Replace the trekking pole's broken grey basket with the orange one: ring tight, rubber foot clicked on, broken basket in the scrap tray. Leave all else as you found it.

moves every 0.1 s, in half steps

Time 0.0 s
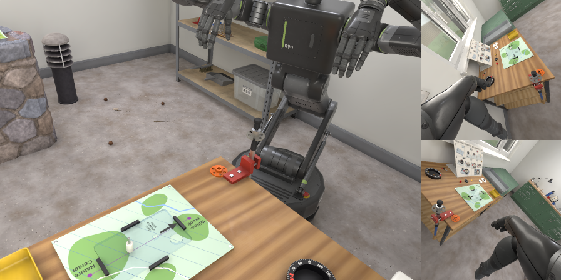C535 R511582506500600500445500417096t515488623i521606624m504606625r487607622l472604602e479560587 L591576451500600500555500583096t515512623i521394624m504394625r487393622l472396602e674565471

R501498502 L501498502
B501498502
B503493507
B506487513
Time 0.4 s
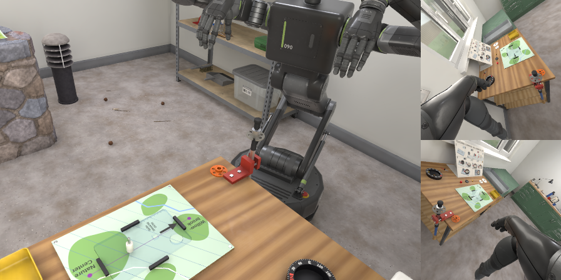C535 R511582505500600500446500416096t515488623i521606624m504606625r487607622l472604602e477560586 L591576451500600500554500584096t515512623i521394624m504394625r487393622l472396602e674565471

B509480520
R493500504 B512473527
B515467533
L498496504 B518461539
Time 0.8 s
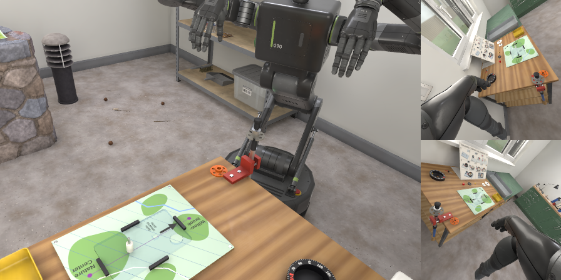C535 R504582499500600500453500412096t515488623i521606624m504606625r487607622l472604602e466560578 L589576452500600500547500588096t515512623i521394624m504394625r487393622l472396602e671565478

B521456544
B523452549
B526448553
B528444557
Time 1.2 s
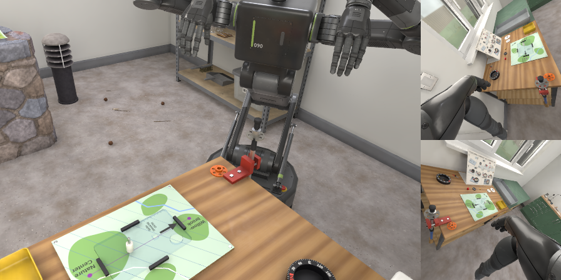C535 R495582487500600500467500405096t515488623i521606624m504606625r487607622l472604602e446560559 L587576453500600500533500594096t515512623i521394624m504394625r487393622l472396602e663565491

B530441561
B531439563
B531437564
B532436565
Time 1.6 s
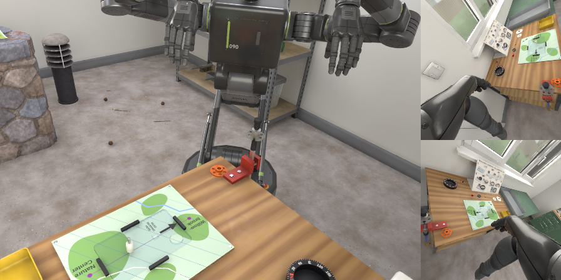C535 R487582469500600500486500401096t515488623i521606624m504606625r487607622l472604602e425560532 L583576454500600500514500599096t515512623i521394624m504394625r487393622l472396602e651565506

B532436566
B532437565
B532437564
B531438563
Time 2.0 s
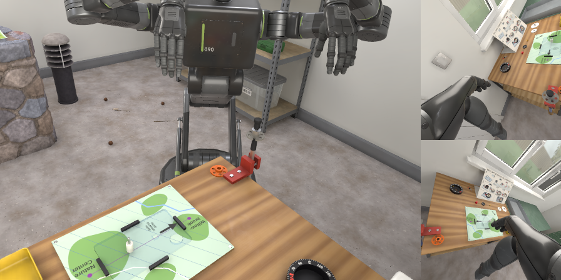C535 R481582450500600500506500400096t515488623i521606624m504606625r487607622l472604602e409560499 L579576454500600500494500600096t515512623i521394624m504394625r487393622l472396602e636565518

B529441561
B528444558
B526448553
B523452549
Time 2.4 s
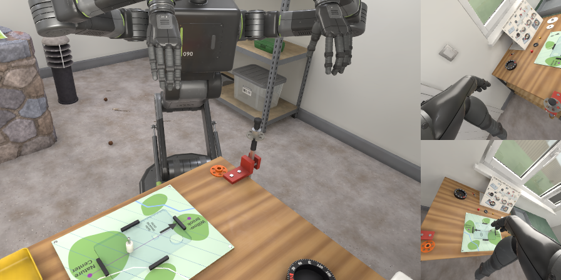C535 R480582433500600500523500403096t515488623i521606624m504606625r487607622l472604602e401560468 L575576453500600500477500597096t515512623i521394624m504394625r487393622l472396602e620565527

B520457544
B518462539
B516467533
B512473526
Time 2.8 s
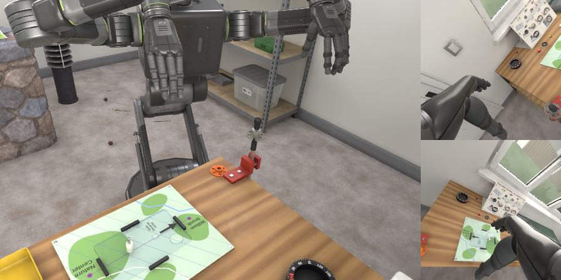C535 R481582422500600500533500406096t515488623i521606624m504606625r487607622l472604602e398560446 L573576453500600500467500594096t515512623i521394624m504394625r487393622l472396602e609565531

B509480520
B506487514
B503493507
hold
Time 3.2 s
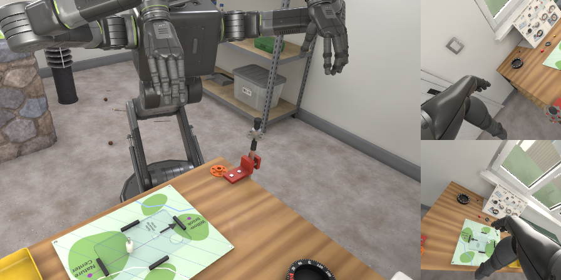C535 R481582418500600500537500407096t515488623i521606624m504606625r487607622l472604602e397560438 L572576452500600500463500593096t515512623i521394624m504394625r487393622l472396602e605565532

hold
hold
hold
hold
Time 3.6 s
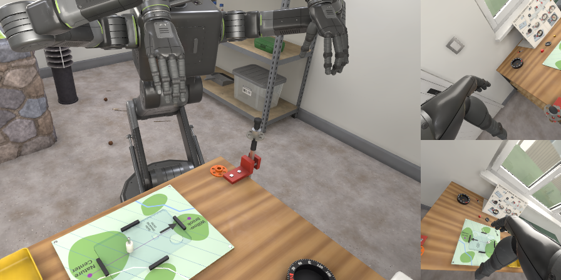C535 R482582419500600500537500407096t515488623i521606624m504606625r487607622l472604602e397560438 L573576453500600500463500593096t515512623i521394624m504394625r487393622l472396602e604565532

hold
hold
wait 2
Ri501500500r500489501l500498501
Ri502500500m501500500r500458494l502476507
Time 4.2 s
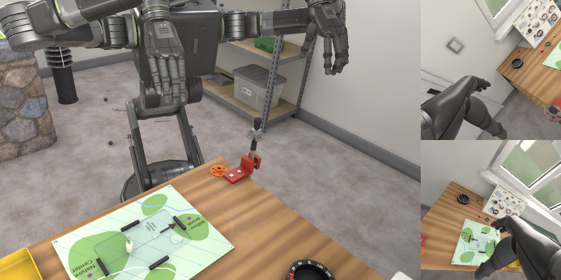C535 R482582419500600500537500407096t515488623i522605624m504606625r487599622l472602603e397560438 L573576453500600500463500593096t515512623i521394624m504394625r487393622l472396602e605565532

Ri502500500m502500500r502437467l506446496
Rm502500500r503450448l507440468
Rl505463455
Rl501489465
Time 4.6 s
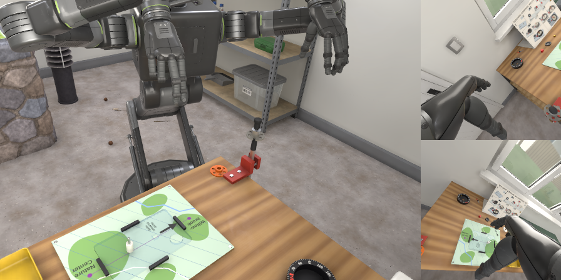C535 R482582419500600500537500407096t515488623i523606624m506606625r490539572l479538570e397560438 L573576453500600500463500593096t515512623i521394624m504394625r487393622l472396602e605565532

Rl500500486
Rr500501495l500501494
hold
Rr500500498 Li501500500r500511501l500502501
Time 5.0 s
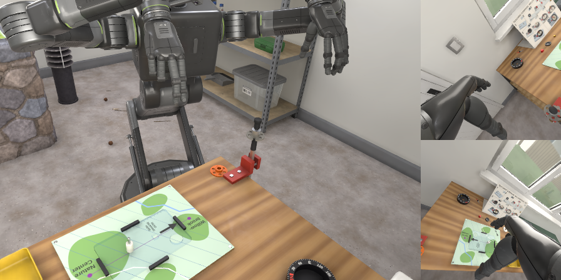C535 R482582419500600500537500407096t515488623i523606624m506606625r490540567l479539560e397560438 L573576453500600500463500593096t515512623i521394624m504394625r487394622l472396602e605565532

Rr500500499 Li502500500m501500500r500542494l502524507
Li502500500m502500500r502563467l506554496
Lr503550448l507560468
Ll505537455
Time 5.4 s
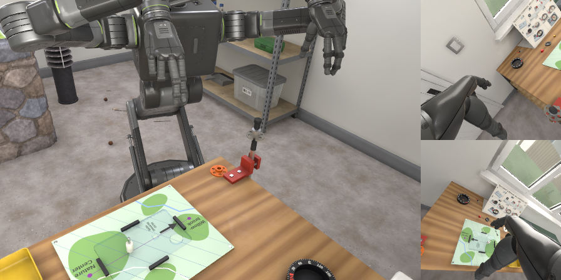C535 R482582419500600500537500407096t515488623i523606624m506606625r490540566l479539560e397560438 L573576453500600500463500593096t515512623i523394624m506394625r490460580l478459586e605565532

Ll501511465
Ll500500486
Ri500498501 Li501502501r500499495l500499494
R506502506500498500500t500506501i500491501m500494500 Lt500494501i501509501m500506500
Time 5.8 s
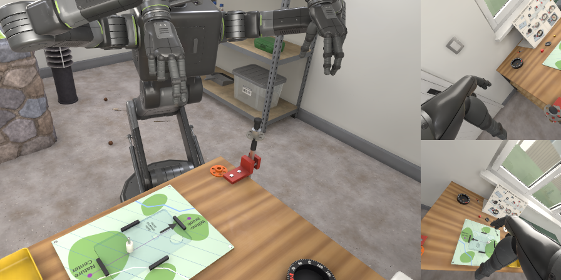C535 R482582419500600500537500407096t515488623i523604625m506606625r490540566l479539560e397560438 L573576453500600500463500593096t515512623i524396625m506394625r490460568l479461561e604565532

R518506512500494500500t500511501i500486501m500488500 Lt500489501i500514501m500512500
R537514524500488500500t500512501i501488500m500488500 Lt500488501i500512500m500512500
R560524538500480500500t500513500i501490500m500488500 Lt500487500i500510500m500512500
R575532547500476500500t500512500i500489500m500488500 Lt500488500i500511500m500512500
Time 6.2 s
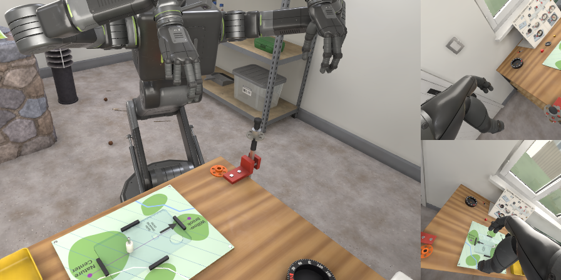C535 R491586424499600500546500411070t515504624i524588626m506590625r490540566l479539560e403560436 L573576453500600500463500593070t515496624i524412626m506410625r490460566l479461560e605565532

R582534550500474500500t500513500i500489500m500488500 Lt500487500i500511500m500512500
R583534551499472498500t500513500i500489500m500488500 Lt500487500i500511500m500512500
R583534551501472497500t500511500i500495500m500489500 Lt500489500i500505500m500511500
R582534554501472497500t500503500i500494500m500495500 Lt500497500i500505500m500505500
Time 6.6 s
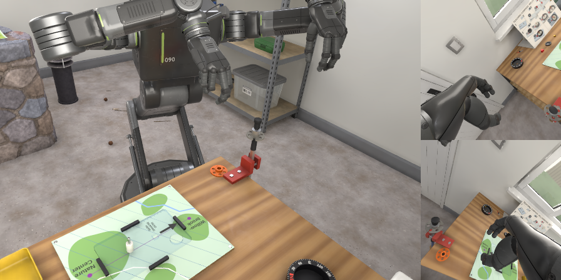C535 R508594434500600500562500422042t515518624i524576626m506575625r490540566l479539560e416563433 L573576453500600500463500593042t515482624i524424626m506425625r490460566l479461560e604565532

R581534552500472500500t500502500m500496500 Lt500498500m500503500
R583536551500472500500t500499500i500498500m500499500 Lt500497499i500504499m500503499
R583534551499472498500t501513498i499494499m500493498r500500498l500500499 Lt501482496i499509498m500509497r500500497l500500498
R583536551501472497500t500502500i500500499m500499500r500501500l501500500 Lt500497500i500502500m500502500r500500499l501500500
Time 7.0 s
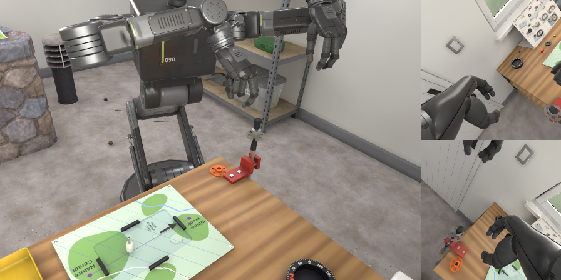C535 R526601444499600500577500436032t516524624i523570625m506571624r490540565l478539559e432566433 L573576453500600500463500593026t516472623i523431624m506431623r490460565l479461559e605565532

R580536551501474497500t500508499i500496499m500496499r500500499l500500499 Lt500504501i500497501m501498501r500500501
R568540542500478500500t499496501i500503501m500502501r500500501l500500501 Ll500500501
R549542532499482498500i500502501
R530544521499490498500m500503501 Lm500499500
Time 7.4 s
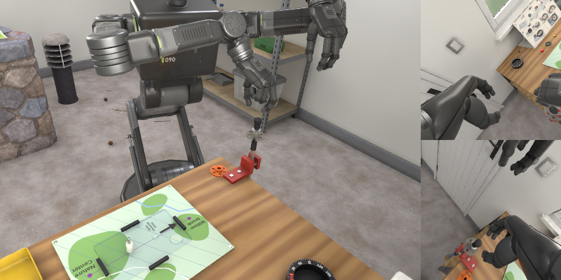C535 R539610452499600500585500448035t515522624i523572626m506572625r490540566l479539560e445570434 L573576453500600500463500593038t515480624i523427626m507427625r490460566l479461560e604564532

R515544512501494497500t500498500
R504544507
R500546504
R499544503
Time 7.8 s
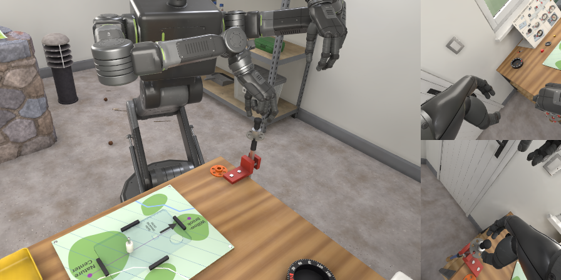C535 R541620453500600500586500449037t515521624i523573626m506573626r490540566l479539560e446576434 L573576453500600500463500593038t515480624i523427626m507427625r490460566l479461560e604564532

R498536501
R496522500500500500500
R496508500
hold
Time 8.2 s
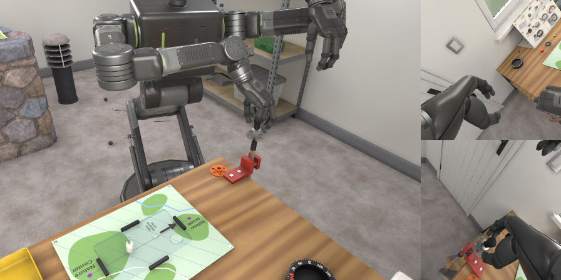C535 R541624453500600500586500449037t515521624i523573626m506573626r490540566l479539560e446579434 L573576453500600500463500593038t515480624i523427626m507427625r490460566l479461560e604564532

R498498501
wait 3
R497496502 L496496500
L494496502
R496496500
L497496502
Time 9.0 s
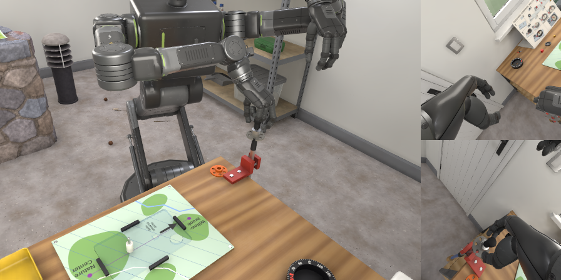C535 R541624453500600500586500449037t515521624i523573626m506573626r490540566l479539560e446579434 L572576453500600500463500593038t515480624i523427626m507427625r490460566l479461560e604564532

hold
hold
R500500500t500503500i500497500m500496500
R501500497498500501500t501506499i500497499m500497499r500500499l500500499
R499500498t500502500i500497500m500498500r499500500
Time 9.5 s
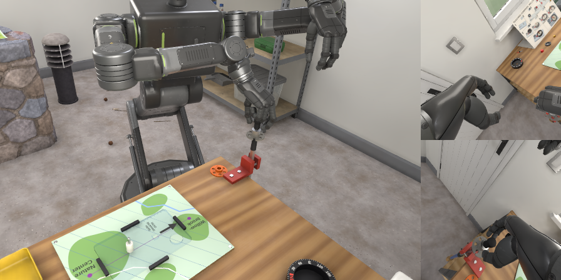C535 R541624453499600500586500449030t515525624i523570625m506570625r490540566l478539560e446579434 L573576453500600500463500593038t515480624i523427626m507427625r490460566l479461560e604564532

Rt500506500i500493500m500494500
Rt500510500i500489500m500489500
Rt500511500i500489500m500488500
Rt500503500i500494500m500495500r501500500l501500500
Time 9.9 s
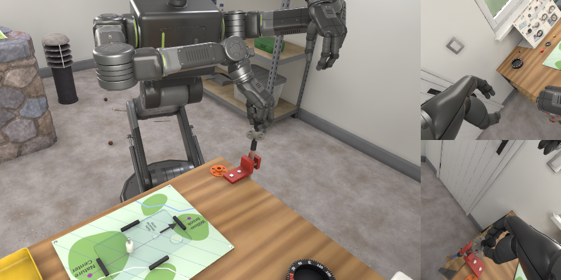C535 R541624453499600500586500449012t515533624i524560626m506560626r489540566l478539559e446579434 L573576453500600500463500593038t515480624i523427626m507427625r490460566l479461560e604564532

Ri500499500
Rt501509497i499495498m500496498r500500499l501500499
Rt502518493i498491496m500492495r500500497l500500497
Rt502519493i498490496m500491495l501500497
Rt502519493i498489496m500491496r500500497
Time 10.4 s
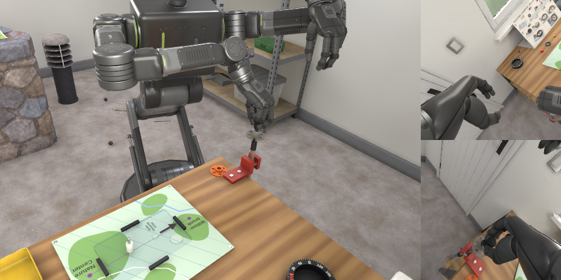C535 R541625453499600500586500449009t515535623i524559625m506558624r490540563l479539557e446579434 L573576453500600500463500593038t515480624i523427626m507427625r490460566l479461560e604564532

R498490501r500500497l501501498
R498484501l500500498
R498478501t502520493m499490496r500500497l500500498
R498470501t502520492i498488495m499489495r500500497l500500498
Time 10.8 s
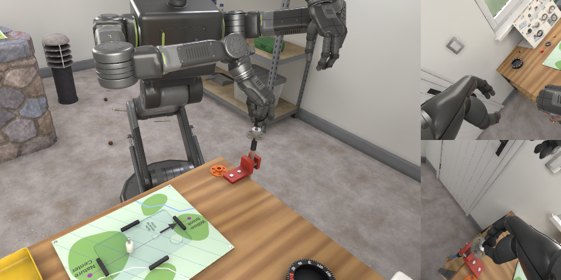C535 R541622453500600500586500449008t515535623i524558625m506558625r490540560l479539554e446578434 L573575453500600500463500593038t515480624i523427626m507427625r490460566l479461560e604564532

R497472502l500501498
R498470501m499490495r500501498l500501498
R498468501
R498468501
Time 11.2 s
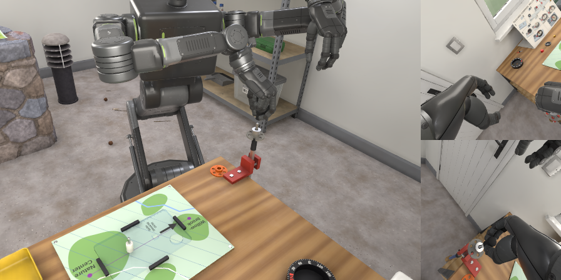C535 R541616453500600500586500449007t515536623i525558625m506558625r490541558l479541552e447574434 L573576453500600500463500593038t515480624i523427626m507427625r490460566l479461560e604564532

R497480502i497489496r499501499l500501499
hold
hold
R487498491501506497500r500501499 L491504501499514498500
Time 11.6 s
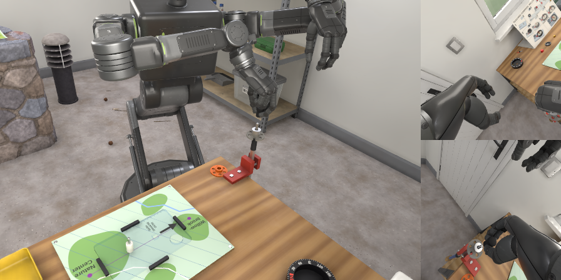C535 R541615453500600500586500449007t515536623i524558625m506558625r490541557l478542551e447573434 L573576453500600500464500593038t515480624i523427626m507427625r490460566l479461560e604564532

R476500477501512497500 L484510501497534499500
R457506459499522498500 L475522502500562500500
R441510445500532500500 L466530503500584500500
R431516437500536500500 L462536500500598500500
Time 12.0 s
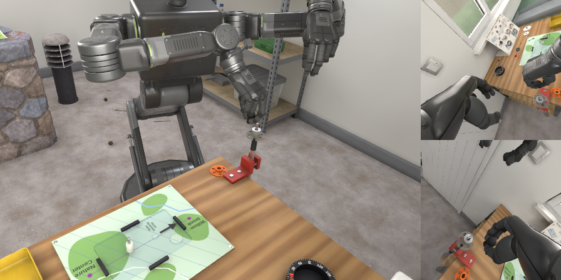C535 R532616444501600500576499435007t515536623i524558625m506558625r490542556l478542551e439574433 L567581453500600500511500599038t515480624i523427626m507427625r490460566l479461560e606570534

R428522432500536500500 L460538500498602501500e504534500
R432536435500532500500 L460538500498602501500
R436552441500526500500 L460538500500602500500
R443570449500518500500 L461538499500604500500
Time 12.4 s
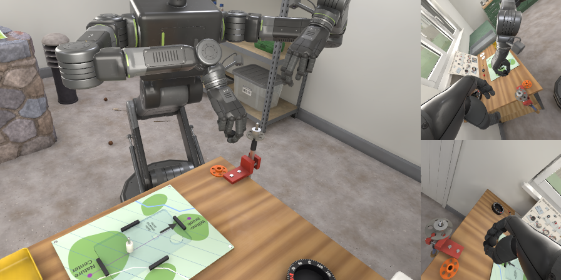C535 R518625431501600500560499420007t515536623i524558625m506558625r490542556l478542551e427578431 L560589453500600500574500567038t515480624i523427626m507427625r490460566l479461560e606576531

R452582455500512500500 L461538499500604500500
R456590462 L461538502500604500500
R462592467 L461538502500604500500e463520417
R470586476 L460538500500602500500e457514418
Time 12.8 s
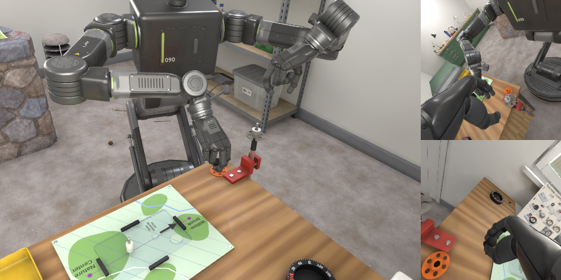C535 R510644423501600500557500418007t515536623i524558625m506558625r490542556l478542551e418588431 L552598452500600500600500500038t515480624i523427626m507427625r490460566l479461560e600582516

R478578484 L460540500500602500500e453502419
R486570490 L460538500500604500500e452474429
R493564497 L462538500500602500500e452448440
R498550501 L467542500500594500500e452442448
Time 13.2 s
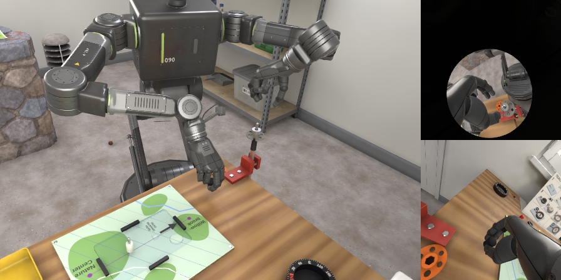C535 R508659421501600500558500418007t515536623i524558625m506558625r490542556l478542551e415596432 L544606452499600501575501434038t515480624i523427626m507427625r490460566l479461560e591578502

R499538503 L472550501500584500500e454454454
R498528501 L482560502500566500500e463472464
R500518500t501514495i498490496m500492496r500501500 L491564501498550501500e473480477
Rt500505499i499497499m500497499 L497568502498542501500e478490481
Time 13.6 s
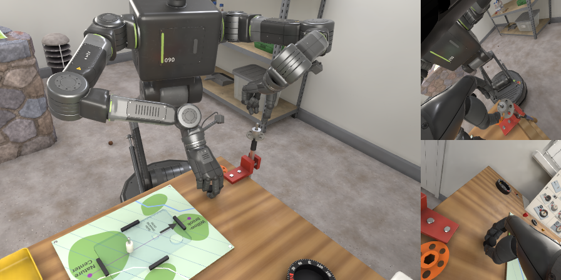C535 R508664421501600500558499418008t515535623i524558625m506558625r490542556l478542551e416599433 L541619452499600501539501408038t515480624i523427626m507427625r490460566l479461560e583571495

Rt500499500i500501500m500501500r500499500 L499568503499536498500e481504481
Ri500502500r500499500 L499558503499528498500e485512484
Rt500499500i500502500m500502500 L498542501500520500500e488508489
Rt500499500i500502500m500502500 L499522503500512500500e491500494
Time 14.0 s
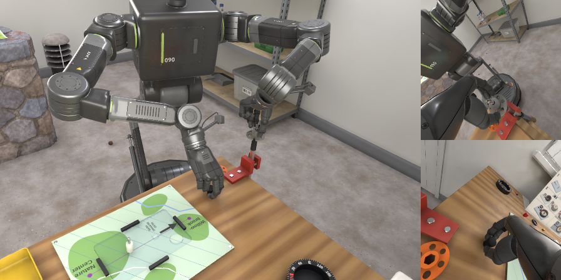C535 R508664421501600500558499418012t515533624i524561625m506560625r490542556l478542551e416600433 L541630452500600501521501402038t515480624i523427626m507427625r490460566l479461560e580571492

Rt500494500i500506500m500507500r500500501l500499501
R499498503t500488500i500511500m500512500r500498503l501498503
Rt500490500r500499506l500498505
Rr500499504
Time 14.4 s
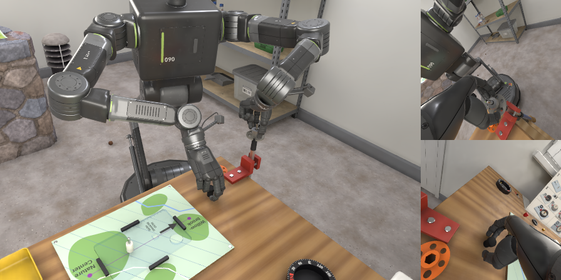C535 R508664421501600500558499418034t515523624i524571625m506572625r490540561l478539555e416599433 L541631452500600501520501402038t515480624i523427626m507427625r490460566l479461560e580571491

Ri499502500r500500503l500500502
Rt500499501r500500502l501500502
R501496502r500500502
Rr500500502l500500502 L501498502
Rr500500502l500500502
Rr500500502
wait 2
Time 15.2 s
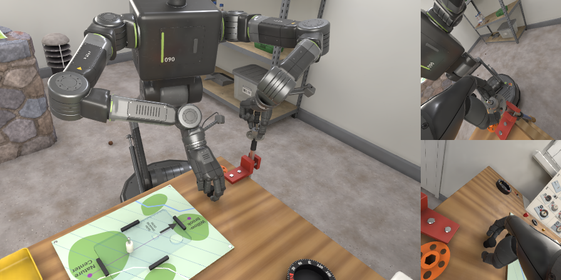C535 R508664421501600500558499418036t515521625i523573625m506572625r490540566l479539559e416599433 L541631452500600501520501402038t515480624i523427626m507427625r490460566l479461560e580571491

R499484503499500503500 L499498503498500501500t500494500i500506500m500505500
R498466501 Lt500489500i500512500m500511500
R497436502 Lt500488500i500513500m500512500
R488416503500502500500t500503500i500498500m501498500 L499496503t500491500i500507500m500505500
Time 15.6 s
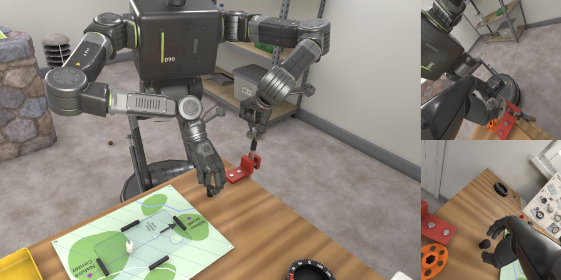C535 R508656421500600499557500418036t515521625i523572625m506572625r490540566l479539559e416596432 L541631453500600500520501402020t515471625i524436626m507435626r490460566l479461560e580571492

R462410503500506500500t500504499i500499500m500499500 Lt500501500i500503499m500501499
R435420506501508502500t501513497i500494499m500495499r500500498l500500499 Lt501490496i499507497m499506497r500500498l500500499
R417432508501510502500t500502500i500499500m500499500r500500501l500500501 Lt502480493i498512496m499511496r500500497l501500497
R411436510500512500500t501509498i500495499m500495499r500500499l500500499 L498496501497496499500t502479493m499511496
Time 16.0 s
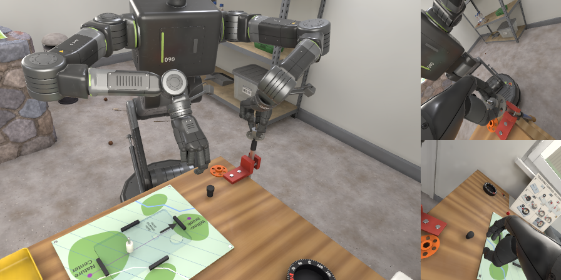C535 R494640422500600499552500415025t515529623i523569625m506569625r490540566l478539559e405587433 L541631452500600500520500402018t515470624i524437626m506436625r490460564l479461558e580571492

R408442512500514500500t499495502i500500501m500500501r500500501l500500501 L499496503498478501500t501482494m500510496r500500497l501499497
R408442512501512502500t499495501 L499496503500452500500t502481494r500500497
R409442511501512502500 L498496501500420500500t503478492i498512496m500511495r500500497l500500498e537502536
R408442509501512502500 L498496501500394500500r500500497l500500498
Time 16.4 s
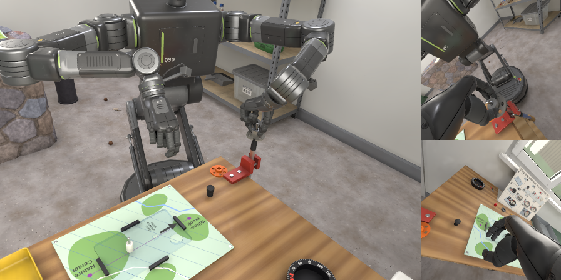C535 R476628424500600499544500410029t515525624i523569626m506569625r490540566l478539560e387581439 L541631453500600500558500419017t515469624i525438626m506436625r490460561l479460555e585572496

R411444510501512502500 L499496503498384501500l500500498e561494573
R417446508500512500500 L499496503498382501500t503477491i497513495m499512495r500499497l500499498
R436460508500510500500 L499496503500380500500e557486592
R458474505 L501496502500382500500t504476491i497513495l500499498
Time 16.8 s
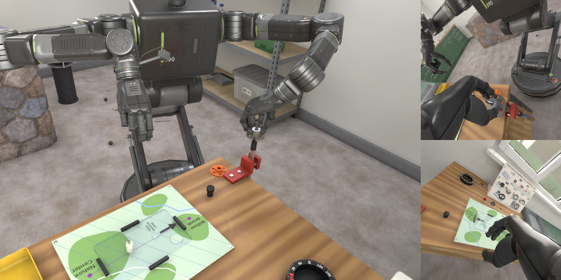C535 R461619426500600499537499407029t515525624i523569626m506569625r490540566l478539560e373578448 L541631453501600500599499489017t514470624i524439625m506436625r491459558l479459553e597570512

R479486501501502502500 L500496500498386501500t504475491m500512495r499499498e537476583
R493494500e493494504 L500496500498392501500t505474490i497514495m500513495
L498496501498406501500r499499499l500499499
L498496501498422501500
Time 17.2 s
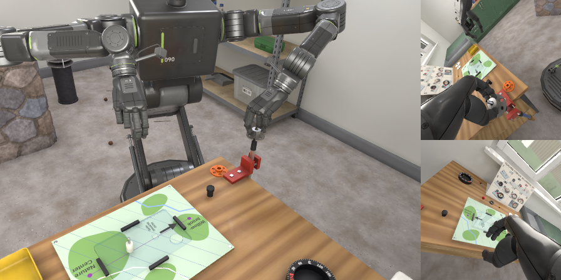C535 R459618426499600500537500407029t515525624i523569626m506569625r490540566l478539560e371576450 L541631453501600500583499556017t515470624i524438625m506437625r490458556l478458551e602563527

L498496501498432501500
L499496503498436501500
L499496503500438500500e487456506
L499496503502440499500e497492499
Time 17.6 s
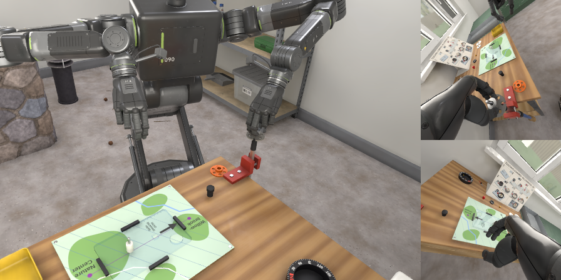C535 R459618426499600500537500407029t515525624i523569626m506569625r490540566l478539560e371576450 L541631453501600500550500587017t514469624i524438625m506437625r490458556l478458551e601554530

L499498503502440499500e505522492
L499498503500436500500e511544488
L499496503500422500500e507548470
L499496503500404500500
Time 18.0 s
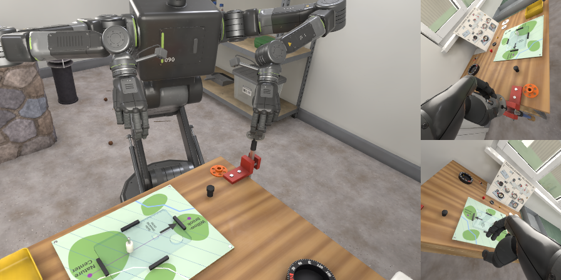C535 R459618426499600500537500407029t515525624i523569626m506569625r490540566l478539560e371576450 L541630453500600501503499600017t514469624i524438625m506436625r490458556l478458551e602561527

L498498501500392500500e460490416
L498498501500384500500
L498496501502380499500
L500496500502380499500e424492397
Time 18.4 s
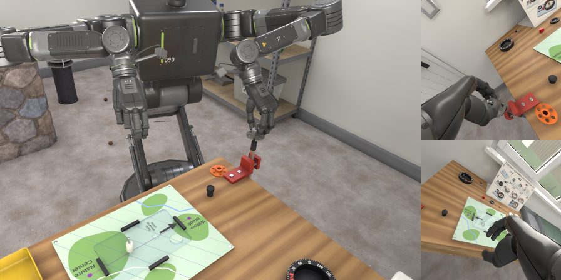C535 R459618426499600500537500407029t515525624i523569626m506569625r490540566l478539560e371576450 L541630453499600500430499571017t514469624i524438625m506436625r490458556l478458551e593559509

L501498502503378498500e424494408
L499498503503378498500e417474423
L499498503503378498500e413452442
L499496503502380499500e417448456
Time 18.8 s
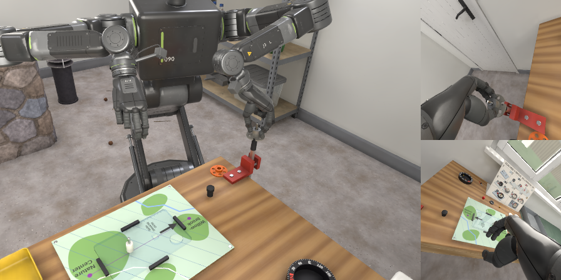C535 R459618426499600500537500407029t515525624i523569626m506569625r490540566l478539560e371576450 L541630452500600500400500495017t514469624i524438625m506437625r490458556l478458551e576554494

L499496503503396501500e438466471
L499496503503418501500t505477491i497513495m500511494r500499500e459482481
L499496503501450502500t502489497i499506498m500505498
Lt500501500i500499500m500500501r500501500
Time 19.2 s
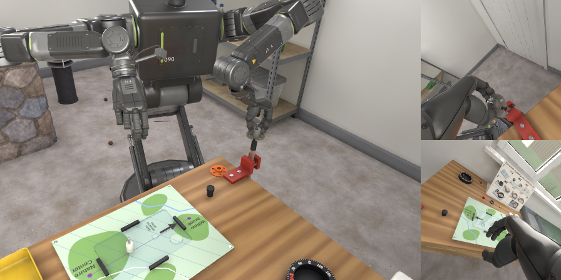C535 R459619426499600500537500407029t515525624i523569626m506569625r490540566l478539560e371576450 L541630452500600500414500448018t514470624i525438626m506436625r490457556l478458551e567549490

L499496503500496500500m500499500r500501500
Lt500502500i500499500m500499500
Lt500502500i500498500m500499499
Lt500504500i500497500m500497500
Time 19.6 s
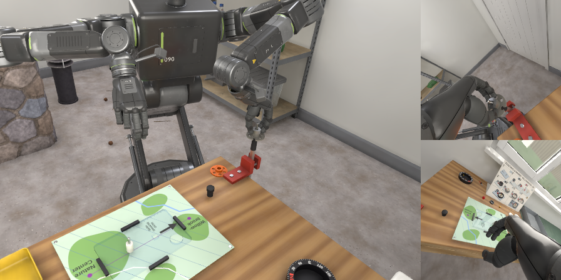C535 R459618426499600500537500407029t515525624i523569626m506569625r490540566l478539560e371576450 L541630452500600500415500448023t514472624i525435626m506433626r490458556l478458551e567549490

Lt501505500i499493499m500494499r500500503l500502504
Lr500501503l500501503
Li499497500m500499500r500501507l501502506
Ll501500503
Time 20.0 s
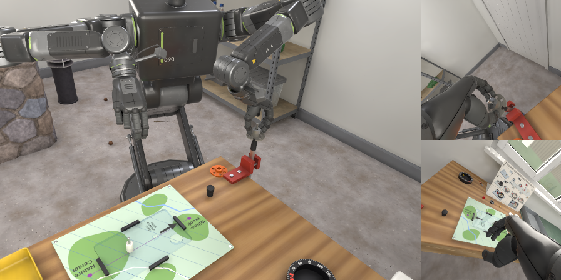C535 R459618426499600500537500407029t515525624i523569626m506569625r490540566l478539560e371576450 L541630452500600500415500448033t515477624i524429625m506429625r490460562l478460556e567549490

L500498504500516500500l500500503e498490504
L500498504500540500500r500500502l500500502
L501498502500572500500r500500502
L501498502500598500500m501500500r500500502
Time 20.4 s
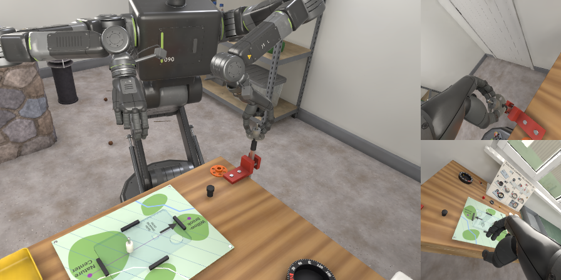C535 R459618426499600500537500407029t515525624i523569626m506569625r490540566l478539560e371576450 L541630452500600501402500481032t515477624i524429625m506430625r490460565l478460558e568547491

L502498503500614500500l501500501e536478541
L500498504498618501500
L500498504498618501500l500501501e564490566
L502498503500618500500
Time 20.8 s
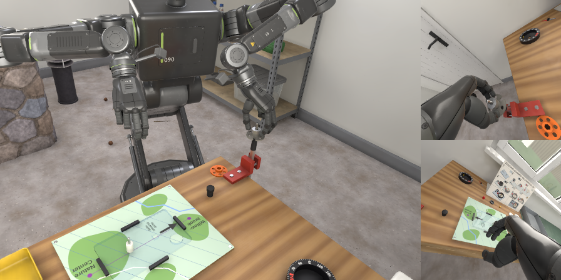C535 R459618426499600500537500407029t515525624i523569626m506569625r490540566l478539560e371576450 L541630453500600500420500560032t515477624i524429625m507430625r490460566l479461559e578544502

L502496503500618500500e578510588
L502498503500620500500
L501498502498614501500e568522594
L502500503499606503500
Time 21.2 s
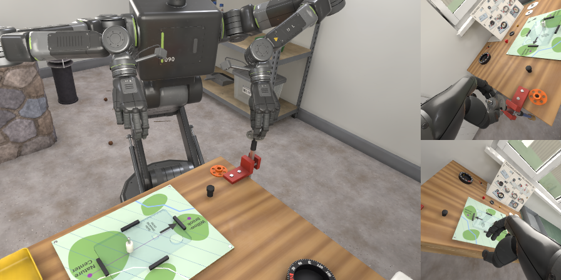C535 R459618426499600500537500407029t515525624i523569626m506569625r490540566l478539560e371576450 L541630453501600501490499599032t515477624i524429625m507430625r490460566l478461560e593547520

L503498501499594503500e523496559
L503496501499576503500
L502496499498560501500
L502496499498554501500e509512511
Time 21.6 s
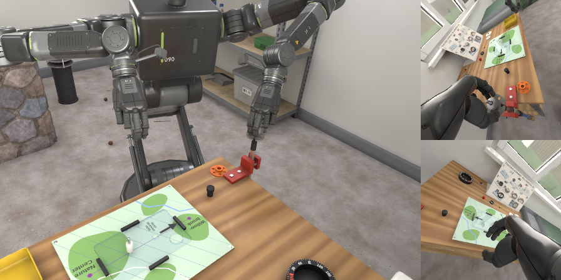C535 R459618426499600500537500407029t515525624i523569626m506569625r490540566l478539560e371576450 L541630453501600500541499591032t515477624i524429625m507430625r490460566l478461560e596545528

L503496498498552501500e526548512
L502498499498558501500e539586508
L501500502500564500500e537598502
Re502504499 L501498502500566500500e526598493
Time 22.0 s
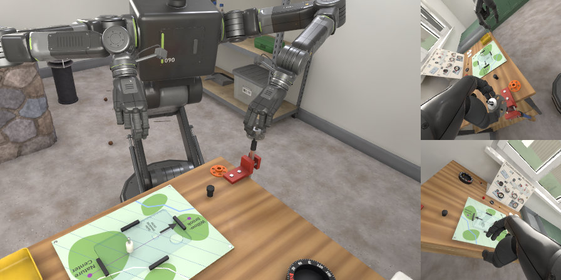C535 R459619426499600500537500407029t515525624i523569626m506569625r490540566l478539560e371577450 L541630453500600500574499567032t515477624i524429625m507430625r490460566l478461560e602559529

L501498502500574500500e514594477
L501498502500592500500e499586453
L499500503500606500500
L500498500498616501500
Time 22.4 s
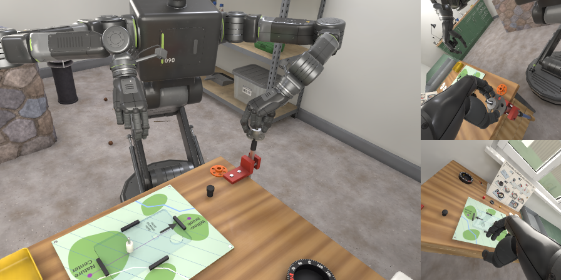C535 R459618426499600500537500407029t515525624i523569626m506569625r490540566l478539560e371578450 L542630453500600500600500508032t515477624i524429625m507430625r490460566l478461560e603576521

L499496498498618501500e452514407
L497498499499620498500
L497496499499620498500i500501500m500501500e435498406
L498500501501622497500t501493499i500505499m499504499r500500499l501500499
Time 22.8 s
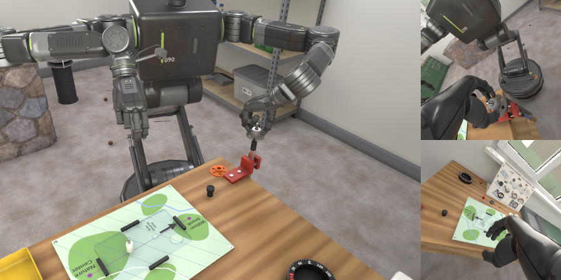C535 R459619426499600500537500407029t515525624i523569626m506569625r490540566l478539560e371577450 L541630453499600500572501431031t515477624i524430625m507430625r490460566l478461560e592579503

L500498500501614497500t500498501i500504500m500504500r500500501l501500500e435486428
L500498500498592497500t500494501i500508500m500505500r500500501e445460447
L500496500498566497500t500493500i500504500m500504500e458446468
L501496502500534496500t500495500m500505500
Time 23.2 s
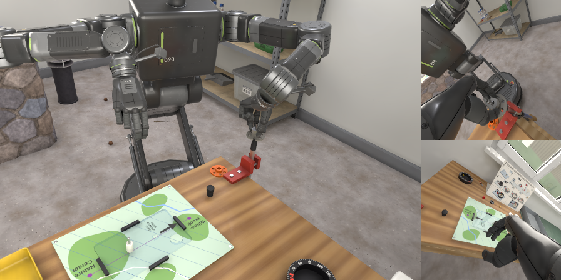C535 R459618426499600500537500407029t515525624i523569626m506569625r490540566l478539560e371577450 L541630453499600500522500402021t516472625i524436626m506436625r490460567l479461560e582573493

L501498502501512497500t499500500i500499500m500505500
Lt499491498i499505499m500503499r500500499l500500499
Lt501480493i498511497m499507496r500500497l500500498
Lt501477493i498511497m499508496l501500497
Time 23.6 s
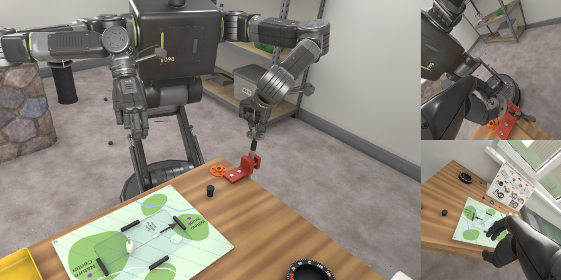C535 R459618426499600500537500407029t515525624i523569626m506569625r490540566l478539560e371577450 L541630452500600500520500402019t516471625i524437625m506437625r490460565l479461558e580572492

Lt501478493i499511497m500509496r500500497
L501498502498492501500r500500497l501499497
L501498502498472501500r500500497
L502498503500446500500r500500497l500500498e527504523
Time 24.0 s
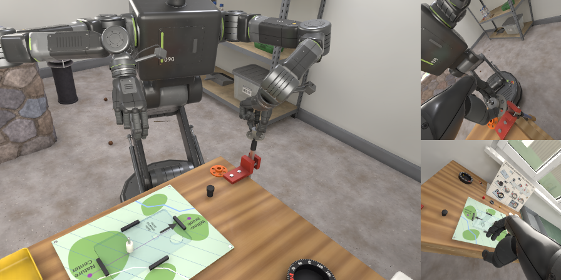C535 R459618426499600500537500407029t515525624i523569626m506569625r490540566l478539560e371577450 L541630452500600500532500405018t515470625i525437625m507436625r490460561l479460555e582572493

L502498503500414500500m499510496r500500497l500500498
L501498502500392500500e556498561
L501498502498382501500t503477492i497511497m499511496r500499497l500499498
L502498503498382501500t504475491i497512496m499512495e562490589
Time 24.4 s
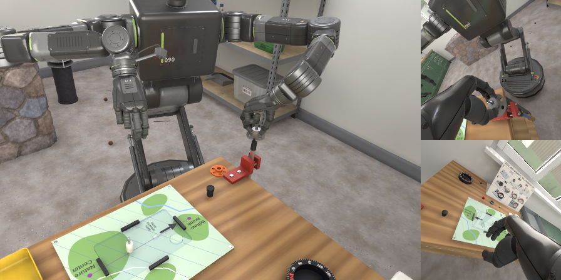C535 R459618426499600500537500407029t515525624i523569626m506569625r490540566l478539560e371577450 L541630453501600500588499453018t514470624i524438626m506436625r490459558l479460552e592572504

L499498503498382501500
L499498503500382500500r500499499l500499499e547482591
L501498502498388501500
L501498502498394501500e522460571
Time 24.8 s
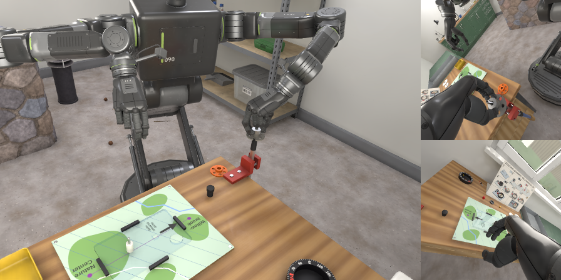C535 R459618426499600500537500407029t515525624i523569626m506569625r490540566l478539560e371577450 L541630453501600500595499532018t514470624i524438625m505437625r490458557l478459551e602569522

L499496503498410501500r499499499l500499499
L498496501498426501500
L498498501500434500500
L499498503500436500500
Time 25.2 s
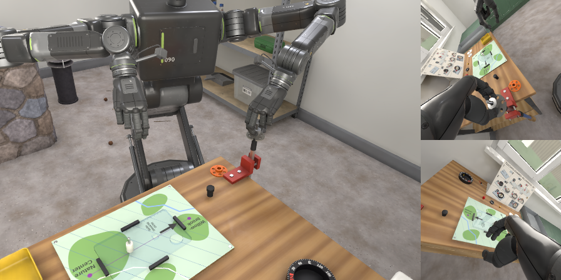C535 R459618426499600500537500407029t515525624i523569626m506569625r490540566l478539560e371577450 L541630453500600500566500575018t514470624i524438625m505437625r490458556l478458551e602559530

L499498503500438500500e491470504
L499498503500438500500e503508501
L499498503500438500500e507532493
Re498496501 L499498503500430500500t506475491r500499500e509548480
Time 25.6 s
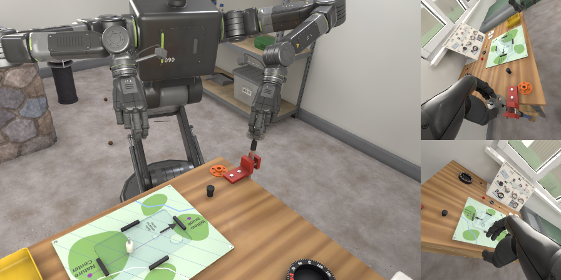C535 R459619426499600500537500407029t515525624i523569626m506569625r490540566l478539560e371577450 L541630453500600500528500596018t514470624i524438625m505437625r490458556l478458551e602558530

L499498503502416499500e498540456
L499498503502400499500
L498498501502390499500
L498498501500382500500e440478396
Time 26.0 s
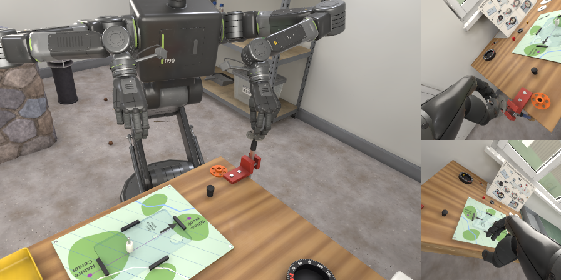C535 R459618426499600500537500407029t515525624i523569626m506569625r490540566l478539560e371577450 L541630453499600500459499591018t515470624i524438626m505437625r490457556l478458551e599562518

L498498501502378499500
L498498501502380499500
L498498501503380498500e422486412
L498498501503380498500e413456428
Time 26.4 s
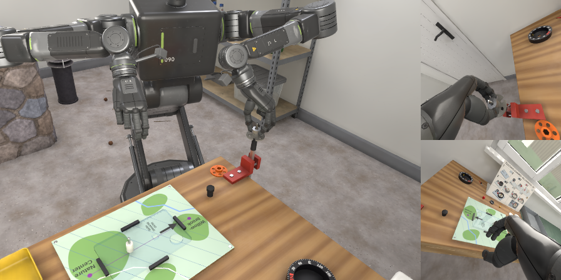C535 R459618426499600500537500407029t515525624i523569626m506569625r490540566l478539560e371577450 L541630453499600500405499531017t515470624i524438625m505437625r490457556l478458551e585560499

L499498503503378498500e407442444
L499498503502380499500e419450459
L499498503503402501500e442470473
L499496503503428501500t503481494i498510497m500509496e464482485
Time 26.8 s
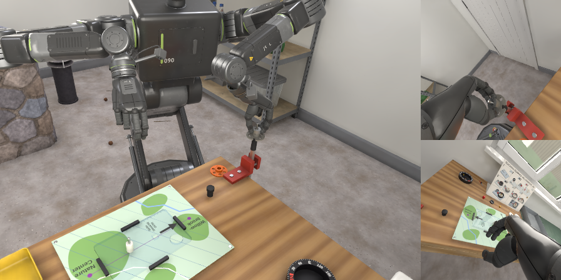C535 R459619426499600500537500407029t515525624i523569626m506569625r490540566l478539560e371577450 L541630453500600500409500458018t515470624i524438625m505437625r490457556l478458551e569550491

L499498503501460502500t501494498i499503499m500503499
L499498503t500501500i500499500m500499500
Li500499500m500499500
Lt501501500i500498500m500498500
Lt501502500i500498500m500498500
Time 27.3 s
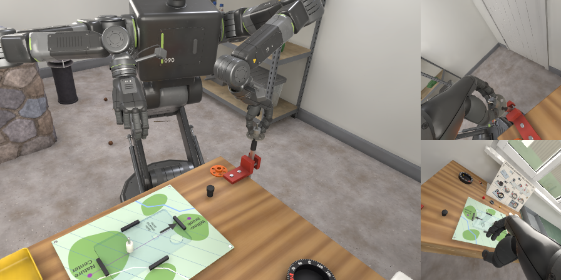C535 R459618426499600500537500407029t515525624i523569626m506569625r490540566l478539560e371577450 L541630452500600500415500448022t515472625i524435626m505434625r490457556l478458551e567549490

Lt501506500i500494500m500495500r500501501l500501501
Lt500505500i500494500m500495500r500500503l501503503
Li500496500m501497500r500501504l500501504
Li500499500r500503504l501502504
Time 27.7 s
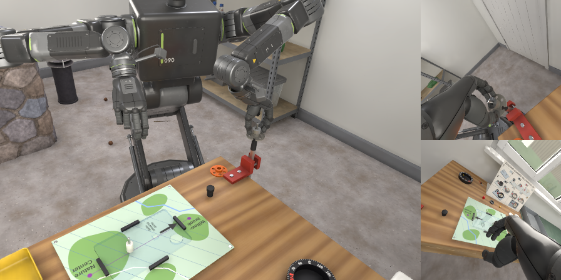C535 R459618426499600500537500407029t515525624i523569626m506569625r490540566l478539560e371577450 L541630453500600500415500448033t515477625i524429626m506429625r490458559l478460553e567549490

L501498502500502500500r500502505l501501505
L501498502500522500500r500501505
L499498503500548500500t500499500l500499503
L502498503500580500500r500500502l500500502e513480520
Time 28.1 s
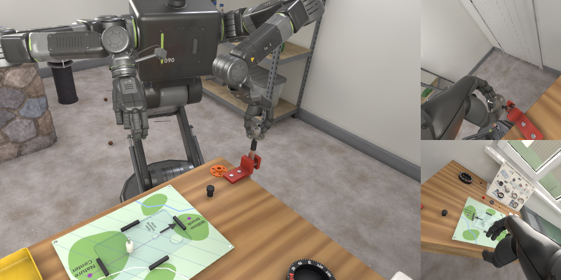C535 R459618426499600500537500407029t515525624i523569626m506569625r490540566l478539560e371577450 L541630452500600501408500462033t515477625i524429626m506429625r490460565l479461558e568548491

L502498503500606500500
L502498503498618501500r500500501e543474548
L500498504498618501500
L500496504500618500500
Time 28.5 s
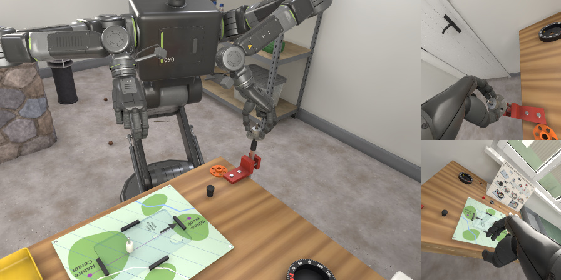C535 R459618426499600500537500407029t515525624i523569626m506569625r490540566l478539560e371577450 L541630453500600501408499538032t515476625i524429626m506429625r490460566l479461560e576544500

L500498504500618500500e575504580
L501498502498618501500
L501498502498618501500e576522596
L502498503498608501500
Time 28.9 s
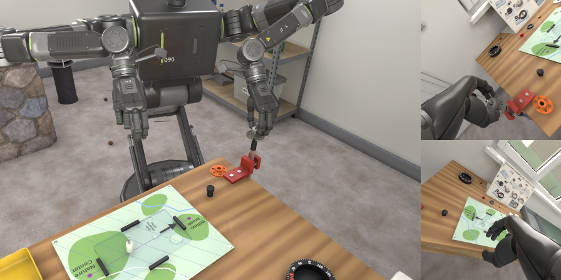C535 R459618426499600500537500407029t515525624i523569626m506569625r490540566l478539560e371577450 L541630453501600501467499594032t515476625i524429626m506429625r490460566l479461560e591546517

L502498503498598501500e542516573
L503498501498586501500e519496552
L502498499499572503500
L502496499499558503500
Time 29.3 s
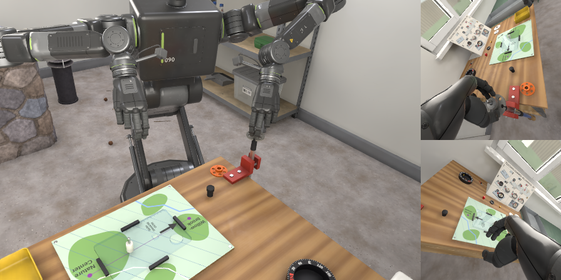C535 R459618426499600500537500407029t515525624i523569626m506569625r490540566l478539560e371577450 L541630453501600501529499596032t515476625i524429626m506429625r490460566l479461560e596546527

L504496500498554501500e513518513
L503496498498556501500e531558511
L502498499500560500500e539590506
L501500502500564500500e534600497
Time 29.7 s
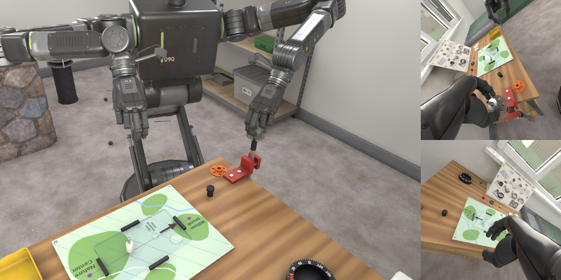C535 R459618426499600500537500407029t515525624i523569626m506569625r490540566l478539560e371576450 L541630453501600500563499577032t515476625i524429626m506429625r490460566l479461560e601556529

L502500503500566500500e521594489
L501500502500578500500e512596474
L500496500500596500500
L500498500500608500500
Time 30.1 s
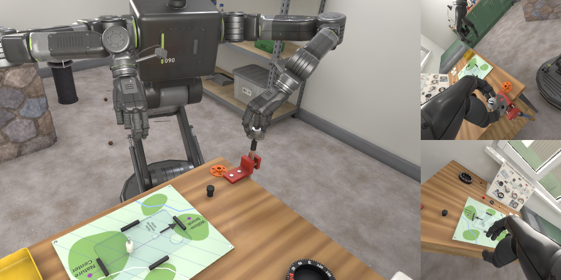C535 R459618426499600500537500407029t515525624i523569626m506569625r490540566l478539560e371577450 L542630453501600501595499532032t515476625i524429626m506429625r490460566l479461560e604574524

L498498501498616501500
L498498501498620501500
L498498501500620500500e441506405
L497498499499620498500t500499500i500502500m500502500e432488406
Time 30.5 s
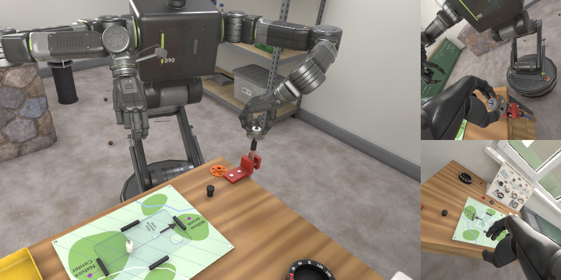C535 R459618426499600500537500407029t515525624i523569626m506569625r490540566l478539560e371577450 L541630453499600500588501453032t515476625i524429626m506429625r490460566l479461560e595579507

L498498501498620497500
L500498500498610497500t500495500i500506500m500505500e438484433
L500500500501586497500t500495500i500506500m500505500e448468453
L502498499500560496500t500495500i500506500m500505500e461458468
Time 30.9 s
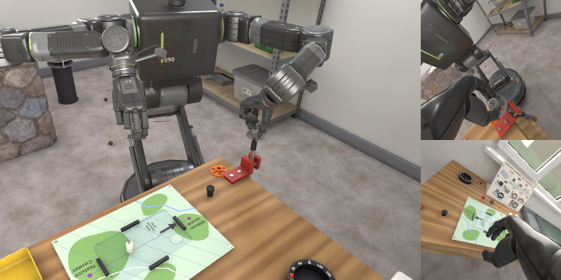C535 R459618426499600500537500407029t515525624i523569626m506569625r490540566l478539560e371577450 L541630452498600500532500405024t516473625i524435626m506434625r490460566l479461560e583575494

Lt499500500i500506500m500505500
L501498502499508498500t499499500i500503500m500503500
Lt500491497i499507497m500503498r500500499l500500499
Lt501481494i498510496m499507496r500500497l501500497
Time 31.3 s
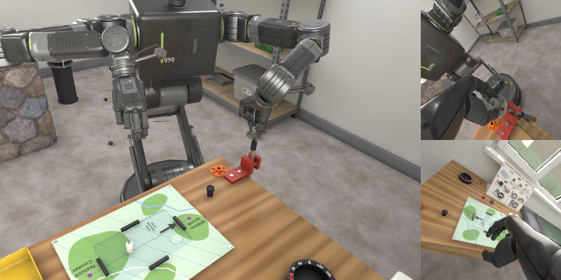C535 R459618426499600500537500407029t515525624i523569626m506569625r490540566l478539560e371577450 L541630453499600500520500402020t515472625i524436626m506437625r490460566l479461559e581572492

L503498501499498498500t502475491i498514495m499510495
L502498503500480500500t503477492r500500497l501499497
L502498503500454500500t502484495i498512496m500507497r500500497l501499497e519498519
L502498503500422500500t503485496i498510497m500506498
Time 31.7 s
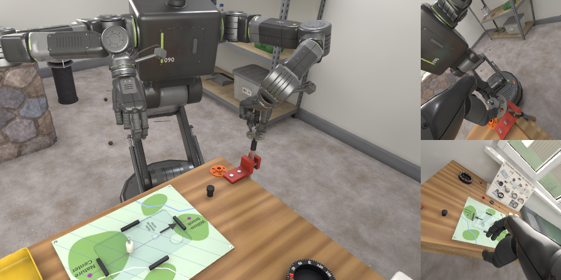C535 R459618426499600500537500407029t515525624i523569626m506569625r490540566l478539560e371577450 L541630452500600500534500406017t513470624i525437626m506438624r490460562l479460555e583572494

L502496503499396498500r500500497l500500498e553500556
L502498503500384500500t505482494i498511496m500508497l500500498
L502498503498382501500t505479493i498512496r500499497l500500498e563496583
L502498503498380501500t506477492i497513496m500510496l500499498
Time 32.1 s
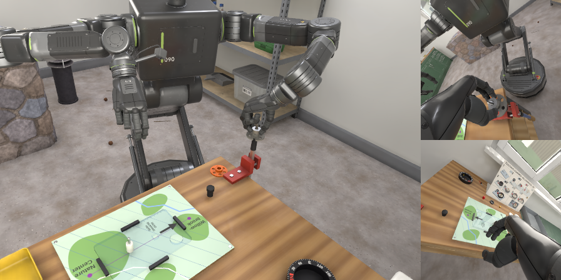C535 R459618426499600500537500407029t515525624i523569626m506569625r490540566l478539560e371577450 L541630452501600500590499456017t513470624i524437625m506438625r490460559l479460553e594572507

L502498503498380501500r500499498e552482595
L500498504498386501500r500499499
L500498504498390501500r500499499l500499499e528464580
L499496506499404503500
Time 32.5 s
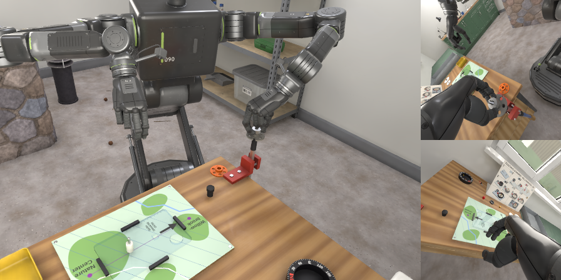C535 R459618426499600500537500407029t515525624i523569626m506569625r490540566l478539560e371576450 L541630452501600500594499535017t514470624i523437626m506438625r490459557l478459551e602567524

Re502498499 L499496506499422503500e503454541
L498498504498432501500i498514495r499499499e491440523
L498498504500434500500
L496496505500438500500e487458506
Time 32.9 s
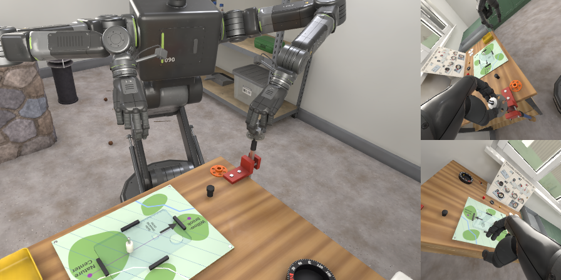C535 R459618426499600500537500407029t515525624i523569626m506569625r490540566l478539560e371576450 L542630452500600500564500577017t514470624i524437626m506438625r490458556l478458551e601556530

L496498505500440500500e498494501
L496498505500440500500e507524496
L496498505499438498500e507538486
Re502502499 L496498505501422497500e506556468
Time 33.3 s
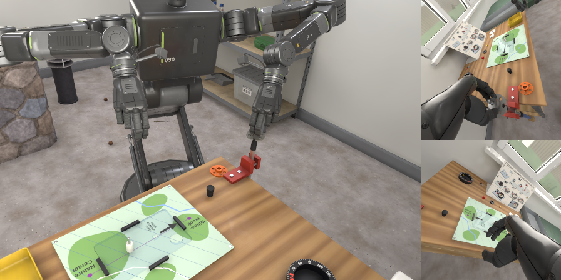C535 R459618426499600500537500407029t515525624i523569626m506569625r490540566l478539560e371576450 L542630453500600500526500596017t514470624i524437626m506438625r490458556l478458551e602559529

L496498505502404499500e491546442
L495498503500390500500
L495498503499384498500
L496498500501380497500e428474387
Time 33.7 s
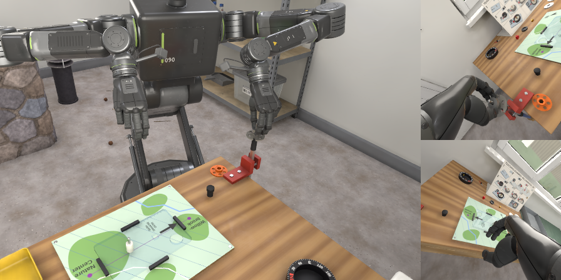C535 R459618426499600500537500407029t515525624i523569626m506569625r490540566l478539560e371576450 L542630453499600501455499589017t514470624i524437626m506438625r490458556l478458551e597564515

L496498500501380497500e420472394
L496498500501380497500t507477492r500499500e416474407
L496498500502382499500e414458425
L497498499502380499500e408442442
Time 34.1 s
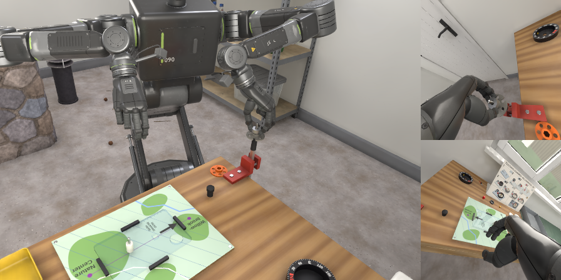C535 R459618426499600500537500407029t515525624i523569626m506569625r490540566l478539560e371576450 L541630453499600501403499526017t514470624i524437626m506438625r490457556l478458551e581557497

L497498499501380497500e414444455
L499498498501396497500e436470467
L499496498500420500500t505479493i498513496m499508497e459482481
L500498500500452500500t502491497i499506498m500504498
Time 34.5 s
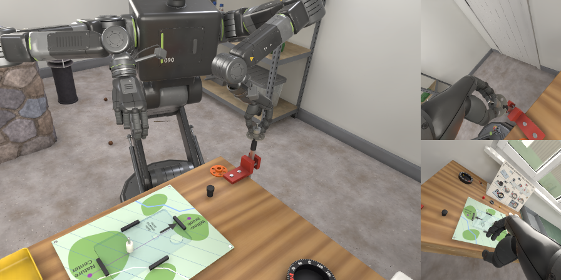C535 R459619426499600500537500407029t515525624i523569626m506569625r490540566l478539560e371577450 L541630453500600500410500456017t515470624i524436626m506438625r490457556l478458551e568549490

L502498499500480500500t500501500i500501500m501500500
L500498500500494500500t500501500i500499500m500499500
Lt501501500i500498500m500499500
L500498500t501502500i500498500m500498500
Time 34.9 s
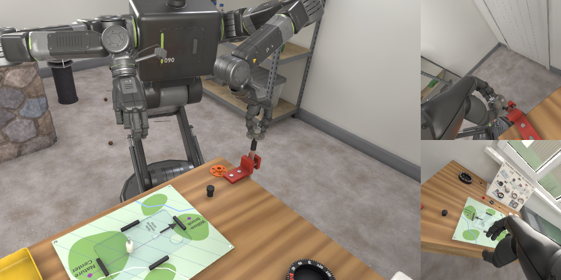C535 R459618426499600500537500407029t515525624i523569626m506569625r490540566l478539560e371576450 L541630453500600500415500447021t514472624i524434626m506436625r490457556l478458551e567549490

Lt501504500i500497500m500497500
Lt500505500i500495499m500494499r500502503l500501504
Li500496499m500493499r500501503l500501503
Li500498500m500496500r500502507l501502506
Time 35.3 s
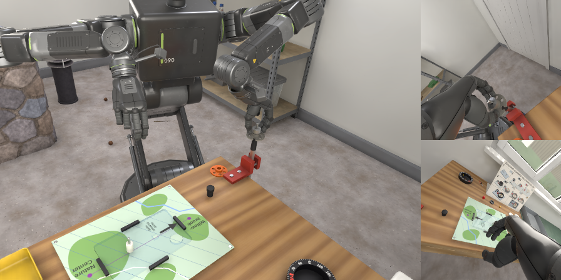C535 R459618426499600500537500407029t515525624i523569626m506569625r490540566l478539560e371576450 L541630452500600500415500447031t515476624i524430625m506430624r490458559l478459554e567549490

L501498502500502500500m500499501r500500504l500501503
L501498502500518500500m500501501r500500504l500500503
L500498504500540500500r500500502l500500502e501484509
L500498504498570501500r500500502l501501502
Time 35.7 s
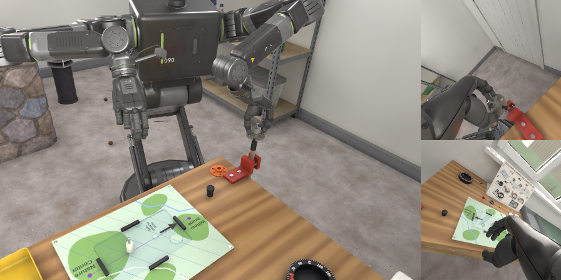C535 R459618426499600500537500407029t515525624i523569626m506569625r490540566l478539560e371576450 L541630452500600501409500459033t515477624i524429626m506429625r490459564l478460558e567548490

L502498503498598501500r500500502l501500501
L502498503500614500500r500501501l501500501e539480542
L501498502500618500500r500501501
L499498503500618500500e563490564
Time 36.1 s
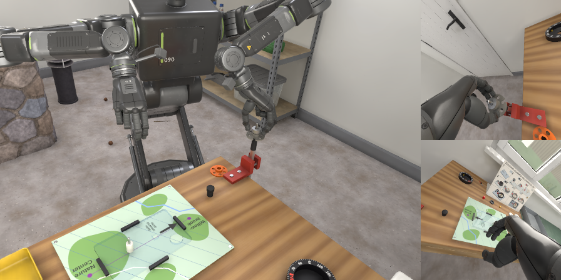C535 R459618426499600500537500407029t515525624i523569626m506569625r490540566l478539560e371576450 L541630453500600501405499532032t515477624i524429626m506430625r490460566l479461559e575544498

L500498504498620501500
L502498503498618501500e579508590
L502498503498618501500
L502498503498610501500e566524591
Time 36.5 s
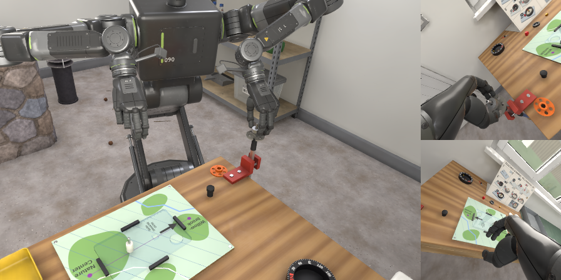C535 R459618426499600500537500407029t515525624i523569626m506569625r490540566l478539560e371576450 L541630453500600501461499592032t515477624i524429626m506430625r490460566l479461559e590546515

L502498503498600501500
L503498501498590501500e528506558
L503498501498576501500e507486536
L503498501499562503500
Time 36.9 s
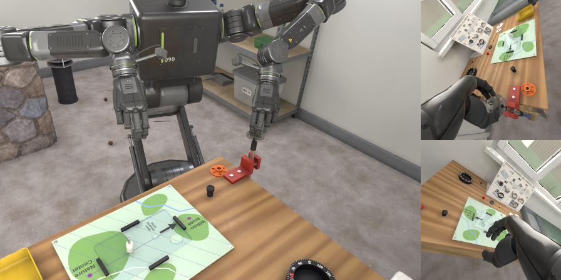C535 R459618426499600500537500407029t515525624i523569626m506569625r490540566l478539560e371576450 L541630453501600500525499597032t515477624i524429626m506430625r490460566l479461559e597547527

L502496499501554502500e510510512
L502496499500554500500e526546512
L502498499498560501500e536580508
L503500501498564501500e537600502
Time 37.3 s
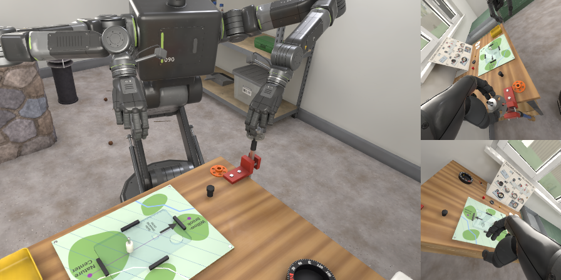C535 R459619426499600500537500407029t515525624i523569626m506569625r490540566l478539560e371576450 L541630453501600500561499580032t515477624i524429626m506430625r490460566l479461559e601554529

Re498496501 L502498503498566501500e526598493
L502498503499572498500e514588481
L501500502499590498500e499588453
L500498500500606500500
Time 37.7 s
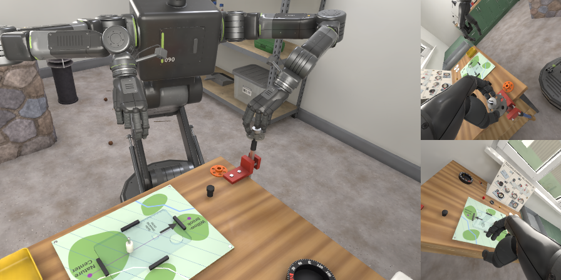C535 R459618426499600500537500407029t515525624i523569626m506569625r490540566l478539560e371576450 L542630453501600500592499539032t515477624i524429626m506430625r490460566l479461559e604573525

L498500501500616500500
L497496499500620500500e452516403
L497498499500620500500
L497498499499622498500t500498500i500502500m500502500e435490406
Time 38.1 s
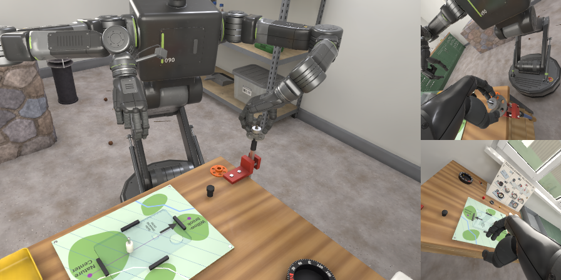C535 R459618426499600500537500407029t515525624i523569626m506569625r490540566l478539560e371576450 L541629453499600499591500459032t515477624i524429626m506430625r490460566l479461559e596579508

R499498503 L498500501499622498500t501494499i499504499m500503499e430480414
L500496500501614497500t500498500i500504500m500503500
L500498500501592497500t500495500i500505500m500505500e447478446
L500500500500568496500t500492500i500504500e458462465
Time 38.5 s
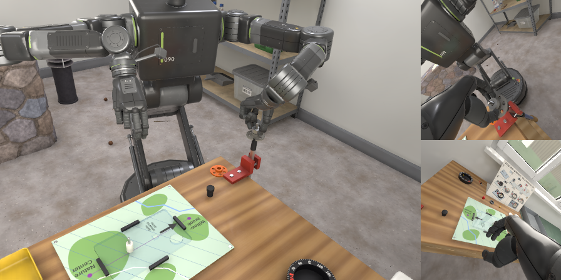C535 R459618426499600500537500407029t515525624i523569626m506569625r490540566l478539560e371576450 L541630453498600500536501407025t515473624i524434626m506433625r490460566l479461559e584576494

L503496501498538497500t500497501i500506500m500505500
Lt500503500i500501500m500505500
L502498503t500495498i499505498m500503498
Lt501484495i498508497m500506497r500500497l500500498
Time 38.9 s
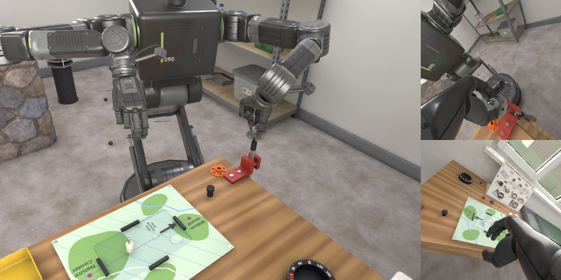C535 R459618426499600500537500407029t515525624i523569626m506569625r490540566l478539560e371576450 L541630453499600500520500402021t516472624i524435626m506437626r490460566l479461559e581572492

Lt502476492i498512496m499510495
L501498502499486498500t501481494i499510497m500509496r500500497l501500497
L501498502500462500500i499511497m500509496r500500497e515500512
L502498503500432500500t502482494l501499498
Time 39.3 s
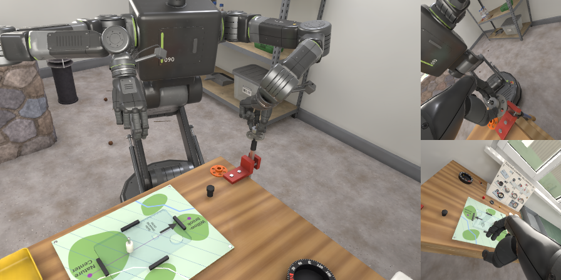C535 R459618426499600500537500407029t515525624i523569626m506569625r490540566l478539560e371576450 L541630452500600500531500405018t515470624i524436625m506437625r490460562l479461556e582572493

L502496503500404500500t503481494r500500497l500500498e549502550
L502496503500386500500m499510496l500500498
L502496503498380501500t504479492i497511496r500499497l500500498e563492583
L502496503498380501500t504479493l500499498
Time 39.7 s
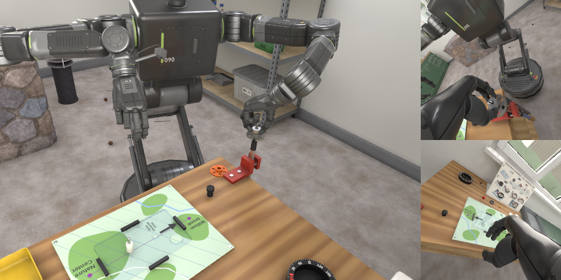C535 R459618426499600500537500407029t515525624i523569626m506569625r490540566l478539560e371576450 L541630453501600500587499451017t514469624i524437625m506437625r490460559l479460554e593572506

L499496503498380501500r500499498l500499498e553484594
L499496503498384501500i498512496r500499498
L499496503498390501500e530468580
L499494503498400501500r500499499l500499499
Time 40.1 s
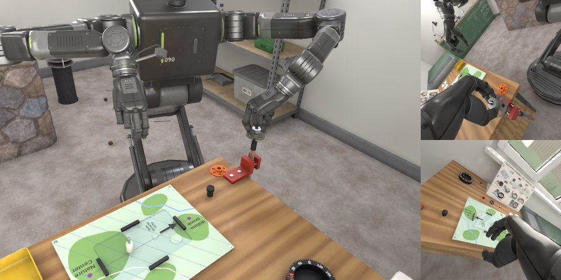C535 R459618426499600500537500407029t515525624i523569626m506569625r490540566l478539560e371576450 L541630453501600500596499529017t514469624i524437625m505438625r490458557l478459552e602568523

L499494503498414501500
L499494503498426501500e495446529
L499494503498432501500
L498494504498436501500e488452510
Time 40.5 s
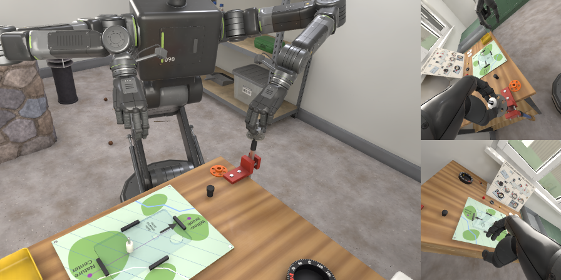C535 R459618426499600500537500407029t515525624i523569626m506569625r490540566l478539560e371576450 L542630453501600500565499576017t514469624i524437625m505437625r490458556l478458551e602558530

L498496504500438500500e494482502
L497496502500438500500e504516495
L497494502500438500500e509540487
L499494503500426500500t506479492r499499499e502536473
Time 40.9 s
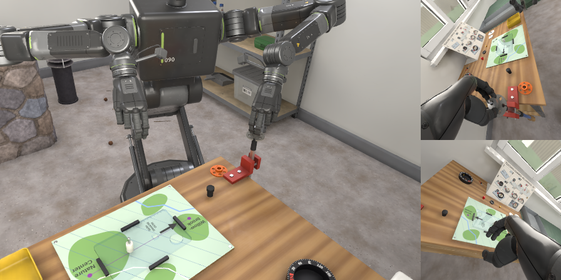C535 R459618426499600500537500407029t515525624i523569626m506569625r490540566l478539560e371576450 L541629453500600501528499596017t514469624i524437625m505437625r490458556l478458551e602559530

L498494501500410500500
L497494502499398498500
L497494502501390497500e447478403
L497494499502384499500
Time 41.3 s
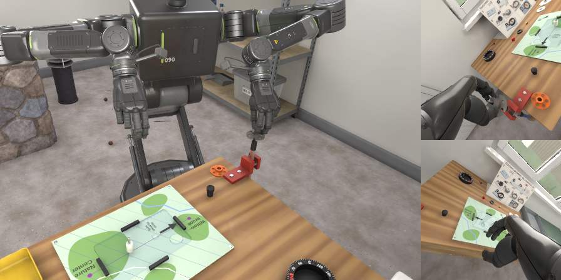C535 R459618426499600500537500407029t515525624i523569626m506569625r490540566l478539560e371576450 L541629453499600500461499592017t515469624i524436625m505437625r490457556l478458551e597559517

L497494499502380499500e425482394
Re503508498 L497494499501378497500
L498494501501378497500e420484416
Re502504499 L498492501502378499500e417464437
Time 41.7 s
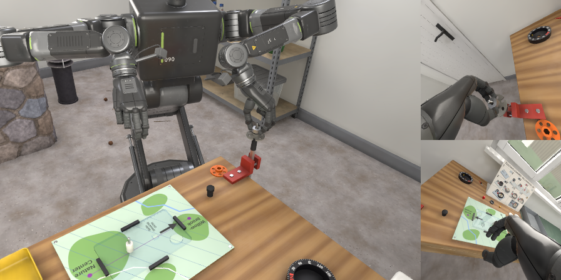C535 R459619426499600500537500407029t515525624i523569626m506569625r490540566l478539560e371577450 L541629453499600500405499532017t516469624i524436625m505438625r490457556l478458551e582557498

L500492500502380499500e416446454
L500496500502390499500t502479493e427460464
L498496501502414499500e447474477
L499498503503442501500e463480486
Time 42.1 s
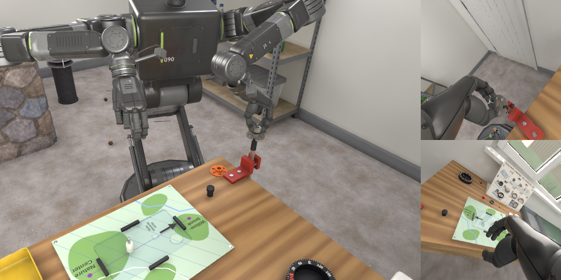C535 R459619426499600500537500407029t515525624i523569626m506569625r490540566l478539560e371577450 L541629453500600499409500459017t516469624i524436625m505438625r490457556l478458551e568548491

L501496502501470502500
hold
hold
hold
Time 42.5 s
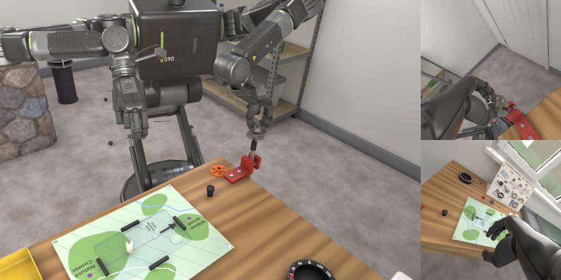C535 R459618426499600500537500407029t515525624i523569626m506569625r490540566l478539560e371576450 L541628452500600500415500447017t515469624i524436625m505438625r490457556l478458551e566546490

R516496506500498500500 L499486503
R532496513501492497500 L499472503t503481493m501508496
R560494523499486498500 L501460502t502483494i498511496
R583492530500480500500 L502456503t502484495m501507497
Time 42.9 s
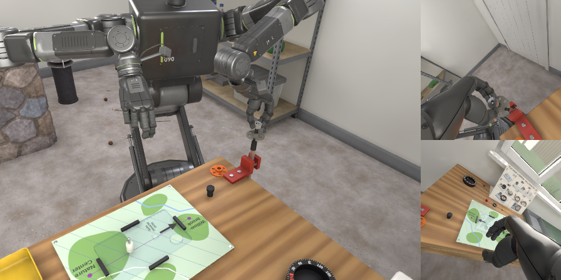C535 R465618428500600500542500409029t515525624i523569626m506569625r490540566l478539560e375576446 L541624452500600500415500447017t516469624i524436625m506438625r490457556l478458551e566544492

R599490536500478500500 L506450506i498510497
R605492537500476500500 L515446509t502484495m500506498e497458528
R603492538500476500500 L545458521e507454541
R602490537499476498500 L577472534t501485495e538468556
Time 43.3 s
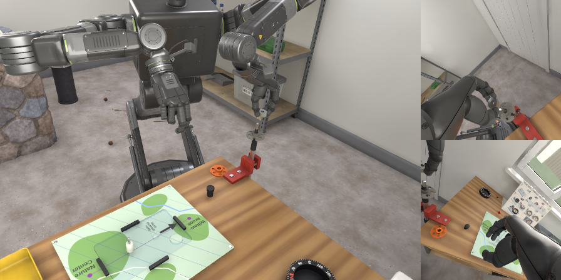C535 R486617434500600500556501417029t515525624i523569626m506569625r490540566l478539560e395574436 L545615454500600500415500448018t516470624i524436625m506437625r490457556l478458551e567537497

R605488537499476498500 L599484543e564488566
R605490537500476500500e598486482 L607492548e570502569
R604492536500476500500 L610494548e568506573
R601490535499476498500 L609492547e569516574
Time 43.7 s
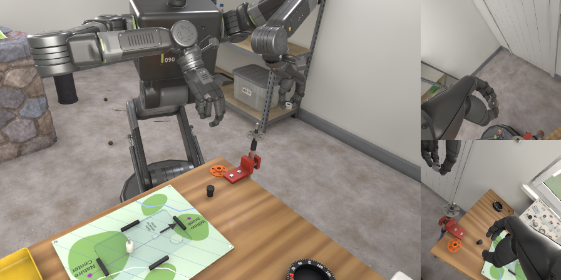C535 R507615441499600500569501428029t515525624i523569626m506569625r490540566l478539560e415571432 L566613463499600500415499448018t516470624i524436625m506437625r490457556l478458551e581536512

R602492537499476498500 L607492548
R602490537501476497500 L606492546
R599494536501476497500 L605494544
R595496534499478498500 L596494543
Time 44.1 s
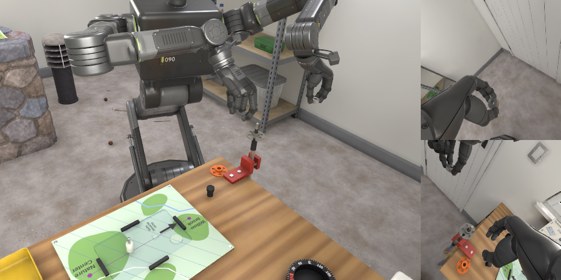C535 R529614449500600500581500441029t515525624i523569626m506569625r490540566l478539560e435570432 L589612472499600500415499448018t516470624i524436625m506437625r490457556l478458551e593541528

R577512527499482498500 L574494533
R552532519499488498500 L548494524
R525550510501494497500 L521494510
R508556502
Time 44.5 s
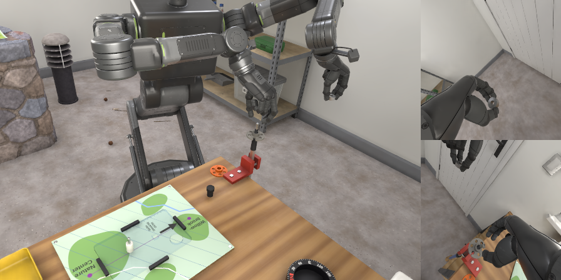C535 R541620453500600500586500449029t515525624i523569626m506569625r490540566l478539560e446574434 L601611477499600500415499447018t516470624i524436625m506437625r490457556l478458551e598544537

R500556500500498500500 L497496499
R498550501
R498538504
R497528502
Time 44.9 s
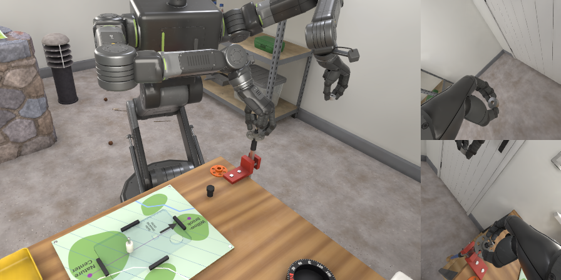C535 R542630453499600500587500450029t515525624i523569626m506569625r490540566l478539560e447580434 L601611477499600500415500447018t516470624i524436625m506437625r490457556l478458551e598544537

hold
R497504499
hold
Rt501501500
Ri501501500 L498498501
Rt500506500i500494500m500495500
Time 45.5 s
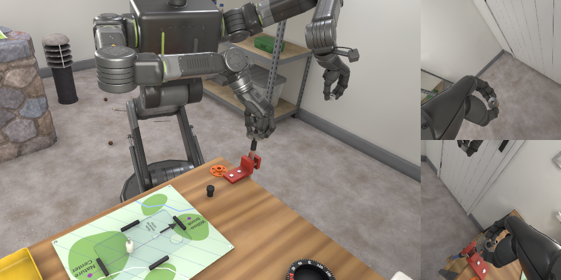C535 R542632453500600500587500450029t515524624i524568626m506569625r490540566l478539560e447581434 L601611477499600500415500447018t516470624i524436625m506437625r490457556l478458551e598544537

hold
Ri500494500m500495500
R496504500500500500500t500501500i500494500m500495500
Rt501505499i500498499m500499499
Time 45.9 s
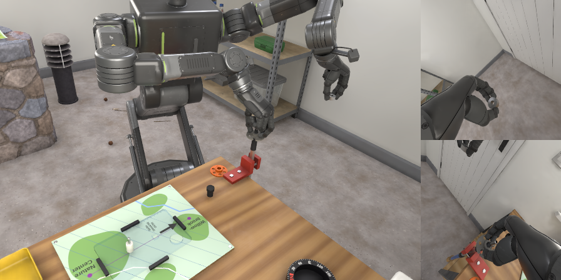C535 R542632453500600500587500450021t515527625i524562626m506563626r490540566l478539560e447581434 L601611477499600500415500447018t516470624i524436625m506437625r490457556l478458551e598544537

Rt501509497i499497498m500498498r500501498l501500498
Rt501512497i499496498m500497498r500500497
Rr500500497l501501497
R498496501r500500497
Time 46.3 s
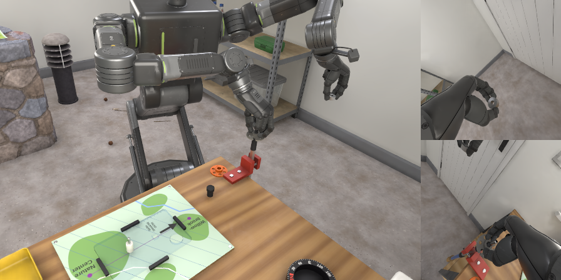C535 R542632453500600500587500450018t515529624i523561625m506562625r490540563l479539558e447581434 L601611477499600500415500447018t516470624i524436625m506437625r490457556l478458551e598544537

R498486501m500496499r500500497l501500498
R497472502r500500497l500500498
R497458502t500508498r500500497l500500498
R497450502t500507498m500497499l500500498
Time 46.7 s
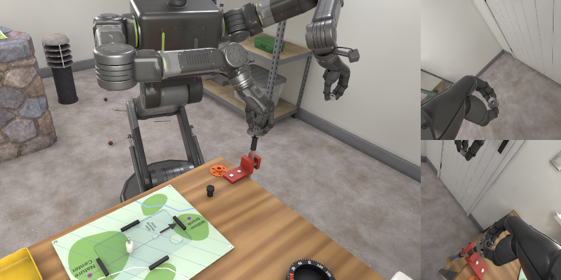C535 R542628453500600500587500450017t515529624i524561625m506562625r490540560l479540555e446578434 L601611477499600500415500447018t516470624i524436625m506437625r490457556l478458551e598544537

R497444499t500506499i500497499r500501498l500501498
R494440499l500501498
R491442497500502500500
R475458483500508500500m500498499r499501499
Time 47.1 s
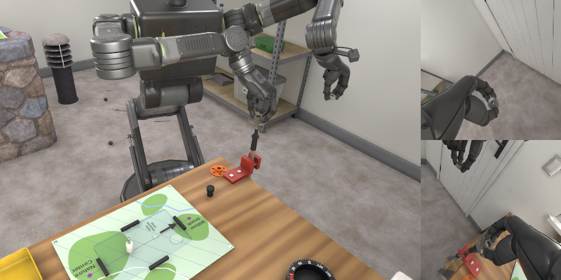C535 R541616452500600500586500449018t514529624i524561625m506562625r491541558l479541552e446572434 L601611477499600500415499447018t516470624i524436625m506437625r490457556l478458551e598544537

R450480463500514500500
R427500445500518500500
R414510436500522500500
R410516434500524500500
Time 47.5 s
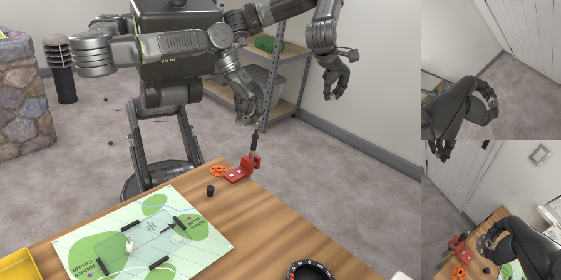C535 R528615442500600500579500439018t514529624i524561625m506563625r490542557l479541552e433571432 L601611477499600500415500447018t516470624i524436625m506437625r490457556l478458551e598544537

R411516436500524500500
R412516433500524500500
R412516433501524502500
R412516433501522502500
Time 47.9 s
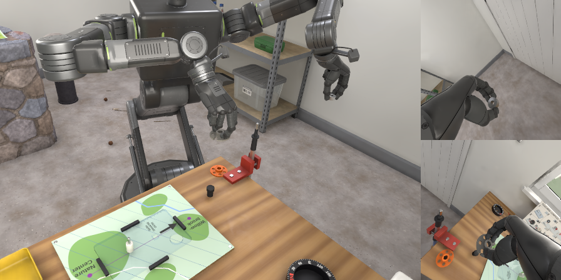C535 R510619429501600500568500427018t514529624i524561625m506563625r490542557l479541552e415574431 L601611477499600500415499447018t516470624i524436625m506437625r490457556l478458551e598544537

R410514434500522500500
R410514434498524501500
R409516432498524501500
R412516433500524500500
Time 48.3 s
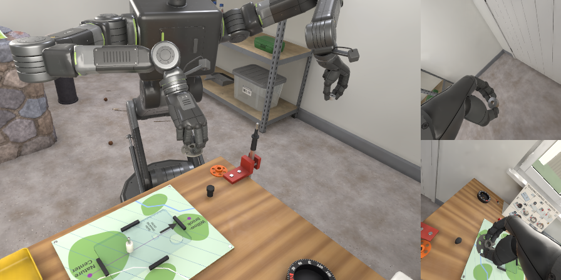C535 R492622415500600500555500417018t514529624i524561625m506563625r490542557l479541552e399577435 L600611477499600500415499447018t516470624i524436625m506437625r490457556l478458551e598544537

R412516433500524500500
R413514435500524500500
R413514435498524501500t502506498m500497499r500501500
R410514434498524501500
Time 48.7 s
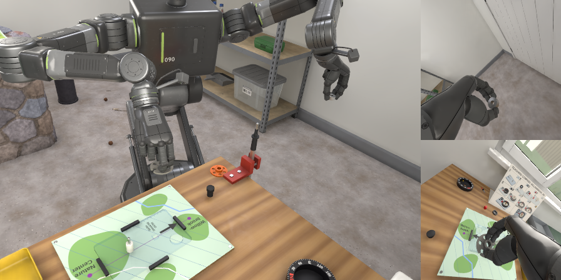C535 R474626401500600500540500408018t514529624i524561625m506563625r490542557l479541552e386580440 L600611477499600500415500447018t516470624i524436625m506437625r490457556l478458551e598544537

R410516434500524500500
R413516435500524500500e460502523
R413514435500524500500 Le495494496
R415512434498524501500
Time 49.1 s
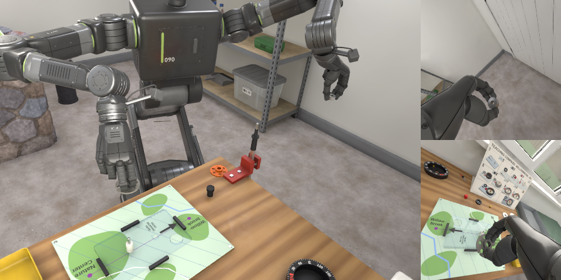C535 R456629387500600500524500403018t515529624i524561625m506562625r490542557l479541552e377581445 L600611477499600500415500447018t516470624i524436625m506437625r490457556l478458551e598544537

R413514435498524501500
R413516435498522501500
R413514435500522500500 Lt500485496i498509497m500505498
R413514435500524500500
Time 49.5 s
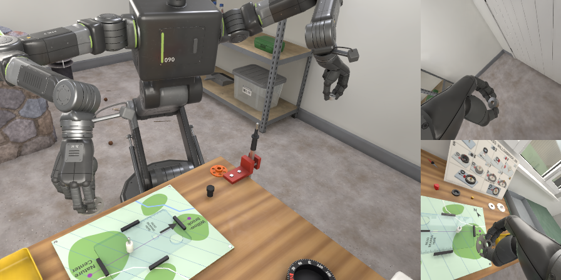C535 R438633374500600500508500400018t515529624i524561625m506562625r490542557l479541552e373583447 L600611477499600500415500447018t516470624i524436625m506437625r490457556l478458551e598543537

R412514433498524501500t500508498m500497499r500500499
R413514435498524501500t500509498i499496499m500496499l500501499
R414514436498524501500
R413516435498524501500t501509498r500501499
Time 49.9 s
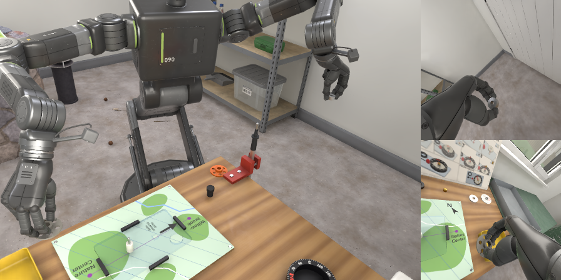C535 R420636360500600501491501400017t515530624i524562625m506562625r490542557l478542551e374584447 L600611477500600500415500447018t514470624i524436625m506437625r490457556l478458551e598543537

R416520435497524499500i499495499e519502485
R424534442497522499500
R438554452498518501500
R459562469498512501500
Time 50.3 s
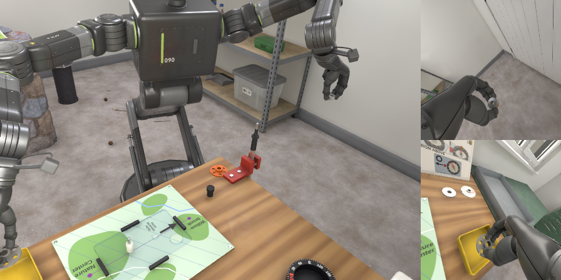C535 R404644348500600500476500403017t515530624i524561625m506562625r490543556l478542551e378586444 L600611477500600500415500447018t514470624i524436625m506437625r490457556l478458551e598543537

R480554487 Lt503485495
R495532496
R501512502t501506499i499497499m500497499
R502500503500500500500
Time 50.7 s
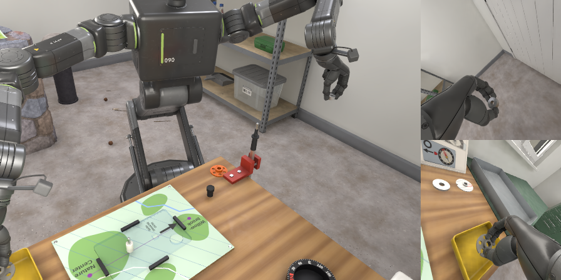C535 R402652346500600500473500404017t515530624i524561625m506562625r490543556l478542551e380590443 L600611477500600500415500447018t516470624i524436625m506437625r490457556l478458551e598543537

Rr500500501
Ri500497499l500499501
hold
hold
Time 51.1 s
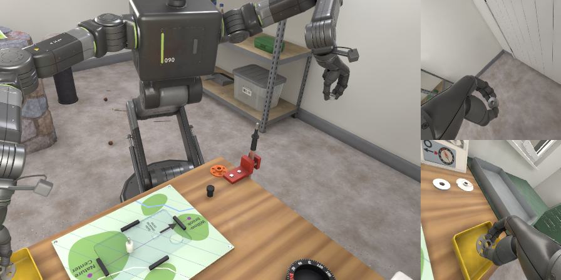C535 R402652346500600500473500404018t515529624i524561625m507562625r490543557l478541552e380590443 L600611477500600500415500447018t516470624i524436625m506437625r490457556l478458551e598543537

hold
R503496501
hold
hold
hold
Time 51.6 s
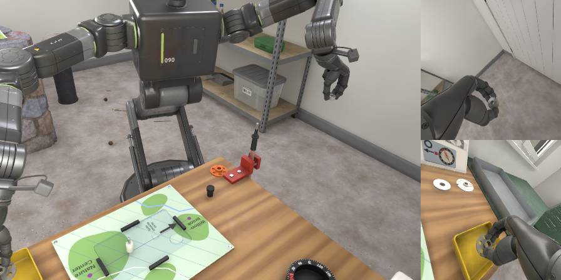C535 R402652346500600500473500404018t515529624i524561625m507562625r490543557l478541552e381590443 L600611477500600500415500447018t516470624i524436625m506437625r490457556l478458551e598543537

R499510503
R499526503
R499542503
R500546500
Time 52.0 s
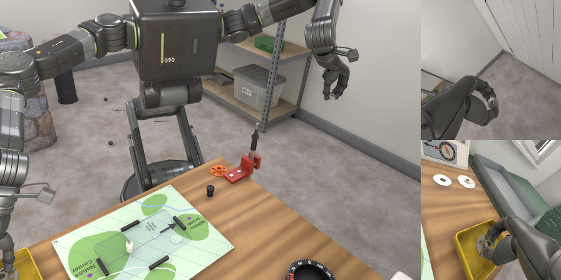C535 R402659346500600500473500404018t515529624i524561625m507562625r490543557l478541552e382592442 L600611477500600500415500447018t516470624i524436625m506437625r490457556l478458551e598543537

R501538502
R499524503t501505499i499498500m500498499
R499510503t500502500i500499500m500499500
R501502502t500499500i500501500m500501500
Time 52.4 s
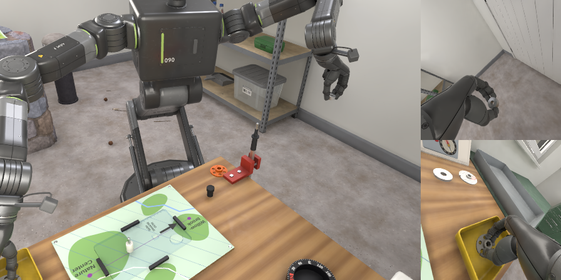C535 R402663345500600500473500404018t515529625i524562626m507563625r490543557l478541552e383594442 L600611477500600500415500447018t516470624i524436625m506437625r490457556l478458551e598543537

Rt500499500m500501500
Rt500498500i500502500m500502500
Rt500497500i500503500m500503500
Rt500495500i500505500m500504500
Rt500494500i500505500
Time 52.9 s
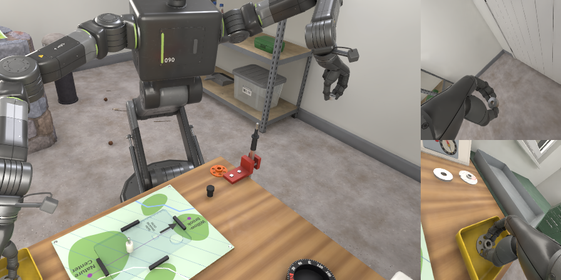C535 R402663345500600500473500404024t515527624i524565625m507566625r490543557l478541552e383594442 L600611477500600500415500447018t516470624i524436625m506437625r490457556l478458551e598543537

Ri500504500
Rt500496500i500503500
Rm500501500
Rt500499500
Rt500502500m500501500
Rt500503500i501500500
hold
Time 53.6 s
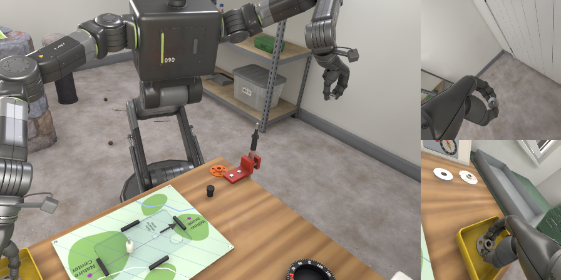C535 R402663345500600500473500404030t515523624i524569625m507568625r490543557l478541552e383594442 L600611477500600500415500447018t516470624i524436625m506437625r490457556l478458551e598543537

Ri500501500r500497509l501498507
R499490503t501505500i499498500m500498500r500497508
R499474503t501509498i499496499m500496499r500499503l501500502
R500446500t500499500i499500500m500501500r500500502l500500502
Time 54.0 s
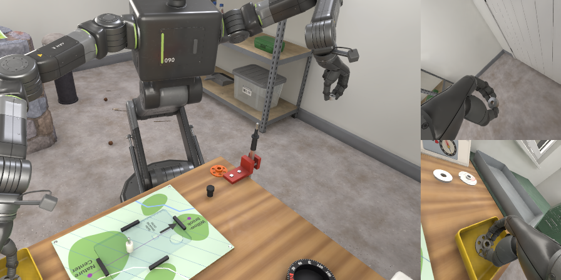C535 R402661346500600500473500404021t516530623i524566625m507566625r490541564l479539557e383594442 L600611477500600500415500447018t516470624i524436625m506437625r490457556l478458551e598543537

R501414502t500497501
R510404512500498500500i500503501l500500502
R531416530500494500500
R553448549501490502500
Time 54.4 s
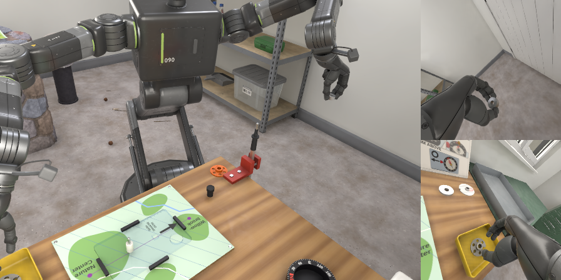C535 R406644349500600500476500403029t515525625i523569626m507569625r490540566l479539559e378587444 L600611477500600500415500447018t516470624i524436625m506437625r490457556l478458551e598543537

R571474566500486500500
R582490576500484500500
R584496579502484499500
R584498579502482499500
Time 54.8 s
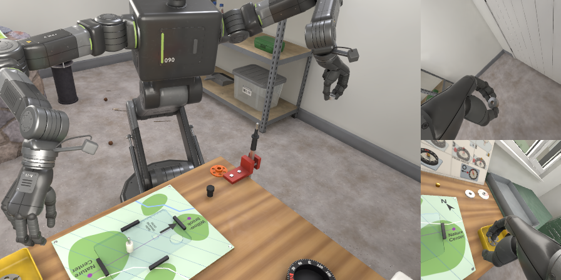C535 R422642364500600499487499401029t515525625i524569626m507569625r490540566l479539559e373586448 L600611477500600500415500447018t516470624i524436625m506437625r490457556l478458551e598543537

R584500579502482499500
R585500581502484499500e503494498
R584500579500484500500
R584500579500484500500
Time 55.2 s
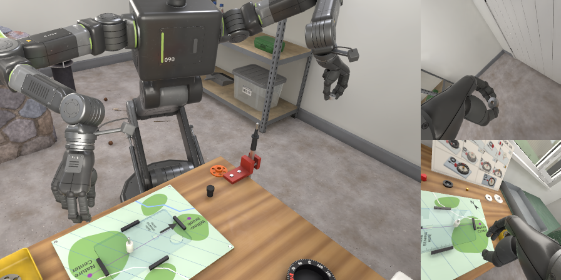C535 R440642380500600499499499400029t515525625i524569626m507569625r490540566l479539559e373585448 L600611477500600500415500447018t516470624i524436625m506437625r490457556l478458551e597543537

R584502579503484501500
R586498578503484501500 Lt501485495
R585498576502482499500
R584498579500482500500
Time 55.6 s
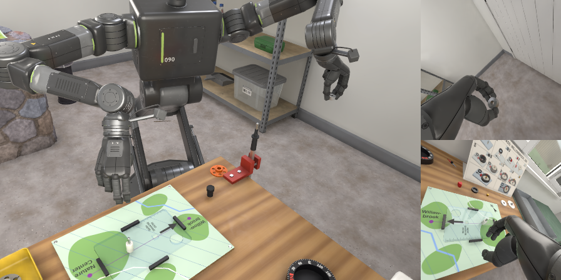C535 R457643396500600500510500401029t515525625i524569626m507569625r490540566l479539559e378586445 L600611477500600500415500447018t515470624i524436625m506437625r490457556l478458551e597543537

R584498579500484500500
R584498579500484500500e554498470
R584498579502484499500
R584498579502484499500
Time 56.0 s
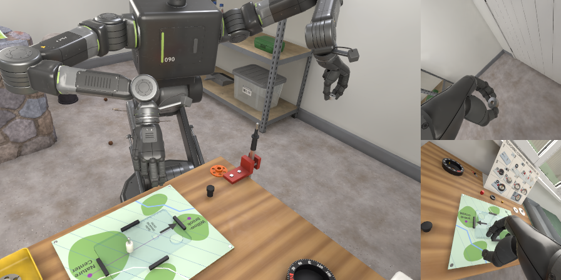C535 R474642411500600500521500402029t515525625i524569626m507569625r490540566l479539559e388586439 L600611477500600500415500447018t515470624i524436625m506437625r490457556l478458551e597543537

R584500579500484500500
R584500579500482500500
R584500579500482500500
R581498578500484500500
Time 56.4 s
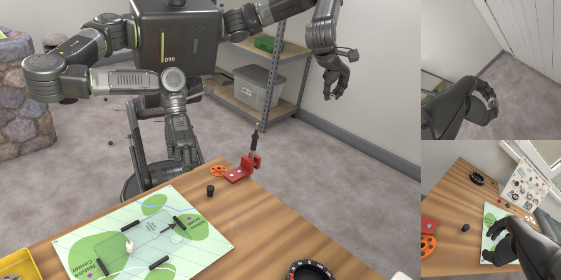C535 R492643427500600500533500406029t515525625i524569626m507569625r490540566l479539559e404588433 L601611477499600500415500447018t515470624i524436625m506437625r490457556l478458551e597543537

R581498578500484500500
R582502580502484499500
R580506577502484499500
R572526568500486500500
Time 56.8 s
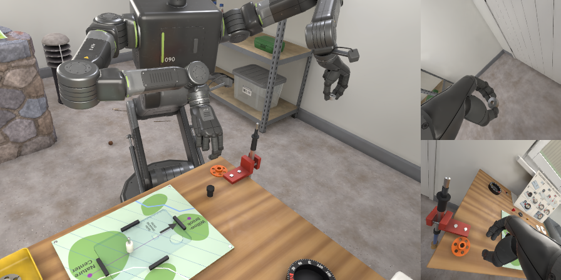C535 R509644443500600500544500410029t515525625i524569626m507569625r490540566l479539559e424590431 L601611477499600500415500447018t515470624i524436625m506437625r490457556l478458551e597543537

R555552553500488500500
R534566535
R512556516
R500536504
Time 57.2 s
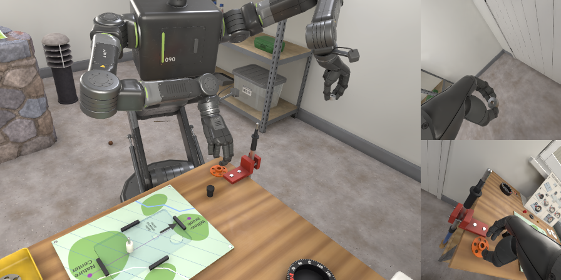C535 R516656449499600500547501412029t515525625i524569626m507569625r490540566l479539559e435597433 L601611477499600500415500447018t515470624i524436625m506437625r490457556l478458551e597543537

R498514501499498498500
hold
hold
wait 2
R496498500
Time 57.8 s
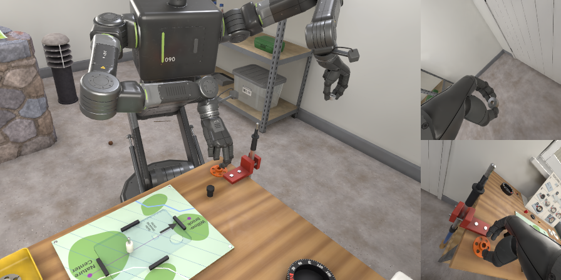C535 R516657449500600500548500412029t515525625i524569626m507569625r490540566l479539559e434598433 L601611477499600500415500447018t515470624i524436625m506437625r490457556l478458551e597543537

R494498499
hold
R496498500
hold
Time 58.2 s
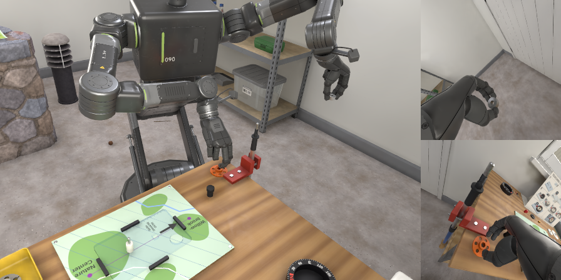C535 R515657449500600500548500412029t515525625i524569626m507569625r490540566l479539559e434598433 L601611477499600500415500447018t515470624i524436625m506437625r490457556l478458551e597543537

hold
hold
R500508500
R499518498
R500524500502498499500
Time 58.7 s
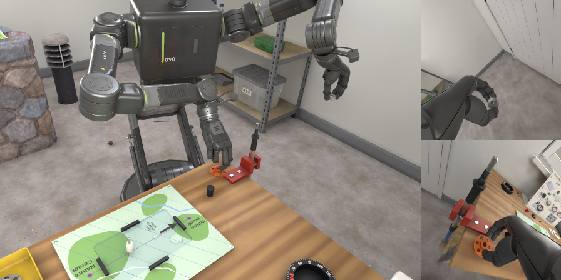C535 R515660448500600500548500412029t515525625i524569626m507569625r490540566l479539559e434599433 L601611477499600500415500447018t515470624i524436625m506437625r490457556l478458551e597543537

R499526498
R497526499
R497520502
R498510501
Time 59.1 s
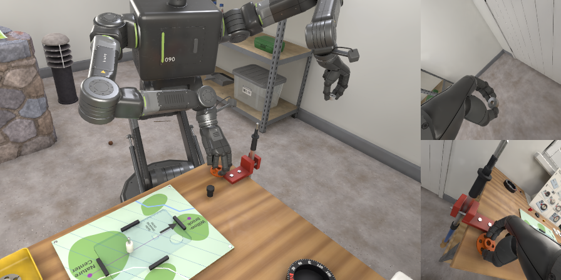C535 R515664448500600500549500413028t515525625i523568625m507569625r490540566l479539559e433602434 L601611477499600500415500447018t515470624i524436625m506437625r490457556l478458551e597543537

hold
hold
Rt500505499i500498500m500498500
Rt500507499i500495500m500496500
Rt500507500m500496500
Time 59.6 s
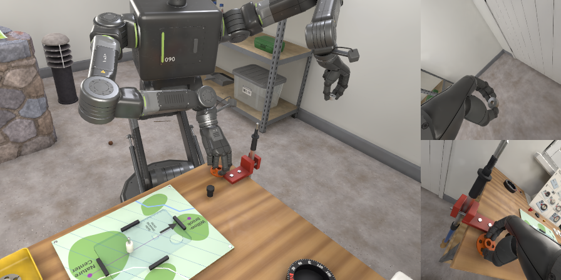C535 R516664448500600500549500413022t515529624i523566625m507566625r490540566l479539559e433602434 L601611477499600500415500447018t515470624i524436625m506437625r490457556l478458551e597543537

Ri500495500m500496500
Rt500499500i500495500m500495500
R497504502t500502499i500499499m500499499
Rt500507498i500497499m500498499r500500498l500500499
Rt501512497i499497499m500498499r500500497l501500497
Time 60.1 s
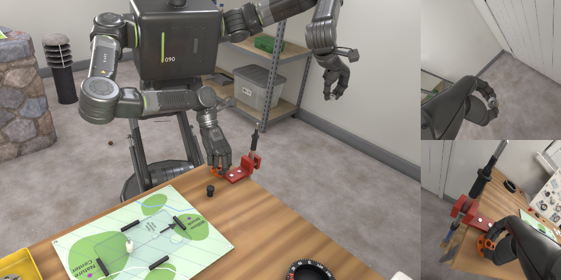C535 R516664448500600500549500413019t515530624i524563625m507564625r490540566l478539559e433602434 L601611477499600500415500447018t515470624i524436625m506437625r490457556l478458551e597543537

R497500502m499497499r500500497
R497488502i499495499m499496499r500500497l501501497
R497474499r500500497
R497462499t501507498r500500497l500500498
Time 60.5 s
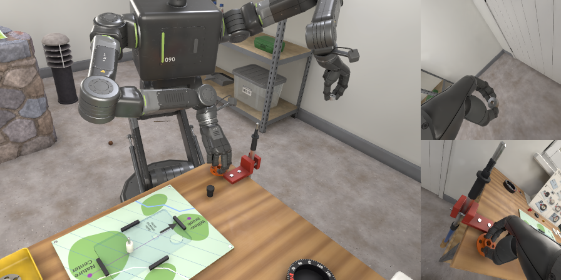C535 R515662448500600501548500413017t515532624i523564626m506564625r490540561l479540555e433601433 L601611477499600500415500447018t515470624i524436625m506437625r490457556l478458551e597543537

R498462501t501505499i500495499m500498499r500500497l500500498
R497476502l500500498
R498488501r500501498l500501498
Rt501507498
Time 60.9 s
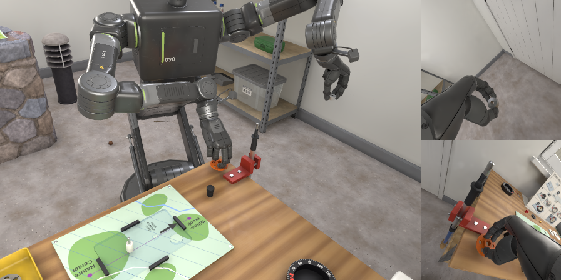C535 R515657448500600500548500413017t515531624i524563626m506563625r490540559l479540553e433598433 L601611477499600500415500447018t515470624i524436625m506437625r490457556l478458551e597543537

hold
Rr499502499
R498490501
R498476501
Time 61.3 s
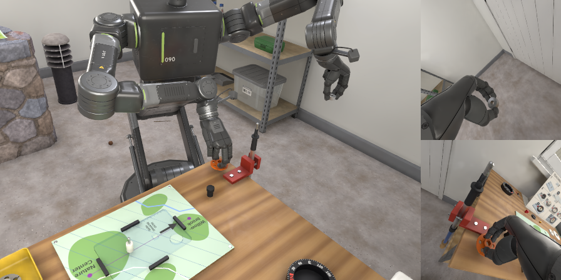C535 R515657448500600501549500413017t515532624i524563626m506563625r490542557l479541552e433598433 L601611477499600500415500447018t515470624i524436625m506437625r490457556l478458551e597543537

R498452501
R498426501498500501500
R498404501
R498392501
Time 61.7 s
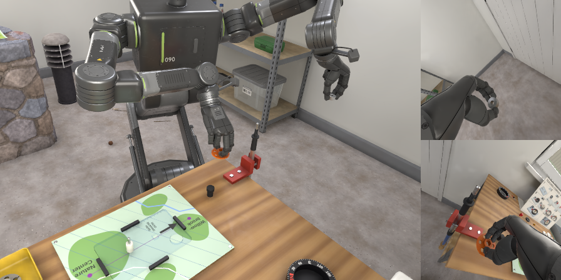C535 R515644448500600500548500413017t515532624i524563626m506563625r490543557l478541552e434590432 L601611477499600500415500447018t515470624i524436625m506437625r490457556l478458551e597543537

R504392502500498500500
R514394503500492500500
R533406507500480500500
R554420510500470500500
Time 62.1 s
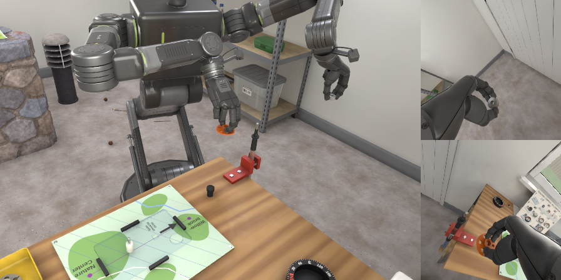C535 R519623449500600500554500416017t515532624i524563626m506563625r490543557l478541552e436578432 L601611477499600500415500447018t515470624i524436625m506437625r490457556l478458551e597543537

R572442516500460500500
R582458516502456499500
R578476514501456497500i498494498m501498499
R564496511499464498500t501508498r500500499l500501499
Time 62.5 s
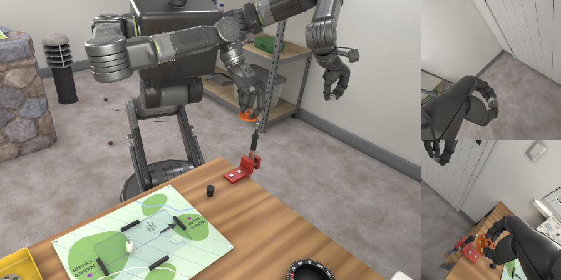C535 R535614452499600500576500435017t515532624i524563626m506563625r490543557l478541552e444574434 L601611477499600500415500447018t515470624i524436625m506437625r490457556l478458551e597543537

R544514510499474498500t501509498m500497499
R520526506i499494498
R506524501501496497500r500501499
R498512501t501506499i499495499m500499500
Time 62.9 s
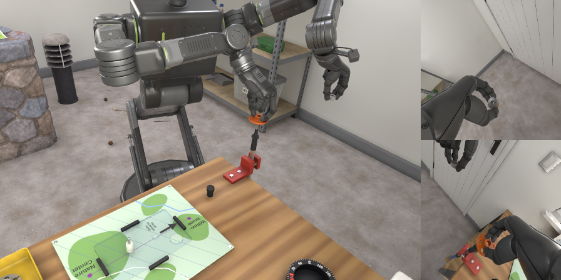C535 R541618453500600500583500444016t515532624i523563625m506563625r490543556l478542551e448577434 L601611477499600500415500447018t515470624i524436625m506437625r490457556l478458551e597543537

hold
Rr500500501
Rr500499501l501499501
R497500502
R497508502
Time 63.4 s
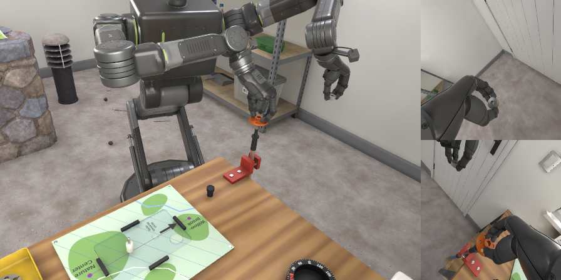C535 R541618453500600500583500445017t515531625i523563626m506564625r490542557l479541552e447577434 L601611477499600500415500447018t515470624i524436625m506437625r490457556l478458551e597543537

R496518500
R496528500501498502500
R496532500
R498532501500500500500
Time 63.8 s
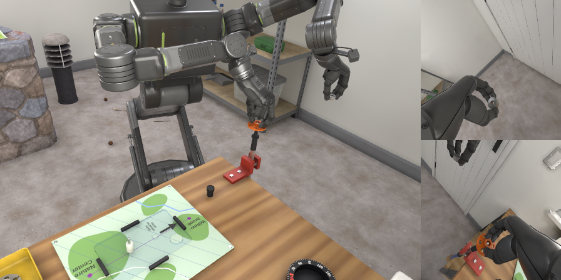C535 R541624453499600500584501445017t515531625i523563626m506564625r490542557l479541552e447580434 L601611477499600500415500447018t515470624i524436625m506437625r490457556l478458551e597543537

R498528501
R498524501
R498524501
R498520501
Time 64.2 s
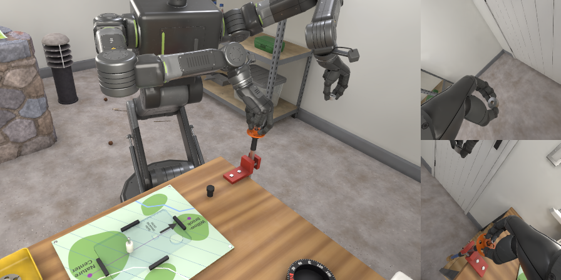C535 R541630453500600500583500445017t515531625i523563626m506564625r490542557l479541552e447583434 L601611477499600500415500447018t515470624i524436625m506437625r490457556l478458551e597543537

R497516502
R496510500 Lt502486496
hold
hold
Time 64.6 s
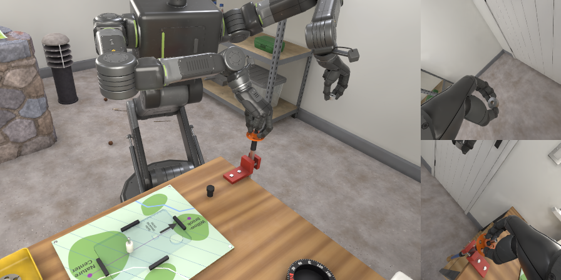C535 R541632453500600500583500445017t514531625i523563626m506564625r490542557l479541552e447585434 L601611477499600500415500447018t516470624i524436625m506437625r490457556l478458551e597543537

Rt501503499i500497499m500499500
Rt500499500i500499500m500499500 L497498499501500497500
Ri500501500m500501500
Rt500498500i500502500m500502500
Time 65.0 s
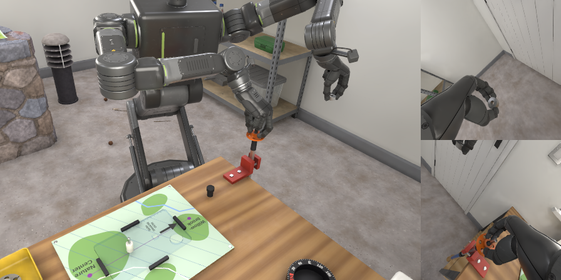C535 R541632453500600500583500445019t514530625i524564626m506564625r490542557l479541552e447585434 L601611477501600500415501447018t516470624i524436625m506437625r490457556l478458551e597543536

Rt500498500i500503500m500503500
R498498501t500497500i500504500m500504500
R498484501t500491500i500509500m500507500r500499502l500499502
R498466501t501490500i500509500m500505500r500499504l500499504 L496496500
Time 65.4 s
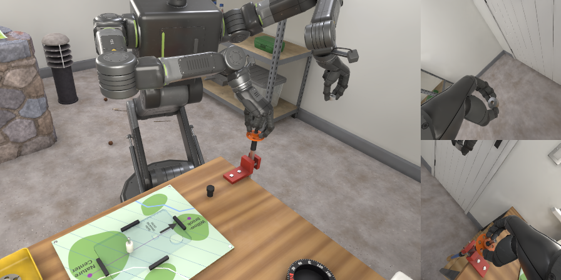C535 R541630453500600500583500445031t514524625i524571626m506570625r490541558l478540553e447584434 L601611477500600500415501447018t516470624i524436625m506437625r490457556l478458551e597543536

R497446502t501495500i500504500r500499503l500499503e503478501 L483496496
R496434500i500499500r500498504 L467498490
R487434499500502500500t500501500r500498503l500500502 L441500478
R476442492500504500500i500500499m500501500r500499503 L420500468
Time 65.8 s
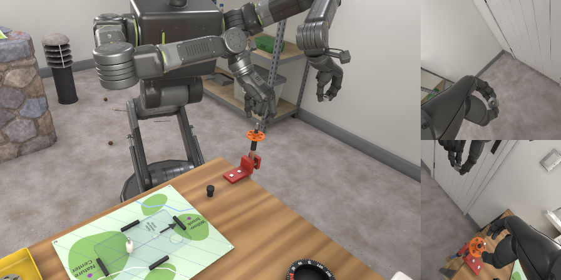C535 R540618453500600500583500444035t515521624i523571626m506572625r490539563l478540556e447578434 L593611474501600500415501447018t516470624i524436625m506437625r490457556l478458551e595542532

R446464482500510500500i500501500r500500502 L404500462e461480432
R416486473500518500500l500500502 L399502461e453480428
R397498469500522500500r500501502 L397502459e451484427
R393500467500522500500 L399502461e449490428
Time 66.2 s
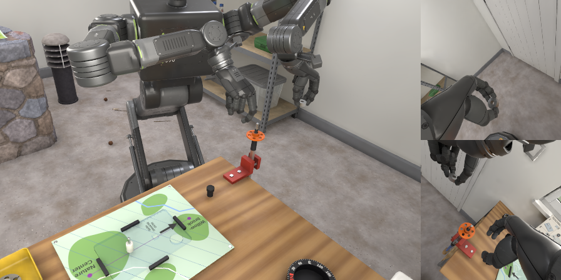C535 R523615447500600500575500434036t515522624i524573626m506572625r490540565l478540559e434576431 L572612465501600500415501447018t516470624i524436625m506437625r490457556l478458551e586538517

R393502467501522502500l501500501 L401502461e446494430
R393504467501524502500 L399502461e440498429
R390504466499524503500l501499501 L399502458e435500432
R390504466498522501500 L403504460e431500437
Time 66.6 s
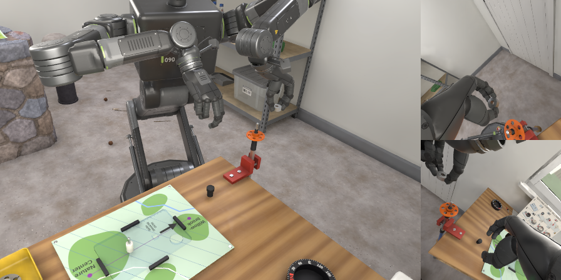C535 R501616440500600500564500423036t515522624i524573626m506572625r490540566l479539560e413577431 L552613457501600500415501447018t516470624i524436625m506437625r490457556l478458551e573537503

R392504465500522500500 L418514469e436500448
R393502467500522500500 L438522478e450506459
R393504467501524502500 L466530488e472514471
R396504467501524502500 L488528496499502503500
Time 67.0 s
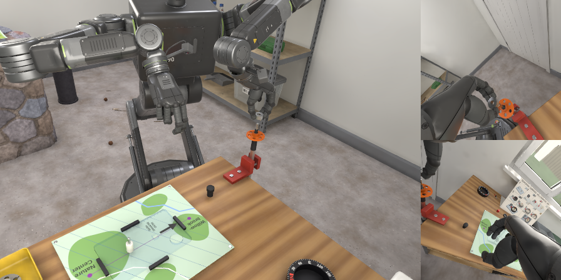C535 R478618432500600500550500413036t515522624i524573626m506572625r490540566l479539560e391579437 L540618452501600501415501447018t516470624i524436625m506437625r490457556l478458551e563538494

R397502466499522503500 L500516500
R404500469499520503500 L502506503
R425500477500516500500
R451500486500510500500
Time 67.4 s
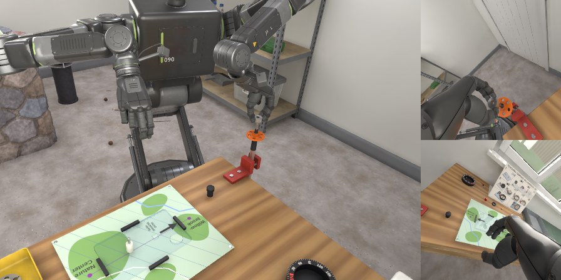C535 R461618427501600500539500408036t515522624i524573626m506572625r490540566l479539560e373580448 L540620452500600500415500448018t516470624i524436625m506437625r490457556l478458551e563539493

R478500495
R494498499499502503500
hold
hold
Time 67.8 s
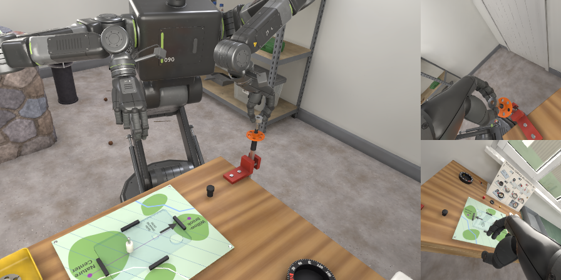C535 R459618426499600500537500407036t515522624i524573626m506572625r490540566l479539560e371581449 L541620452500600500415500448018t516470624i524436625m506437625r490457556l478458551e563539493

hold
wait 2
R505498504 L502498503
hold
hold
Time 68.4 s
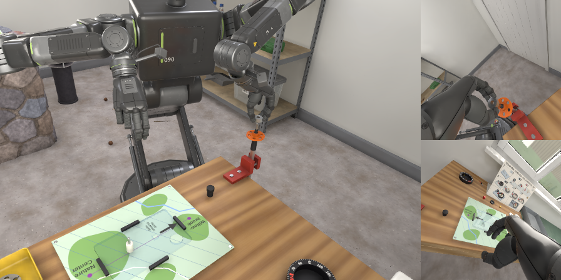C535 R459618426499600500537500407036t515522624i524573626m506572625r490540566l479539560e371580449 L541620452500600500414500448018t516470624i524436625m506437625r490457556l478458551e563539493

hold
L502506503500498500500t502483495i499510497m499506498
L503516505t502482494i499511497m499507498
L503524505t502481494
L502528503
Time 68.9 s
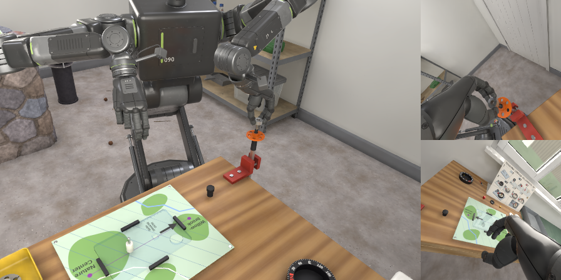C535 R459618426499600500537500407036t515522624i524573626m506572625r490540566l479539560e371581449 L541623453500600500415500447017t516469624i525436625m505437625r490457556l478458551e563541493

L499528503i497511496
L499524503t502482494
L501520502
L502516503497504499500
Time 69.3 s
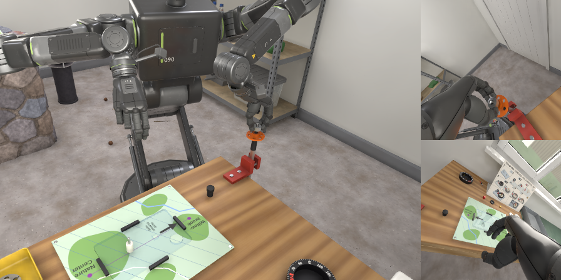C535 R459618426499600500537500407036t515522624i524573626m506572625r490540566l479539560e371581449 L541628453500600500415500447017t516469624i524436625m505437625r490457556l478458551e563544491

L502510503497524499500
L502502503500548500500
L503500505500580500500e532500520
L503500505500606500500
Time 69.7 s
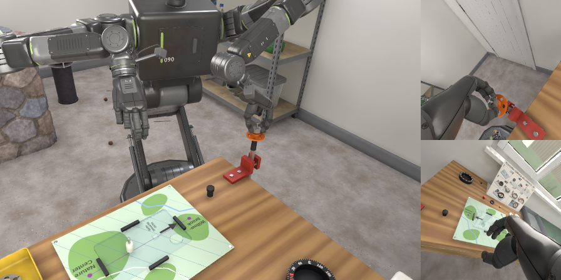C535 R459618426499600500537500407036t515522624i524573626m506572625r490540566l479539560e371580449 L541630453500600500403500477017t516469624i524436625m505438625r490457556l478458551e566543492

L504500502500618500500
L504500502500618500500
L504500502500620500500e569494570
L502500503498622501500
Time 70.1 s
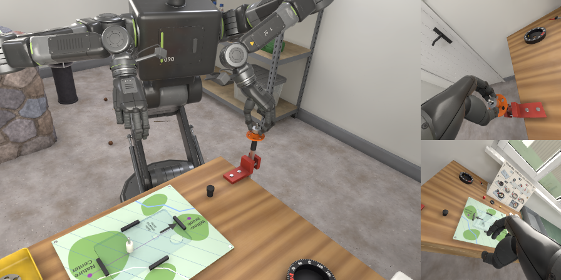C535 R459618426499600500537500407036t515522624i524573626m506572625r490540566l479539560e372581449 L541630453500600500417500556017t517469624i524436625m505438625r490457556l478458551e578542503

L502500503498622501500t500481494e597540595
L502500503498618501500
L502500503500608500500
L502500503500598500500e541520571
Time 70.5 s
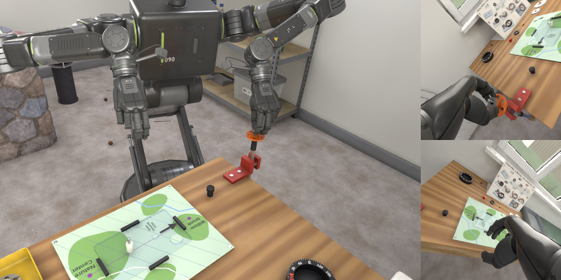C535 R459618426499600500537500407036t515522624i524573626m506572625r490540566l479539560e371581449 L542630453500600500483500599017t516469624i524436625m505438625r490457556l478458551e595549522

L501500502498588501500
L501500502498574501500t499483494
L501500502498564501500
L503500501500560500500e512520511
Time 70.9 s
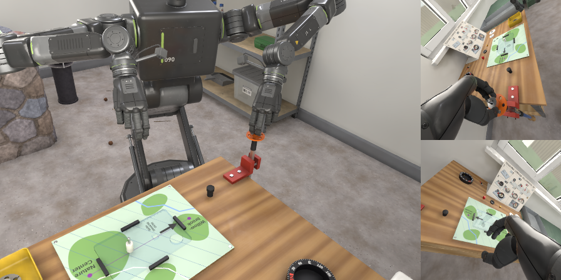C535 R459618426499600500537500407036t515522624i524573626m506572625r490540566l479539560e371581449 L542630453500600500537500593017t515469624i524436625m505437625r490457556l478458551e599550529

L503500501499560503500e525558510
L502500499499562503500e531584504
L503500501501566502500e525594494
Re498498501 L501500502500568500500e517590482
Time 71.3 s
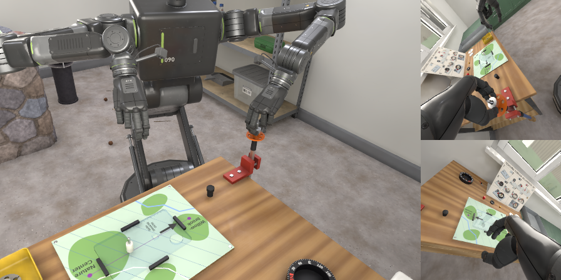C535 R459618426499600500537500407036t515522624i524573626m506572625r490540566l479539560e371581449 L542630453500600500573500569017t515469624i524436625m505437625r490457556l478458551e604564530

L502500499500584500500e504588466
L503500501500602500500
L500500500501616502500
L500500500501620502500
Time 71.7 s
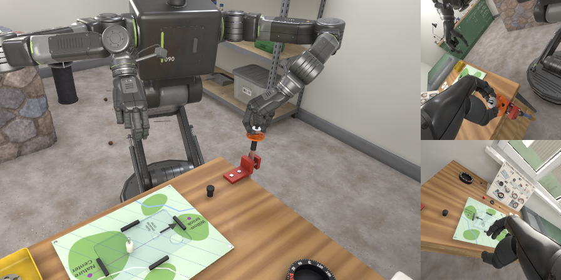C535 R459618426499600500537500407036t515522624i524573626m506572625r490540566l479539560e371580449 L542630453501600500600499508017t515468623i524436625m505437625r490457556l478458551e602577519

L500500500501620502500e446514401
L498500501500622500500e437498402
L498500501501622497500e433488410
L499500503501622497500
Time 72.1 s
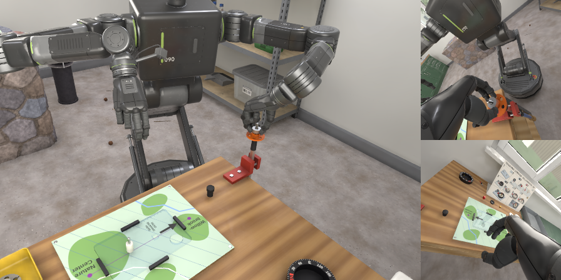C535 R459618426499600500537500407036t515522624i524573626m506572625r490540566l479539560e371580449 L541630452500600499572500431017t515469623i524436625m505437625r490457556l478458551e590578501

L499500503502604499500e441486438
L499500503502580499500t501484495i498511497e454468458
L500498504502548499500t500493498i499505499m500503499e469460477
L502498503t501500500i500499500m500499500
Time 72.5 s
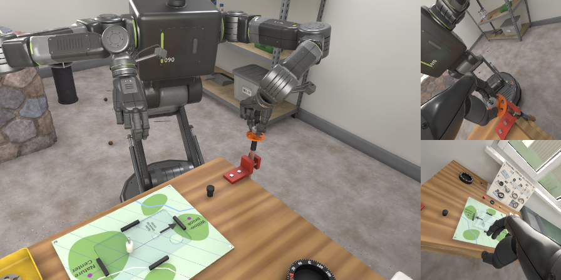C535 R459618426499600500537500407036t515522624i524573626m506572625r490540566l479539560e371580449 L541630452500600500523500403018t515469624i524436625m505437625r490457556l478458551e581573492

L502498503500488500500t500501500
L502498503500460500500t500501500i500498500m500498500
L504498502500430500500t500501500i500498500m500497500
L502498503500402500500t500503500i500496500m500496500e551500553
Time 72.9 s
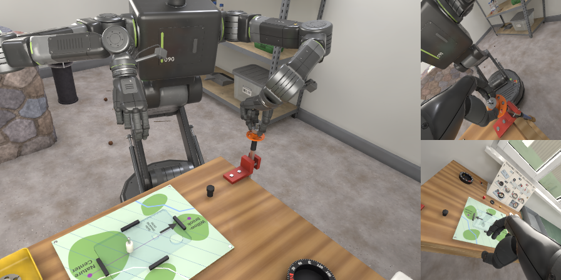C535 R459619426499600500537500407036t515522624i524573626m506572625r490540566l479539560e371580449 L541630452500600500545500411023t514472624i524434625m505435625r490457556l478458551e584573495

L502498503500384500500t500504500i500496500m501495500r500502504l501502504
L502496503498380501500t501504500i500498500r500501503l500501503e564492585
L502496503498380501500r500502506l501502506
L500496504498380501500e553486594
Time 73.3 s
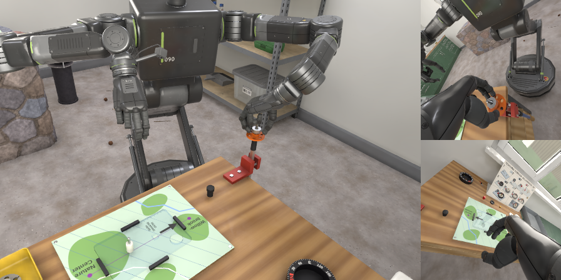C535 R459618426499600500537500407036t515522624i524573626m506572625r490540566l479539560e371580449 L542630453501600501596499473031t515476624i524430625m506430625r490459560l478460555e597572511

L499496503498386501500i499500500l500500503
L499496503498392501500r500500502l500500502e529470579
L498496501498400501500r500500502
L497496502497416502500r500500502
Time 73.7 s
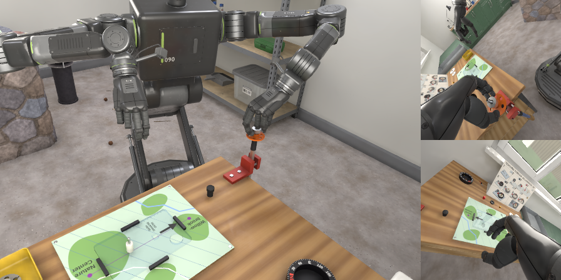C535 R459618426499600500537500407036t515522624i524573626m506572625r490540566l479539560e371580449 L542630453501600501588499548031t515476624i523430625m506430625r490460564l478461558e603566526

L497496502498428501500r500500502l501500501e494444528
L499496503498434501500
L499496503500436500500e489456509
L498496504501438502500r500500501e500494504
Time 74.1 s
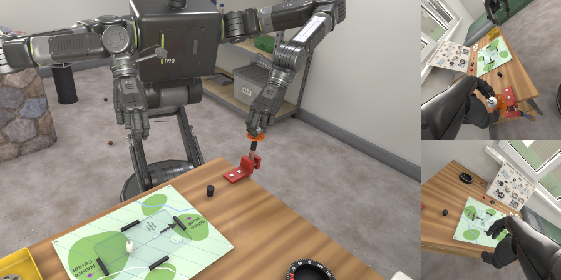C535 R459618426499600500537500407036t515522624i524573626m506572625r490540566l479539560e371581449 L542630453500600500556500583031t515476624i523430625m506430625r490460565l479461559e602556531

L498500504500438500500e506520494
L500500500500436500500e507538486
Re502500499 L499498498500424500500e505554471
L500498500500406500500e495548448
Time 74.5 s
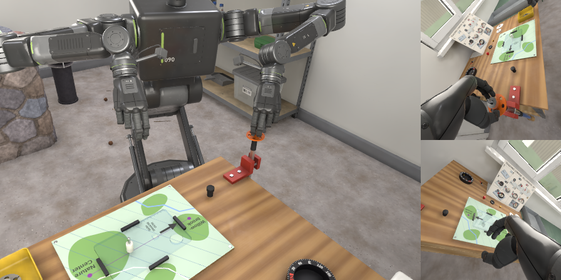C535 R459619426499600500537500407036t515522624i524573626m506572625r490540566l479539560e371580449 L541630453500600501512499599031t515476624i523430625m506430625r490460566l479461560e603563528

L500496500499394498500
L498496501499386498500
L496498500499382498500e430474388
L498500501502380499500e422474393
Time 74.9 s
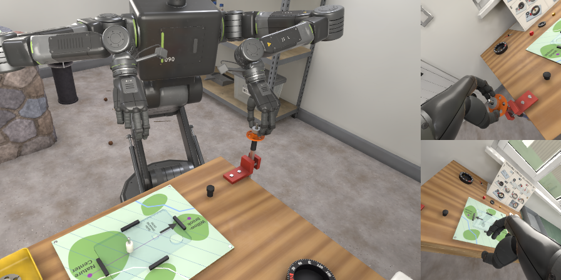C535 R459618426499600500537500407036t515522624i524573626m506572625r490540566l479539560e371580449 L541630453499600499439500579031t515476624i523430625m506430625r490460566l479461560e595564510

L500498500502380499500e416468407
L499498503503380498500t500501500m500501500e411452421
Re500500500 L499496503503380498500t500498500e406434439
L499498503502380499500t500491499i500504500m500505499r500500498l500500499e411438455
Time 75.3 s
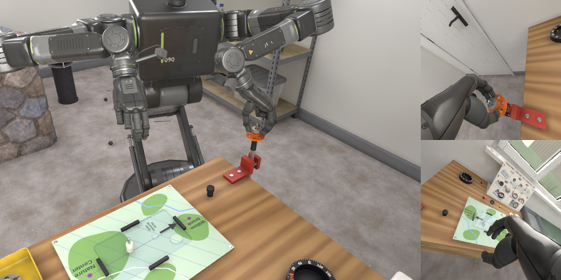C535 R459619426499600500537500407036t515522624i524573626m506572625r490540566l479539560e371580449 L541630453500600500400500507031t515476624i523430625m506430625r490460566l479461560e577555494

L501496502500394500500t500496500i500505500m500505500r501500500l500500501e430456469
L501496502502418499500t500493500i500509500m500505500r500500501l500500501e451474479
L503496501500448500500t500504501i500504500m500504500r500500501e466480488
L501496502i500499500m500505500
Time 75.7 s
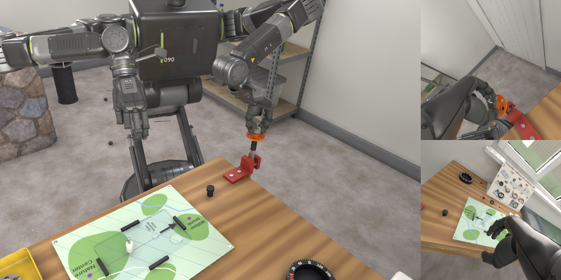C535 R459618426499600500537500407036t515522624i524573626m506572625r490540566l479539560e371580449 L541630453501600500414500449021t514472624i524436626m506436625r490460566l479461560e567548490

Lt501498500i500502500m500501500l500500499
L499498503501500502500t501488497i499506498m500504498r500500498l500500498
Lt502480494i499510497m500507496r500500497l501500497
Lt502485496r500500497
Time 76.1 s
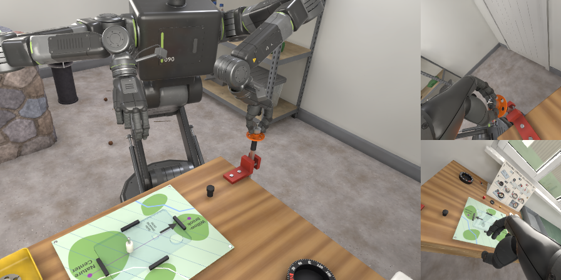C535 R459618426499600500537500407036t515522624i524573626m506572625r490540566l479539560e371580449 L541630453500600500415500447019t514471624i524437625m506437625r490460565l479461558e566547490

L501498502500506500500t502485496r500500497l501499497
L502498503500526500500t502484495i498510497m500508497r500500497
L501498502500552500500t502483495r500500497l500500498
L501498502500584500500t502482495r500500497l500500498
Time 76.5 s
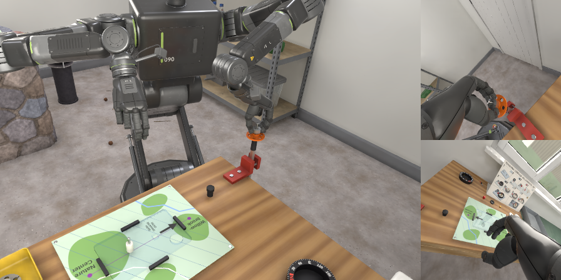C535 R459618426499600500537500407036t515522624i524573626m506572625r490540566l479539560e371580449 L541630453500600500407500463018t515471624i523437625m506438625r490460561l479460555e567546491

L501498502498606501500l500500498e528474537
L502498503498616501500t502481494i499511497r500499497l500499498
L502498503500618500500t502479493i499512496m499509496l500499498
L501498502500618500500t502477492i498513496l500499498e569494570
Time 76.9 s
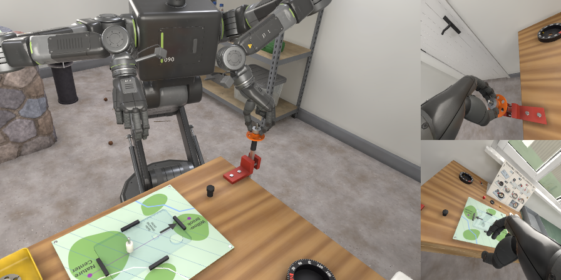C535 R459618426499600500537500407036t515522624i524573626m506572625r490540566l479539560e371580449 L541630453500600500408500540018t515471624i524437625m506438625r490459558l479459553e576543500

L499498503500618500500r500499499
L500498504498618501500l500499499e593538593
L500498504498616501500r499499499
L502498503498608501500
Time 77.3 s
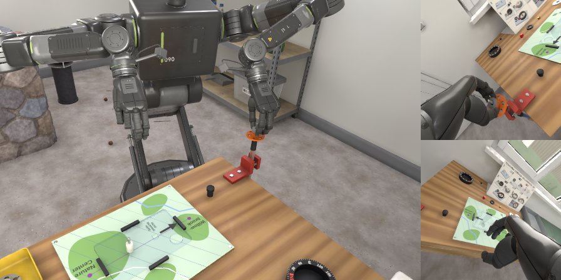C535 R459618426499600500537500407036t515522624i524573626m506572625r490540566l479539560e371580449 L541630453499600501468499595018t516470624i523436626m505438625r490458557l478458551e593548518

L502498503498598501500e542522573
L500498504500586500500t501479492r500498499
L499498503500572500500
L501498502500562500500
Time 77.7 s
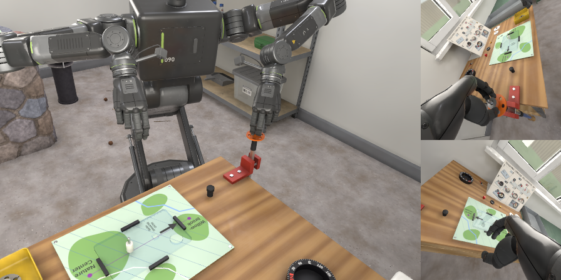C535 R459618426499600500537500407036t515522624i524573626m506572625r490540566l479539560e371580449 L541630453500600500530500596018t515469624i523436626m505437625r490457556l478458551e599550529

L501498502499558503500e515528512
L501498502499560503500e527566509
L501498502500564500500e532592501
L501498502500568500500e521594489
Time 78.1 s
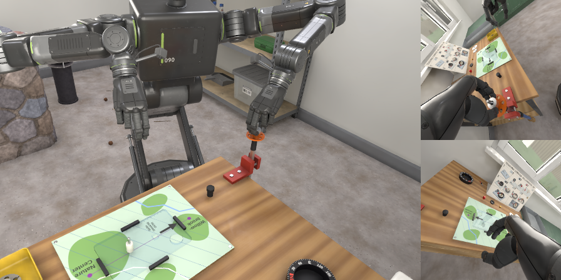C535 R459618426499600500537500407036t515522624i524573626m506572625r490540566l479539560e371580449 L541630453500600500566500575018t515470624i523436626m505437625r490457556l478458551e603561530

L501498502500572500500e510590475
L501498502500590500500t500479493i499515495e497580454
L501498502499608498500
L501498502500618500500
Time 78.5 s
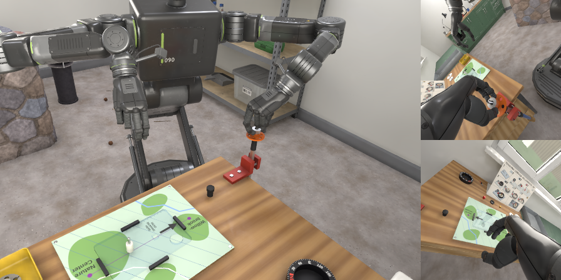C535 R459618426499600500537500407036t515522624i524573626m506572625r490540566l479539560e371580449 L542630453500600501597500523017t514469624i525437626m505437625r490457556l478458551e603577522

L501498502500620500500e453514404
L501498502500620500500
L501498502499620498500e437492410
L501498502499620498500t503479493e433486415
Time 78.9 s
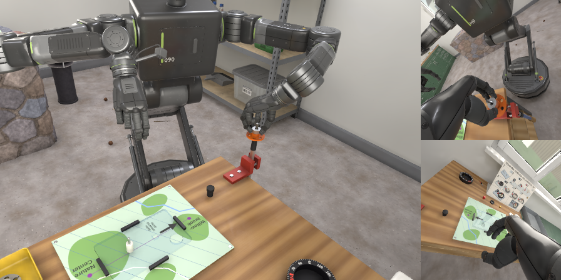C535 R459618426499600500537500407036t515522624i524573626m506572625r490540566l479539560e371580449 L541630453500600500582501442017t513470624i525437625m506437625r490457556l478458551e593579504

L501498502499616498500e436482427
L501498502500596500500e447470446
L501498502500572500500t503484495i498510496m500507497e456452464
L501498502499540498500t501494499i499503499m500502499
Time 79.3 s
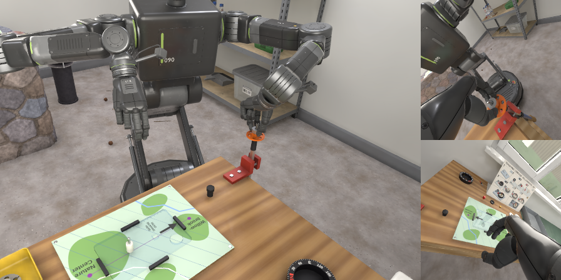C535 R459618426499600500537500407036t515522624i524573626m506572625r490540566l479539560e371580449 L541630453499600500526501404018t514470624i525437625m506437625r490457556l478458551e582573493

Lt499500500i500499500m500499500
Lt499501500i500499500m500499500
L502498503500500500500t499501500i500499500m500498500
Lt500502500i500498500m500498500
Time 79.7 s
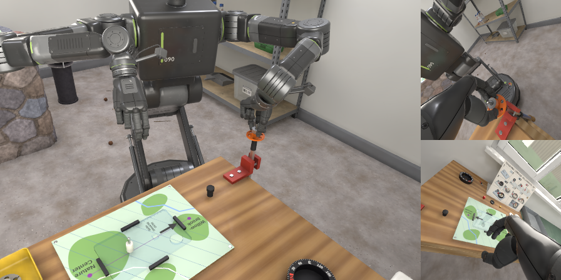C535 R459618426499600500537500407036t515522624i524573626m506572625r490540566l479539560e371580449 L541630453500600500520500402022t514472624i525435626m506435625r490457556l478458551e580571492

Lt500505500i500494500m500495500r500501501l500501501
Lt501505500m500495500r500501502l500500503
Lt501503500i499497500r500502506l500501504
Lm501499500r500501504l501503504
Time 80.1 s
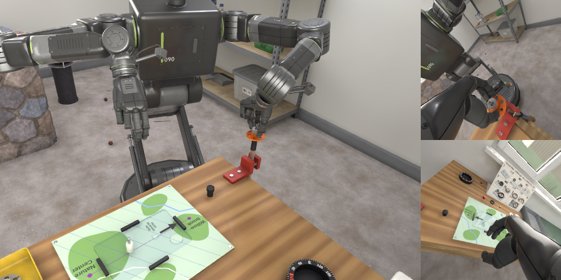C535 R459618426499600500537500407036t515522624i524573626m506572625r490540566l479539560e371580449 L541630453500600500520500402032t514477624i525429626m506430625r490458558l478459554e580571492

L501498502500496500500r500502506l501502505
L501498502500476500500r500501505
L501498502500450500500e522502519
L502498503500420500500r500500502l500500502
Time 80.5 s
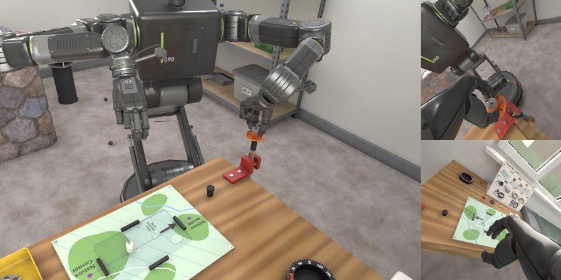C535 R459619426499600500537500407036t515522624i524573626m506572625r490540566l479539560e371580449 L541630453501600500537500407032t514477624i524430626m507430625r490460565l479461558e583571494

L502498503498396501500e555502555
L502498503498384501500
L502498503498380501500e562492586
L500496504499380503500
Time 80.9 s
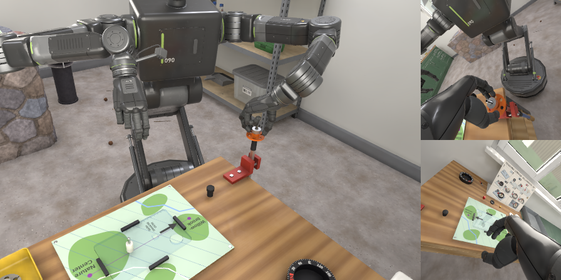C535 R459618426499600500537500407036t515522624i524573626m506572625r490540566l479539560e371580449 L542630453501600500591499458032t514477624i524430626m507430625r490460566l478461560e594571507

L499496503499380503500e549478595
L499498503498386501500
L499496503498392501500
Re502500499 L499498503498408501500e512462556
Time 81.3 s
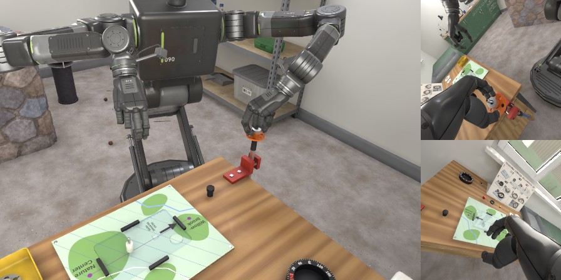C535 R459618426499600500537500407036t515522624i524573626m506572625r490540566l479539560e371580449 L542630453501600501593499537032t514477624i524430626m507430625r490460566l478461560e602566524

L498496501498422501500
L497496502498434501500
L498498504498436501500
L498498504500438500500e487456506
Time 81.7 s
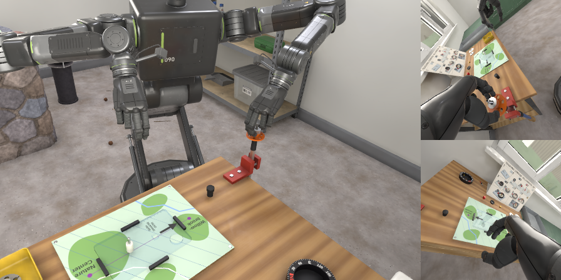C535 R459618426499600500537500407036t515522624i524573626m506572625r490540566l479539560e371580449 L542630453500600500563500578032t514477624i524430626m507430625r490460566l478461560e602556530

L498498504502438499500e498490501
L499498503500440500500e507526496
L500498500500436500500e511542488
L500498500500422500500e503542467
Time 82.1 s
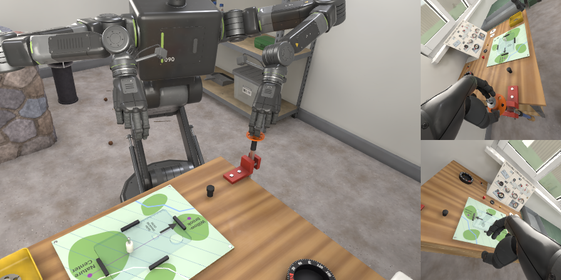C535 R459618426499600500537500407036t515522624i524573626m506572625r490540566l479539560e371580449 L542630453500600501525499597032t514477624i524430626m507430625r490460566l478461560e602559530

L500498500500406500500
L497498499499394498500
L497496499499386498500e446480397
L497498499499380498500e429478389
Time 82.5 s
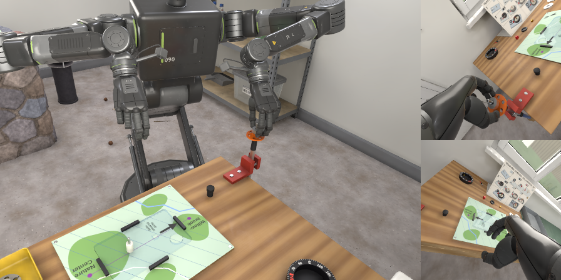C535 R459618426499600500537500407036t515522624i524573626m506572625r490540566l479539560e371580449 L541630453499600500455500589032t514477624i524430626m507430625r490460566l478461560e596560515

L500498500500378500500
L499500503502380499500e424494408
Re500502500 L499500503503380498500t501499500i500501500e418474424
L499500503503380498500t501496500i500503500m500501500e411454439
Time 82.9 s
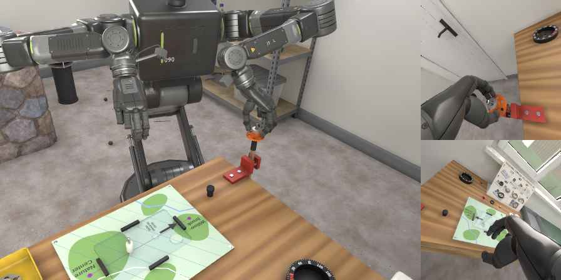C535 R459618426499600500537500407036t515522624i524573626m506572625r490540566l479539560e371580449 L541630453499600499403500525032t515477624i524430626m507430625r490460566l478461560e581557497

L499496503502380499500t501500500i500501500m500500501e417448456
L499496503500396500500t500495500i500506500m500505500e437460472
L501496502501420502500t500495500i500506500m500510500e452472481
L501498502501452502500t500494500i500506500m500506500e469478492
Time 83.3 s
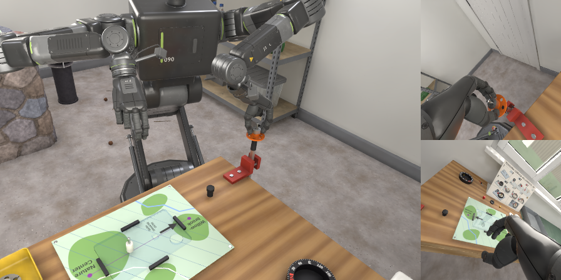C535 R459618426499600500537500407036t515522624i524573626m506572625r490540566l479539560e371580449 L541630453500600500411500455022t515472624i524435626m507435625r490460566l478461560e568549490

Lt500501500i500505500
L501498502500496500500t501493498i499504499m499503498l501500499
Lt502484495i498508497m499508496r500500497l501500497
Lt503477492i498510496m499511495
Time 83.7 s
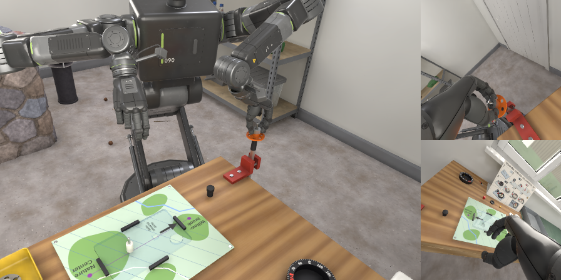C535 R459618426499600500537500407036t515522624i524573626m506572625r490540566l479539560e371580449 L541630453500600500415500447019t515471624i524438626m506436625r490460565l479461559e566547490

L499498503500508500500t502482494i499508497m500509496r500500497l501500497
L500498504500528500500r500500497l501500497
L500496504500554500500i498509497
L502498503500586500500r500500497l500500498
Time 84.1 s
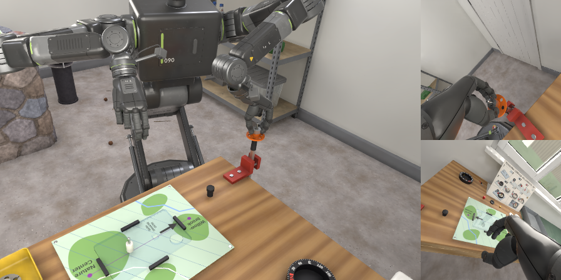C535 R459618426499600500537500407036t515522624i524573626m506572625r490540566l479539560e371580449 L541630453500600500406500465018t517470624i524438625m506437625r490460561l479461555e567546491

L502498503500608500500t500482494r500500497l500500498e531474537
L502496503498618501500t500479493i499511496m499510496l500500498
L502498503498618501500t500476491i498512495m499511495r500499498l500499498
L502498503500618500500t500474491i498513496m499512495e569496570
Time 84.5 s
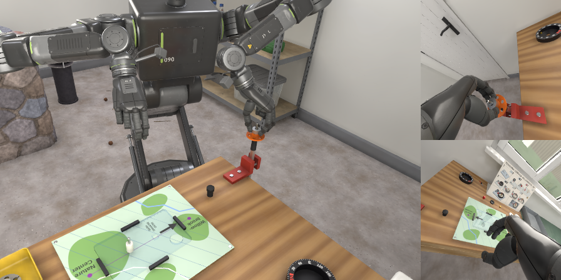C535 R459618426499600500537500407036t515522624i524573626m506572625r490540566l479539560e371580449 L541630453500600500409500542017t517470624i524438625m506437625r490460558l479460552e576543500

L500498504500618500500l500499499e581514581
L500496504500620500500i498513496r499499499l500499499e598538596
L503498505498616501500
L502498503498606501500e565532589
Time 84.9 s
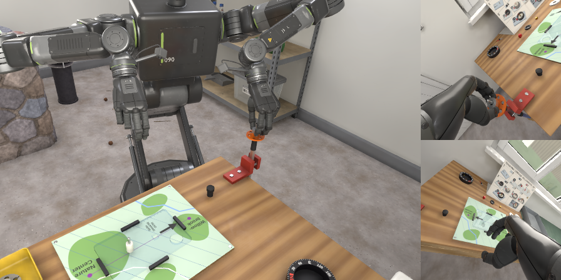C535 R459618426499600500537500407036t515522624i524573626m506572625r490540566l479539560e371580449 L541630453500600501470499595017t517469624i523437626m505437625r490459557l478459551e593548518

L502498503498594501500t499476490r500499499l500499500
L502498503500582500500
L504498502499570503500e508494531
L504498502499562503500e505498518
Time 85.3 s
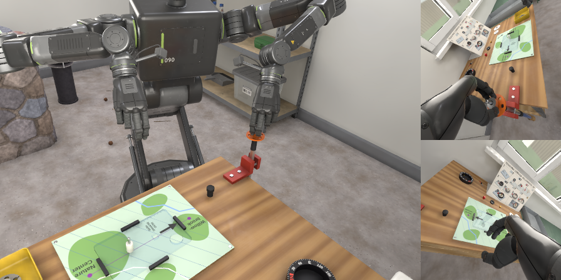C535 R459618426499600500537500407036t515522624i524573626m506572625r490540566l479539560e371580449 L541630453500600500529499596017t516469624i523437626m505436625r490458556l478458551e598550528

L503496501498558501500e516526514
L503498501500558500500e528568506
L503496501501562502500e533592503
L503496501501566502500t499476491i498514495r500499499e523594492
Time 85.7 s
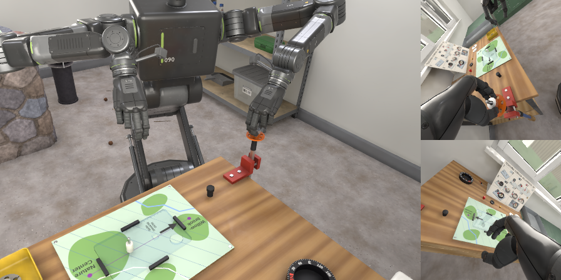C535 R459618426499600500537500407036t515522624i524573626m506572625r490540566l479539560e371580449 L541630453501600500566499575017t516469623i523437626m505436625r490458556l478458551e603560530

L503498501501570502500e513590480
L503498501500586500500e499584458
L504498500500606500500
L502498499501616502500
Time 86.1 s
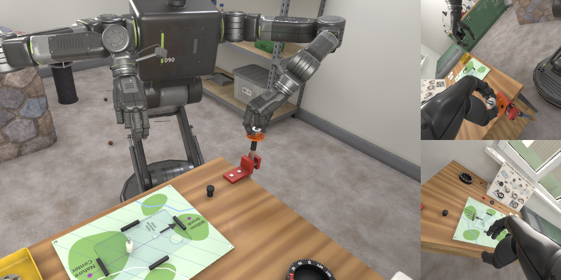C535 R459618426499600500537500407036t515522624i524573626m506572625r490540566l479539560e371580449 L542630453501600500597499524017t515469624i523437626m505436625r490457556l478458551e603576523

L502498499501620502500e453518402
L502498499500620500500
L500498500502620499500e436494404
L500498500502620499500e431486411
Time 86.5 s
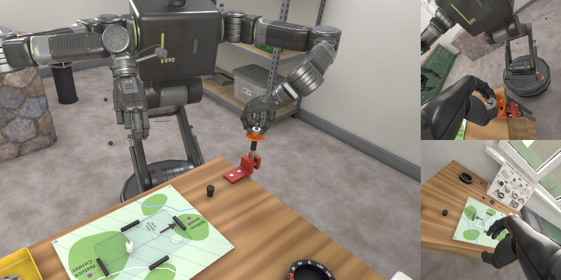C535 R459618426499600500537500407036t515522624i524573626m506572625r490540566l479539560e371580449 L542631453500600500583500444017t515469624i523438625m505436625r490457556l478458551e593579505

L500498500502618499500
L498498501501598497500e444482443
L498498501501574497500t499481493i499511496m500511495e455464460
L498496501501542497500t500492498i500504499m500504499
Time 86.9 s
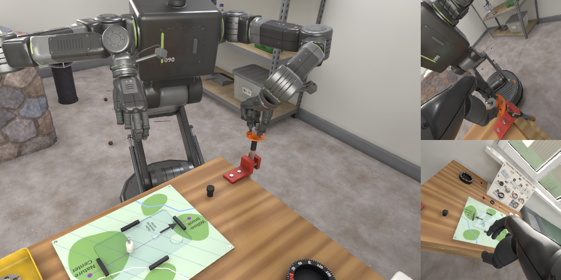C535 R459619426499600500537500407036t515522624i524573626m506572625r490540566l479539560e371580449 L542631453500600500528500404017t514469624i523438625m505436625r490457556l478458551e582574493

Lt500501500i500499500m500499500
L499498503500504500500i499498500
L501498502t499501500i499498500m500498500
Lt499501500i500498500m500498500
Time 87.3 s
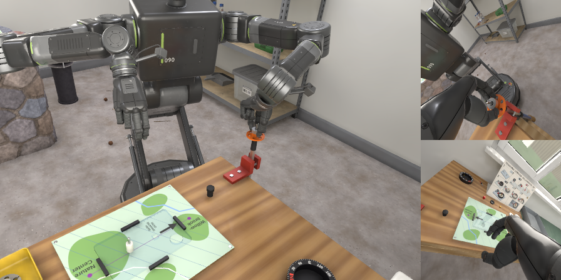C535 R459618426499600500537500407036t515522624i524573626m506572625r490540566l479539560e371580449 L542630453500600500520500402022t515472624i523435626m505434625r490457556l478458551e581573492

Lt500504500i500494500m500495500r500500501l500500501
Lt500505500i500494500r500502504l501502503
Li500496500m501497500r500503505l501503504
Lr500502506l500501504
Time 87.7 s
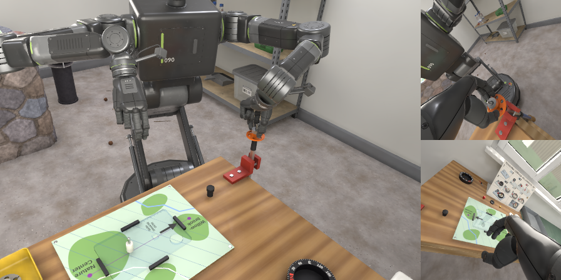C535 R459618426499600500537500407036t515522624i524573626m506572625r490540566l479539560e371580449 L541630452500600500520500402032t515476624i523429626m505430625r490459559l479460554e581573492

L499498503500496500500l500500503e497494499
L499498503500478500500l500500503e507496507
L502498503500454500500r500500502
L505500504500422500500r500500502e539502539
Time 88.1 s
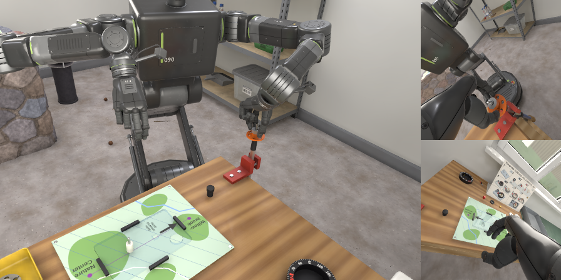C535 R459619426499600500537500407036t515522624i524573626m506572625r490540566l479539560e371580449 L541631453500600500535500406032t515477624i523429626m506429625r490460563l478461558e583573493

L504498502500398500500r500500502l501500501
L502496503500384500500r500500502l501500501e561498573
L500498504498382501500
L501496502498380501500l500500501e562488596
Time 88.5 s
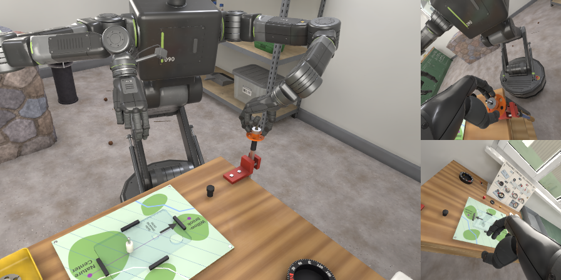C535 R459619426499600500537500407036t515522624i524573626m506572625r490540566l479539560e371580449 L542631453501600501590499456032t515477624i523429626m506429625r490460566l479461559e594572507

L501498502498380501500
L499498503498384501500
L499496503498392501500e528472577
L498496504498406501500
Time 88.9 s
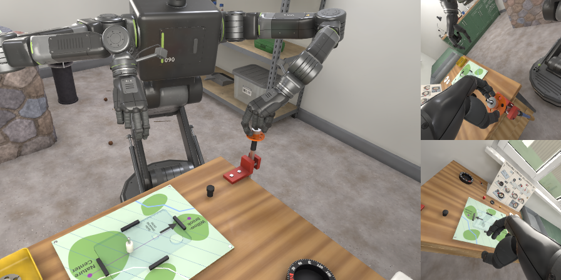C535 R459618426499600500537500407036t515522624i524573626m506572625r490540566l479539560e371580449 L542631453501600501593499535032t515477624i523429626m506429625r490460566l479461560e603568524

Re502502499 L498496504498422501500e503452541
L498498504498432501500e493440526
L499496503498434501500
L497496502498438501500e491462508
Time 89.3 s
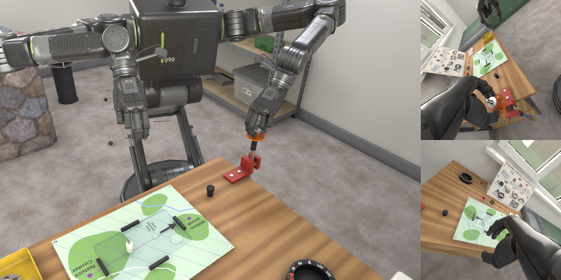C535 R459618426499600500537500407036t515522624i524573626m506572625r490540566l479539560e371580449 L542631453500600500564500577032t515477624i523429626m506429625r490460566l479461560e602557530

L497498502500440500500e497494499
L499500503500440500500e507526496
L501500502500438500500e510542489
Re500500500 L500496500500424500500e506556472
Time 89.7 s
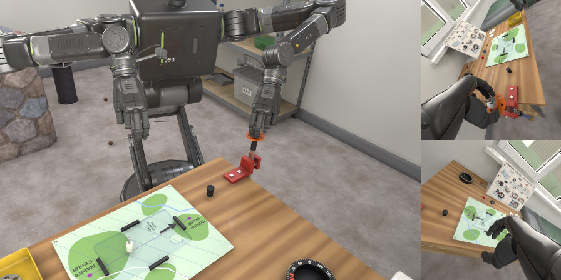C535 R459618426499600500537500407036t515522624i524573626m506572625r490540566l479539560e371580449 L541631453500600500526500597032t515477624i523429626m506429625r490460566l479461560e603560530

L500498500500408500500e490546444
L500498500500394500500
L497496499500386500500
L496498500499380498500e429474386
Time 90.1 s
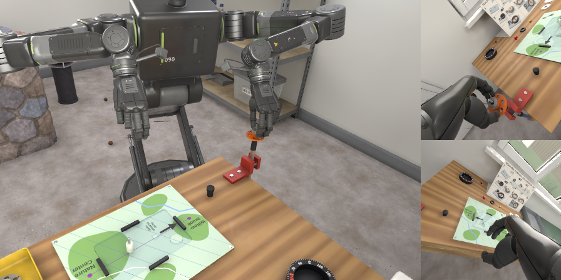C535 R459618426499600500537500407036t515522624i524573626m506572625r490540566l479539560e371580449 L542630453499600500457499590032t515477624i523429626m506429625r490460566l479461560e598565516

L498498501501378497500e420476390
L499498503502380499500e416470407
L499500503504380500500i500501500m500501500e413452423
Re500500500 L501498502503380498500t501498500i500502500m500502500e406436439
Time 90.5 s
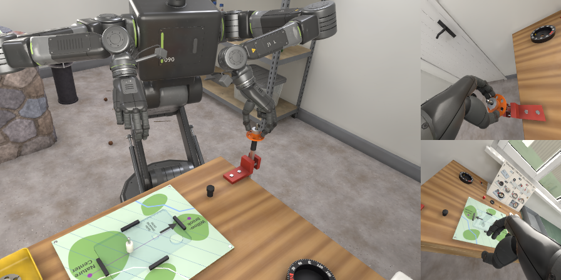C535 R459618426499600500537500407036t515522624i524573626m506572625r490540566l479539560e371580449 L541631453499600499404499528032t515477624i523429626m506430625r490460566l479461560e582559497

L501498502503380498500t501489498i500507499m500506498r500500498l500500498e410438453
L499496503502394499500t500496501i500505500m500505500r500499500l500501500e432460468
L501494502500416500500t500496501i500505500m500504500r500500501e449470480
L502498503500448500500t500503501i500499500m500499501r500500501l500500501e465476489
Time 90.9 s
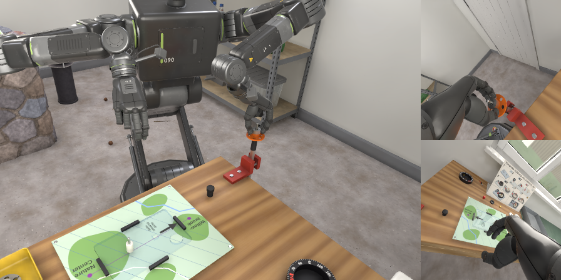C535 R459619426499600500537500407036t515522624i524573626m506572625r490540566l479539560e371581449 L541631453500600500410500456022t515472625i523435626m506435625r490460566l478461559e568549490

L501496502500476500500t501491497i500504498m500503498r500500499l501499499
Lt503479493i499509497m500508496r500500497l501500497
Lt503472490i498515496m500514495l501500497
Li498515496r500500497
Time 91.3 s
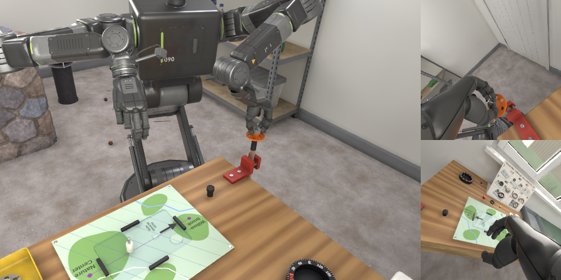C535 R459618426499600500537500407036t515522624i524573626m506572625r490540566l479539560e371580449 L541630453501600500415500447018t515469624i524436625m506437624r490460564l479461557e565547490

L502498503500506500500m499511496r500500497l501500497
L501498502500526500500r500500497
L501498502498552501500t502478492i498512496m499508497r500500497
L502498503498582501500r500500497l500500498e516476525
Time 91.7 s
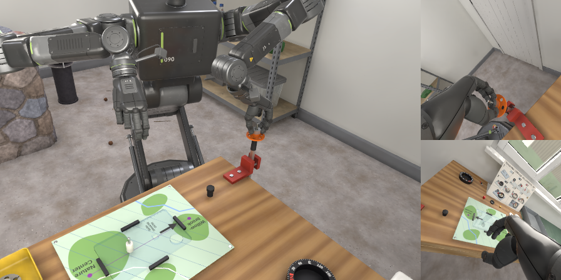C535 R459618426499600500537500407036t515522624i524573626m506572625r490540566l479539560e371580449 L541630453501600500407500463017t515470624i524437625m505438624r491460560l480461554e566546491

L502498503500604500500t502477492
L502498503500614500500t502476491i497513496m501509496r500499498l500499498
L502498503500618500500t502474490i497514495m500510496e558486558
L502498503500618500500r499499498l500499499
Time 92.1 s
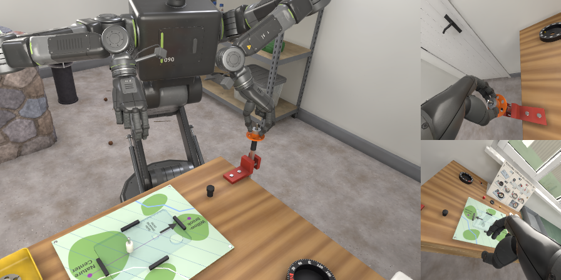C535 R459618426499600500537500407036t515522624i524573626m506572625r490540566l479539560e371580449 L541630453500600500408500538017t516470624i524437625m506438624r491459558l479460552e575542500

L502500503500618500500r499499499l500499499
L502498503498618501500e594540591
L502498503498614501500
L502498503498606501500t500475490r500498499l500499500
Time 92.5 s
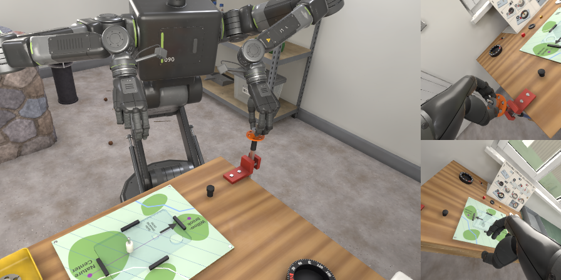C535 R459618426499600500537500407036t515522624i524573626m506572625r490540566l479539560e371580449 L541631453500600500466500594017t516469624i524437625m505438624r490459557l479459551e592548517

L502498503501600502500e544518576
L501500502501586502500
L501498502499570503500e509494532
L501498502499560503500
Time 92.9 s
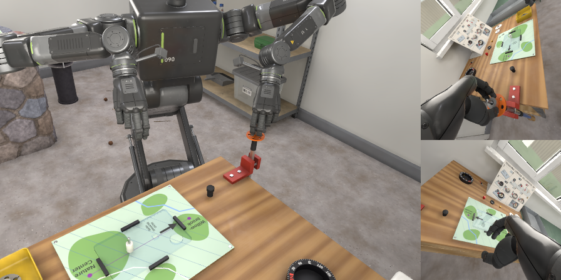C535 R459618426499600500537500407036t515522624i524573626m506572625r490540566l479539560e371580449 L541631453500600500527500596016t516468624i524436625m505438625r490457556l478458551e598549528

L501498502500558500500e509512511
L501498502500558500500e524552508
L501498502500560500500e532580506
L501498502500562500500e528586496
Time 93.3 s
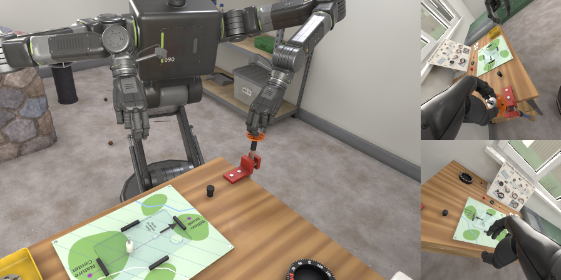C535 R459618426499600500537500407036t515522624i524573626m506572625r490540566l479539560e371580449 L542631453500600500563500578017t516469624i524436625m505438625r490457556l478458551e602557530

L501498502500566500500e516584485
L501498502500580500500t500476491i498515495m501511495e507582470
L501498502500594500500
L501498502500604500500
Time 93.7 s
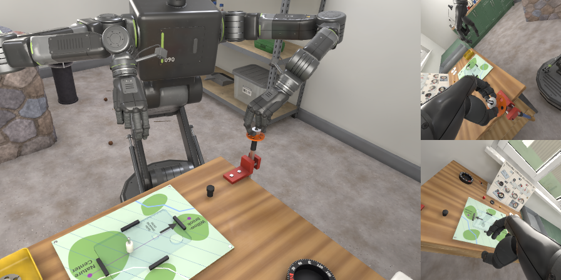C535 R459618426499600500537500407036t515522624i524573626m506572625r490540566l479539560e371580449 L542631453500600501594499533017t515469624i525437625m506437625r490457556l478458551e603573524

L501498502500604500500
L501498502500600500500e461512421
L501498502500592500500
L501498502500582500500
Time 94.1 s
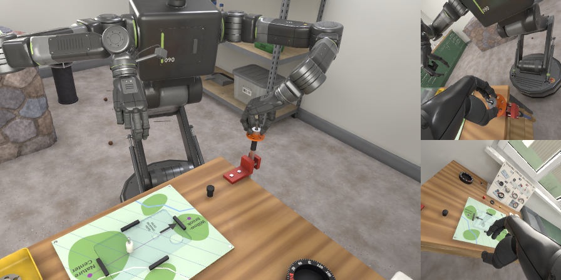C535 R459618426499600500537500407036t515522624i524573626m506572625r490540566l479539560e371580449 L542631452500600500594500465017t515469624i525437625m506437625r490457556l478458551e596577509

L499498503500572500500e461498447
L500498504499562498500e464486454
L502498503499556498500
L503498505501548497500t496476491i497515495m500509496
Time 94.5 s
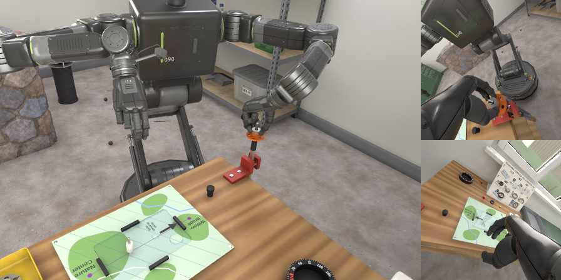C535 R459618426499600500537500407036t515522624i524573626m506572625r490540566l479539560e371580449 L541631452500600500569500427016t518469624i525437625m506439624r490457556l478458551e589576500

L503498505502540499500e477494475
L503498505500528500500
hold
L505498504499504498500t494476490i497516494
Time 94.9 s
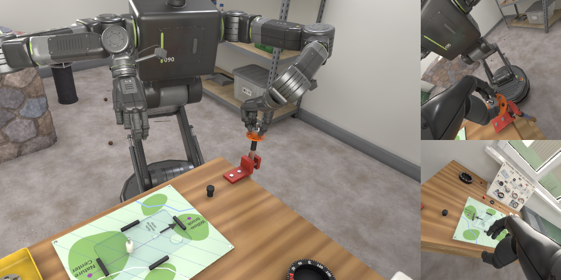C535 R459619426499600500537500407036t515522624i524573626m506572625r490540566l479539560e371580449 L541631452499600500553501415016t519469624i524437625m505439624r490457556l478458551e586575496

hold
Lt492476490
R504498502 Lt494483494i498511496m501506497
R517504501499498498500 Lt498495499i500503499m500502499
R535514499499496498500 Lt500501500i500499500m500499500
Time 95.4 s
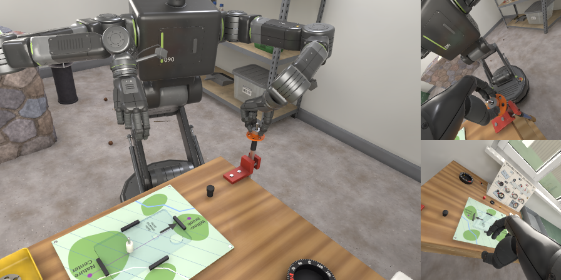C535 R460619426500600500538500407036t515522624i524573626m506572625r490540566l479539560e372580449 L541631452500600500553500415017t519469624i523436625m505439624r490457556l478458551e586575496

R562528496500492500500 Lt500501500i500499500m500499500
R585538495500488500500 Lt500502500i500499500m500498500
R598544494500486500500 Lt500502500i500498500m500498500
R601546494499488498500 L502496503t499506500i500494500m501494500r500501502l500501501
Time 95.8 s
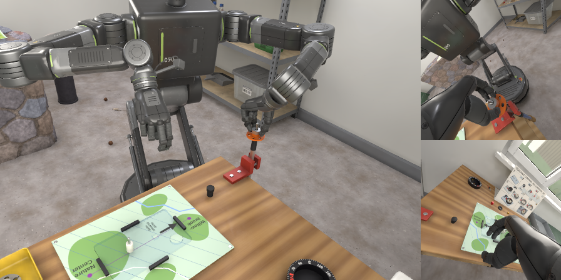C535 R476626424500600500545500410036t515522624i524573626m506572625r490540566l479539560e386584440 L541631452500600500552500415022t519472624i524434625m504435625r490457556l478458551e586575496

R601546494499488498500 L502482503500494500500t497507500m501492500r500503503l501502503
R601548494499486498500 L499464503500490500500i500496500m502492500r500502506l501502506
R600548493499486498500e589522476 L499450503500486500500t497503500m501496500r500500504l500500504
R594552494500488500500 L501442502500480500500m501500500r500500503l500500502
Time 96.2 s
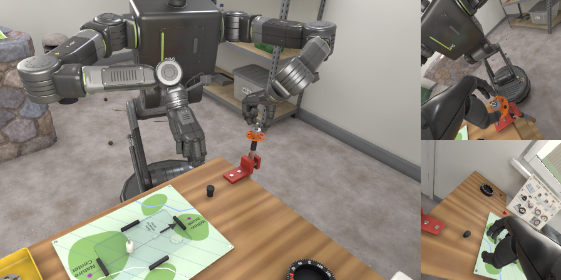C535 R497637422500600501553501415036t515522624i524573626m506572625r490540566l479539560e404590433 L542625453500600501557500418036t516478624i524428626m506427625r490459562l479460556e587573497

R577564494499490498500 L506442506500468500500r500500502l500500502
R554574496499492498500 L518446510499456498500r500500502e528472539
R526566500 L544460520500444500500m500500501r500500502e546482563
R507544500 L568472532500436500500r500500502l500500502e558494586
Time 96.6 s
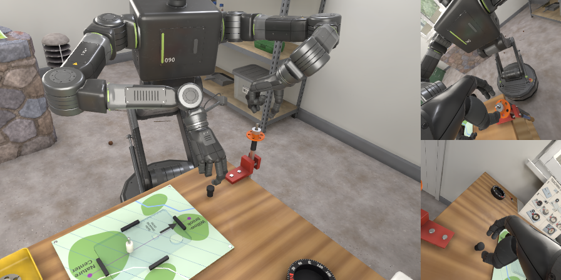C535 R509650421500600501557501418036t515522624i524573626m506572625r490540566l479539560e415597432 L546614454501600500578500438036t516479624i524428626m506428625r490459564l478460558e593568506

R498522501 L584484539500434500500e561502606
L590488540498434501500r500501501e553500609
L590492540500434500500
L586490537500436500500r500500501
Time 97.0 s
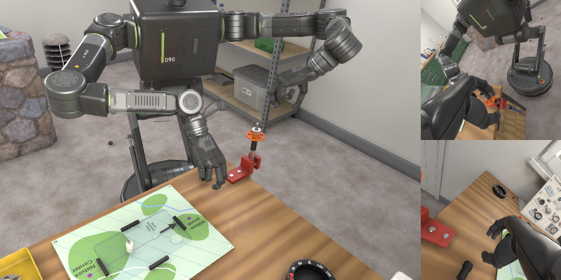C535 R509654421500600500557500418036t515522624i524573626m506572625r490540566l479539560e415598432 L564612462500600500598500481036t516479624i524428626m506428626r490460566l478460560e604568528

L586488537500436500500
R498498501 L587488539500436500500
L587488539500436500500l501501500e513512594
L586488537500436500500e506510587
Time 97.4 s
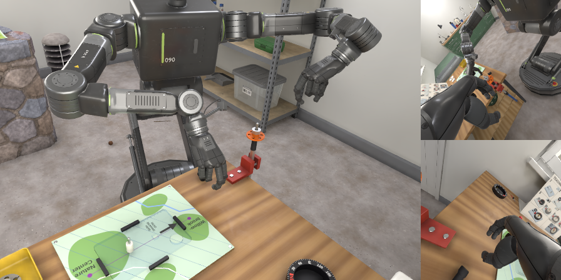C535 R509653421500600500557500418036t515522624i524573626m506572625r490540566l479539560e415598432 L582610469499600500596501526036t516479624i524428626m506428626r490460566l478461560e608572548

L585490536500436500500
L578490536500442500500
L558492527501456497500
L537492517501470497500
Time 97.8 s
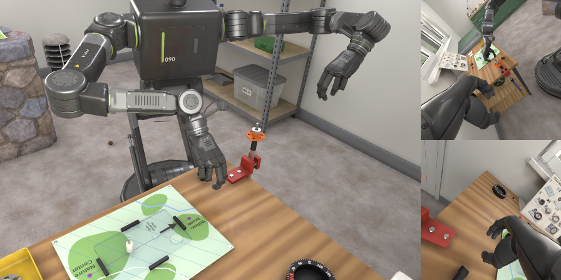C535 R509654421500600500557500418036t515522624i524573626m506572625r490540566l479539560e415598433 L599609476499600500578501562036t516479624i524428626m506428626r490460566l479461560e608575563

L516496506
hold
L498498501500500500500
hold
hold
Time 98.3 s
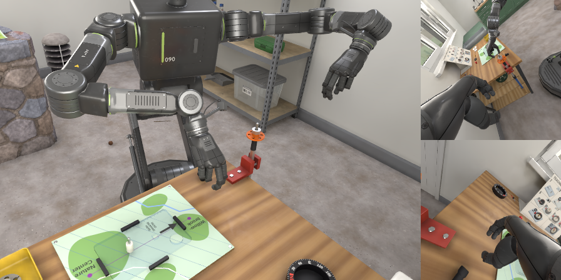C535 R509654421500600500557500418036t515522624i524573626m506572625r490540566l479539560e415598433 L601609477499600500574500567036t516479624i524428626m506428626r490460566l479461560e608575564

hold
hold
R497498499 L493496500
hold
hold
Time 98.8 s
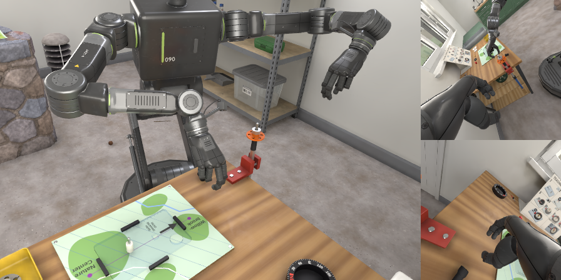C535 R509654421500600500557500418036t515522624i524573626m506572625r490540566l479539560e415598433 L600608477499600500574500567036t516479624i524428626m506428626r490460566l479461560e608575564

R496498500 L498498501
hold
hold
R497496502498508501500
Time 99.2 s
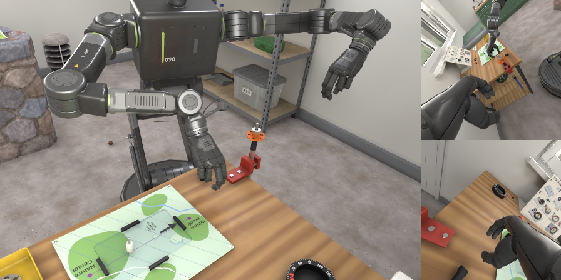C535 R508654421500600500557500418036t515522624i524573626m506572625r490540566l479539560e415598433 L601609477499600500574500567036t516479624i524428626m506428626r490460566l479461560e608575564

R494494506497522502500
R490490511497548507500
R484488515497574509500
R481484519497592514500e597486499
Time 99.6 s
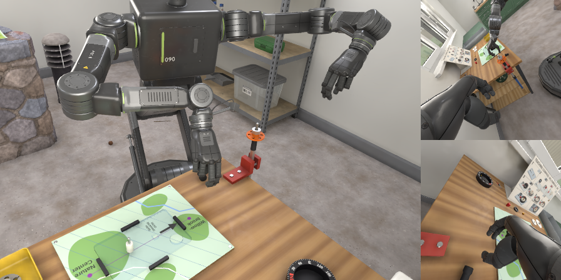C535 R506652423495600499522500402036t515522624i524573626m506572625r490540566l479539560e422599432 L601609477499600500574500567036t516479624i524428626m506428626r490460566l479461560e608575564

R481484522499600517500e612450500
R481484519501604521500e618422505
R481484519505602526500e610418515
R482488521511598528500e602430525
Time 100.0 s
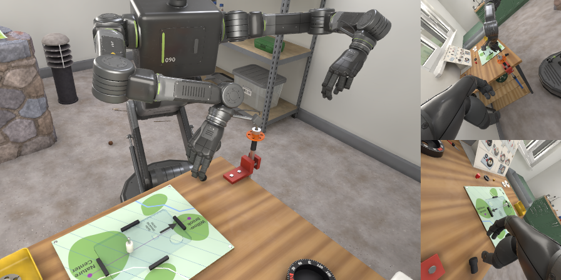C535 R502650428483598510452500412036t515522624i524573626m506572625r490540566l479539560e444587433 L601609477499600500574500567036t516479624i524428626m506428626r490460566l479461560e608576564

R485494521519592530500e589446531
R492502522529580531500e584476534
R501510523539564534500e586498542
R505518523540544529500e587506546
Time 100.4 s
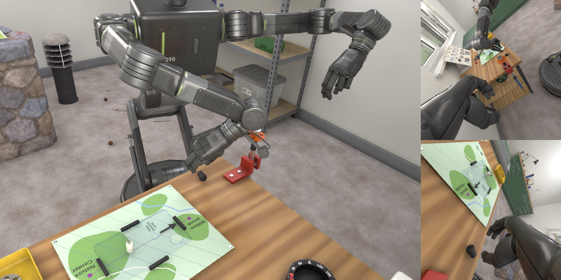C535 R501651434474587542415499447036t515522624i524573626m506572625r490540566l479539560e461581440 L601609477499600500574500567036t516479624i524428626m506428626r490460566l479461560e608575564

R507520519537530521500e581508548
R505518516531522516500e577512553
R505522511523516509500e562522548
R504526507512508504500e540528536
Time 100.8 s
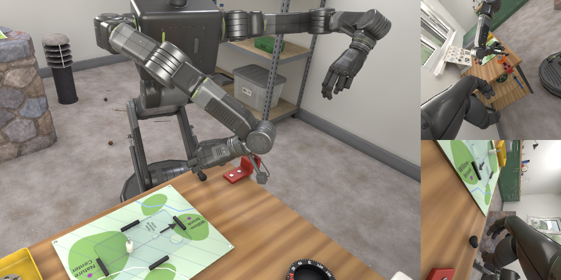C535 R503655437473574562408500461036t515522624i524573626m506572625r490540566l479539560e476583449 L601608477499600500574500567036t516479624i524428626m506428626r490460566l479461560e608575564

R500524504e522528519
Re510514508
R496498500500500500500
hold
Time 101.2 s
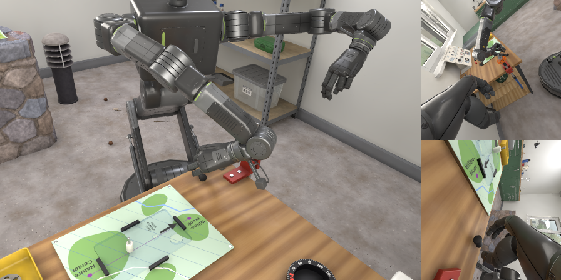C535 R503658437473573563408500461036t515522624i524573626m506572625r490540566l479539560e478586452 L601609477499600500574500567036t516479624i524428626m506428626r490460566l479461560e608575564

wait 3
R497500502
hold
hold
R496498500
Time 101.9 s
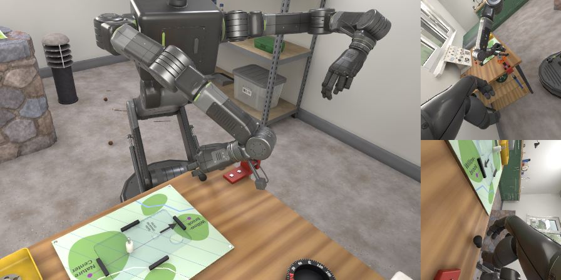C535 R503658437473573563408500461036t515522624i524573626m506572625r490540566l479539560e478586451 L601609477499600500574500567036t516479624i524428626m506428626r490460566l479461560e608576564

hold
hold
R498510501i500499500m500499500
R497522502500502500500
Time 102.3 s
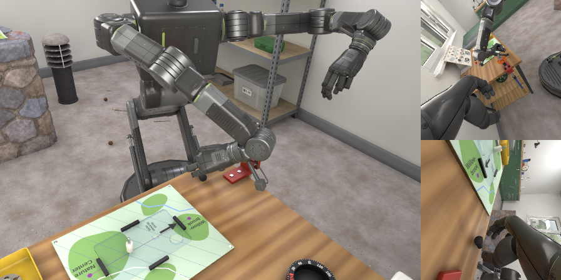C535 R502660437473573563408500461035t515522624i523572626m506572625r490540566l479539560e478586451 L601609477499600500574500567036t516479624i524428626m506428626r490460566l479461560e608575564

R498530504i500499500
R498528501t500503500i500497500m500498500
R498518501t500509500i500491500m500492500
R497506502499500498500t500512500i500487500m500488500
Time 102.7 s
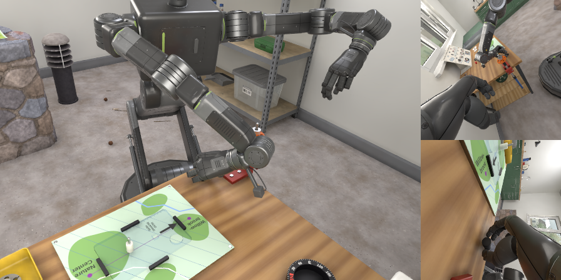C535 R502664437473573563408499462025t515527625i523567626m506567625r490540566l479539560e479592453 L601609477499600500574500567036t516479624i524428626m506428626r490460566l479461560e608576564

Rt500511500i500488500m500489500
Rt500504499i500496499m500498499r500500499l500500499
R499502503t501506498i500496498m500501499r500500497l500500497
R499500503
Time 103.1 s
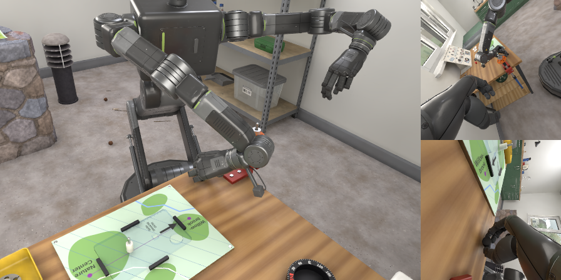C535 R502664437473573563408499462016t515532624i523564626m506561624r490540564l479539558e479592453 L601609477499600500574500567036t516479624i524428626m506428626r490460566l479461560e608575564

R499486503498500497500t501508498i500492498m500497499r500500497l501500497e487486487
R497470499491496494500r500500497l501501497e475462473
R491456487478482488500t501506499r500500497e458432460
R487450475466468481500t501504500m500500501l500501498e444418457
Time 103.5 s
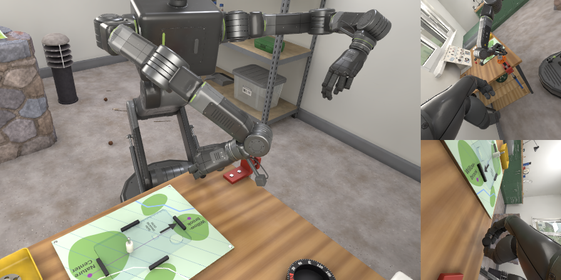C535 R502659435473581553411500454014t514532624i525563626m506558624r490540561l479540555e474584448 L601609477499600500574500567036t516479624i524428626m506428626r490460566l479461560e608576564

R486456466459456474500i498494499r500501499e431426456
R486466464459450469500t502505499e424442459
R491480468460442464500t503507498e422448464
R494488473464436459500i499494498e417456468
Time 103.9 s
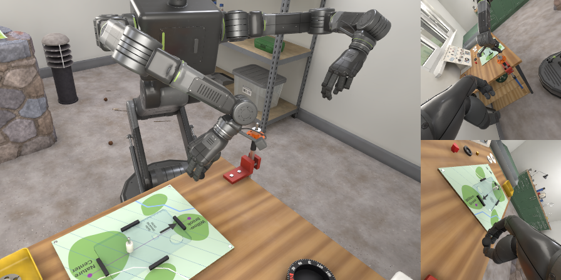C535 R500654426481597518434501424014t515532625i524563627m506559625r490541560l479540554e458571439 L601609477499600500574500567036t516479624i524428626m506428626r490460566l479461560e608575564

R497496481469432456500t502508498i499493498m500499499r499501499e400490462
R500502486474428452500l500501499e385510462
R502508489481426448500i499492498r500501498e382510471
R503514491487426447500r500501498
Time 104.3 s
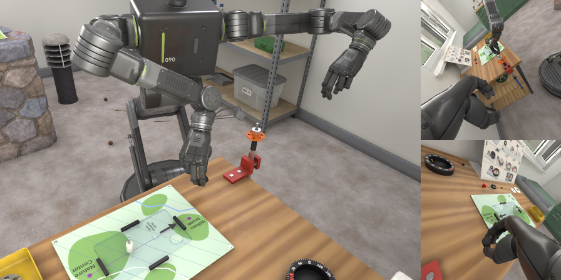C535 R502654422512599499480501402013t515532625i524563626m506558624r490542559l478541553e437569433 L600608477499600500574500567036t516479624i524428626m506428626r490460566l479461560e608576564

R506518491494426447500l500500499
R506522491503424448500
R508522490511424450500e362568508
R505522490513428454500e380586517
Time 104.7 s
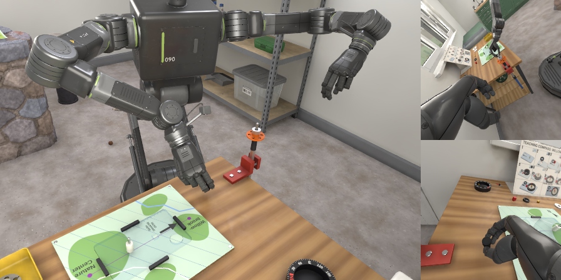C535 R506658422542589517533502406013t515532625i524563626m506558624r490542558l478541552e410577432 L600609477499600500574500567036t516479624i524428626m506428626r490460566l479461560e608575564

R503522486513442461500e423572516
R501522487510458472500e472538508
R502522492508476483500e497522502
R500522496505490492500t502506498i499494498e503518501
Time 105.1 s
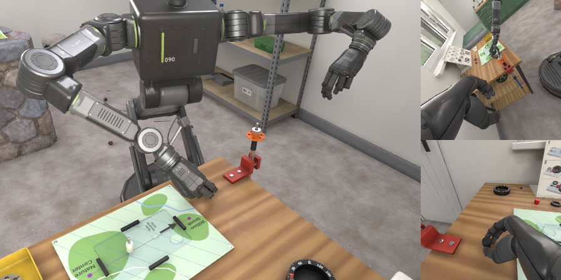C535 R507662420550579535557500418013t515532625i524563626m506558624r490542558l478541552e400586434 L601609477499600500574500567036t516479624i524428626m506428626r490460566l479461560e608575564

R499516498t501502499i500498499
Rt500499500i500501500
Rm500502500
Rt500498500i500502500m500503500
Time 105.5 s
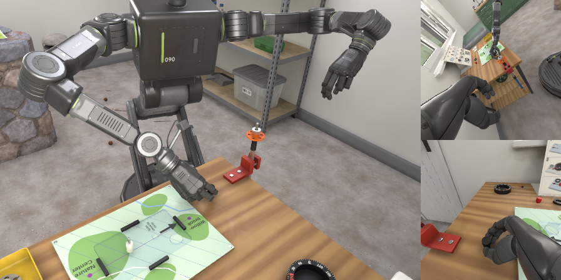C535 R507664420550579536557501418016t515531625i524565626m506559624r490542558l478541552e401588434 L601609477499600500574500567036t516479624i524428626m506428626r490460566l479461560e608575564

Rt500497500i500503500m500503500
Rt500495500i500506500m500505501r500500501l500500501
Rt500492500i499507499m500509501r500498503l501498503
Rm500509501r500497504l501498503
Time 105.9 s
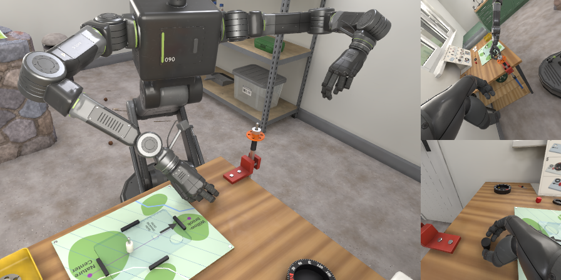C535 R507664420550579535557501418030t515524625i524571626m506567625r490541560l479540554e401588434 L601609477499600500574500567036t516479624i524428626m506428626r490460566l479461560e608575564

Ri500502500r500498504l500499502
Rt500499500r500499503l500500502
Ri500499500
Rr500500502l501500502
Rr500500502
Rl500500502
Rr500501501l500500502
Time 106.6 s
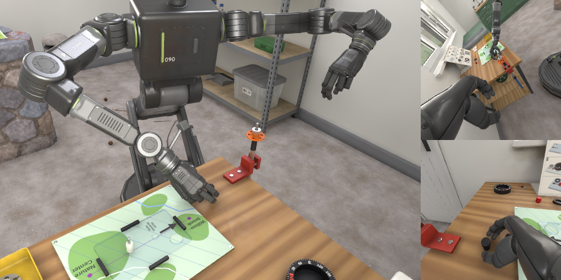C535 R507664420550579535557501418034t515522625i523571626m506571625r490539565l479539558e401588434 L601609477499600500574500567036t516479624i524428626m506428626r490460566l479461560e608575564

Rt500499500i500501500m500502500r500501501
R498492501496498505500
R499486503492498510500m500501500
R502474503485500521500
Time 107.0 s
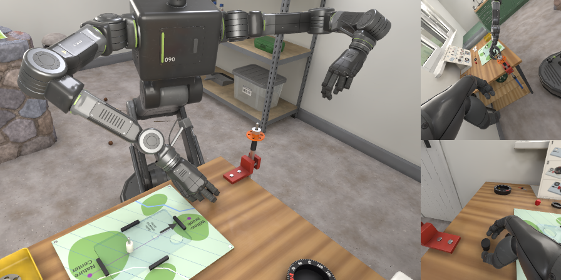C535 R507662420546582533557500418036t515521625i523572626m506573625r490540566l479539559e402586434 L601609477499600500574500567036t516479624i524428626m506428626r490460566l479461560e608575564

R504468507477500531500
R509462506471500540500
R508468509469500544500
R508470509469500544500
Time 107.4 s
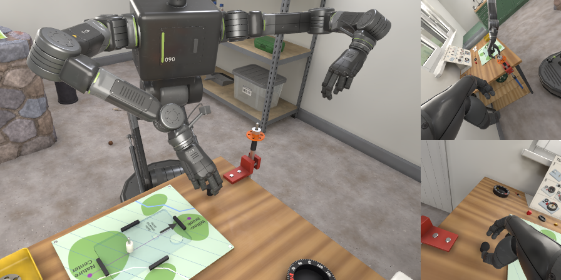C535 R508657421521597515557500418036t515521625i523572626m506572625r490540566l479539559e412573432 L601609477499600500574500567036t516479624i524428626m506428626r490460566l479461560e608575564

R508476509470500543500
R506482506478500533500
R503488505485500521500
R499492503492500510500
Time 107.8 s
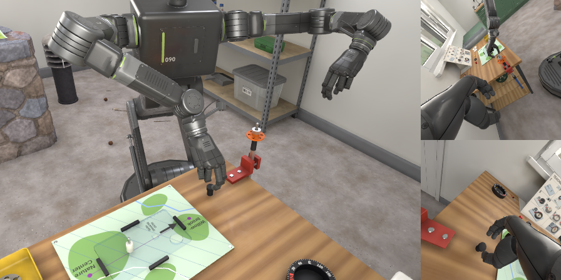C535 R508653421501600501557500418036t515521625i523572626m506572625r490540566l479539559e426564433 L601609477499600500574500567036t516479624i524428626m506428626r490460566l479461560e608575564

hold
hold
hold
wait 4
R500498500
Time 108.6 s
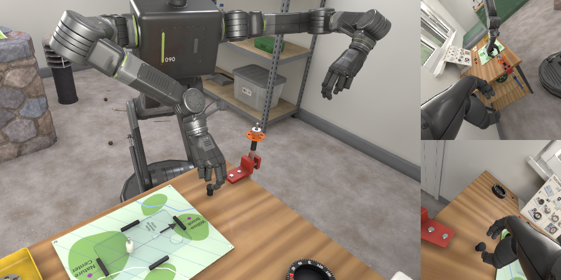C535 R508653421500600500557500418036t515521625i523572626m506572625r490540566l479539559e427563433 L601609477499600500574500567036t516479624i524428626m506428626r490460566l479461560e608575564

hold
hold
hold
R496508505498500501500t500502500i500499500
R494518506t500508498i500496499m500497499r500500499l500500499
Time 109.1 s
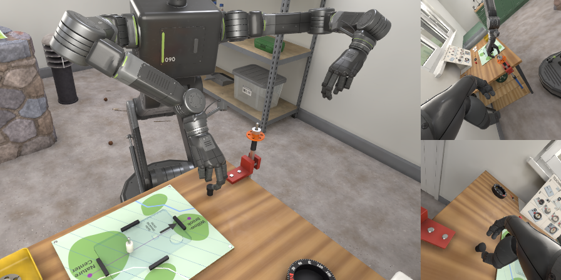C535 R509654421500600500557500418036t515522625i523572626m506572625r490540566l479539559e427563433 L601609477499600500574500567036t516479624i524428626m506428626r490460566l479461560e608575564

R494526506t500503500i500498500m500499500r500500501l501500500e511512498
R497526502t500499500m500499500e508514497
R498524501r500500501l500500501e504524495
R498522501i500501500e498530494
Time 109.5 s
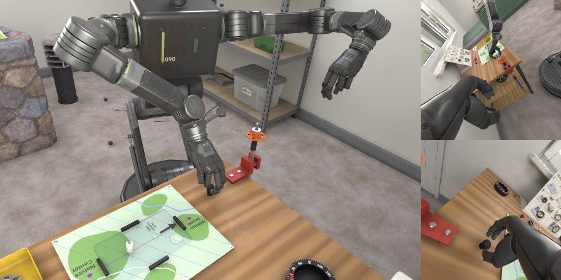C535 R508660422500600500557500418032t515524624i524570626m506571625r490540566l479539560e429567432 L601609477499600500574500567036t516479624i524428626m506428626r490460566l479461560e608575564

R498512501e498518497
Re499508498
hold
Rt500502500i500497500m500498500
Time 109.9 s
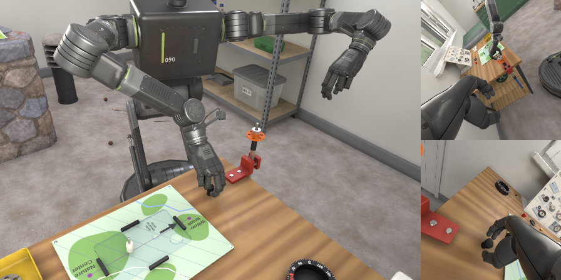C535 R508662422500600500557500418033t515523624i524571625m506571625r490540566l479539560e428570432 L601609477499600500574500567036t516479624i524428626m506428626r490460566l479461560e608576564

R497496499t500508500i500491500m500492500
Rt500506500i500494500m500494500
Rt500507499i500497499m500498499r500500499l500500499
Rt500500501i500497500m500499500l501500500
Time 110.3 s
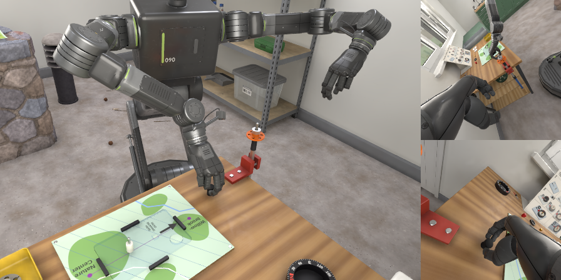C535 R508661422500600500557500418020t515530624i524564625m506565625r490540566l479539560e428570432 L601609477499600500574500567036t516479624i524428626m506428626r490460566l479461560e608576564

Rt500503500i500495500m500496500
Rt500498500i500501500m500497501
Rm500496501
Rt501508498i499495499m500499499l500500499
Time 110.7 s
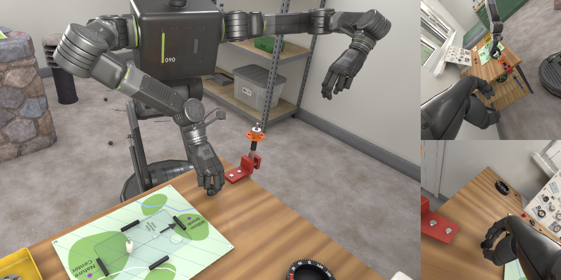C535 R508661422500600500557500418020t515528624i524564625m506562626r490540566l479539560e428570432 L601609477499600500574500567036t516479624i524428626m506428626r490460566l479461560e608576564

Rt501518496i499489498m500495497r500500497l500500497
Rt501515496i499491498
Rt501515496i499491497m500494497r500500497l500500497
Rt502515495i498490497m500493497r500500497l500500498
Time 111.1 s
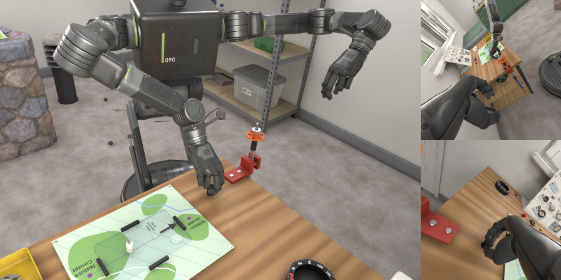C535 R508661422500600500557500418014t514532624i524562626m506561624r490540563l479539557e428570432 L601609477499600500574500567036t516479624i524428626m506428626r490460566l479461560e608576564

Rr500500497l501501498
Rt503515495m499494498r500500497l501501498
Rr500500497l500501498
hold
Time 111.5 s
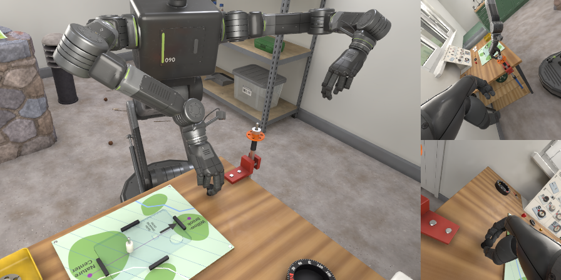C535 R508661422500600500557500418014t515533624i524562626m506561625r490540559l479540554e428570432 L601609477499600500574500567036t516479624i524428626m506428626r490460566l479461560e608576564

Rr500501498l500500498
R498490501
R498474501
R501446502r499501499l500501499
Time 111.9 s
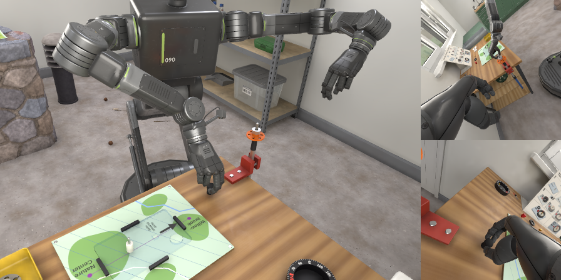C535 R508659422500600500557500418014t515533624i524562626m506561625r491541557l479540552e428568432 L601609477499600500574500567036t516479624i524428626m506428626r490460566l479461560e608576564

R503418505
R506398510
R515390516m500495498r500501499e498424523 Le500500500
R521388522e506424527
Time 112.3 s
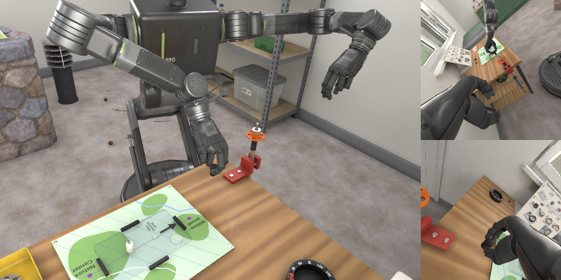C535 R510641424500600500557500418014t515533624i524562626m506561625r490542556l478541551e426556435 L600609477499600500574500567036t516479624i524428626m506428626r490460566l479461560e608576564

R525390524500498500500e507430529
R528394529500494500500
R538404540500490500500
R550420551501482502500
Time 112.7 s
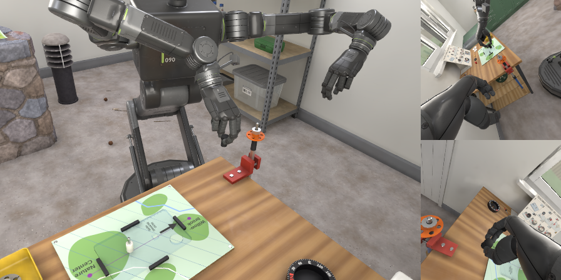C535 R517619430500600499560499420014t515533624i524562626m506561625r490542556l478541551e427543441 L601609477499600500574500567036t516479624i524428626m506428626r490460566l479461560e608576564

R562444563501474502500
R570466569500466500500i498489496r500501500
R573482572501462497500
R570494569501464497500e558506508
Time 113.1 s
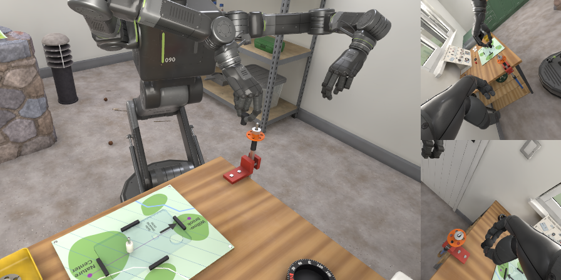C535 R531611443499600499576500435014t515532624i523562626m506561625r490543556l478541551e437541443 L601609477499600500574500567036t516479624i524428626m506428626r490460566l479461560e608576564

R562504563502468499500t503516495e556508509
R544512546500476500500t503517494i498488496
R521522525500486500500
R506520510
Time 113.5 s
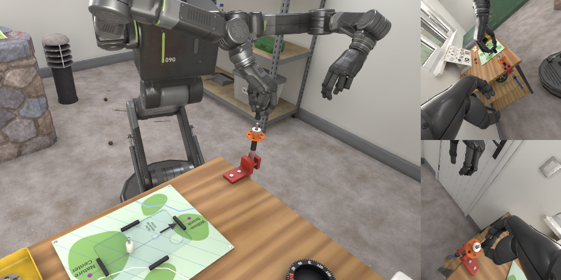C535 R541614453499600500586501449013t515533624i523562626m506561625r490543556l478541551e446543444 L601609477499600500574500567036t516479624i524428626m506428626r490460566l479461560e608576564

hold
hold
hold
hold
hold
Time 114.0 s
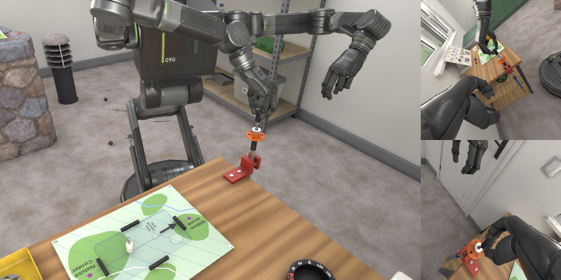C535 R541615453499600500586500450014t515532624i523562626m506561625r490543556l478541551e447543444 L601609477499600500574500567036t516479624i524428626m506428626r490460566l479461560e608576564

R496498500
hold
R496498500
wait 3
R498504501t503520493i498486495m500494498
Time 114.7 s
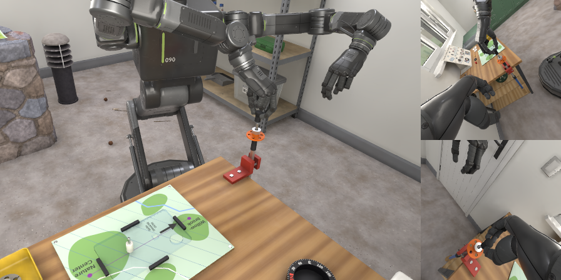C535 R541616453499600500586500450015t515532624i523562626m506561625r490543556l478541551e446543444 L601609477499600500574500567036t516479624i524428626m506428626r490460566l479461560e608576564

R501510502501500497500t503521493
R501518502
R498520501
R497520502
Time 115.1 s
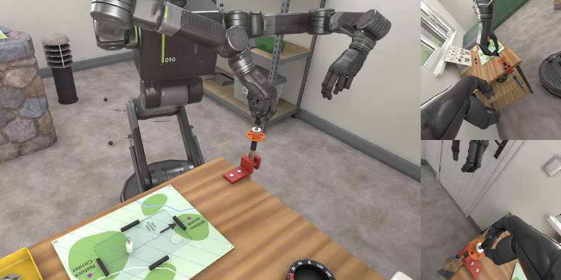C535 R541619453500600500586500449014t514532624i524562626m506561625r490543556l478541551e447545443 L601609477499600500574500567036t516479624i524428626m506428626r490460566l479461560e608576564

R498522501t504524491i498484494m500492497
R498516501
R498514501t504525490m500492496
R498518501t505526489i496484493m500491496
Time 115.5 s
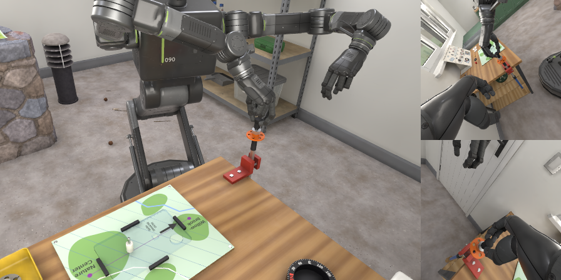C535 R541622453501600500586499450014t514532624i525561625m506561625r490543556l478541551e448547443 L600608477499600500574500567036t516479624i524428626m506428626r490460566l479461560e608576564

R498520501
R498520501m500492497
Rt505527490i498487496m500490496
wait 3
R498510501
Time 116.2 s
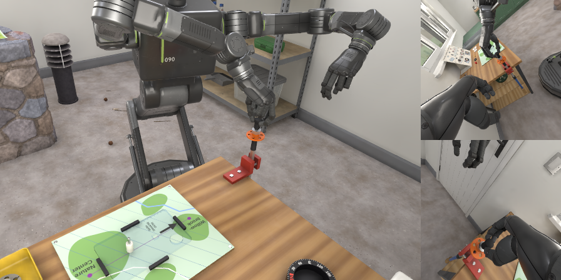C535 R541622453501600500586499449014t513531623i524560625m506560624r490543556l478541551e448547443 L600609477499600500574500567036t516479624i524428626m506428626r490460566l479461560e608576564

R498502501
R498496501
R498490501
R498490501
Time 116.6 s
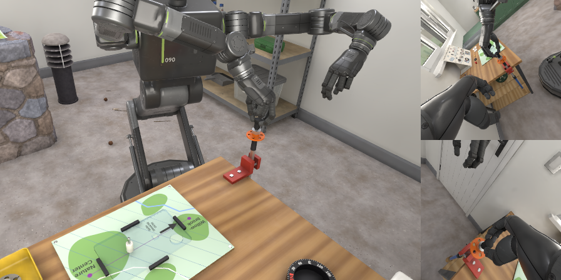C535 R541622453500600500586500449014t514532624i524561626m506561625r490543556l478541551e448547443 L601609477499600500574500567036t516479624i524428626m506428626r490460566l479461560e608576564

hold
hold
R498494501t502514496i499492498m500494498
R498496501t500499500i500499500m500499500
R498498501i500501500m500501500
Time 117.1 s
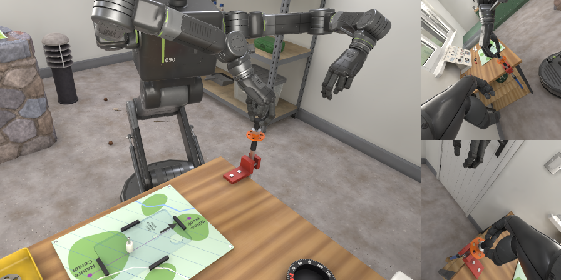C535 R541622453501600500586500450016t514530624i524561626m507561625r490543556l478541551e448547443 L601608477499600500574500567036t516479624i524428626m506428626r490460566l479461560e608576564

Rt500499500i500502500m500502500
Rt500499500i500503500m500503500
R498496501i500503500m500503500
R498484501t501493500i500508500m500508500r500499502l500499501
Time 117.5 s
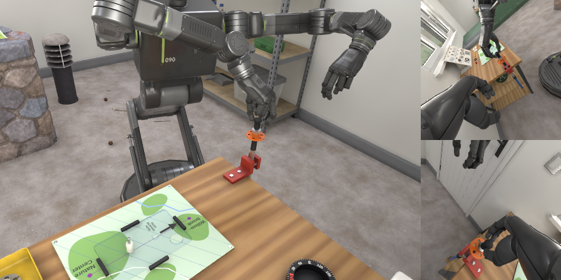C535 R541621453501600500586500450022t513528624i524565626m507565625r490543556l478541551e448547443 L601609477499600500574500567036t516479624i524428626m506428626r490460566l479461560e608576564

R498470501t502489500i500510500m500510500r500498506l500498505
R496450500t501492500r500499505
R490438499r500499503l500499503e484468512
R469440492500506500500r500500502l500500502
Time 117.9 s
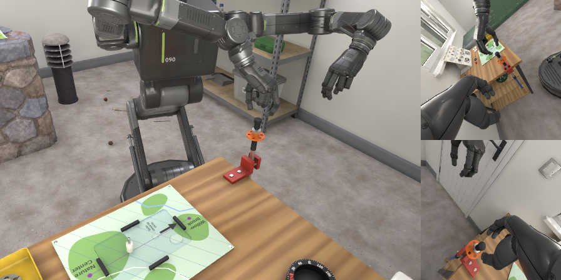C535 R540611452501600500586499449040t515519624i524574626m507574625r490541562l478539556e445543444 L601608477499600500574500567036t516479624i524428626m506428626r490460566l479461560e608576564

R444452484500512500500r500500502
R420468475500518500500t500501500r500500502l501500502
R407480470500522500500r500500502
R401486468500522500500r500500502l501500502
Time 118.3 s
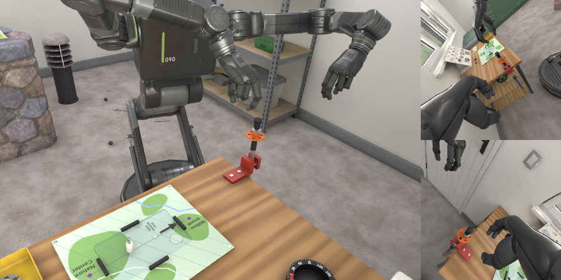C535 R524605447501600500579499438040t515519624i524574626m507574625r490541564l479539558e431537444 L600609477499600500574500567036t516479624i524428626m506428626r490460566l479461560e608576564

R400486467501522502500e413486506
R400484467501522502500r500499501
R401484468501524502500r500499501
R403486472498522501500
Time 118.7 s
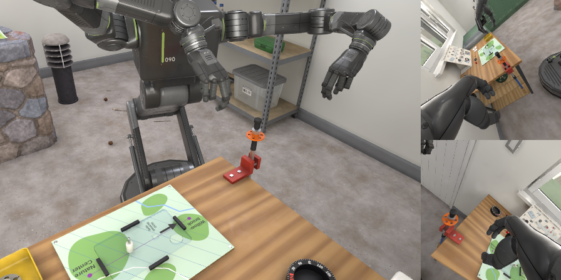C535 R504603440501600500568500426040t515520624i524574626m507574625r490540566l479539559e412536446 L601609477499600500574500567036t516479624i524428626m506428626r490460566l479461560e608576564

R412486474498520501500
R434488478500516500500e443502515
R455494486501510502500e465500513
R478496495
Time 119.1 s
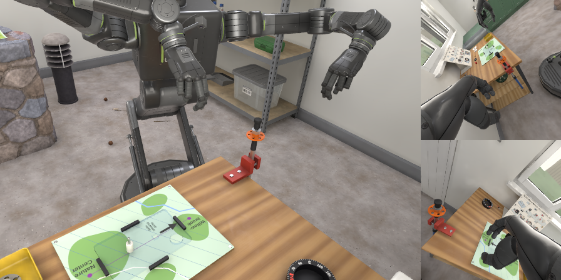C535 R492601437501600500560499420040t515520624i524574626m507574625r490540566l479539559e399537449 L600609477499600500574500567036t516479624i524428626m506428626r490460566l479461560e608576564

R492498498
hold
hold
hold
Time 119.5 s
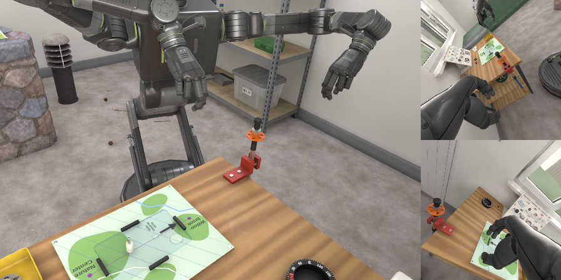C535 R492601436500600500560500420040t515520624i524574626m507574625r490540566l479539559e399537449 L601609477499600500574500567036t516479624i524428626m506428626r490460566l479461560e608576564

hold
hold
hold
hold
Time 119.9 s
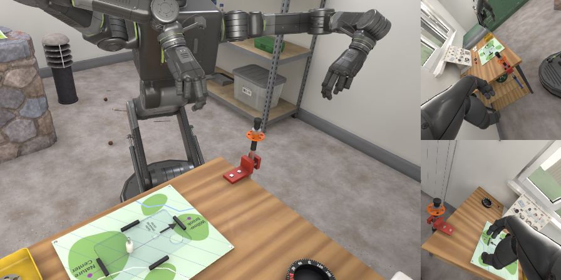C535 R492601436500600500560500420040t515520624i524574626m507574625r490540566l479539559e399537449 L601609477499600500574500567036t516479624i524428626m506428626r490460566l479461560e608576564

hold
hold
hold
hold
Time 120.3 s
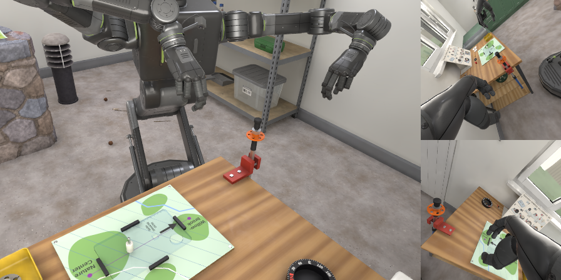C535 R492601436500600500560500420040t515520624i524574626m507574625r490540566l479539559e399537449 L601609477499600500574500567036t516479624i524428626m506428626r490460566l479461560e608576564

done
